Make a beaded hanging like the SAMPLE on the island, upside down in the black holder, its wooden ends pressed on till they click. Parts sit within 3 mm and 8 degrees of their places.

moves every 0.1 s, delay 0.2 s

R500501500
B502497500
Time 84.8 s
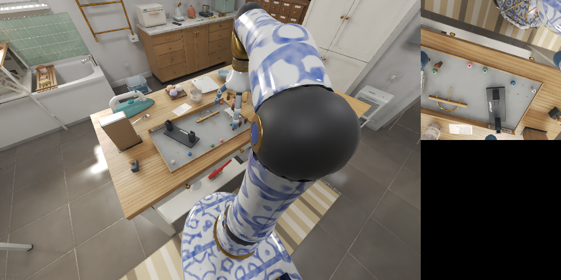C550 R523587358500600500407500463142t500418647i571541647m429541647e521531277

B506489500
B511478500
B516468500
B520460500
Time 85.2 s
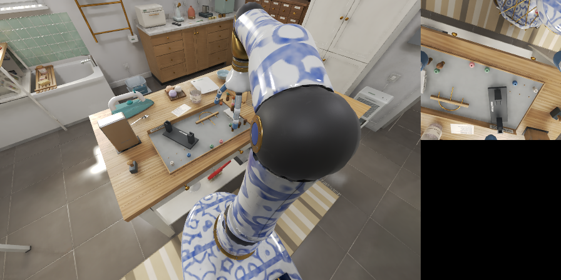C550 R523586359500600500407500463142t500418647i571541647m429541647e521531276

B524453500
B526447500
B528444501
B528444501
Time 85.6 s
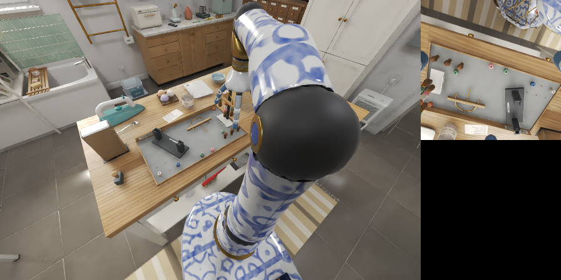C550 R523586358500600500407500463142t500418647i571541647m429541647e519531275

B528445500
B526449500
B523455500
B519462500
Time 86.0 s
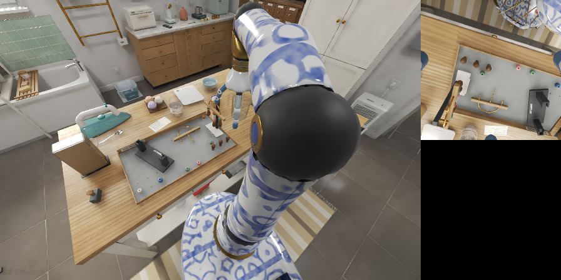C550 R523587358500600500407500463142t500418647i571541647m429541647e519531274

B514473500
B509483500
hold
hold
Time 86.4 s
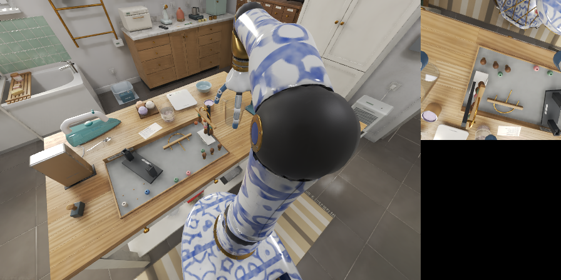C550 R523587358500600500407500463142t500418647i571541647m429541647e521531277

hold
hold
hold
hold
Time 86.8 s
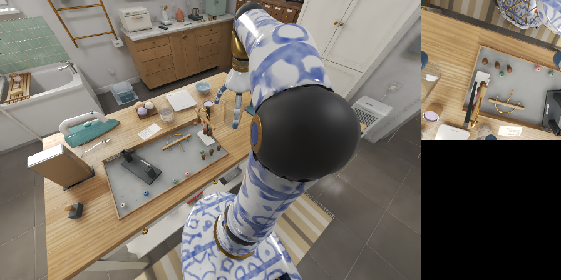C550 R523586358500600500407500463142t500418647i571541647m429541647e521531277

R499495500t500503500i497498500m503499500
R496492502t500509500i493496500m507496500
R485506506500502500500t500512500i490494500m510494500
R473524510500504500500t500510500i491495500m509494500
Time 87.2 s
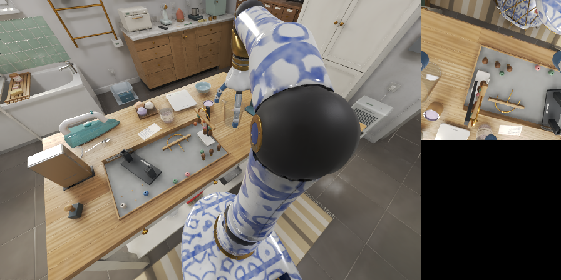C550 R522584359500600500407500463140t500422647i567539647m433539647e521531278

R466533512500504500500t500508500i491495500m509495500
R465534513501504501500t500506500i491495500m509495500
R464535514501504501500t500505500i491495500m509495500
R465534513501504501500t500506500i491495500m509495500
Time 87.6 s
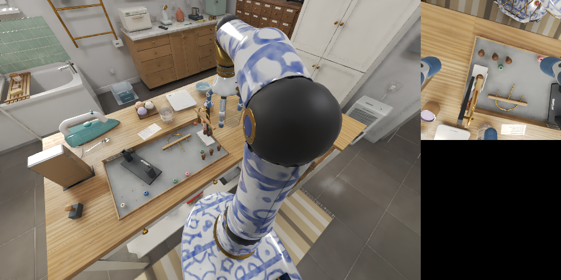C550 R508597364500600500405500468114t500434647i556532647m444532647e519531283

R465534513501505501500t500507500i491495500m509495500
R464535513501505501500t500508500i491494500m509494500
R464535514501504501500t500508500i490494500m510494500
R465534514501504501500t500508500i490494500m510494500
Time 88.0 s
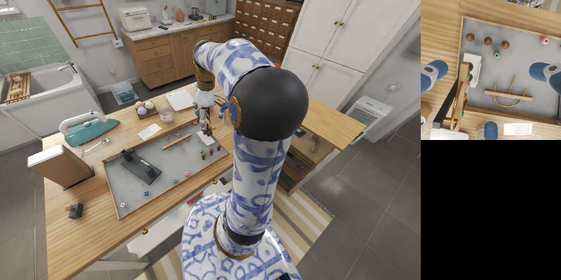C550 R495610370500600500403500474095t500441647i546527647m453527647e516532291

R465534513501504501500t500508500i490494500m510494500
R465534513501504501500t500508500i490494500m510494500
R464535514501505501500t500509500i495497500m505497500
R464535514501505501500t500512500i496498500m504498500
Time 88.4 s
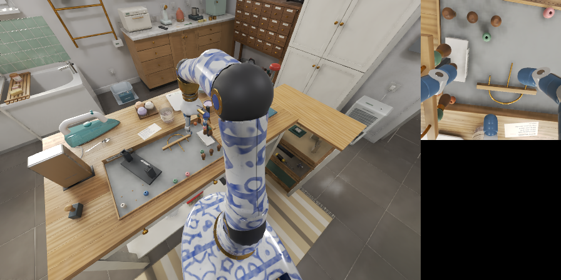C550 R479624376500600501402500480071t500451647i535520647m465520647e511536303

R465535514501504501500t500505499i498499499m502499499
R465534513501504501500t500509498i486492496m514492496
R467534513501504501500t500503500i499500500m501500500
R472531511501503501500t500506499i494497498m506497498
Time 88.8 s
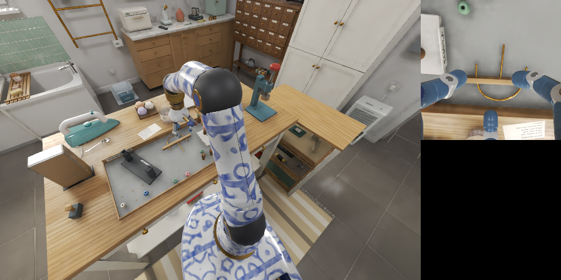C550 R463640383499600501401500487056t500461647i530517647m470517647e502544315

R482525507502502501500t500501501i506503502m494503502
R492519503i504502501m496502501
R498511501
R500504501
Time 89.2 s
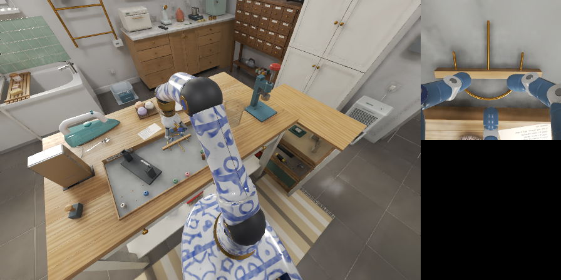C550 R453652387499600502400499491049t500466647i527516646m473516646e493554324

hold
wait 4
R501502500
hold
hold
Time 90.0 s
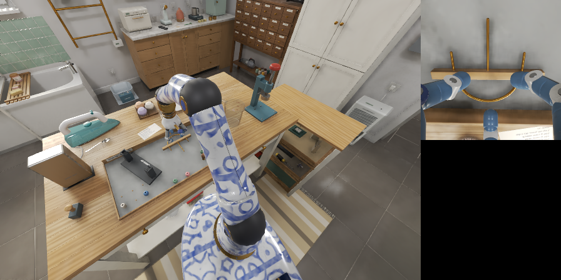C550 R453653387499600503400499491051t500466647i529517647m471517647e493554325

hold
R500506501t500505500i495498500m505498500
R500512502
R501518502500501500500t500506500i495497500m505497500
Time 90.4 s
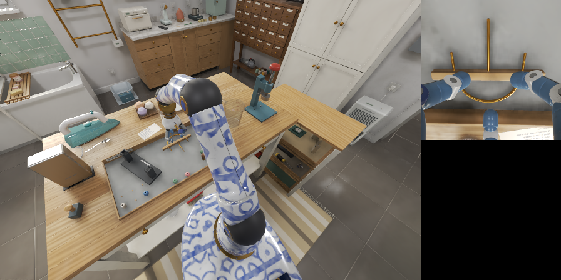C550 R453654387499600503400499491050t500467647i528516647m471516647e493554325

R501522502t500505500i496497500m505497500
R501522502t500505500i496497500m504497500
R500519502t500505500i495497500m505497500
R500515501t500505500i495497500m505497500
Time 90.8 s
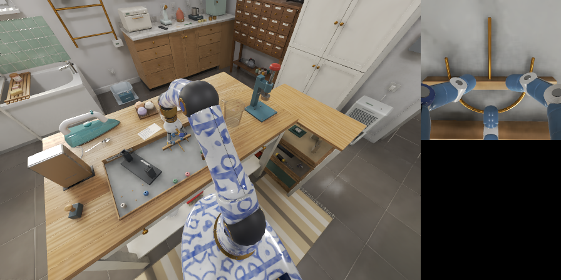C550 R454662388499600502400499492038t500473647i523513647m477513647e492557328

R500512500t500505500i495497500m505497500
R500507500t500505500i495497500m505497500
R500503500t500505500i495497500m505497500
Rt500506500i495497500m505497500
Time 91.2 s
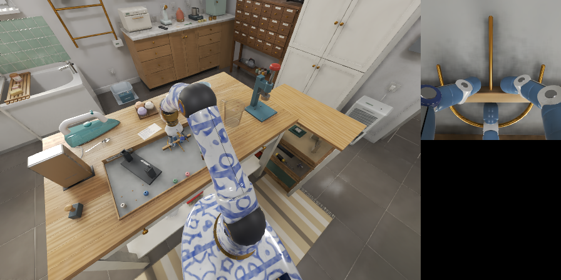C550 R454668388499600502400499492025t500479647i518510647m482510647e491560330

Rt500506500i495497500m501500500
Rt500506499i496498499m501500499
Rt500507499i499500499
Rt500507499
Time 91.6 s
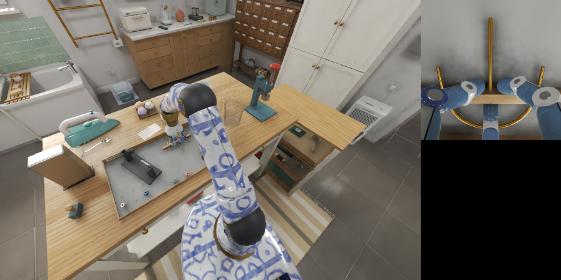C550 R454668388499600502400499492018t500485647i514508648m483510648e491560330

Rt500503499i497498499m505496498
Rt500504497i492496497m510493496
Rt500507495i488493494m514491493
Rt500509495m514491492
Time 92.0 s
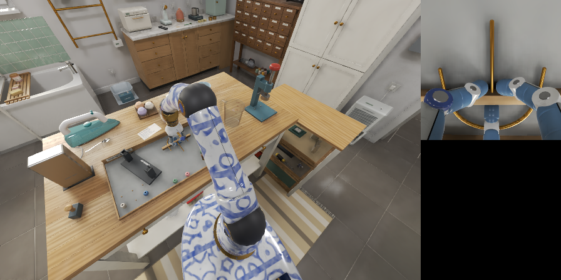C550 R454668388499600503400499492015t500487647i512506646m483510648e491560330

Ri491497496m513492493
R500501500t500507497i492500497
hold
R500500500
R500493500
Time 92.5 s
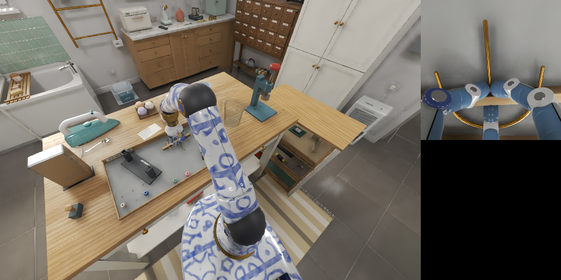C550 R454668388499600503400499492011t500489646i509503645m484510647e491560330

R499486499499500501500i492501497m513491493
R496484496494503502500
R493486493490507502500
R490490491487509503500
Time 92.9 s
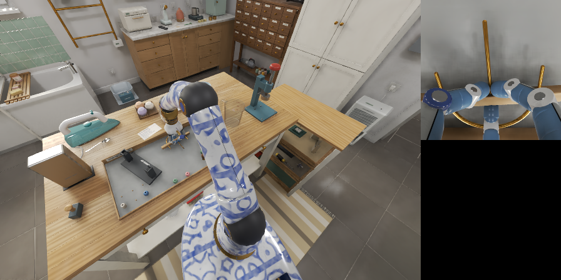C550 R453663388498600501400498493011t500489646i509503645m484510647e491559329

R488493490486510504500i492502497m513490493
R488495490485510504500
R489496490485510504500
R489495489485511504500
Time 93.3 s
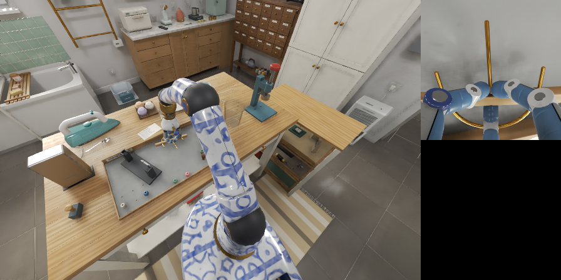C550 R448659383491598483401493508011t500490646i509504645m483510647e493561332

R489495489485511504500t499505498i492502497m514490492
R489495490485510504500
R489495490485509504500
R489496489485509503500
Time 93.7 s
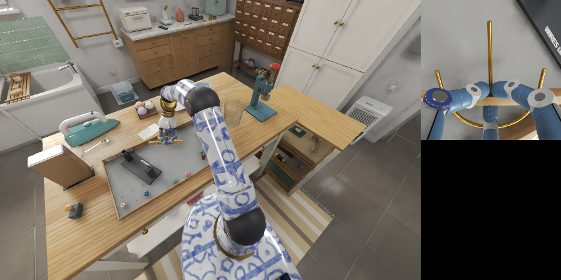C550 R442655377480590461404491528011t500490646i509504645m483509647e494568338

R489496489484509503500
R488496489484509502500
R489496489484509502500t499504498i493503498m515491492
R489495488484508501500
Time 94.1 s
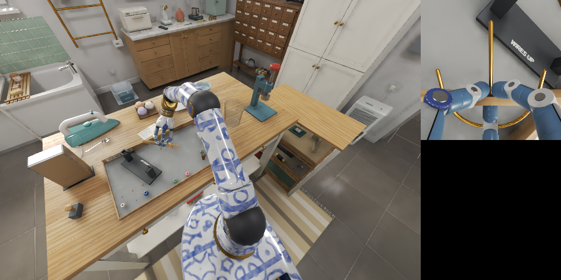C550 R437653373471580447409494541011t500490646i509504645m483509647e494572341

R489495488483507501500t500506497i492496496m515492493
R488496488483507501500
R488496489483507500500
R489496489483506500500
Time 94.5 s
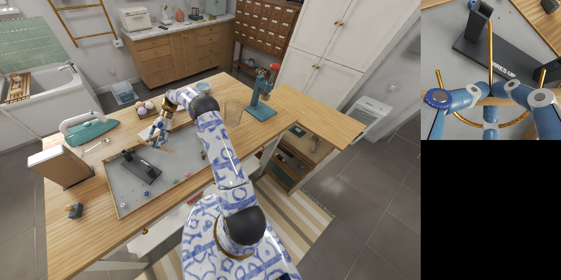C550 R431650367462564433415504552010t500490646i509504645m483510647e494578345

R488496489483506500500i492499496m514491493
R488496489482505499500
R489496489482505499500
R489497489483505499500
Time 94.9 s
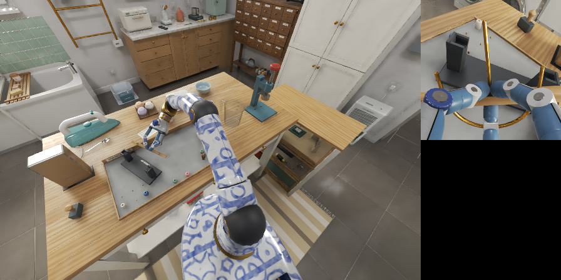C550 R425647361455543421420521557010t500490646i509503645m483510647e493588348

R489496488482504499500
R488496488482504499500
R488496489483505499500
R489497489483505499500t500506496i492500496m513491493
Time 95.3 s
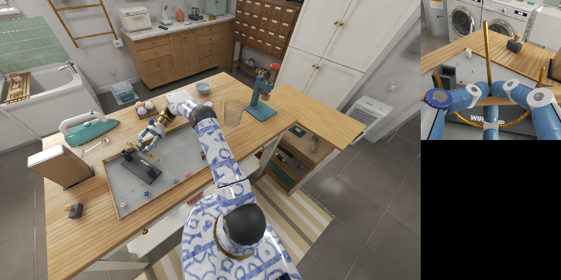C550 R420644356450522416425537554010t500490646i509503645m483510647e493594350

R490498489485504499500
R492504490490502500500
R494508491495501500500
R496506495498501500500
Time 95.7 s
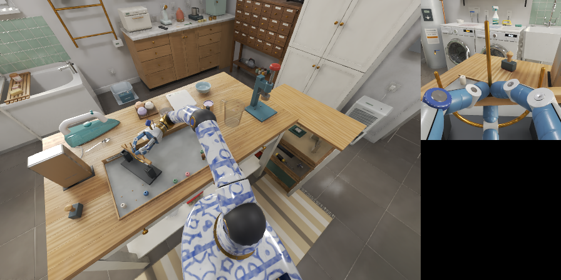C550 R415643352446505416428549549010t500490645i509503644m483509647e493597351

R499503498
hold
R500501500i492501497m514490493
hold
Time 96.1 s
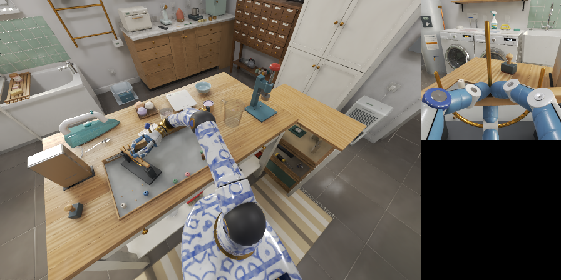C550 R414645350445503416428550549010t500490645i509503644m483509647e492599351

R499503499501500498500
R499505499503501496500
R499505499503501495500
R499505498503501496500
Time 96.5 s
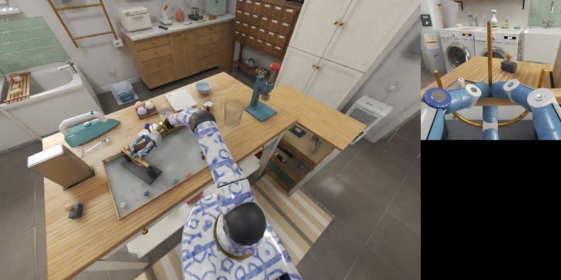C550 R413645350445505417430551549010t500490645i508504644m482509648e492598351

R499506499503501497500
R500506499
R500507500500500499500
R500507500
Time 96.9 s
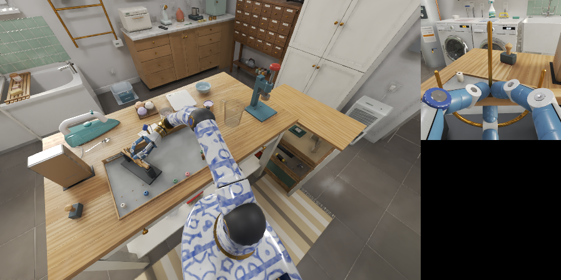C550 R413647349444511418433553553010t500490645i508504644m482509648e492595350

R500506500
R500506500
R500505500
Rt500505498i491502497m515490492
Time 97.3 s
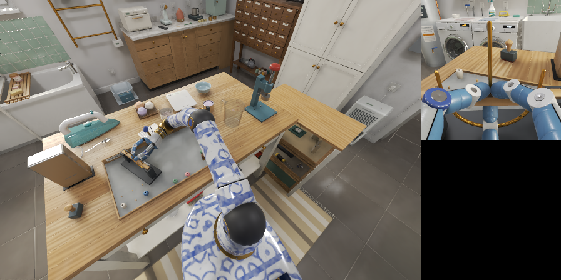C550 R413650349444511418433553552010t500490645i508504644m482509648e491597351

hold
hold
Rt500503498i495501498m510493495
R500501501t500501499i499500499m502498499
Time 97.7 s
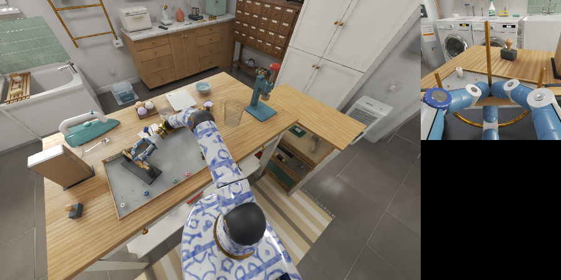C550 R413651349444511418433553552010t500490645i509504645m483509648e491598351

R500501501501500499500t500499500i501500500m499500500
R501500501503500498500t500499500i501501500m499501500
R501500500505500497500t500498500i502502500m499501500
R501500501506500496500t500497500i502502500m498501500
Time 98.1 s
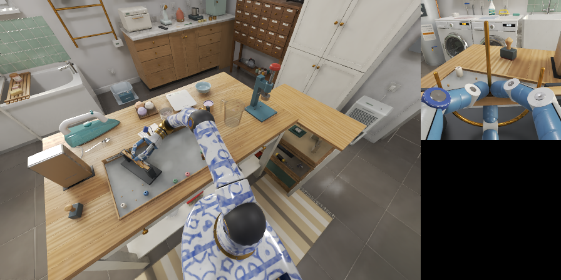C550 R413651350444514418434553554013t500488645i510503645m481510648e491596350

R504499507504500497500t500491500i508506500m495503499
R509499511502500498500t500485501i513509502m492505499
R515498506504502495500t500487501i512508502
R519497497508505490500m497502499e511456488
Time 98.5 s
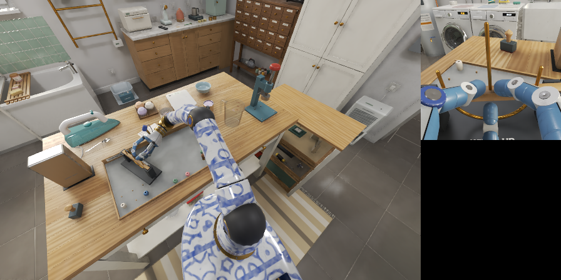C550 R415650352445521419437553557028t500480646i516509645m477513647e492593350

R521496491510507487500t500497500m500500499e510446480
R521497489510507486500i502502500
R521498489510506486500t500499500m501500500
R521497489510506486500
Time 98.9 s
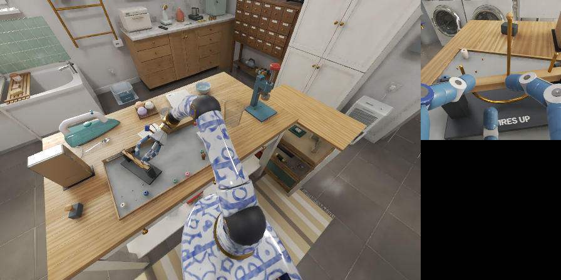C550 R423649350443538427450554567041t500472646i524513647m474515646e495578345

R521498489511505486500
R521500488511503486500
R521501488511502486500
R521502488512502485500
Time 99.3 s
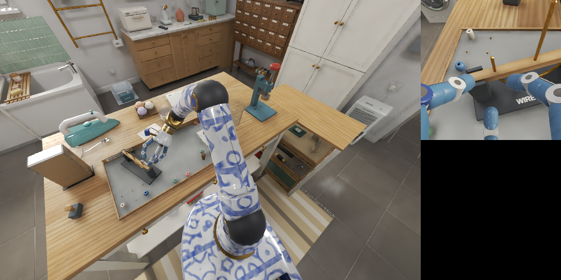C550 R433648345448562441470551581042t500471646i525515646m475515646e499556330

R521503488512501485500
R521504488512499485500
R520505488512497486500
R520507489512497486500
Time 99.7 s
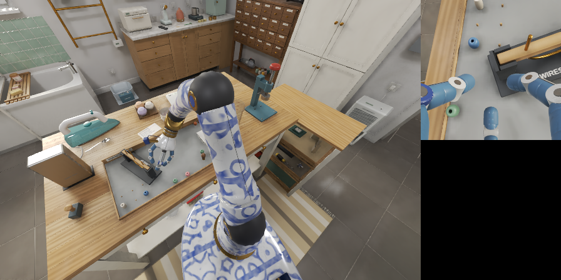C550 R442650340461580454481542589042t500471646i525515646m475515646e499548320

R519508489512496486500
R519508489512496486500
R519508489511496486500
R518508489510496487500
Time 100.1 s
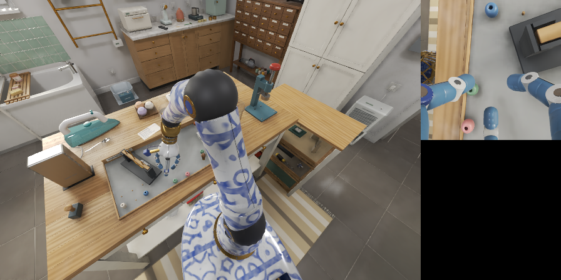C550 R453653335483594470485528595042t500471646i525515646m475515646e498540306

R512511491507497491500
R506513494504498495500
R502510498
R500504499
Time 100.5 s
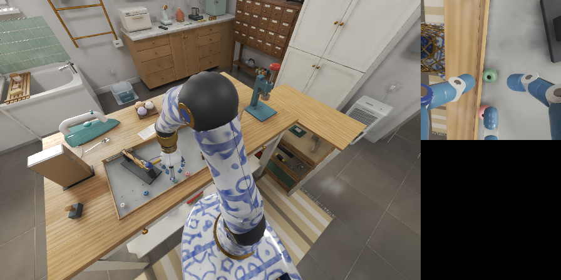C550 R458656332497598479484520597042t500471646i525515646m475515646e497538301

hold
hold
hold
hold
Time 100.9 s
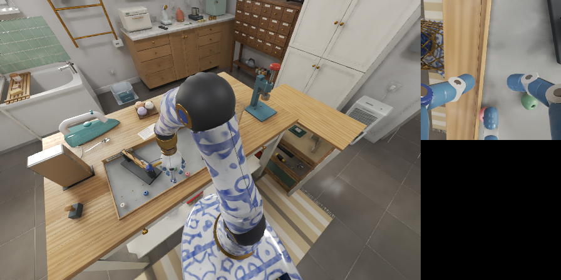C550 R458658331498598480484520597042t500471646i525515646m475515646e496539301

R500501504502500501500
R499501509504499502500
R498501517507499503500
R497501523509498504500
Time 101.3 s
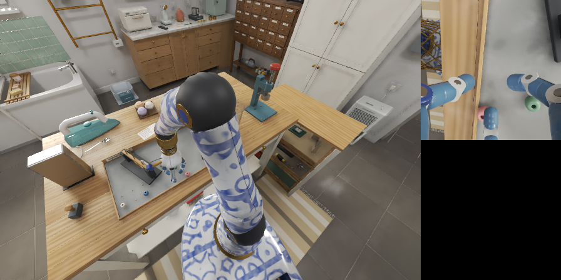C550 R458658333497598482483518597042t500471646i525515646m475515646e497539301

R497501525510498504500
R497501524510498504500
R498501519508498503500
R499501511505499502500
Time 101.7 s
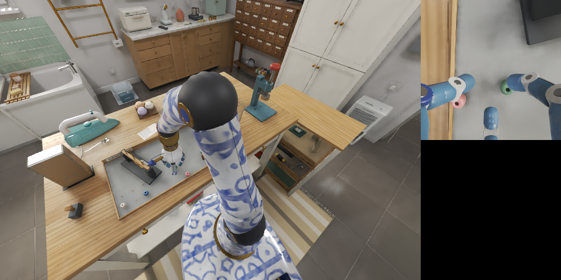C550 R457658343492600495480504598042t500471646i525515646m475515646e497539301

R499501505
R500501502501500501500
hold
hold
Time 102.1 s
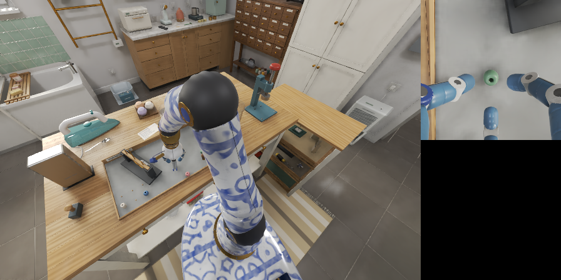C550 R457658348490599501478497598042t500471646i525515646m475515646e498539301

R500506499t500502500i498499500m502499500
R499512499t500508500i493496500m507496500
R498517500t500511500i490494500m510494500
R498519500t500511500i490494500m510494500
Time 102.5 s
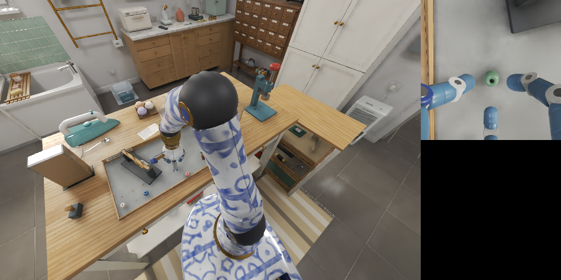C550 R457660347490599501478497598040t500472646i524514646m475514647e497539302

R499517500t500502500i496498499m504498499
R499513500t500506498i492495496m508495496
Rt500501500i500499500m501500500
R500503500t500505498i495497498m505497498
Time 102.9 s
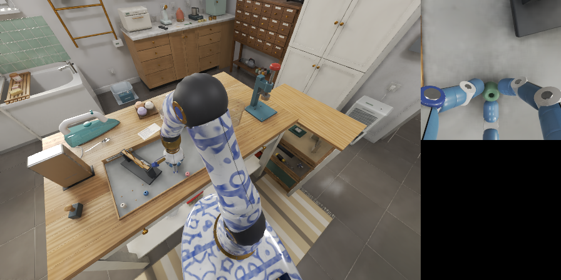C550 R456667347490599501478497598019t500482646i515509646m485509646e493542307

Rt500508497i490494496m510494496
Rt500511495i486492493m514491493
Rm513492493
Ri487493493
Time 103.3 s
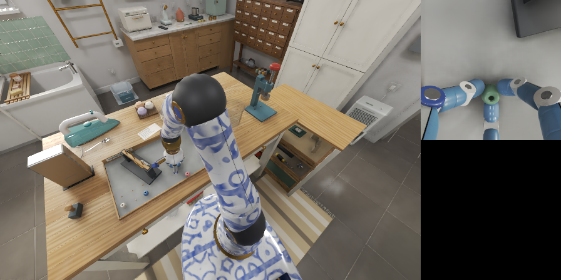C550 R456667347490599501478497598017t500483646i514508646m486509646e493542307

R500500500
R500494500
R497486501
R486477505
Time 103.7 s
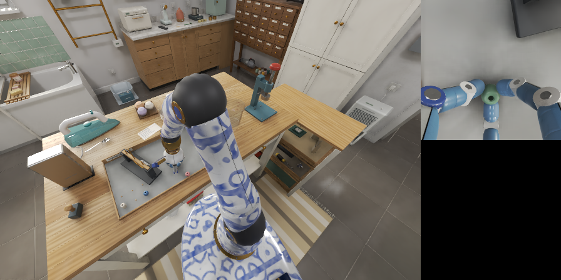C550 R456667347490599501478497598016t500483646i514508646m486508646e494542307

R474471510
R467468512
R465467512
R465467512
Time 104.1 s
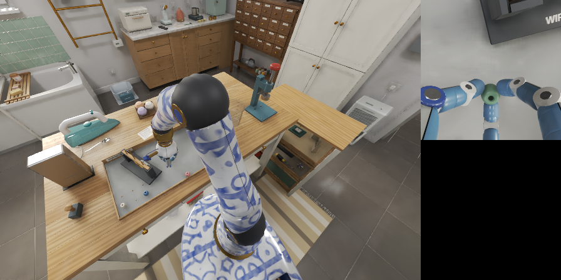C550 R446653351490599501478496598016t500483646i514508646m486508646e493541303

R464467512
R464467512
R464466512
R464468512
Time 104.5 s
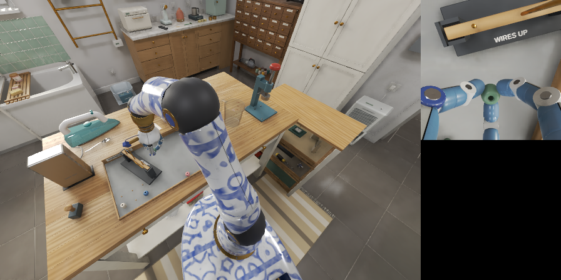C550 R430638357490599501478497598016t500483646i514508646m486508646e489543303

R462471509
R459484499
R456498490
R463513487
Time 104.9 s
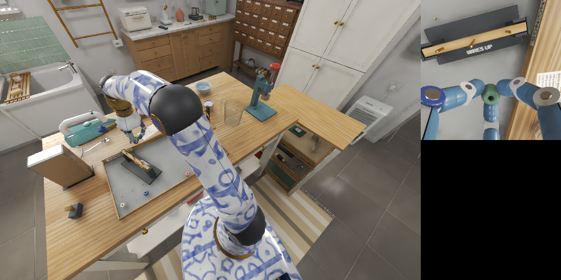C550 R416626361490599501479497598016t500483646i514508646m486508646e483547306

R475523488
R487523492
R495518497
R499511499
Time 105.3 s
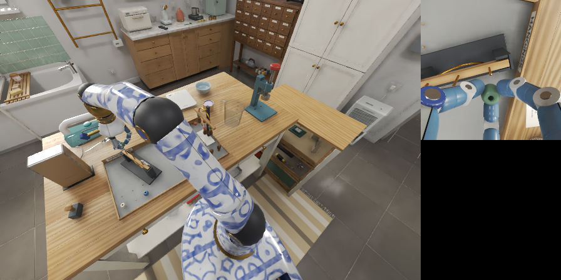C550 R402632356490600501478497598016t500483646i514508646m486508646e473554308

hold
hold
Ri487494493m512491493
hold
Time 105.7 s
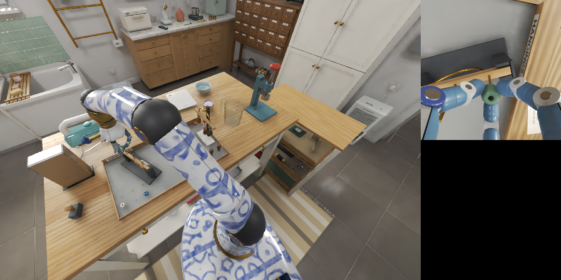C550 R401635355490599501478496598016t500483646i514508646m486508646e472555308

R500504501
R500507502
R500508502
R500508501
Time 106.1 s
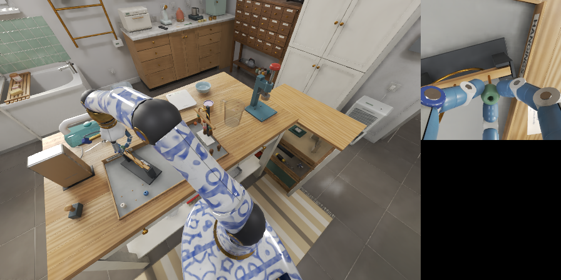C550 R401637356490599501478496598016t500483646i513508646m485508646e471556308

R500509500
R500510500
R501514500
R501517500i488493494m513493493
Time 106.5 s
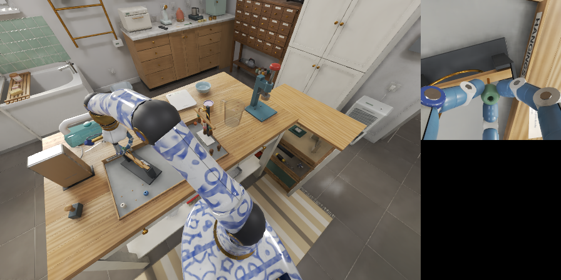C550 R401640356490599501478496598016t500483646i513508645m485508646e471557309

R500516500
R500511500
R500506500
hold
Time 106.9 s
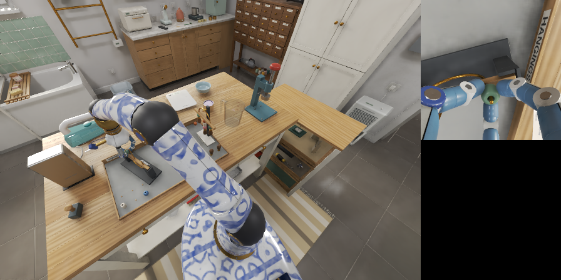C550 R401646356490599501478496598016t500483646i513508646m486508646e470558310

hold
Rt500505498i494497497m507496497
R501501500t500501500i499500500m501500500
R501500500t500499500i501500500m499500500
R500499500t500498500i501501500m499501500
R501492501t500498499i502501499m498501499
R502483502500502500500t500497500m498501500
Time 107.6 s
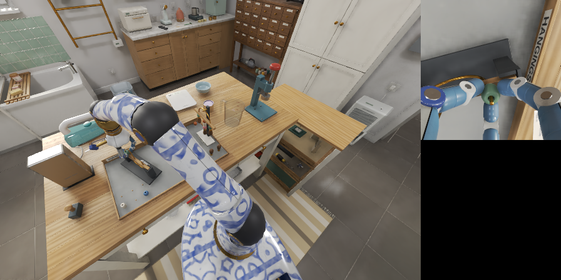C550 R401646356490599501478496598020t500482647i515509646m484509646e470558310

R509470506499507501500t500491500i508505500m492504500
R516460511498512501500i509505501m492505501
R523459517497516502500
R526464521497518502500t500497500
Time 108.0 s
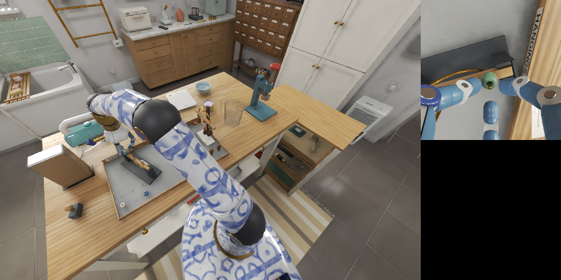C550 R404636358489599501486497599030t500476646i519511646m480511646e474554308

R528470525497518502500m498501500
R530473527497518502500
R533476530497518501500
R534480532496518501500
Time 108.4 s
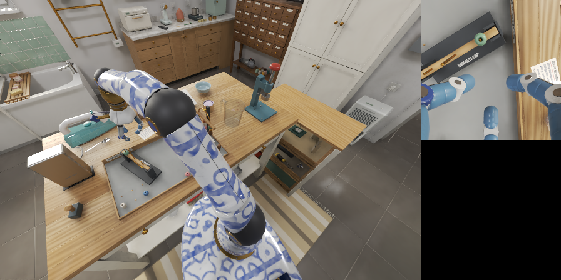C550 R415620368485599501513501599041t500471646i524514646m475514647e482549309

R536483535496518502500
R539485536497518502500
R540489536497517501500
R540493536496517501500
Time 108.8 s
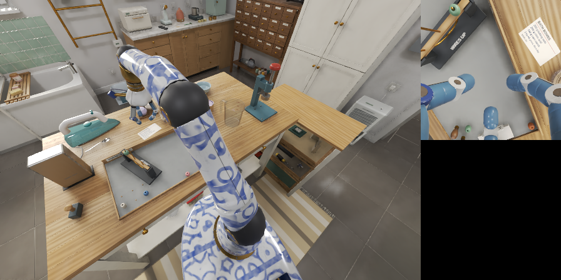C550 R431611382482598500539507592042t500471646i524514646m475515647e488549314

R540497536496516502500
R542500537497516502500
R541504535497516501500
R541508535496516501500
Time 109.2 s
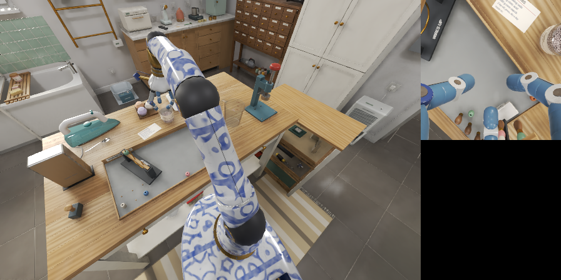C550 R449607397479598499561513578042t500471646i524514646m475515647e494553323

R542514533496516502500
R541520531496516502500
R538526528496517502500
R534534526496518501500
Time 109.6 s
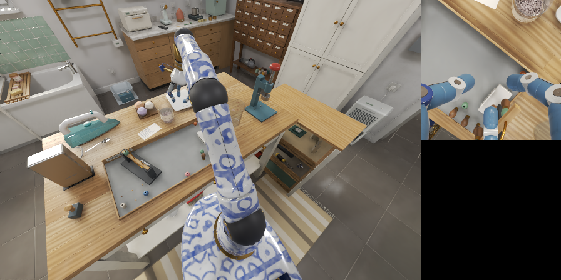C550 R468611412477597499578519560042t500471646i524514646m475515647e500561335

R528540520496518501500
R521544516495518502500
R512549511495518502500
R505553507495517501500
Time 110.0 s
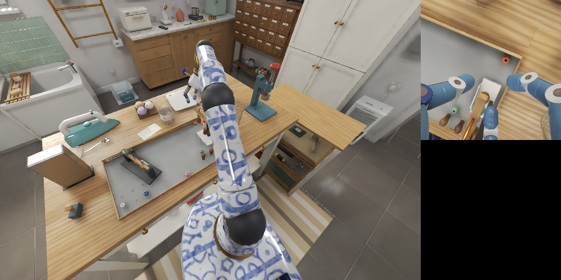C550 R482627422474597498590525535042t500471646i525514646m475515647e506569343

R499553504496516501500
R494549501496515501500
R493538499498510501500
R494524499500504500500
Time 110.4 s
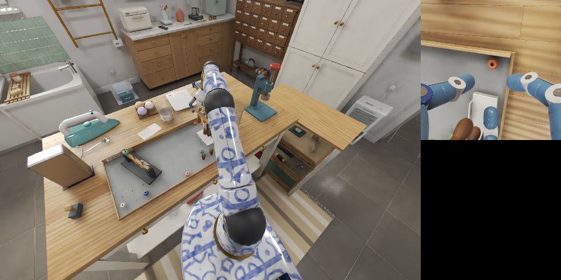C550 R484649425471596497595529508042t500471646i525514646m475515647e505576347

R497511499500501500500
R499504500
hold
hold
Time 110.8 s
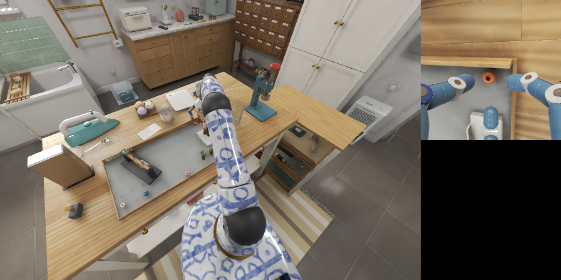C550 R482658425470595498595530502042t500471646i525514646m475515647e504578347

R499505499t500502500i498499500m502499500
R499511498t500505500i496498500m504498500
R497516497
R496519497t500501500i499499500m501499500
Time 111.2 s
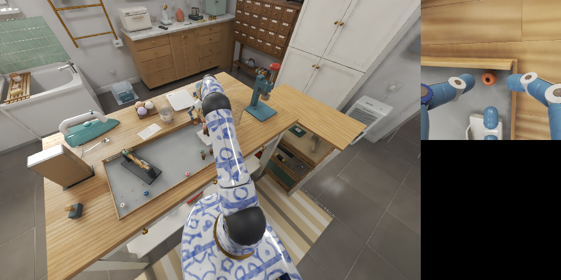C550 R481660424470595498595530502040t500472646i524514646m476514647e504578348

R495517498t500504499i495497498m506496498
R496513500t500501500i499499500m502499500
R498507500t500503499i496498499m504498499
Rt500506498i493496498m508496497
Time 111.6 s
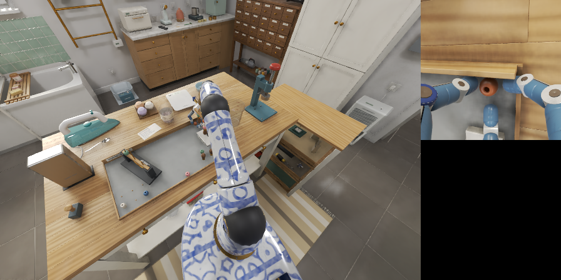C550 R479667424470595498595530502028t500477646i518510645m481511646e502581348

Rt500500501i502502502m499501501
Rm497502502
R500502499t500497501i506504502
Rt500499500i504502502m500500501
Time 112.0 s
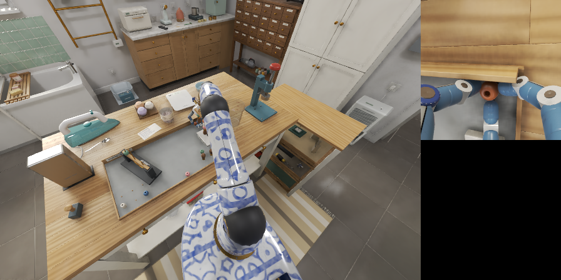C550 R479667424470595498595530502023t500478646i516509645m484509645e502581348

Rm502499501
hold
Rm502498501
Ri502502501m503498501
hold
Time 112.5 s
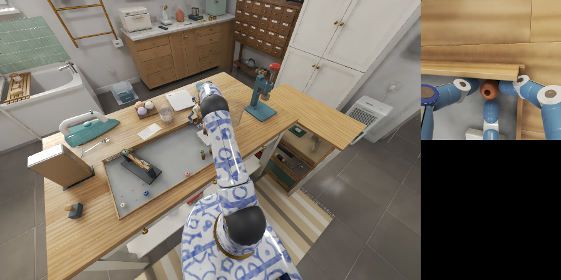C550 R479667424470595498595530502025t500477647i517509646m484509646e502581349

Rm504498500
Rm504498500
Rm505498500
Rm504498500
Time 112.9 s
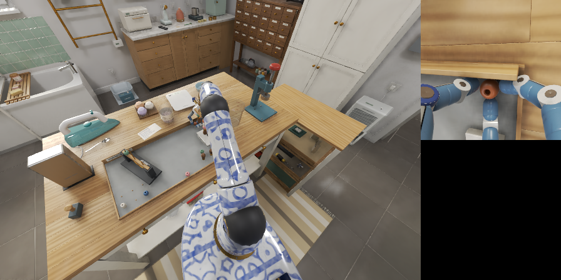C550 R479667424470596498595530502022t500477647i517509645m488507647e502581348

Rm505498500
Rm505498500
Rm505498500
Rt500501500i501501501m502499499
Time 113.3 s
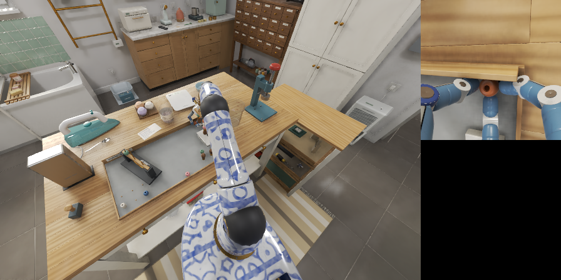C550 R479667424470595498595530502019t500477647i517509645m491504647e502581348

Rt500508497i493496497m508496494
Rt500513495i486492494m514492490
Rt500515494i483490491m516491488
Rt500511495i488492493m511493492
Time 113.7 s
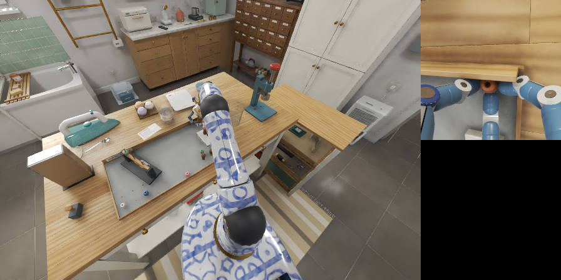C550 R479667424470595498595530502010t500480645i514509644m498501644e502581348

Rt500508496i492492494m511494492
Rt500506497
Rt500508496i493493496m512495492
hold
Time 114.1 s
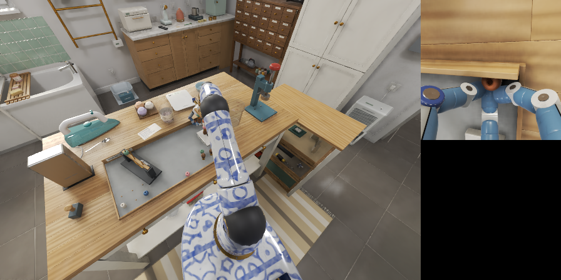C550 R479668423470595498595530502001t500486643i506506641m501498641e502581349

Ri493493496
Rt500496503i507501505m493506505
Rt500498503i505500505
Rt500499503i504499504
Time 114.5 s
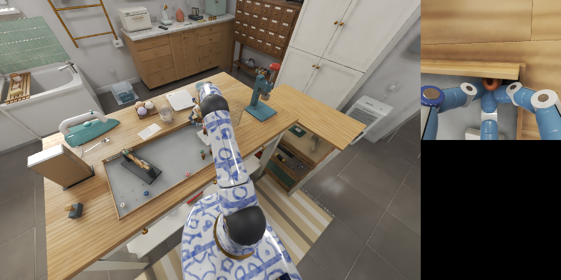C550 R479668423470595498595530502002t500485644i507508643m500498642e502581349

Rt500503501i501497502
Rt500504501i500496502
Rt500506500i499496501
R499502502t500507499i499495501
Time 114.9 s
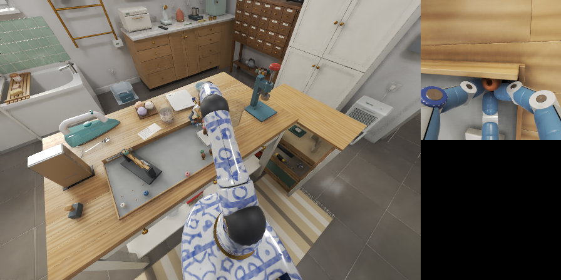C550 R479667423470595498595530502007t500484647i507508646m493503646e502581349

Rt500508499i497494500
Rt500509499
Rt500509498i497493499
Rt500509496i495492496m506498498
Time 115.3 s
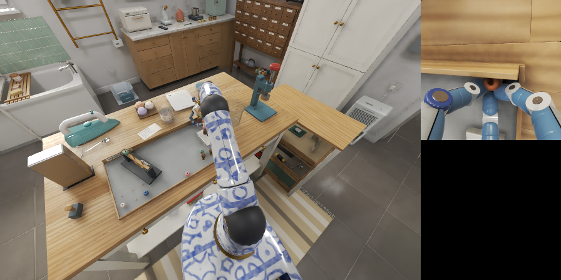C550 R479667424470595498595530502005t500487649i506509648m493503647e502581349

R500504501t500515492i487487491m513493493
Rt500520489i480483485m519490487
R499503502500501500500t500518490m519490487
R499502502i482485486
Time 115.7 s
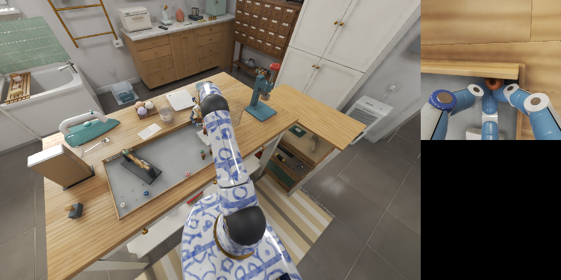C550 R479667423470595498595530502000t500491647i504507647m495501646e502580348

hold
R500500502t500515491i484487487m519492487
R500493502t500504495i495493493m508498493
R499487502501498499500t500488499i512503499m491508499
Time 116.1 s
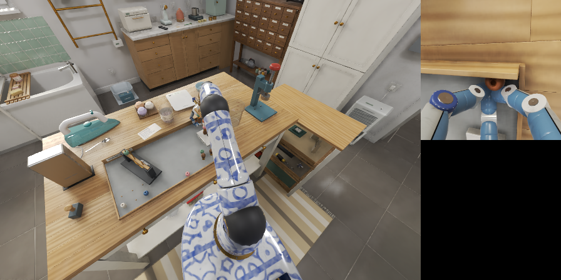C550 R479667423470595498595530501000t500492647i502506646m494501646e502581348

R497484502502494497500t500480500i521509501m482513501
R497487501504489495500t500481501i520508501m482513502
R498493501505486494500i514506502
R498496500505485494500
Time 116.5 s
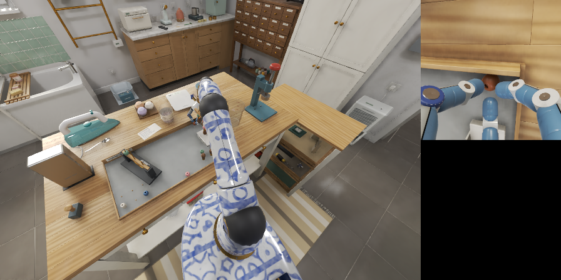C550 R479661424474596498596526508023t500478646i515511646m484509645e502579347

R497497501504485493500
R496497501505485493500i505499500
R496497501505485493500
R496497501504485493500i507498501
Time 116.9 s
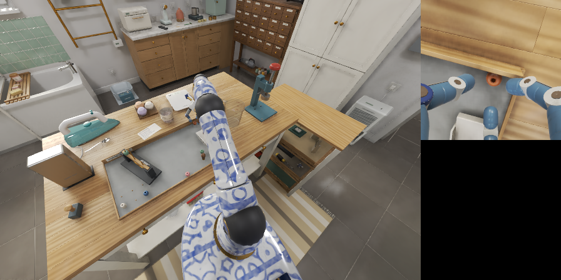C550 R478659424485599500593514534039t500471646i520516646m475514646e497578346

R497498501504484493500i503500500
R497498500504484493500i500500501
R497497500503485492500i499500500
R497497500503485492500i499500500
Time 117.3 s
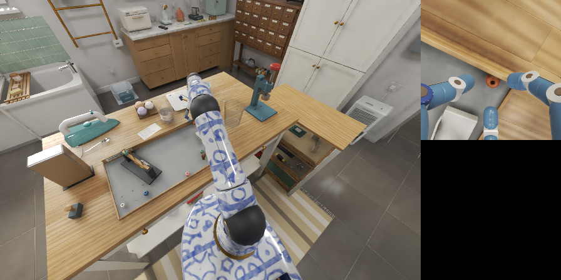C550 R477658425495600503583502556042t500471646i526514646m475514646e494578344

R498498500503485492500
R497498500502484492500
R497498501501485493500
R497498501502485493500
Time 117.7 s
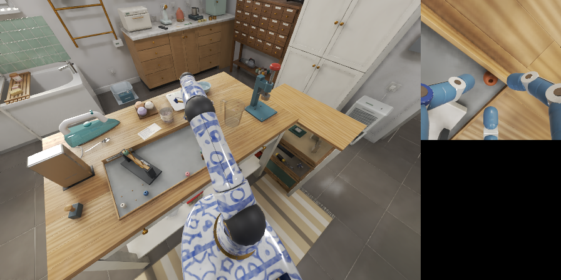C550 R476656425507600506566491574042t500471646i526514647m475514646e490579343

R497498500502485492500
R498500500501487493500
R499507501501491496500
R501510502501496498500e494502498
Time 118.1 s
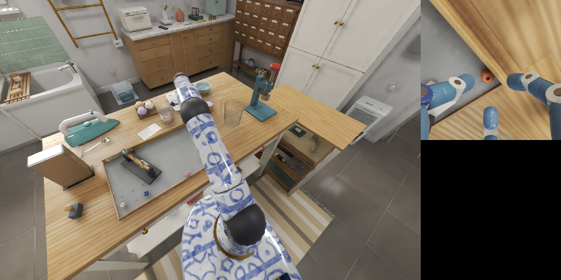C550 R475655426515598510549484586042t500471646i525514647m475514646e487579342

R501507501
hold
hold
hold
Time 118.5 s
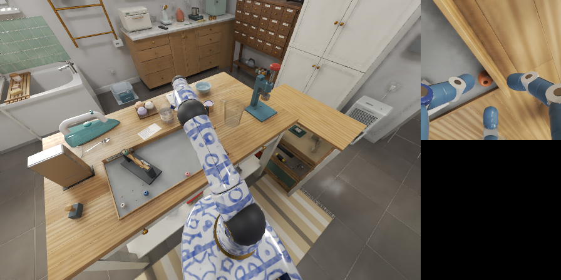C550 R475658426517598512544482588042t500471646i525514647m475514646e485581342

R499501501499499502500t500496500i503502500m496502500
R498501502498498504500t500490500i508505500m491505500
R497502502496497506500t500490500i509506500m491505500
R497502503496497507500
R497501503496497508500i503502500m497502500
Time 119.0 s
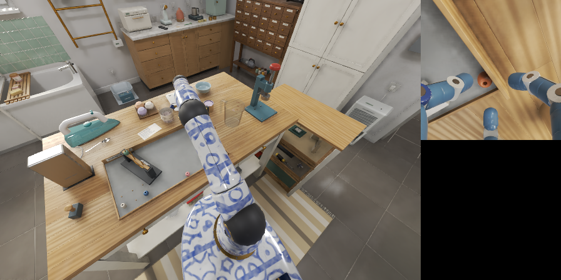C550 R474658427513599510542486589053t500465646i530517647m470517646e487582344

R496502503496497508500
R496502503496498507500
R498502502497498505500
R499502501499499503500
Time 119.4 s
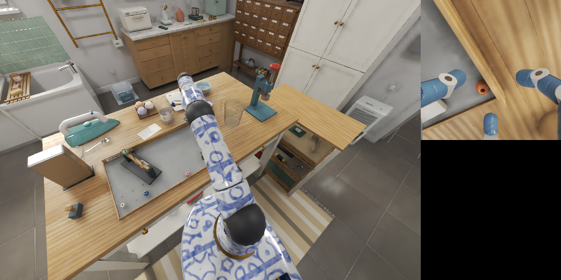C550 R472659428501600504539496592063t500460646i534520647m466520646e492587348

hold
hold
hold
R501506500
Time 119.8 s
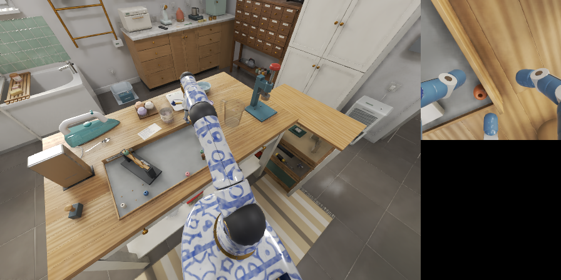C550 R472659428498600502538499592063t500460646i534520647m466520646e493588348

R501512500
R500515500
R500516500
R500515499
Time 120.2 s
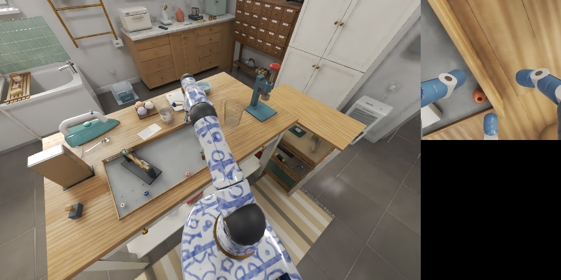C550 R472662428498600502538499592063t500460646i534520647m466520646e493588349

R500513499
R498507498
R496503497
R494502495
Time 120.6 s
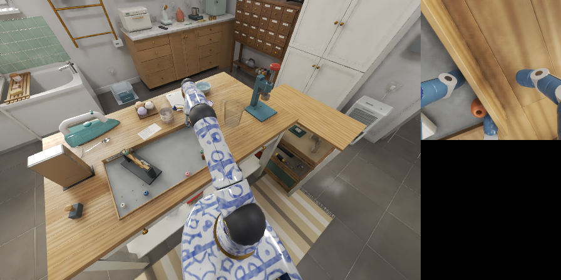C550 R472668428498600502538499592063t500460646i534520647m466520646e492590349

R492503492
R492503491m501497501
R493503492
R493503492m502495501
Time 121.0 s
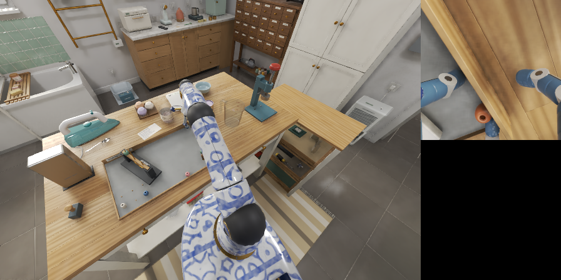C550 R469668426498600503538498592065t500460646i534520647m464523646e491588348

R493503492499500501500m502494500
Rm503492500
hold
Rm504492500
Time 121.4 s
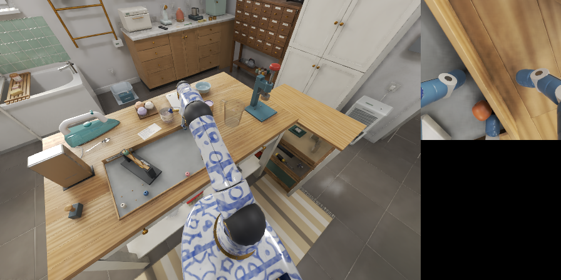C550 R467667423498600503538498592066t500460646i534520647m464523647e489585346

hold
Rm504493499
hold
Rm503494499
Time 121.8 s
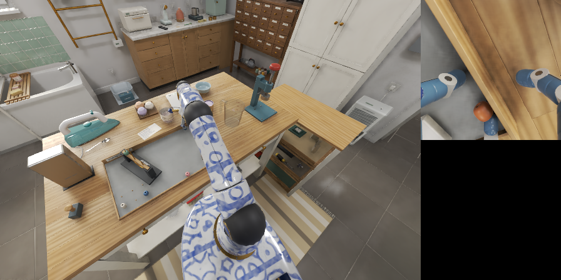C550 R467667423498600502538499592064t500460646i534520647m465520647e489585346

hold
hold
Rm502497500
Rm502498500
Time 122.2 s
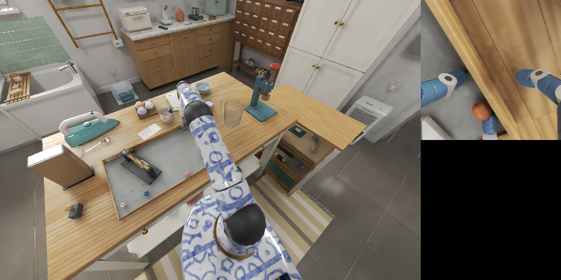C550 R467668423498600502538499592062t500460646i534520647m466518646e489585346

Rm501499500
hold
R499502500
R498500501m501500501
R497499500m501500501
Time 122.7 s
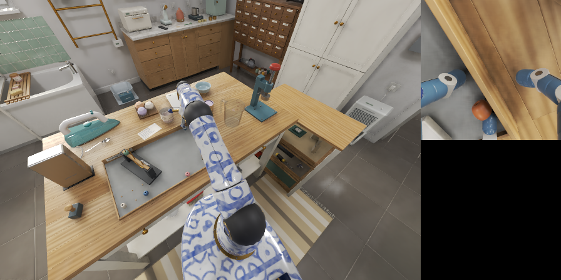C550 R467668423498600502538499592062t500460646i534520647m466518646e489585346

R496499497m500502500
R495499494m499502500
R494500493
R494501493
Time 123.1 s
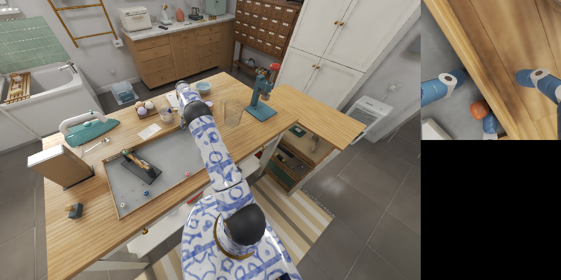C550 R465667422497600502538499592062t500460646i534520647m467518647e489585345

R495501493m499501500
R495501493
R494501493
R494501493
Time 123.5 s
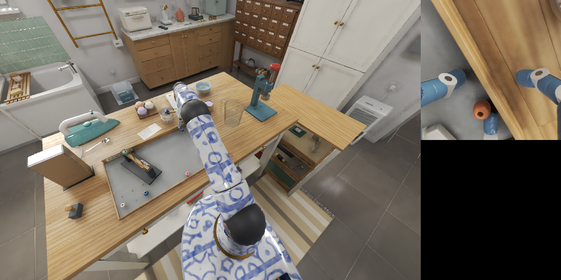C550 R463667419497600502538499592063t500460646i534520647m466520647e487582343

R495501494
R497501495
hold
hold
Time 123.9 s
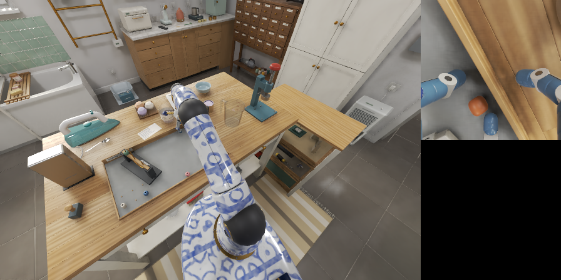C550 R460667416497600502538499592063t500460646i534520647m465520647e486580342

R500501500
hold
R499501500
R498501500
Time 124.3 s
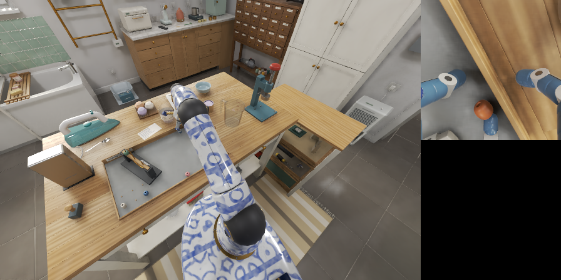C550 R460667416497600502538499592063t500460646i534520647m465520647e485579341

R496501499
R496501497
R496501495
R496501495
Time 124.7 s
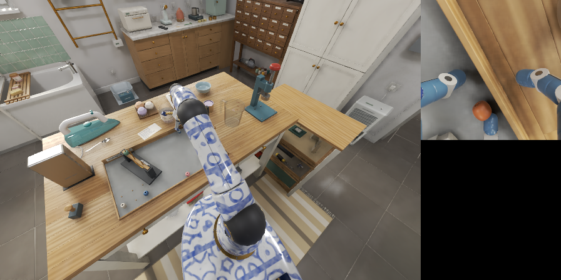C550 R458667416497600502539499592063t500460646i534520647m465520647e485579341

R497501496
R498501498
hold
hold
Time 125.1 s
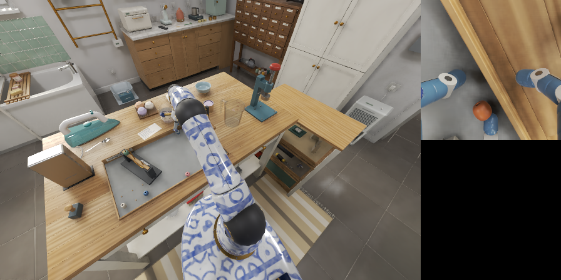C550 R457667414497600502538499592064t500460646i534520647m465520647e484578340

R500500499
R498498498
R497497497
R497497496
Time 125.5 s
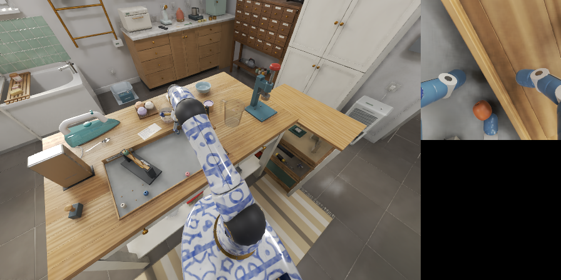C550 R457666414497600502538499592064t500460646i534520647m465520647e484578340

R497497496
R497497496
R497497497
R497497497
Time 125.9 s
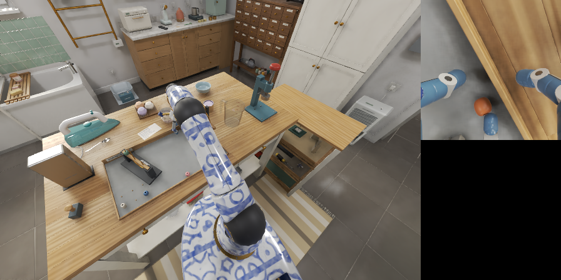C550 R455665412497600502538499592064t500460646i534520647m465520647e483576339

R497498497
R498498497
hold
hold
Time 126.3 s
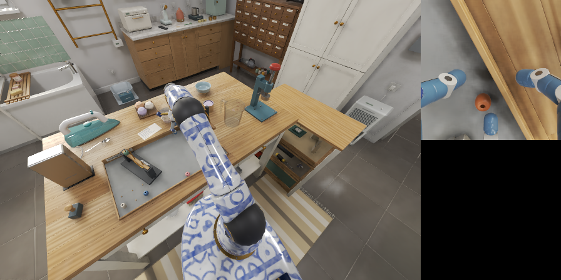C550 R454663411497600502538499592064t500460646i534520647m465520647e483575338

R500501500
hold
R500500500t500502500i498498500m503499500
R500493500t500508500i493496500m508496500
R501485500500499500500t500501500i498499500m502499500
R502484499501494500500t500506499i491495498m508495498
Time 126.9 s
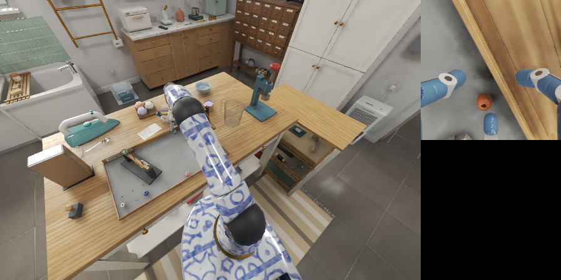C550 R454663411497600502538499592063t500461646i534520647m466520647e483575337

R503486498502488500500t500503500i497498500m503498500
R504492498502484500500t500504500i496498500m504497500
R506498498502482500500t500504501i498499501m502499501
R506500498502482500500t500504499i495497498m505497498
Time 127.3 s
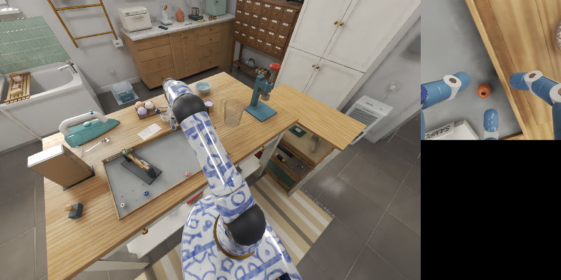C550 R454656410497600503530498595048t500467646i527515646m473516646e484571335

R505500497502482500500t500510497i487492495m513493495
R505500498502482500500t500501500i500500501m500500501
R505501498502482500500i503502502m497502502
R505500498503482500500
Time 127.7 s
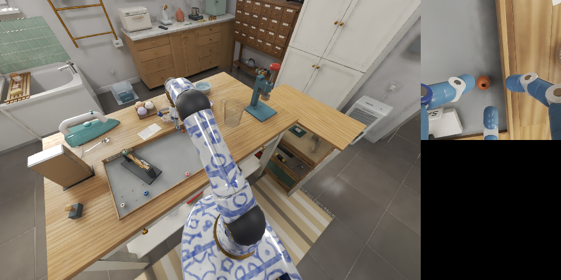C550 R457655410496600506502494600036t500473645i522512645m478513645e487567334

R505500497503482500500i503502501
R506500497502482500500
R505501498502482500500
R505501498503483500500
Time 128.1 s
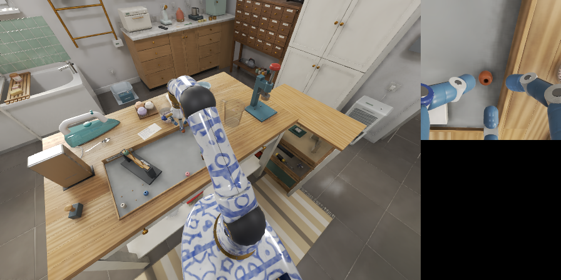C550 R459655409494599508474491596040t500472646i524514647m476514647e491563333

R505501498503484499500
R504506499501489499500
R501511501500494500500
R500509501
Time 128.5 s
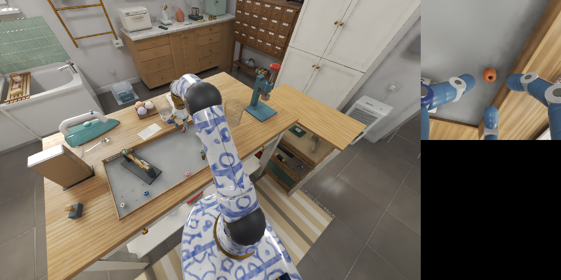C550 R461655408492599510448487585041t500472646i525514647m476514647e495561333

hold
hold
hold
R500505501t500505500i495497500m505497500
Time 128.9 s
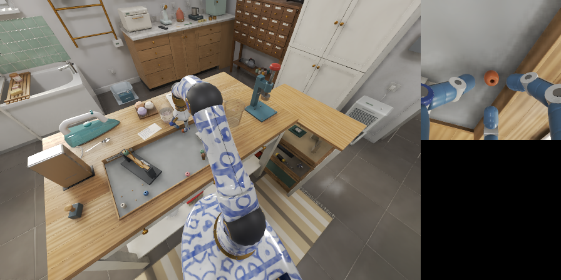C550 R461657408492599510445487583041t500472646i525514647m476514647e495562334

R499511501t500511500i490494500m510494500
R499516502t500512500i489494500m511494500
R499519502t500504500i497498499m503498499
R499517502t500504498i493496497m506496497
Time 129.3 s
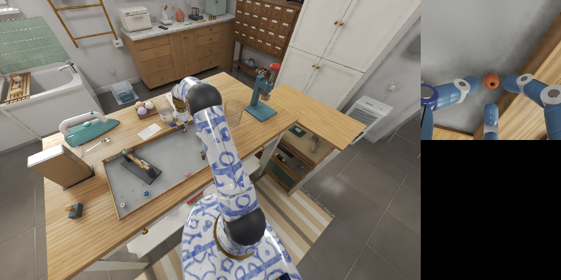C550 R461660408492599510446487583028t500479647i519511647m481511647e494563334

R499513501t500502500i497498500m502498500
Rt500502499i498499499m502499499
R500503500t500505498i494496497m506496497
Rt500509496i488493493m513493493
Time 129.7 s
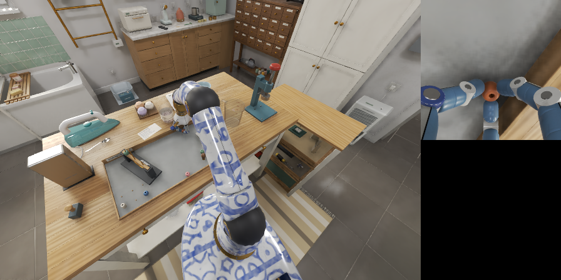C550 R461666409492599510446487583018t500483646i515508647m485509646e493566337

Rt500509496i487493493m513493493
hold
hold
R500494500
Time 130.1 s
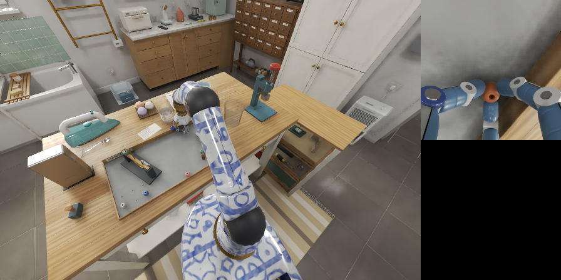C550 R461667409492599510446487583016t500484646i514508646m486508645e493567337

R498487497
R490482486500503500500
R481480474500506500500
R475478467500508500500
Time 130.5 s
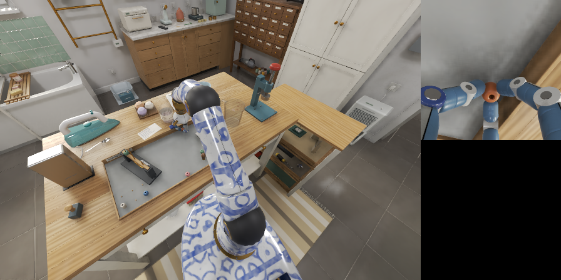C550 R460663408492599510446487583016t500484646i514508646m486508645e493565336

R474477465500509500500
R474477465499508499500
R474478466499508499500
R473478465499509500500
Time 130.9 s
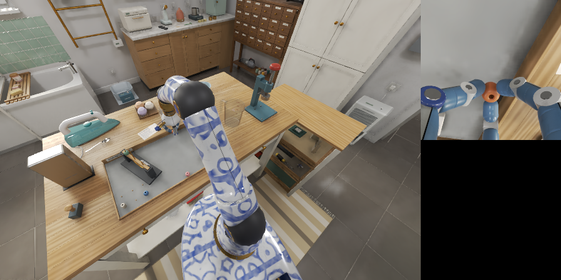C550 R447651392493599511458487590016t500484646i514508646m486508645e488554322

R474478465499509500500
R473477465500508500500
R473478465500508500500
R474478465499509500500
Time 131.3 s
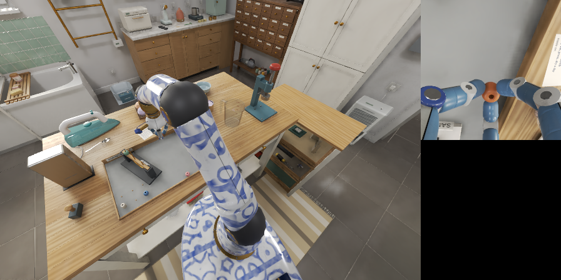C550 R436642379495599512469487594016t500484646i514508646m486508645e485549313

R474477465499509500500
R473478466499508500500
R473478466500508500500
R475479467500508499500
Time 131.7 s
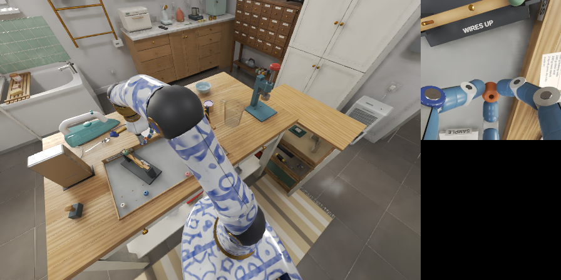C550 R424631363496599513482487598016t500484646i514508646m486508645e483545303

R477481469500508500500
R483492478500506500500
R492502489
R497504496499501500500m513495493
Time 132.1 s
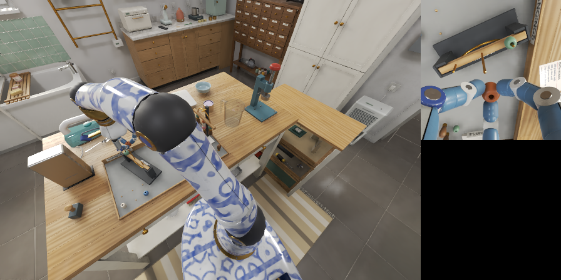C550 R412622349498599514495486599016t500484646i514508646m486508645e479544295

hold
R500502500
hold
hold
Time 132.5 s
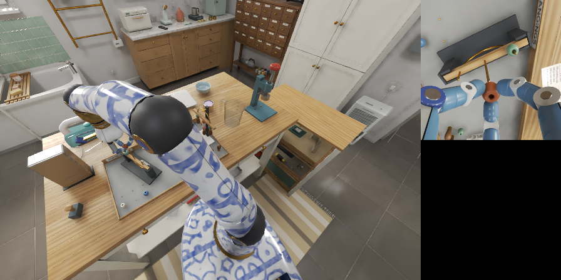C550 R412623348498599513496487599016t500484646i514508646m487508645e479545295

hold
R502504500
R502507500
R501509500
R500510500
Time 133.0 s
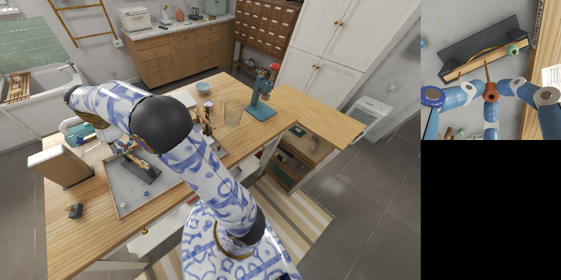C550 R412624348498599513496487599016t500484646i514508646m487508645e479545295

R500512500i487494493m512494494
R501516500
R500522500
R500528500
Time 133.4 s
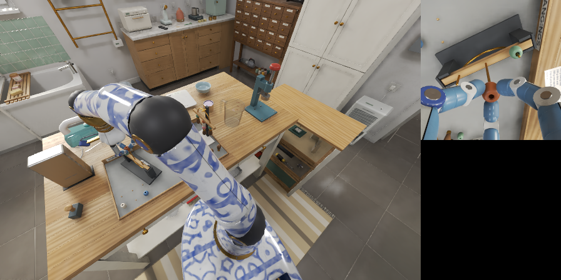C550 R412627348498599513496487599016t500484646i514508646m487508645e478545295

R500530500
R501529500
R501522500
R500515499
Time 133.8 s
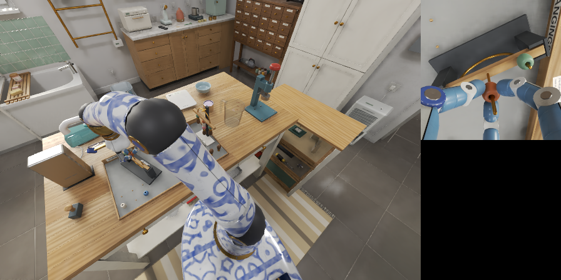C550 R412640348499599513496487599016t500484646i514508646m487508645e475548297

hold
R500502500
hold
hold
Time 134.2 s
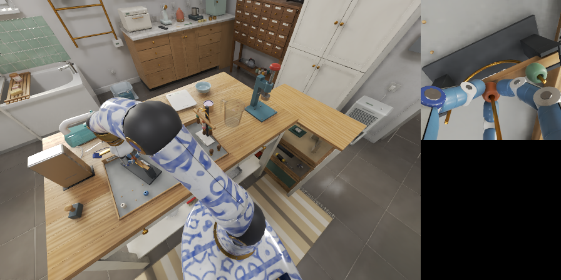C550 R412645348498599513496487599016t500484646i514508646m487508645e474549298

hold
Rt500505498i491496496m508496497
R500500500t500501499i498499499m502499499
R500499500t500499500i501500500m499500500
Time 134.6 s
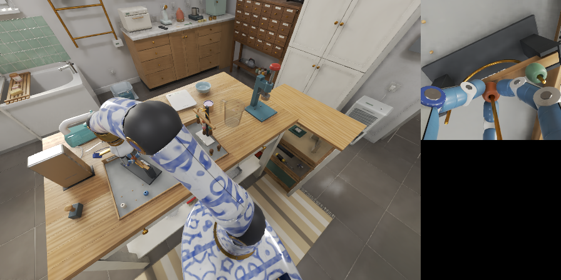C550 R412645348498599513496487599016t500484646i514508646m487508645e474549298

R501498500t500499500i501501500m499501500
R501493500t500498500i502501500m499501500
R503488503500499500500t500497500m498501500
R514489514499495499500t500493500i506504500m494503500
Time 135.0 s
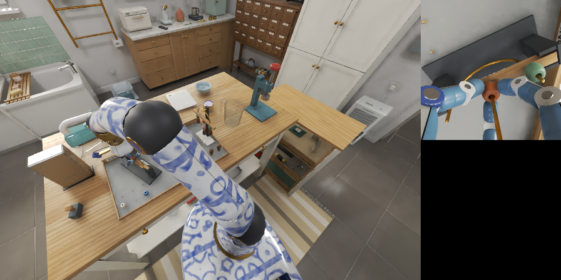C550 R412644348498599513496487599020t500482646i515509646m484509646e474548297

R527493526499491499500t500491500i508505500m492505500
R534495532498489499500i508504500m493504500
R536495533498488498500t500495501m495503501
R538497532498487498500
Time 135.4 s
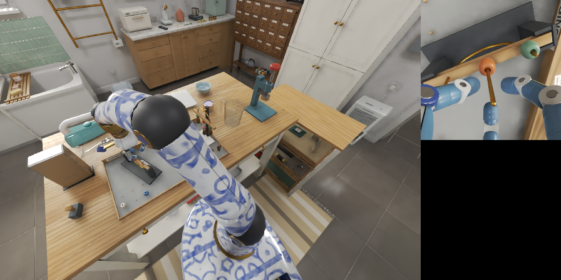C550 R420639355498599512486488598034t500475646i521513646m479512646e481546301

R540499529498487498500
R542503523498487498500
R545508518498487498500
R546511512499487499500
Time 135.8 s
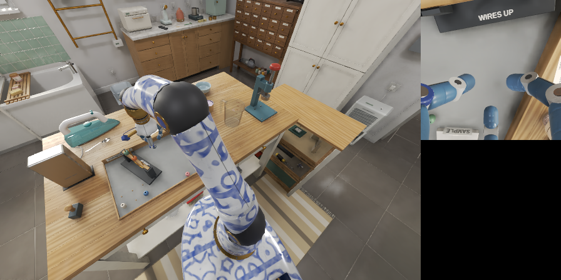C550 R435638367498600508469492595041t500471647i525514646m476514647e486545306

R546514506499487499500
R547517502498487499500
R547519500498488498500
R546518500498488498500
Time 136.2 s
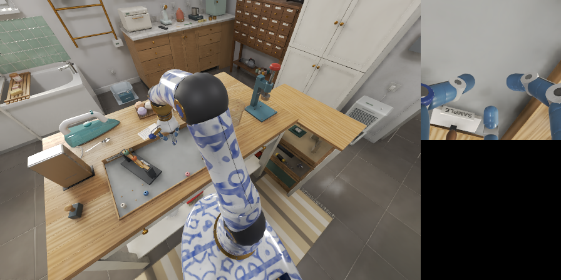C550 R456642372498600505450494587041t500471647i525514646m475514647e496542308

R545518500498488499500
R544518499498489499500
R540518499498490499500
R526517499499493499500
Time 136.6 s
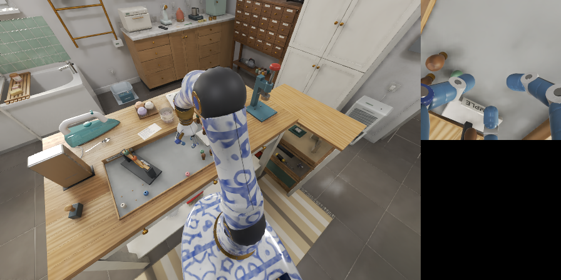C550 R477650371499600502435498576041t500471647i525514646m475514647e503541310

R511515500
R503509500500499499500
hold
hold
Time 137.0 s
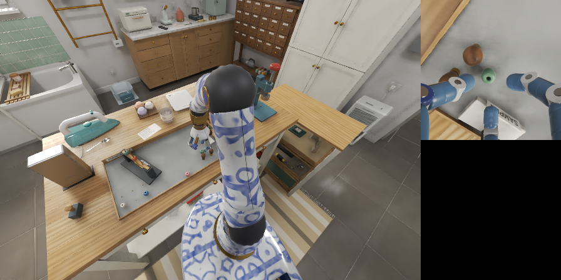C550 R489658371500600500427500568041t500471647i525514646m475514647e507542313

hold
R500506500t500503500i498500501m503498500
R501511500t500509500i494497501m508495500
R501516499t500512500i490495501m511493500
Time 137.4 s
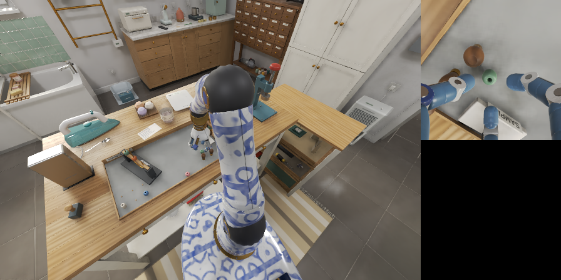C550 R489658371500600500427500568041t500471647i525514646m475514647e507542313

R501519499t500512500i489494500m510494500
R500517500t500506499i494497499m506497499
R500513500t500501500m502499499
R500507500t500505498i494496497m507496497
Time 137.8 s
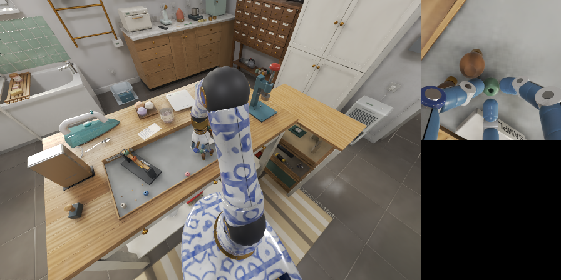C550 R489665370500600500427500568018t500484647i516509647m486508647e506544316

Rt500508497i490494496m510494496
Rt500509496i490493495m510494495
Rt500509496i489493495m511493495
Rt500510495i488492493m512493493
Rt500511495i487491493m513492493
R500501500
R500495500t500512494i486491492m514492492
R498486499500501500500
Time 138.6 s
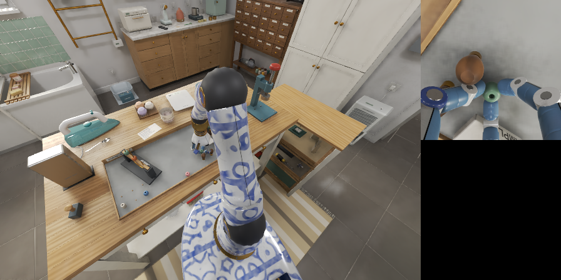C550 R489667371500600500427500568016t500484647i515509647m487507647e505545318

R489477495500502500500
R478473489500504500500
R467476484500506500500
R460481480499507500500
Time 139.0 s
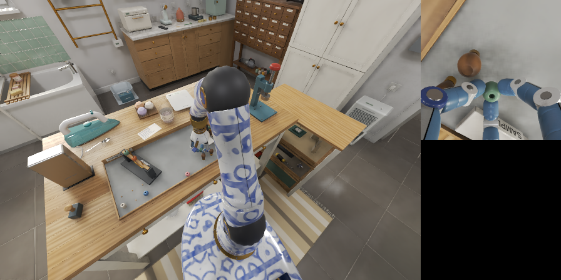C550 R487661370500600500428500569016t500484646i514509647m487507647e505542314

R457484479499508500500
R457484479500508500500
R457484479500508500500
R456484478499508500500
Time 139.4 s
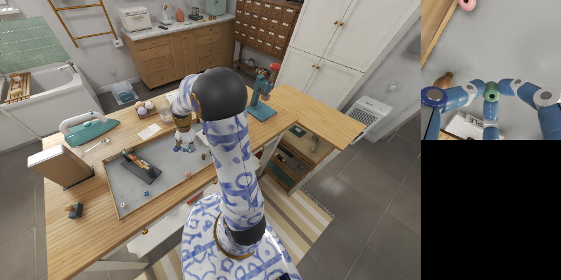C550 R470651362500600500436500577016t500485646i514509647m487507647e501539305

R456484479499508501500
R457485479500508501500
R457484479500508500500i487490492m513491492
R457484479500508500500
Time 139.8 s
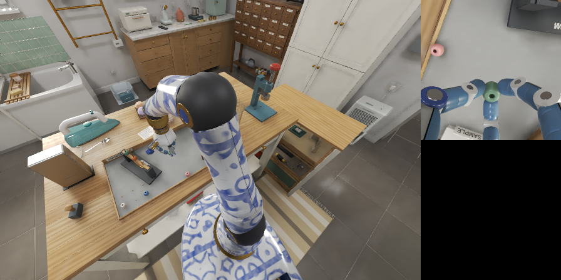C550 R448642352500600500447500585016t500485646i514509647m487507647e495539300

R458485480499508501500
R462487481499507501500
R473495487500505500500
R485504493500503500500e490503496
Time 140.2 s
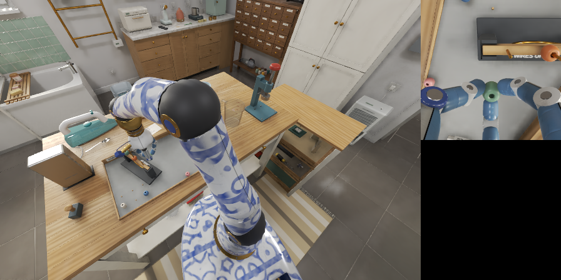C550 R429635343500600500458500591015t500484646i515509647m487507647e488541298

R494505497
R499502499500500501500
hold
hold
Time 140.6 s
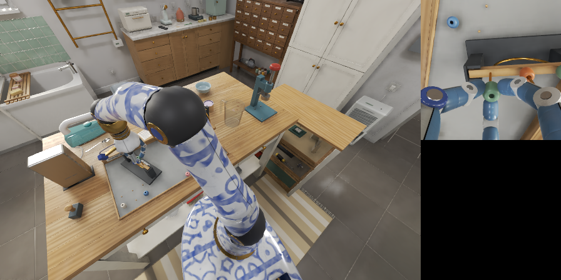C550 R423635340501600500462500592015t500484646i515509647m487507647e485542297

R501504501
R502506501
R502508501
R501508500
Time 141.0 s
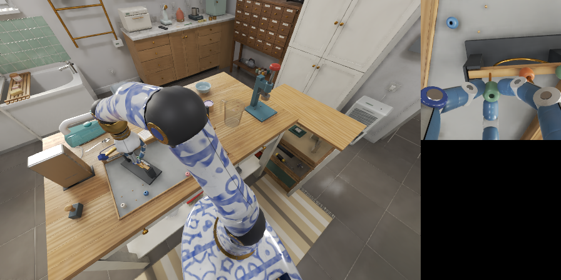C550 R423636340500600500462500592015t500484646i515509647m487507647e485542297

R501509500
R501510500
R500513500
R500517500
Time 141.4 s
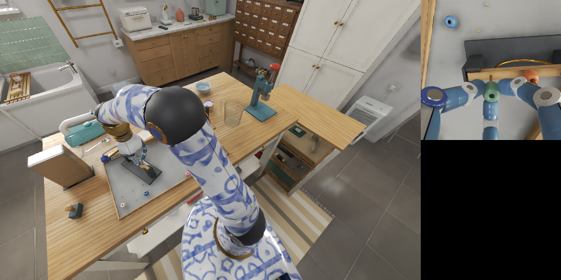C550 R424638341500600500462500592015t500484646i515509647m487507647e484543298

R500515500
R500510500
R500505500
hold
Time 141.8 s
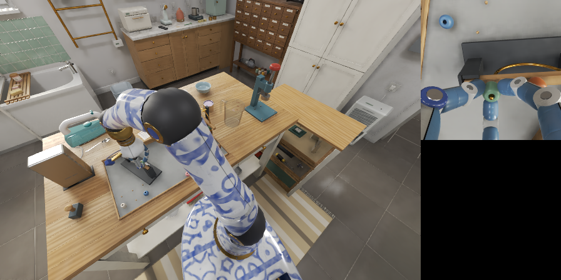C550 R424644341500600500462500592015t500484646i515509647m487507647e482544299

Ri487489493
hold
Rt500509496i490492495m510493495
Rt500503498i496497498m503498498
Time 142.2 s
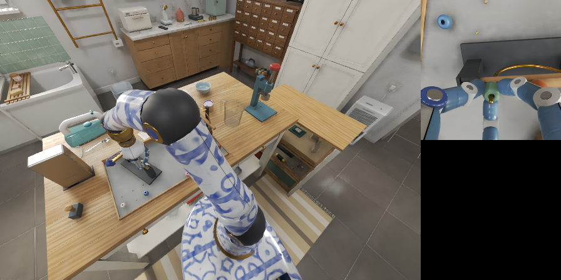C550 R424645341500600500462500592015t500484646i515508647m487507647e482545299

Rt500499500i500501500m499500500
R500500500t500499500i501501500m499501500
R500498500t500499500i502501500m499501500
R501493500t500498500m498501500
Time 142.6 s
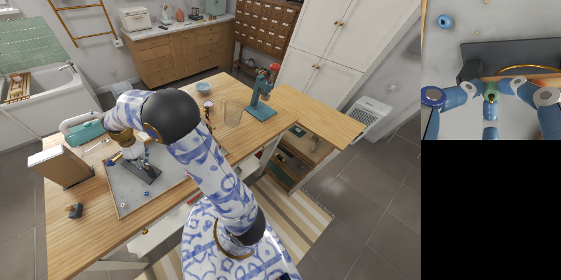C550 R424645341500600500462500592018t500483647i515509647m486507647e482545299

R500487498t500495499i505503499m494503499
R496481489500502500500t500491500i507504500m491505500
R492479478500505500500
R487485466500507500500i504502500
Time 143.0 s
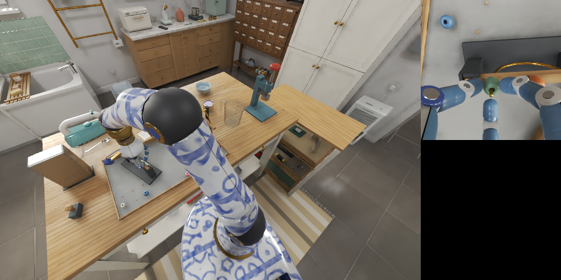C550 R423641340500600500462500592026t500479646i519511647m483510646e484543297

R484496458500509500500
R483508457499510499500
R484517458499510499500
R485526461500510500500
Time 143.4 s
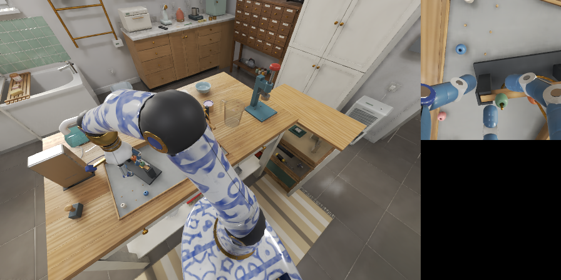C550 R418635327500600501471499596038t500473647i523513647m476513647e484541292

R486532464500510501500
R488533468499509501500
R490531472499508501500
R494525482500506500500
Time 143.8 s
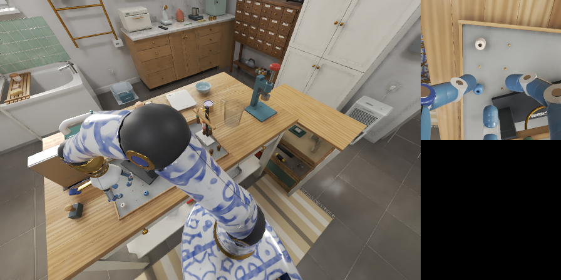C550 R410647308500600500489500599039t500473647i524514647m476513647e475545286

R497518492
R499510498
hold
hold
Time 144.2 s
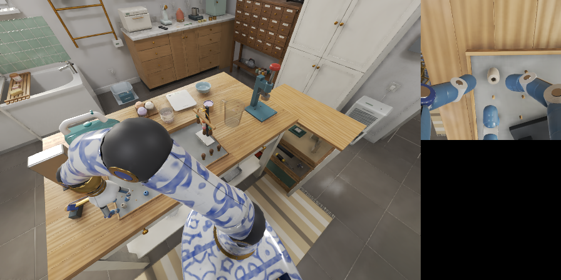C550 R407657301501600500495500600039t500473647i524514647m476513647e471548285

R500501500
R500502500t500503500i497499500m503499500
R499506501t500509500i493496500m508496500
R499511502t500513500i489494500m511494500
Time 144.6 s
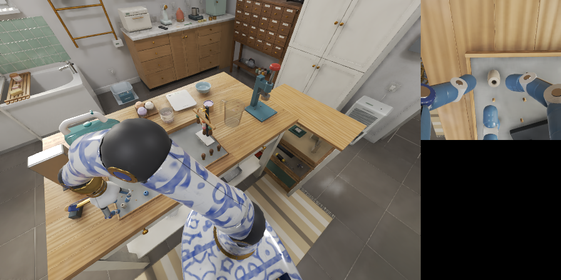C550 R407657301500600500495500600039t500473647i524514647m476513647e471548285

R499516502t500509500i492495500m508496500
R499519502t500504498i494497497m506497497
R499517501t500502500i498499500m503499500
R500513500t500502499i498499499m503498499
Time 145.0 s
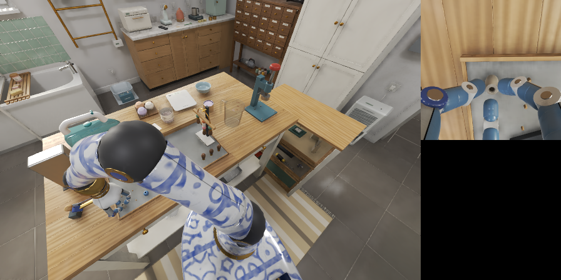C550 R407662302501600500495500600017t500484647i514508647m486508647e469550286

Rt500507498i493496498m508495497
R500503500t500510495i487493493m513492492
Rt500511495i486492493m514491492
hold
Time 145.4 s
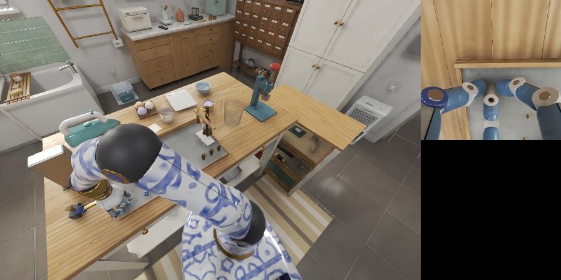C550 R406667302500600500495500600013t500486646i512507646m487508646e466552286

Rt500507497i492495496m510494495
hold
R500500500
R500493501
R501484504
R502475517500496500500
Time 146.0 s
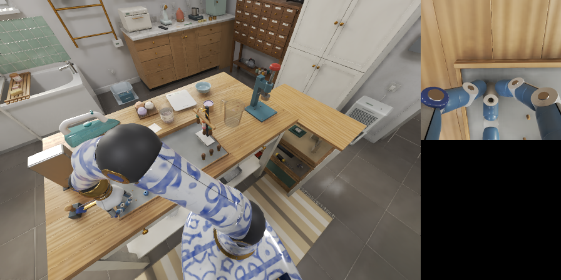C550 R407666302500600500495500600013t500486646i512507646m487507646e467551286

R502469531500493500500
R503467538500492500500t500508496i490495495m511494494
R504465540500492500500t500509496i489494494m513493493
R503464540500491500500t500511495i487493493m514492492
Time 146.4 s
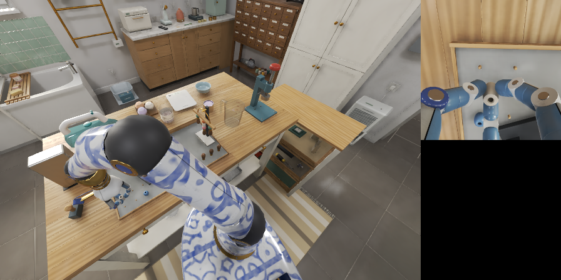C550 R407654311500600500488500599013t500486646i512507646m487507646e473547290

R503465540500491500500
R503466540500492500500t500510495
R504465540500492499500
R504466539500492499500
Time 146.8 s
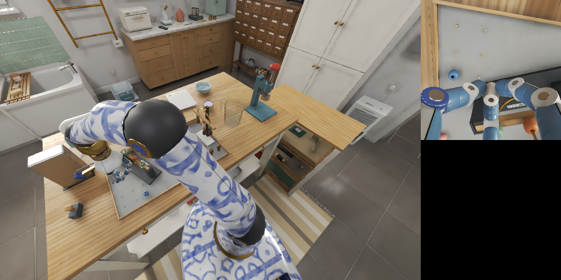C550 R409637329499600500475500597012t500486646i512507646m487508646e478546296

R503469537501492500500
R502483526501494500500
R501497515500497499500
R500502507t500508496i489495494m512493493
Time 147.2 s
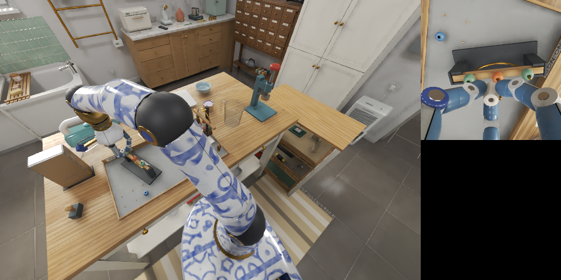C550 R411624344500600500464500593012t500486646i512507646m487508646e479547301

R500502502t500506497i491496495m510494495
hold
Rt500507497
hold
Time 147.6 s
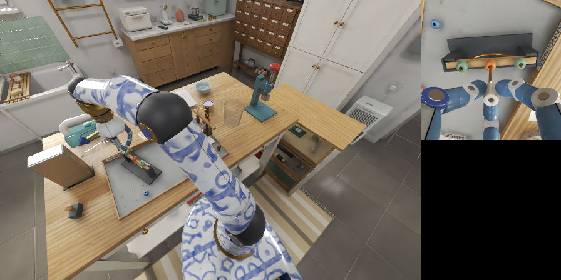C550 R412623348500600500462501592013t500486646i512507646m487508646e478548303

R501504499
R501508499
R500510499
R500511500
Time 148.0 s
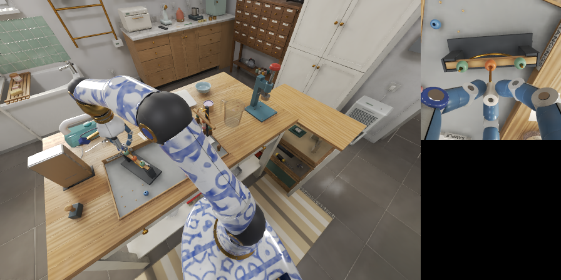C550 R412624348500600500462500593013t500486646i512507646m487508647e478548303

R501514500
R501518500
R500524500500499501500
R500527500
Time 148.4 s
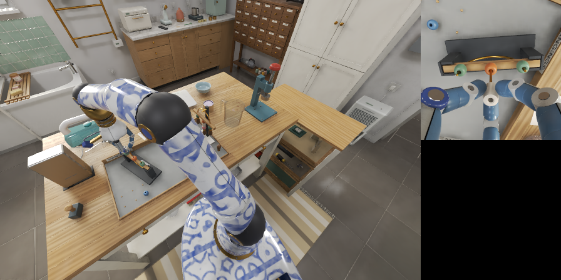C550 R412629348501600500462501593013t500486646i512507646m487508647e477549303

R500522500
R500516499m510494494
R500508499
hold
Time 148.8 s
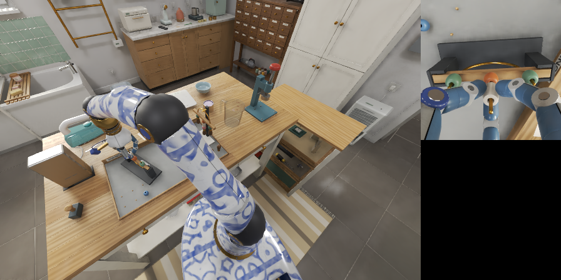C550 R412639348500600500461500592013t500486646i512507646m487508647e476551305

hold
Rt500505498i494497497m508496496
R500500500t500502499i498499499m503498499
R500499500t500499500i501500500m499500500
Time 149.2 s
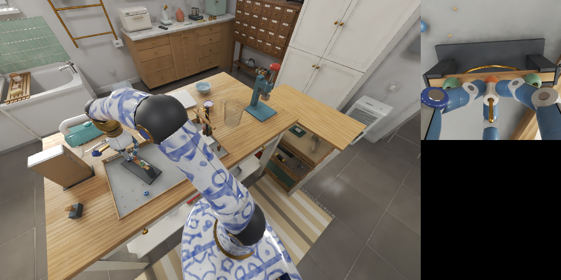C550 R412640347500600500461500592013t500486646i512507646m487507646e475551305

R501498500t500499500i501501500m499501500
R502493501t500498500i501501500m498501500
R505487503t500498500i502501500
R518485512498499498500t500494500i505503500m495503500
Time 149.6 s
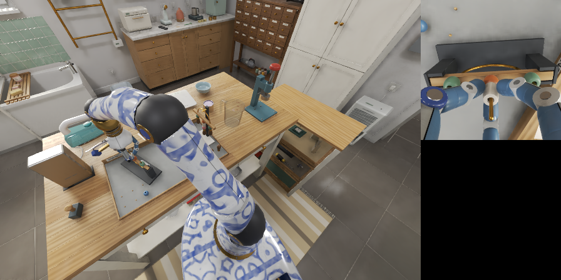C550 R412638348500600500461500592017t500484647i514508646m485509647e476550304

R533488521496498497500t500489500i510505500m491505500
R545493520495498497500t500489500i509505500m491505500
R550498511494497497500t500493500i506504500
R549505498494497497500i503502500
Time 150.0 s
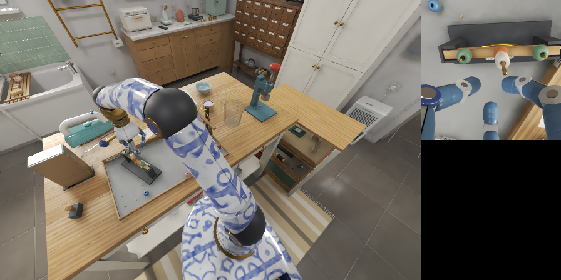C550 R425632354503600495459506591035t500474647i522513646m478513647e483547306

R550511490494497497500
R550513486495497497500
R549513485495498497500
R547515485494498497500
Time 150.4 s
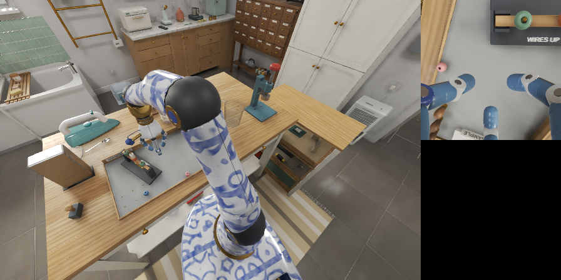C550 R444635351506599488456514589041t500471647i525515646m475514647e491542305

R545517486495498497500
R534522488496498497500
R521526490
R511529492
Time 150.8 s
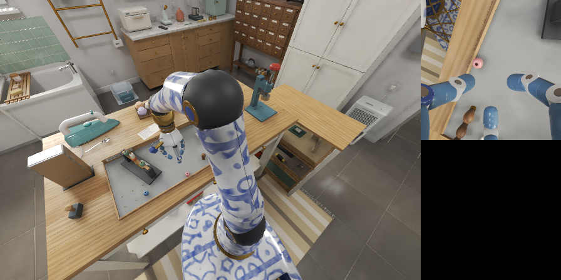C550 R466643344509598480453522586042t500471647i525515646m475514647e500538302

R507530493
R504527494
R502520496
R501510498500500500500
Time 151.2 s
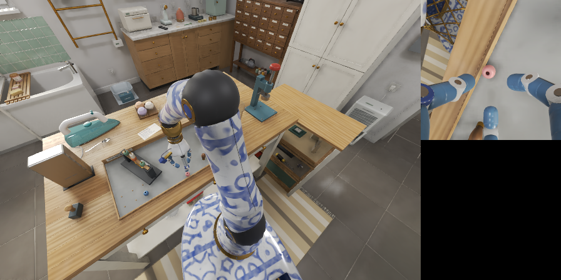C550 R469655340511597479453523585042t500471647i525515646m475514647e498540305

hold
hold
R501506498t500503500i498499500m503499500
R503511497t500505500i496498500m505497500
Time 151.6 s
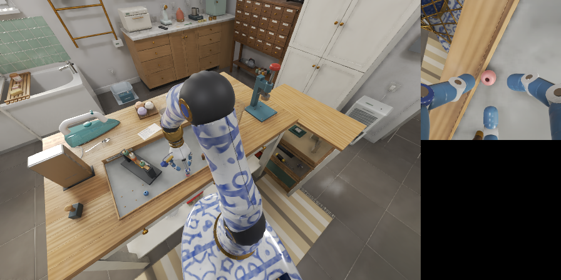C550 R470658340511597479453523585042t500471647i525515646m475514647e497541306

R504516496t500505500
R504519496t500504500i496498500m504498500
R503518496i499499499m502499499
R501513498t500505498i494496498m506496497
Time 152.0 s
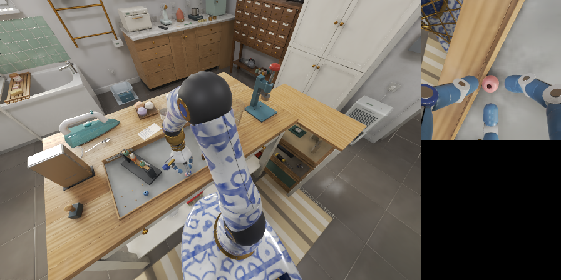C550 R471664338511597479453524585032t500477647i521513646m480512647e495542308

R500507499t500501500i500499500m501499500
Rt500504498i495497498m505497498
Rt500498501i501501501m498501501
Rm498501501
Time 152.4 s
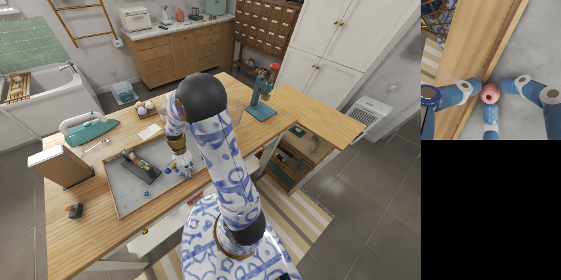C550 R471667338511597479453523585025t500480646i519510645m483510646e494543310

hold
Rt500503500i498499501m502499501
Rt500505500i497498501m503498501
Rt500505500
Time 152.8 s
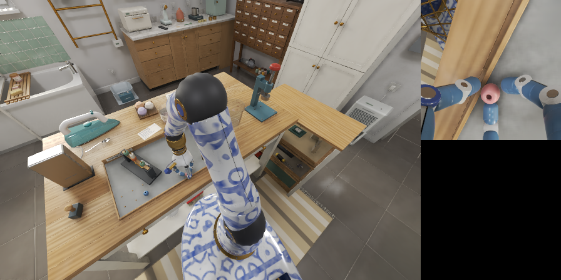C550 R471667338511597479453523585027t500478647i519511646m482510646e494543310

Rt500505500i496497500m505498500
Rt500505500i495497500m505497500
Rt500501500i497498499m503499499
Rt500507496i490495494m510495494
Rt500512493i483491490m517491490
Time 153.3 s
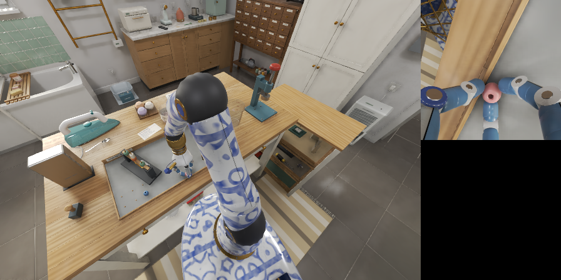C550 R471667338511597479453523585019t500484647i516509648m485508648e494543309

Rt500515492i481489488m519489488
hold
hold
R500493502
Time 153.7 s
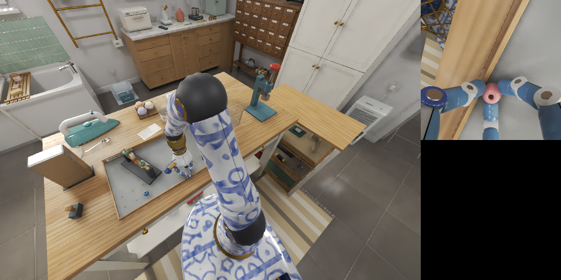C550 R471667338511597479453523585016t500485646i515509646m486508646e494543310

R497483504
R487473506
R475466507500499500500
R464467507
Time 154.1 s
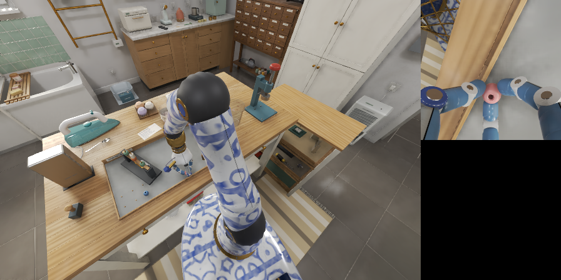C550 R470662339510597479453523585016t500485646i515509646m486507646e496541307

R457471506499498500500
R453472506
R453473505500499500500
R454473505500499500500
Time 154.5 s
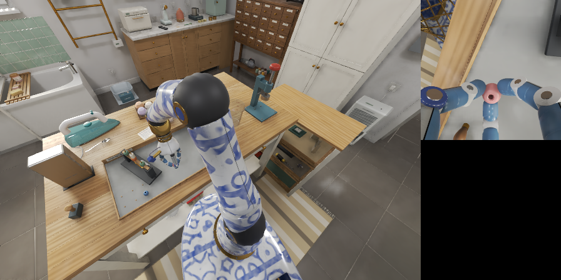C550 R454647342511597479451524584016t500485646i515509646m486507646e492542305

R453472506500498500500
R452473506
R453474505500499501500
R453474505500498501500
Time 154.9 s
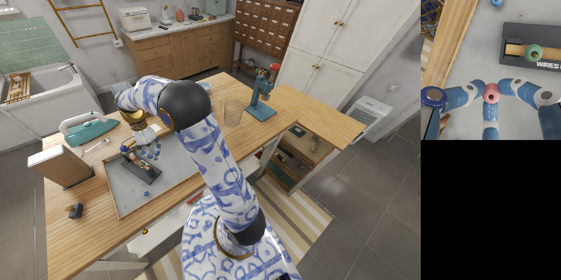C550 R436636345512597480450524583016t500485646i515509646m486507646e485546307

R457476505
R469488503
R482500501
R492503501
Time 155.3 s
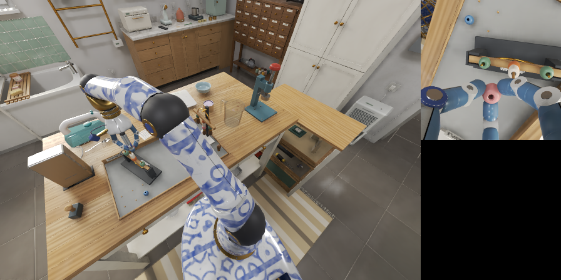C550 R414623348512597480448523582016t500485646i515509646m486507646e472558313

hold
hold
hold
R501503499501499503500
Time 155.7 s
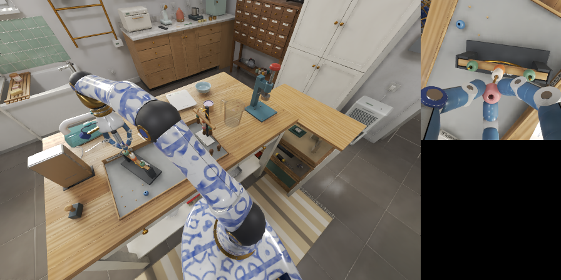C550 R411623348512597480448523582016t500485646i515509646m486507646e470560313

R502505499501499505500
R503506499501500505500
R503508499502500504500
R502509499
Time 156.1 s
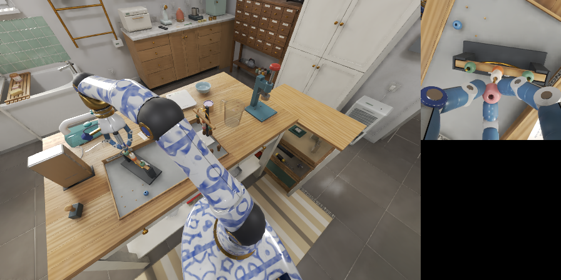C550 R412625348507598481446519582016t500485646i515509646m486507646e473557312

R501510500
R500515501
R500518500
R501516499
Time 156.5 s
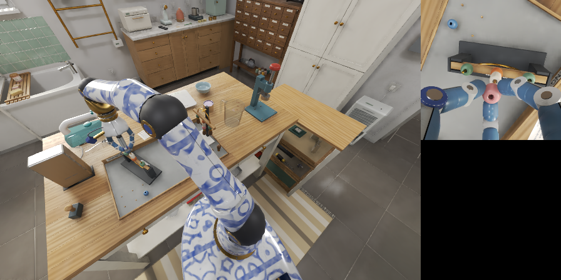C550 R412629348505598483446517582016t500485646i515509646m486507646e474556312

R500512500500500501500
R500507500
hold
hold
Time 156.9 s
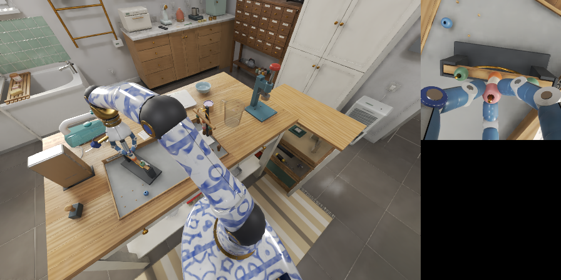C550 R412635348505598483446517582016t500485646i515509646m486507646e474556312

hold
Rt500511495i487491493m514492493
R500500500t500504499i495497498m505497498
Rt500499500i501500500m499500500
R500498500t500499500i501501500m499501500
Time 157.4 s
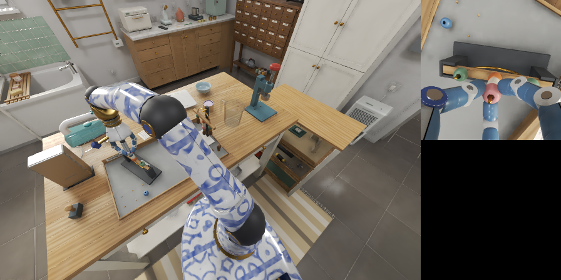C550 R412635348505598483446517582016t500485646i515508646m486508646e474556312

R501492500t500498499i501501499m499501499
R502484500t500498499i502501499m498501499
R506473501t500494500i505503500m495503500
R513468502501500500500t500489500i509505500m490506500
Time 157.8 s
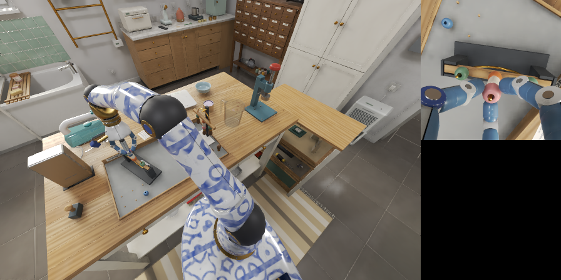C550 R412633348505598483446517582020t500483646i517510647m484509647e474556312

R528485505502498500500t500490501
R542507507502497501500i505503500
R547517508502497501500m498502500
R548518508503497501500
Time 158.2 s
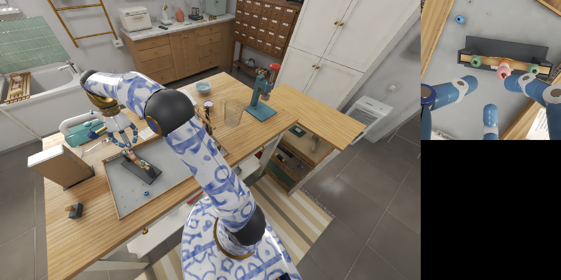C550 R419622349504599485445515582038t500473646i524514646m477513646e480550309

R547518508503497501500
R547518508503497500500
R548519509503497500500
R548519509503498500500
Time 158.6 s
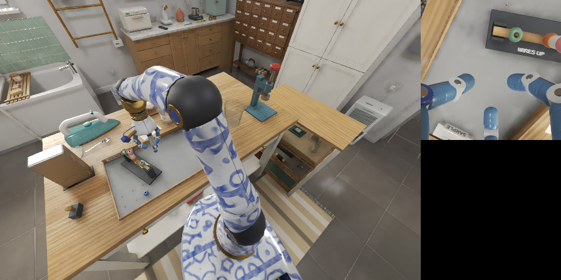C550 R443631353502599489440510579043t500471647i525515646m475515646e495540304

R548519508503497500500
R548519508503497501500
R548519508503497501500
R547518508503497500500
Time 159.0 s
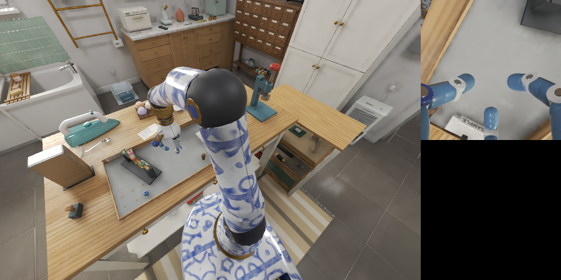C550 R464639356501600494436506577043t500471647i525515646m475515646e504537301

R546518508503497500500
R542518508503498500500
R529518505502499500500
R513516502501499500500
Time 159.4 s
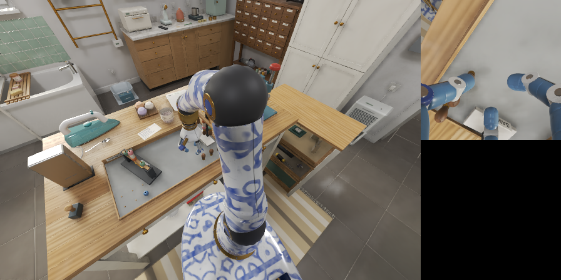C550 R485647359500600498433501574043t500471647i525515646m475515646e509536300

R504509501
hold
hold
hold
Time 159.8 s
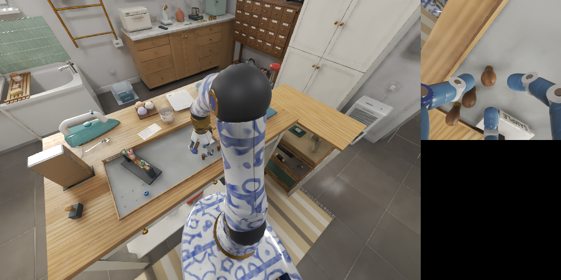C550 R491652360500600499432500574043t500471647i525515646m475515646e510536302

R500506500t500503500i498499501m502499501
R501511500t500506500i496498501m503498501
R501516500i496498500m504497500
R501519500t500506500i495497500m505497500
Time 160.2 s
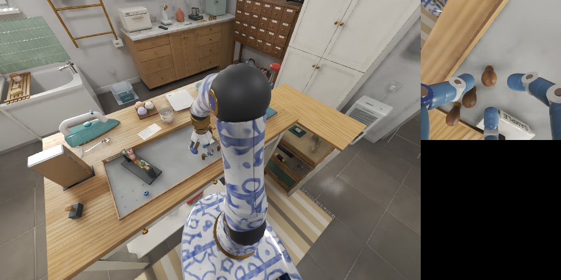C550 R491652360500600500432500574042t500471647i525515646m475515646e509537303

R500517500t500505500i495497500m505497500
R500512500t500505500i495497500m505497500
R500507499t500505500i495497500m505497500
Rt500505500i495497500m505497500
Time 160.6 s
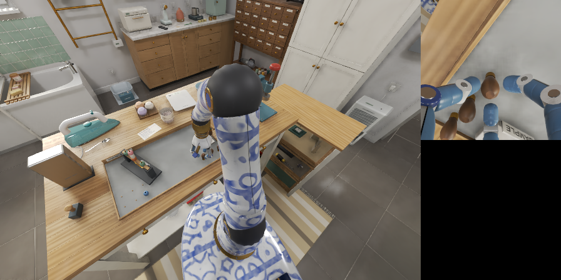C550 R491660360500600499432501574029t500479647i520512647m480512647e508539307

Rt500505500i495497500m505497500
Rt500501499i498499499m502499499
Rt500513493i483490490m517490490
Rt500525484i469482475m531482475
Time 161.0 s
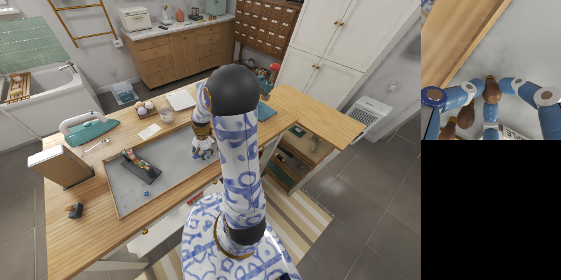C550 R491661360500600500432500574019t500484647i516509648m484509648e508539308

R500500500t500532477i461478464m539478464
R499493500t500531478m538479465
R495484500t500530479i462478465m537480467
R481477498500502500500
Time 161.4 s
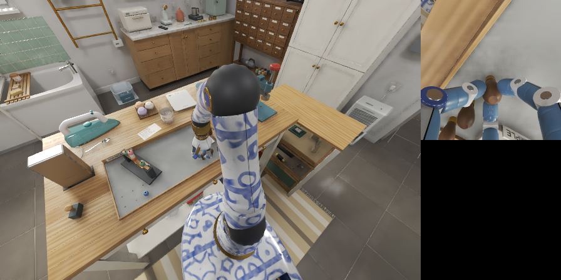C550 R491661360500600500432500574015t500486645i514509646m486507646e508539308

R466473497500505500500t500529480
R457470497500506500500
R456470497500505500500
R456470497500505500500
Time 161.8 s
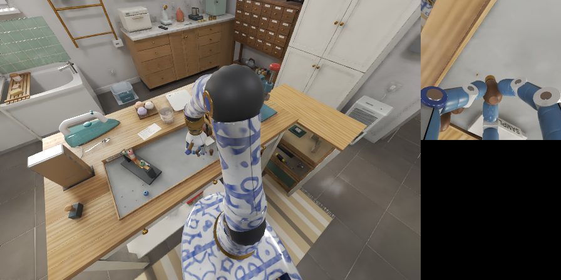C550 R482651359500600500435500576015t500486645i514509646m486508646e507537302

R455470497500505500500
R454473496499505501500
R452476496499506501500
R451481496500506500500
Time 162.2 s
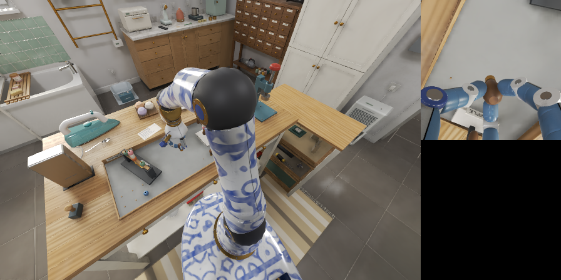C550 R460635358501600500442500582015t500486645i514509646m486508646e501537299

R448486496500506500500
R447491497500506501500
R446496497500505501500
R445500496500505501500i462477464
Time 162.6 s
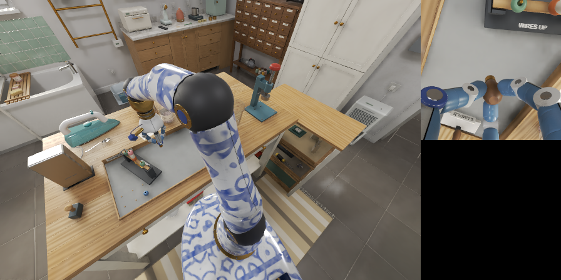C550 R438626357501600500450501587015t500486645i514509646m486508646e491542303

R445503496500506501500
R447504496500505501500
R450505496500505501500
R465509497t500529481m538481467
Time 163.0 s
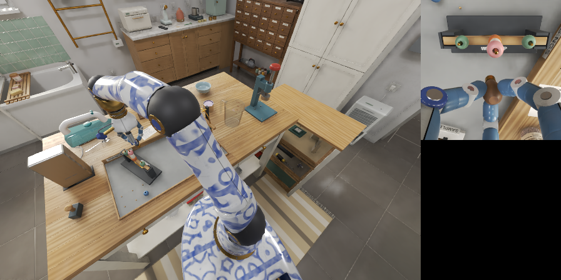C550 R416626356501600500457501590015t500486645i514509646m486508646e480549307

R482512499501501501500
R494508501501501501500
hold
R500502500500500501500
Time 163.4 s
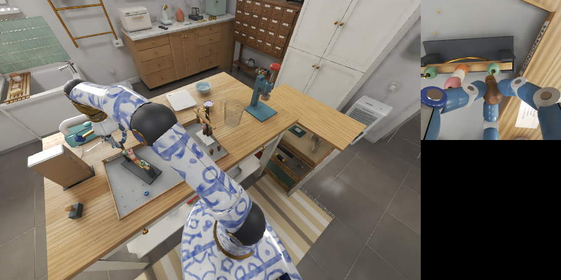C550 R401629355501600500461501592015t500486645i514509646m486508646e468560310

hold
hold
R501502500501500502500
R502503499502500503500
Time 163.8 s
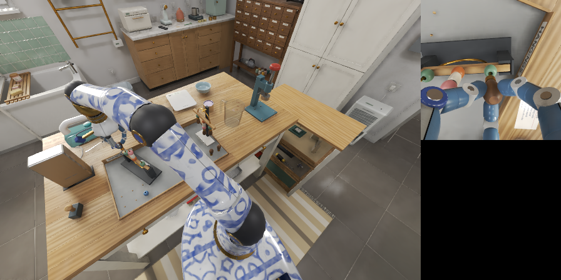C550 R400629355500600500462500592015t500486645i514509646m487508646e468560310

R503504499503500504500
R503506500503500505500
R503506500502500503500
R502505500501500501500
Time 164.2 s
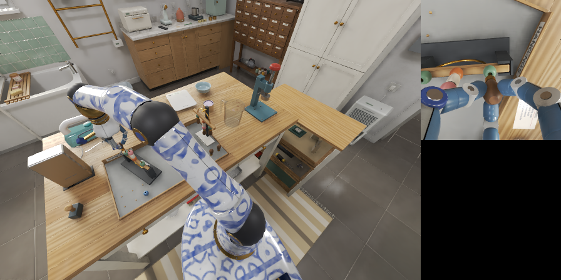C550 R400631355496600503462496592015t500486645i514509646m487508646e470557309

R500506500
R500507500
R500506500i462476463m538481467
hold
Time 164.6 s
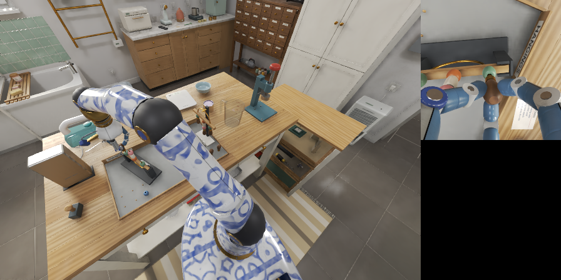C550 R401633355493600505462493592015t500486645i514509646m487508646e472555308

hold
hold
R500503500
R500506500
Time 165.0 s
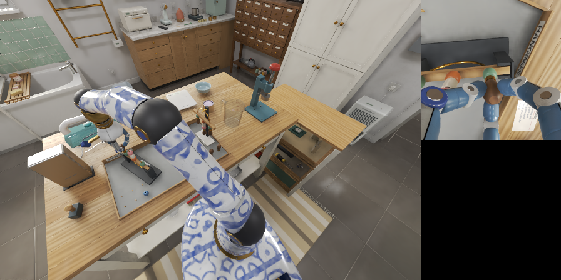C550 R401634355493600505462493592015t500486645i515508646m487508646e472556308

R501508500
R501508499
R500507499
R500507500
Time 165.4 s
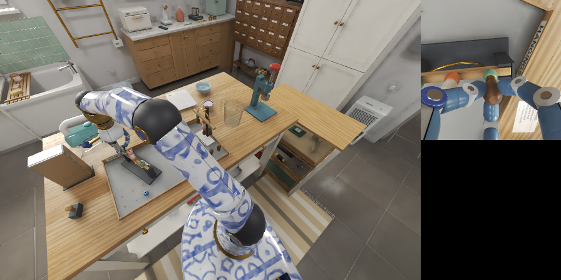C550 R401636355493600505462493592015t500486645i515509646m487508646e471556308

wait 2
R500505500t500515492i478486485m522489486
R500503500t500499500i499500500m501500500
R500502500i501500500m499500500
Rt500499500i501500500m499501500
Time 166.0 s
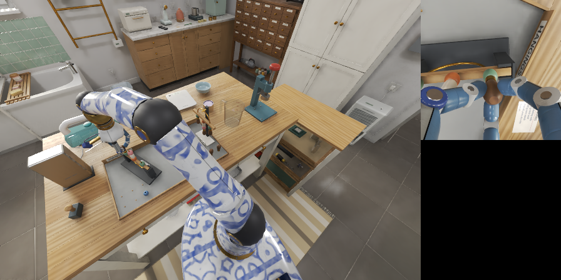C550 R401635355493600505462493592016t500486645i515509646m487508646e471556308

R500502499t500499500i501500500m499501500
R500499499t500498500i501501500m499501500
R500492500t500490500i507504499m493504499
R501483500t500488501i509505500m490505500
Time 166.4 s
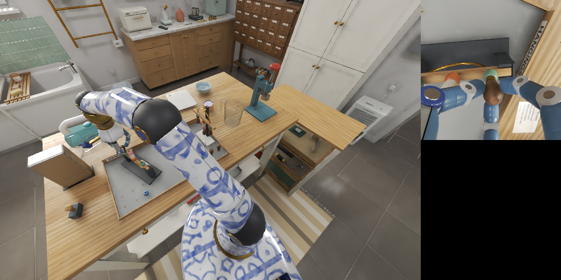C550 R401635355493600505462493592021t500483645i518510647m484510646e472556308

R508471499i507504500m492504500
R517466498501499500500
R533480495502498500500
R547500493502498500500t500499500
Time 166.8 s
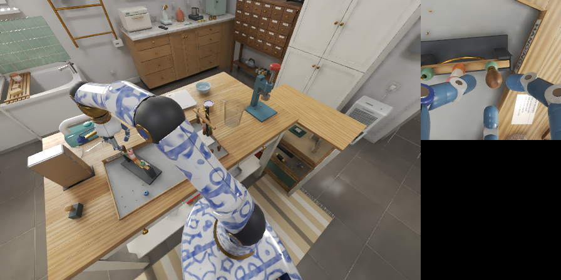C550 R405623354493600506461492592041t500472646i525515647m475514646e476551306

R553509493502498499500
R554511493502497499500
R553511492502497499500
R554511492502498499500
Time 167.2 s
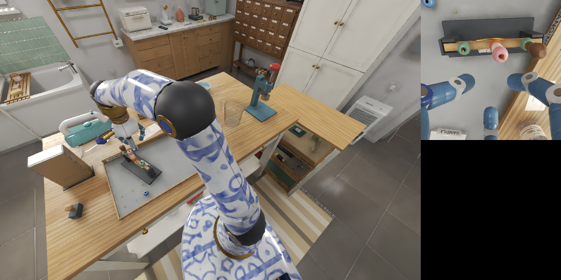C550 R426625351492599509458489590042t500471646i525515647m475514646e492539297

R554511494502498499500
R553511497502498499500
R553512500502498499500
R553513504502497499500
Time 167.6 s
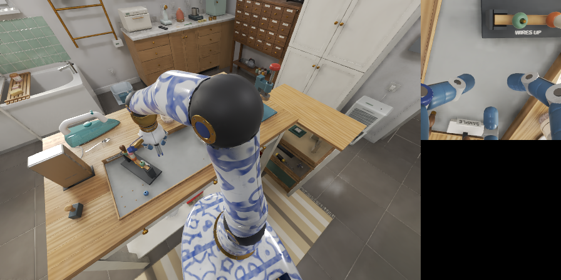C550 R447629348492599512455486588042t500471646i525515647m475514646e503534290

R551514509501497499500
R551514513502498499500
R550514516502498499500
R549514519502498499500
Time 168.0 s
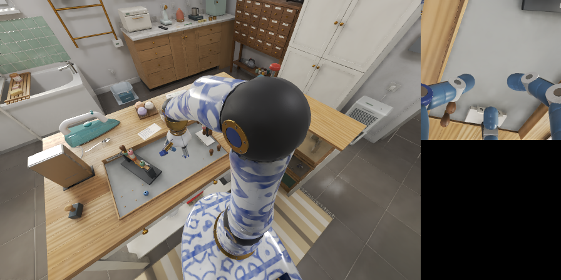C550 R473635351491598515451483586042t500471646i525515647m475514646e515531282

R548515522502498498500
R545516522503498499500
R536520519
R526525516502499499500
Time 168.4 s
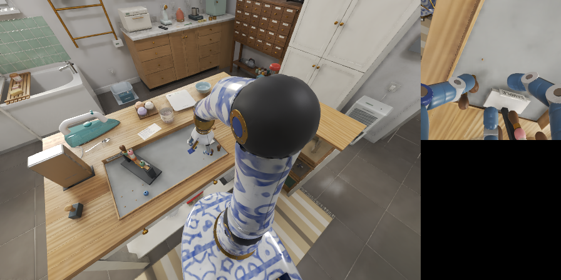C550 R495641359491598518448480583042t500471646i525515647m475514646e516531285

R512525512
R503520506
R500512502
R500504501
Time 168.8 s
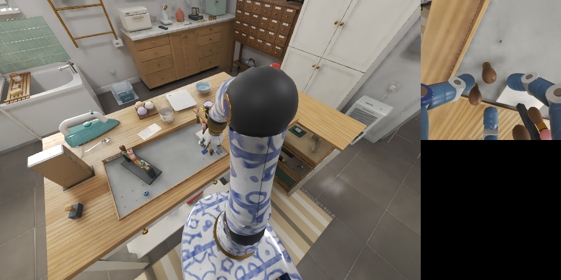C550 R502650364492598519447480582042t500471646i525515647m475515646e515533293

hold
hold
R499506501t500502500i497498500m502499500
R499511503t500504500i495497500m503498500
R499516504t500504500m503498500
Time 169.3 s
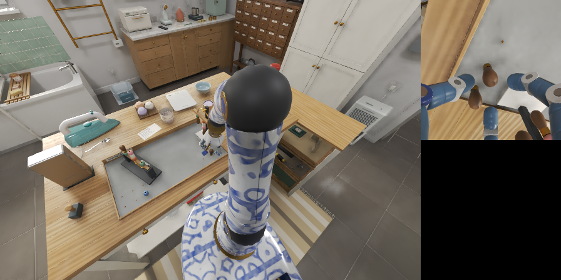C550 R502652365492598519447479582042t500471646i525515647m475514646e513534296

R499518504t500504500i496498500m504498500
R500516503t500501500i499499499m500500501
R500513502t500508497i488493495m511494496
Rt500502500i499500500m501499500
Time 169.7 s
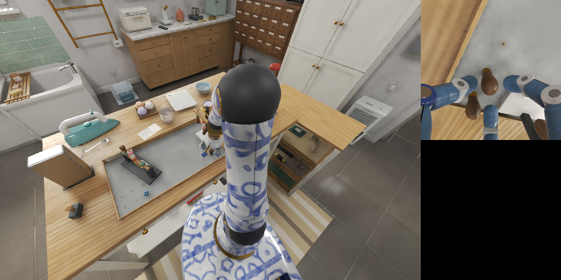C550 R502659366492598519447480582033t500476646i520512647m479512646e512536302

R500503500t500506498i493496497m508495496
R500501500t500513495i485491492m516491492
Rt500498502i504502502m498502502
Rt500495502m495503503
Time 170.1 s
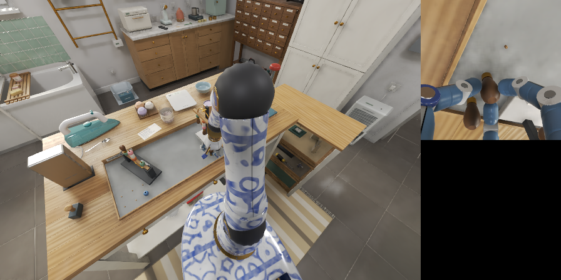C550 R501661366492598519447479582023t500480645i516509645m483510645e511537304

Rt500505498i493497497m507496497
Rt500521489i475486484m525486484
Rt500531480i463479468m536479469
Rt500529481m534480470
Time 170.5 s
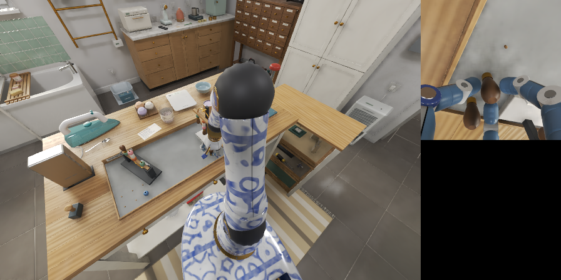C550 R501661366492598519447479582023t500480646i516509646m483510646e511537304

Rt500528482
Ri467481471
hold
hold
R499493500
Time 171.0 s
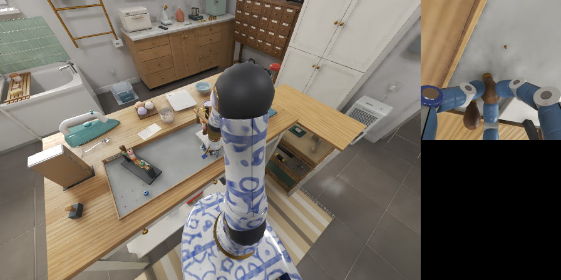C550 R501661366492598519447479582014t500484644i513507644m487508644e511537304

R495485498
R479483492
R462484486
R453484483
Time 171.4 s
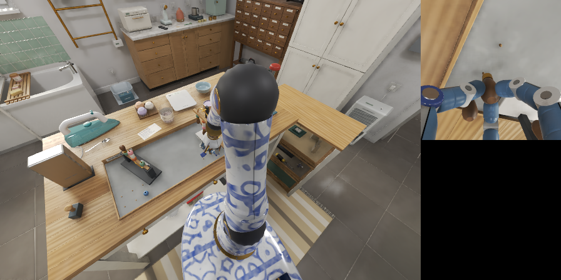C550 R499656366492598520447479582014t500484644i512507644m487508644e512536301

R452483482
R452483482
R452483482
R452483482t500527483i466482471
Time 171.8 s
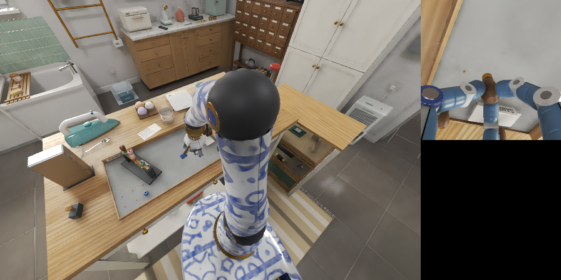C550 R476647358493598520447479582014t500484644i513507644m487508644e508533291

R452482483
R452483483
R452483482
R452483482
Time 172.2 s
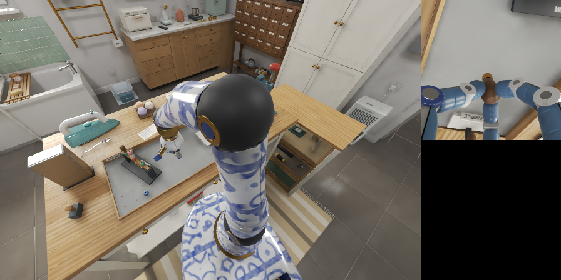C550 R454639350493598520447479582014t500484644i512507644m487508644e504533288

R452483483e483504496
R453484483
R456485483
R469494488
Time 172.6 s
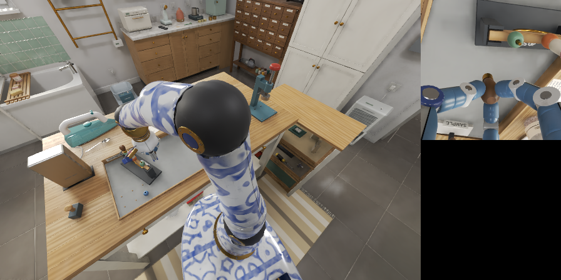C550 R433630343493598520447480582014t500485644i512507644m486508644e497535287

R482503493
R492505498
R498502500
Ri466483472m534480470
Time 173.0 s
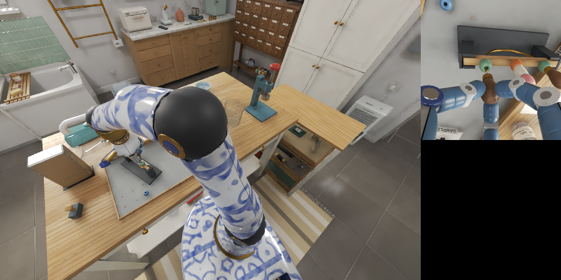C550 R423629340493598520447480582014t500485644i512507644m486508644e492537288

hold
R501501500499500500500
R501502501497500499500
R500504501496500499500
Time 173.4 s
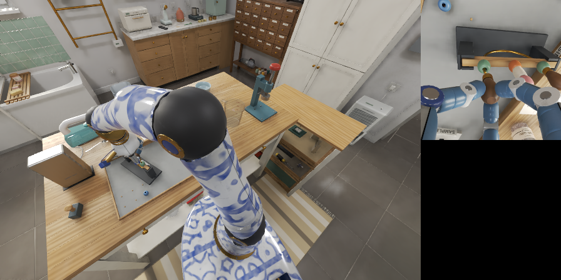C550 R423629340492598519447480582014t500485644i512507644m486508644e492537288

R500506501496500498500
R501506500
R500506500499500500500
R500507500499500500500
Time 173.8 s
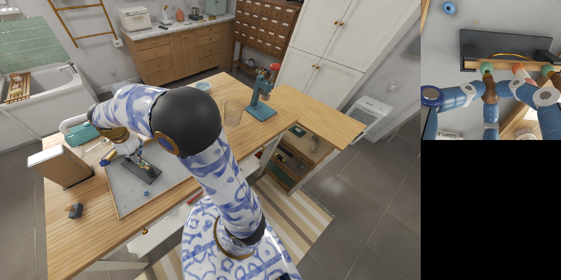C550 R423631340494599514447485583014t500485644i512507644m486508644e490538290

R500506501
hold
Ri466484471m534480469
hold
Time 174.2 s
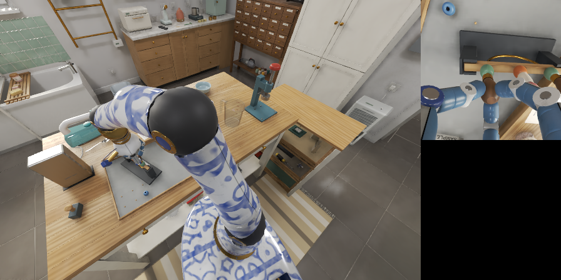C550 R423633340494599513447486583014t500485644i512507644m486508644e489539291

hold
R500504500
R500507500
R500508500
R501507499
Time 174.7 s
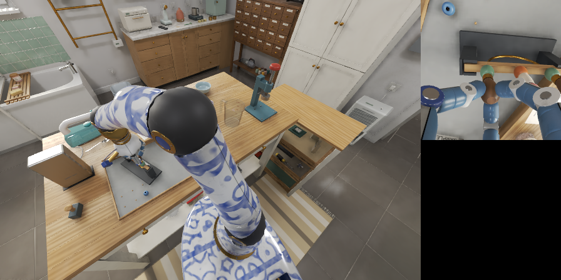C550 R423634340494599513447486583014t500485644i512507644m486508644e488539291

R501507499
R500506500
hold
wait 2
R500504500t500513493i480491488m520488488
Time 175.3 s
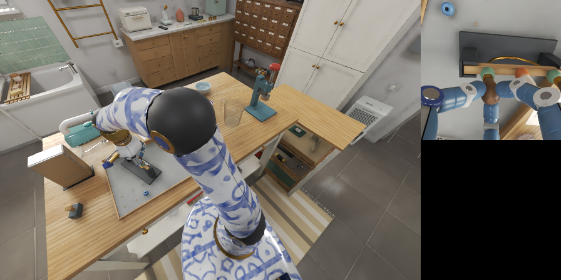C550 R423635340494599513447485583014t500485644i512507644m486508644e488539291

R500503500t500500499i499500500m501500500
R500502500t500499500i501500500m499500500
R500502500t500499500i501501500m499500500
R500501500t500498500i501501500m500500499
R500499500t500498500i502501500m499501500
R500493500t500490501i510505501m493504500
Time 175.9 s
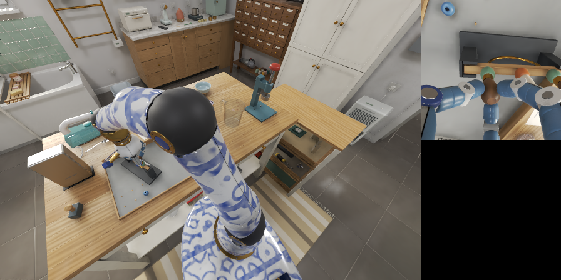C550 R423635340494599513447486583019t500483644i514509645m484510645e488539291

R501485500t500490502i510506501m491505501
R505473500
R511467500t500496501i504502501m496502501
R527481501500501501500t500498501i502501501
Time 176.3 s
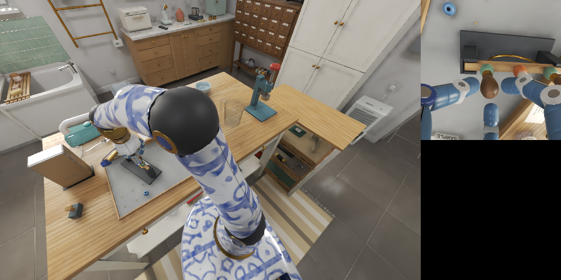C550 R423631340494599513447486583033t500475645i521512645m479513645e490538290

R542500502501502502500
R549511502501503502500
R549514502500503501500
R549514502500502501500
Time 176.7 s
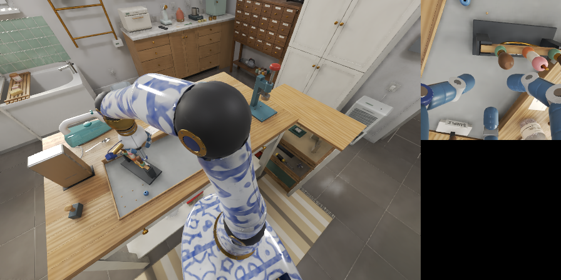C550 R435623340492599514448484584042t500471647i525515646m475515646e501534286

R549514502500502501500
R548514504500503501500
R547515508500503502500
R547516512500503502500
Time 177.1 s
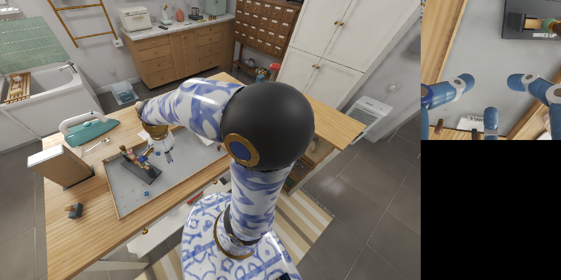C550 R456628340490598515452482586042t500471647i525515647m475515646e514531280

R546516515500503501500
R544516519500503501500
R542516523501502501500
R541516526501502501500
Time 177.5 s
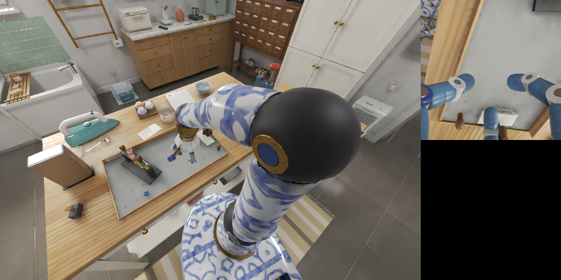C550 R480636346486598516457480588042t500471647i525515647m475515646e521531277

R538516529500503502500
R537517532500503502500
R537517532501503501500
R535516531501502501500
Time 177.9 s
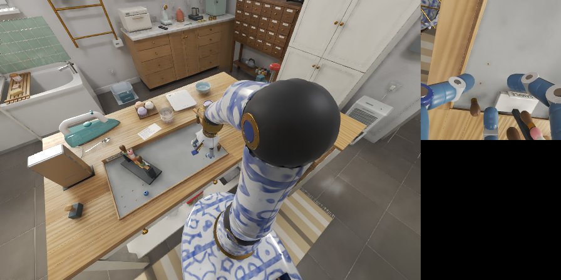C550 R496641356484597516460478589042t500471647i525515647m475515646e518531283

R531515529501502502500
R520516520
R508515510
R502509504
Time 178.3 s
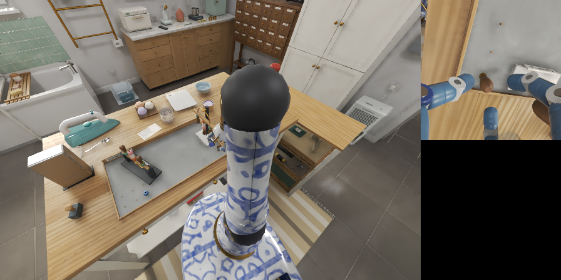C550 R511648369481597517464477591042t500471647i525515647m475515646e513534298

R500504501
hold
hold
R499505501t500503500i498498500m501499501
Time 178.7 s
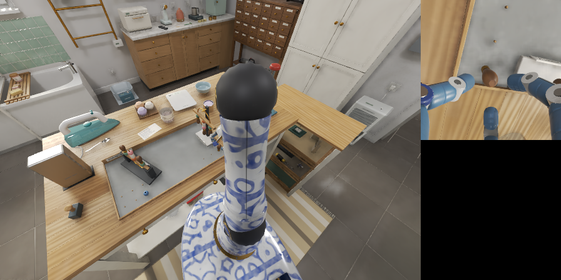C550 R514652371482597518465477590042t500471647i525515647m475515646e512536303

R499510502t500505500i496497500m503498501
R498516503t500505500m504498500
R497519504t500504500i496498500m505497500
R497516503t500505499i494497498m506496498
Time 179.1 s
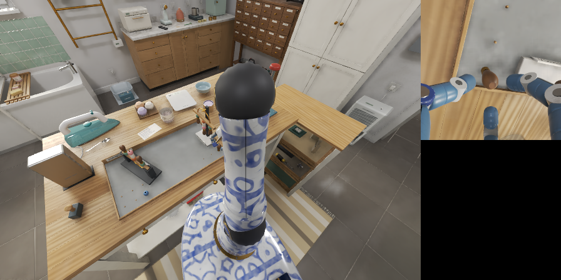C550 R513654372482597518464476590037t500474647i523513647m476514647e511538306

R498512502t500514494i483490492m517490492
R499507501t500503499i496498499m504498499e496501502
Rt500497501i504502502m497502502
Rt500494503i507504504m494504503
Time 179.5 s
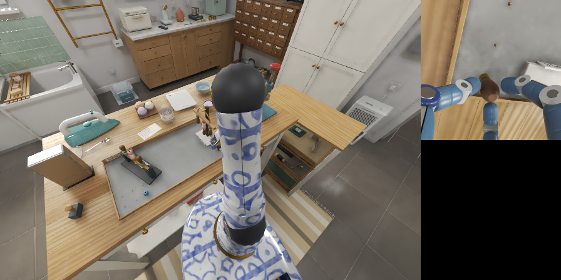C550 R512660373482597518464477590017t500483644i514508643m486508644e510540310

Rt500495502m495503502
Rt500498501i502501501m498501501
Rt500504500i496498500m504498500
Rt500506500i494497500m505497500
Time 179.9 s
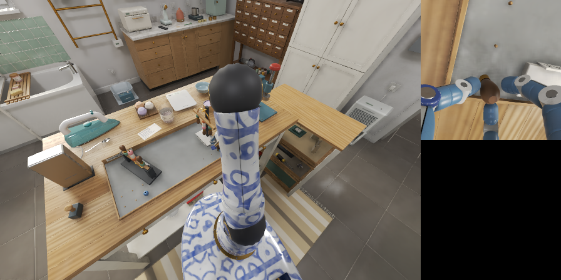C550 R512661373482597518464476590030t500477647i520511647m480512647e509540310

Rt500506500m505497500
Rt500506500i494497500m505497500
Rt500501499i494496499m501499499
Rt500510495i487492493m513493493
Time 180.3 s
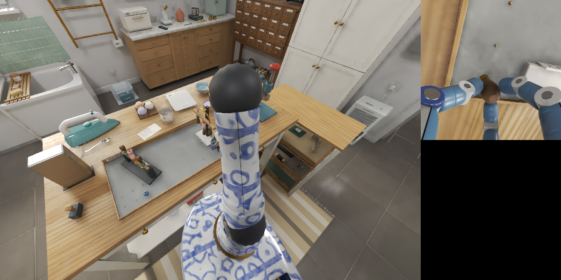C550 R512661373482597518464476590021t500482647i516509647m484510647e509540310

Rt500522487i473484479m528484480
Rt500529482i467481471m535480471
Rt500524486i472484478m530483478
hold
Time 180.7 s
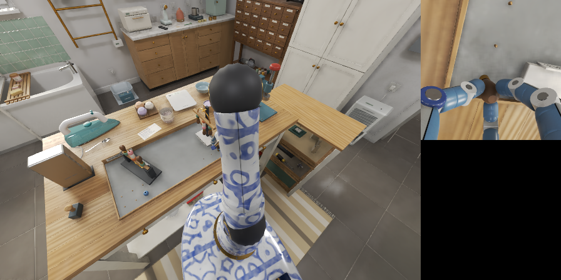C550 R512661373482597518464476590016t500484646i512507647m485508646e509540310

Ri473484479
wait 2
R503495496
R503489491500501500500
R490484483
R474481478500501500500
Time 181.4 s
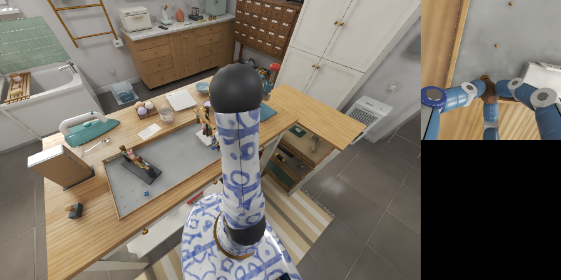C550 R513659373482597518464476590015t500485646i512507646m486508646e510539309

R464481475500502500500t500526484i470483475m532480474
R461482473499502500500t500529481i467481470m535479469
R461482474499502500500t500531478i464479466m538477464
R460481475
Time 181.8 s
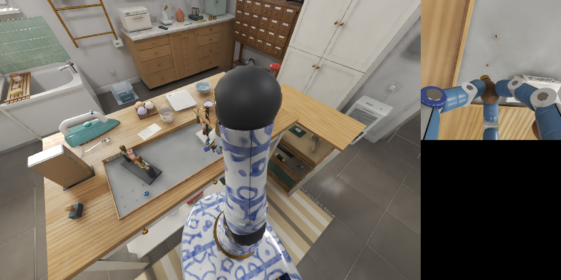C550 R503651364482597519467476591015t500485646i512507646m486508646e511534295

R459481476499502500500t500531479m538477465
R457482479499503501500
R456482483
R455482485500502500500
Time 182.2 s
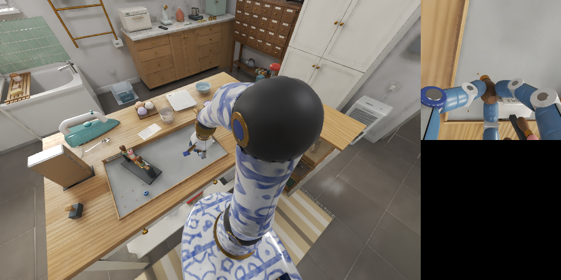C550 R482641352483597519470476592014t500485645i511507646m486508646e518531281

R453482488500503500500
R452483492
R452484495499502501500
R452484498
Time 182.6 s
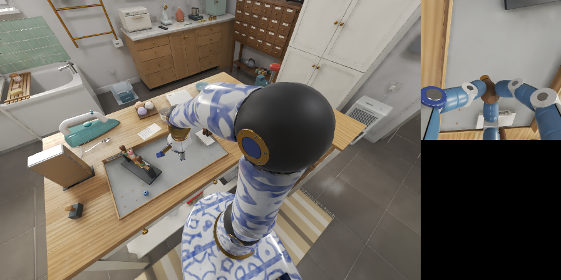C550 R464633347484597520473476593014t500485645i511507646m486508646e516531280

R451484499500502501500
R451485500500502501500
R451485501500502501500
R451485502500502501500
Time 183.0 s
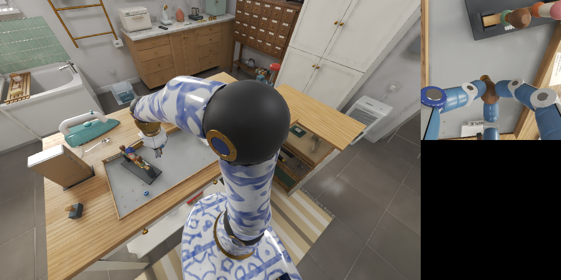C550 R440625346485597520476477594014t500485645i511507646m486508646e503533284

R453485501500502501500
R456487501e471511504
R469496501500501501500
R484504500
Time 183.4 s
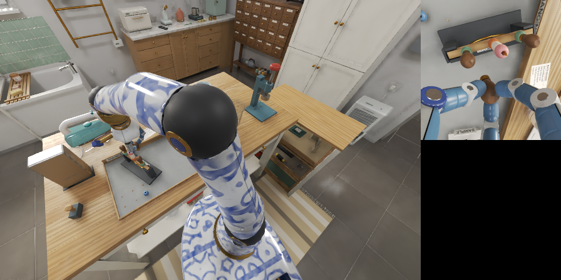C550 R421618347486597520479477595014t500485645i511507646m486508646e493536288

R494505501t499530480i464480467m537476464
R498503500501500501500
R500501500
hold
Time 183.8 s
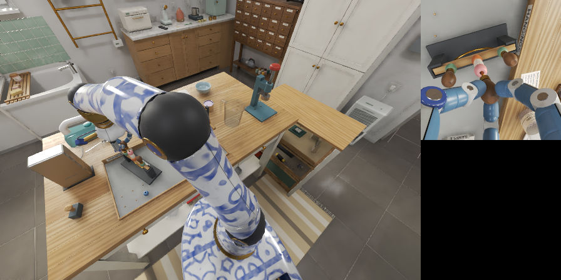C550 R412618347485597520480477595014t500485645i511507646m486508646e486540289

hold
hold
R500502500499500499500
R500503500498500498500
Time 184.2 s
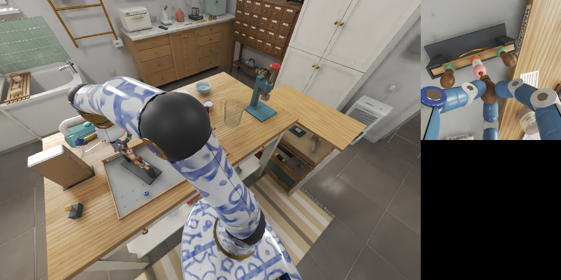C550 R412618347485597521480476595014t500485645i511507646m485508646e486539289

R500505501498500498500
R501506501
R501506500499500499500
R500507500
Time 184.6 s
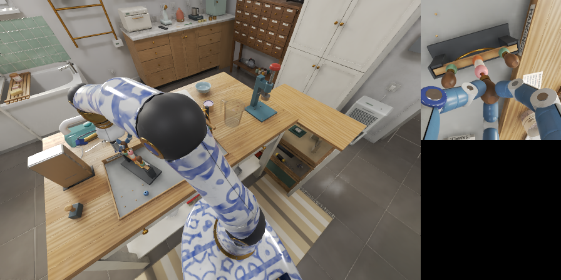C550 R412619348487597519479479596014t500485645i511507646m485508646e485540290

R500507500
hold
R500502500
hold
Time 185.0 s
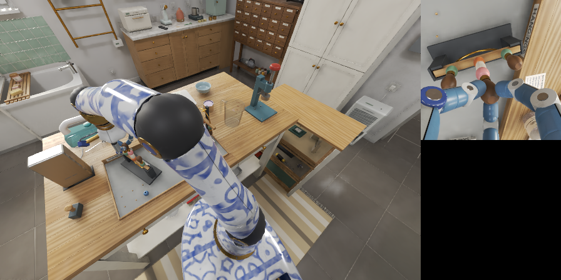C550 R412621347488598518479480596014t500485645i511508646m485508646e484541290

hold
R501504500t499530480i465479467m538476463
R501507500t499530480
R500508500t499530480
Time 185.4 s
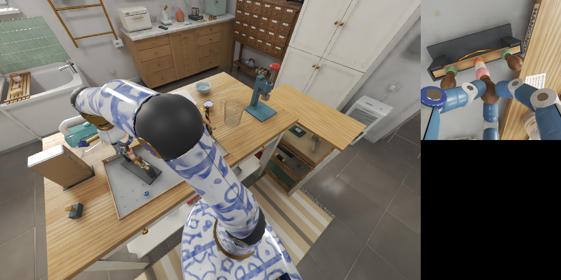C550 R412622348488598518479480596014t500485645i511507646m485508646e483541290

R500507500t499530480
R500507500t499530480
Rt499530480i465479468m538476464
Rt499530480
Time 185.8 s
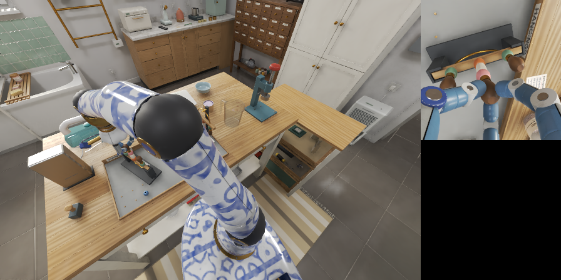C550 R411623348487598518479480596014t500485645i512508646m486509646e483541291

Rt499530480
Rt499523486i472483478m531481475
R500504500t500508496i489494494m512492494
R500503500t500499500i500500501m500500501
R500502500t500499500i501500500m499500500
R500502500t500499500i501501500m499501500
R500501500t500498500i501501499m499501499
R500499500t500494500i506503499m496502499
R500493500t500486500i513507499m490505499
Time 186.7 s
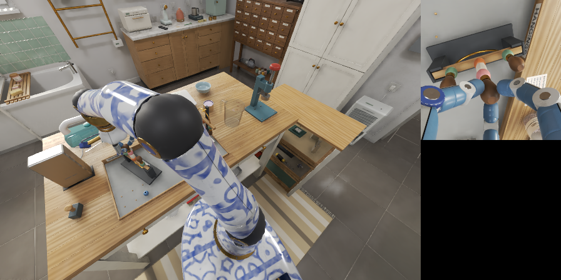C550 R412623347488598518479480596020t500482646i514509646m483510647e483541290

R501485499t500486500i515507500m489506500
R506477492t500491501i510505501
R512472484t500496501
R518474475
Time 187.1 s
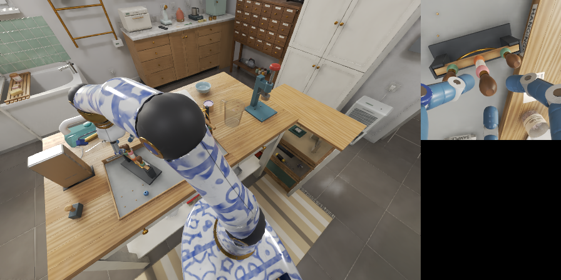C550 R413616346488598518479480596047t500468646i527516646m473515646e486539289

R521480471
R517487476
R511492484
R505497492
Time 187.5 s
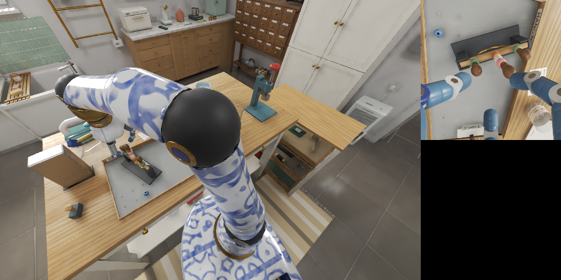C550 R419607336487597518479479596049t500467647i528516647m472516646e495535284

hold
hold
hold
hold
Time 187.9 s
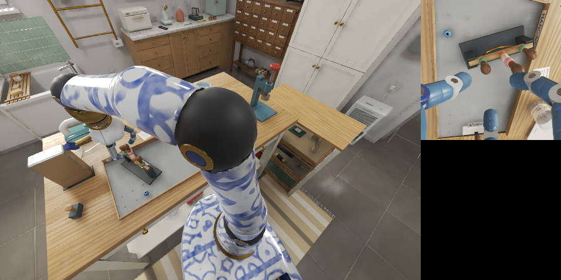C550 R421605333488598518479480596049t500467647i528516647m471516646e500534282

hold
hold
hold
hold
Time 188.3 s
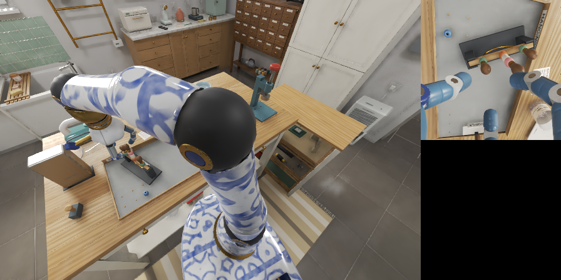C550 R421605333488598518479480596049t500467647i528516647m471516646e499534282

hold
hold
hold
hold
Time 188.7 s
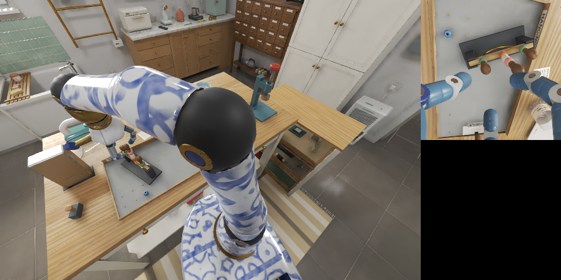C550 R421605333488598518479480596049t500467647i528516647m471516646e499534282

done
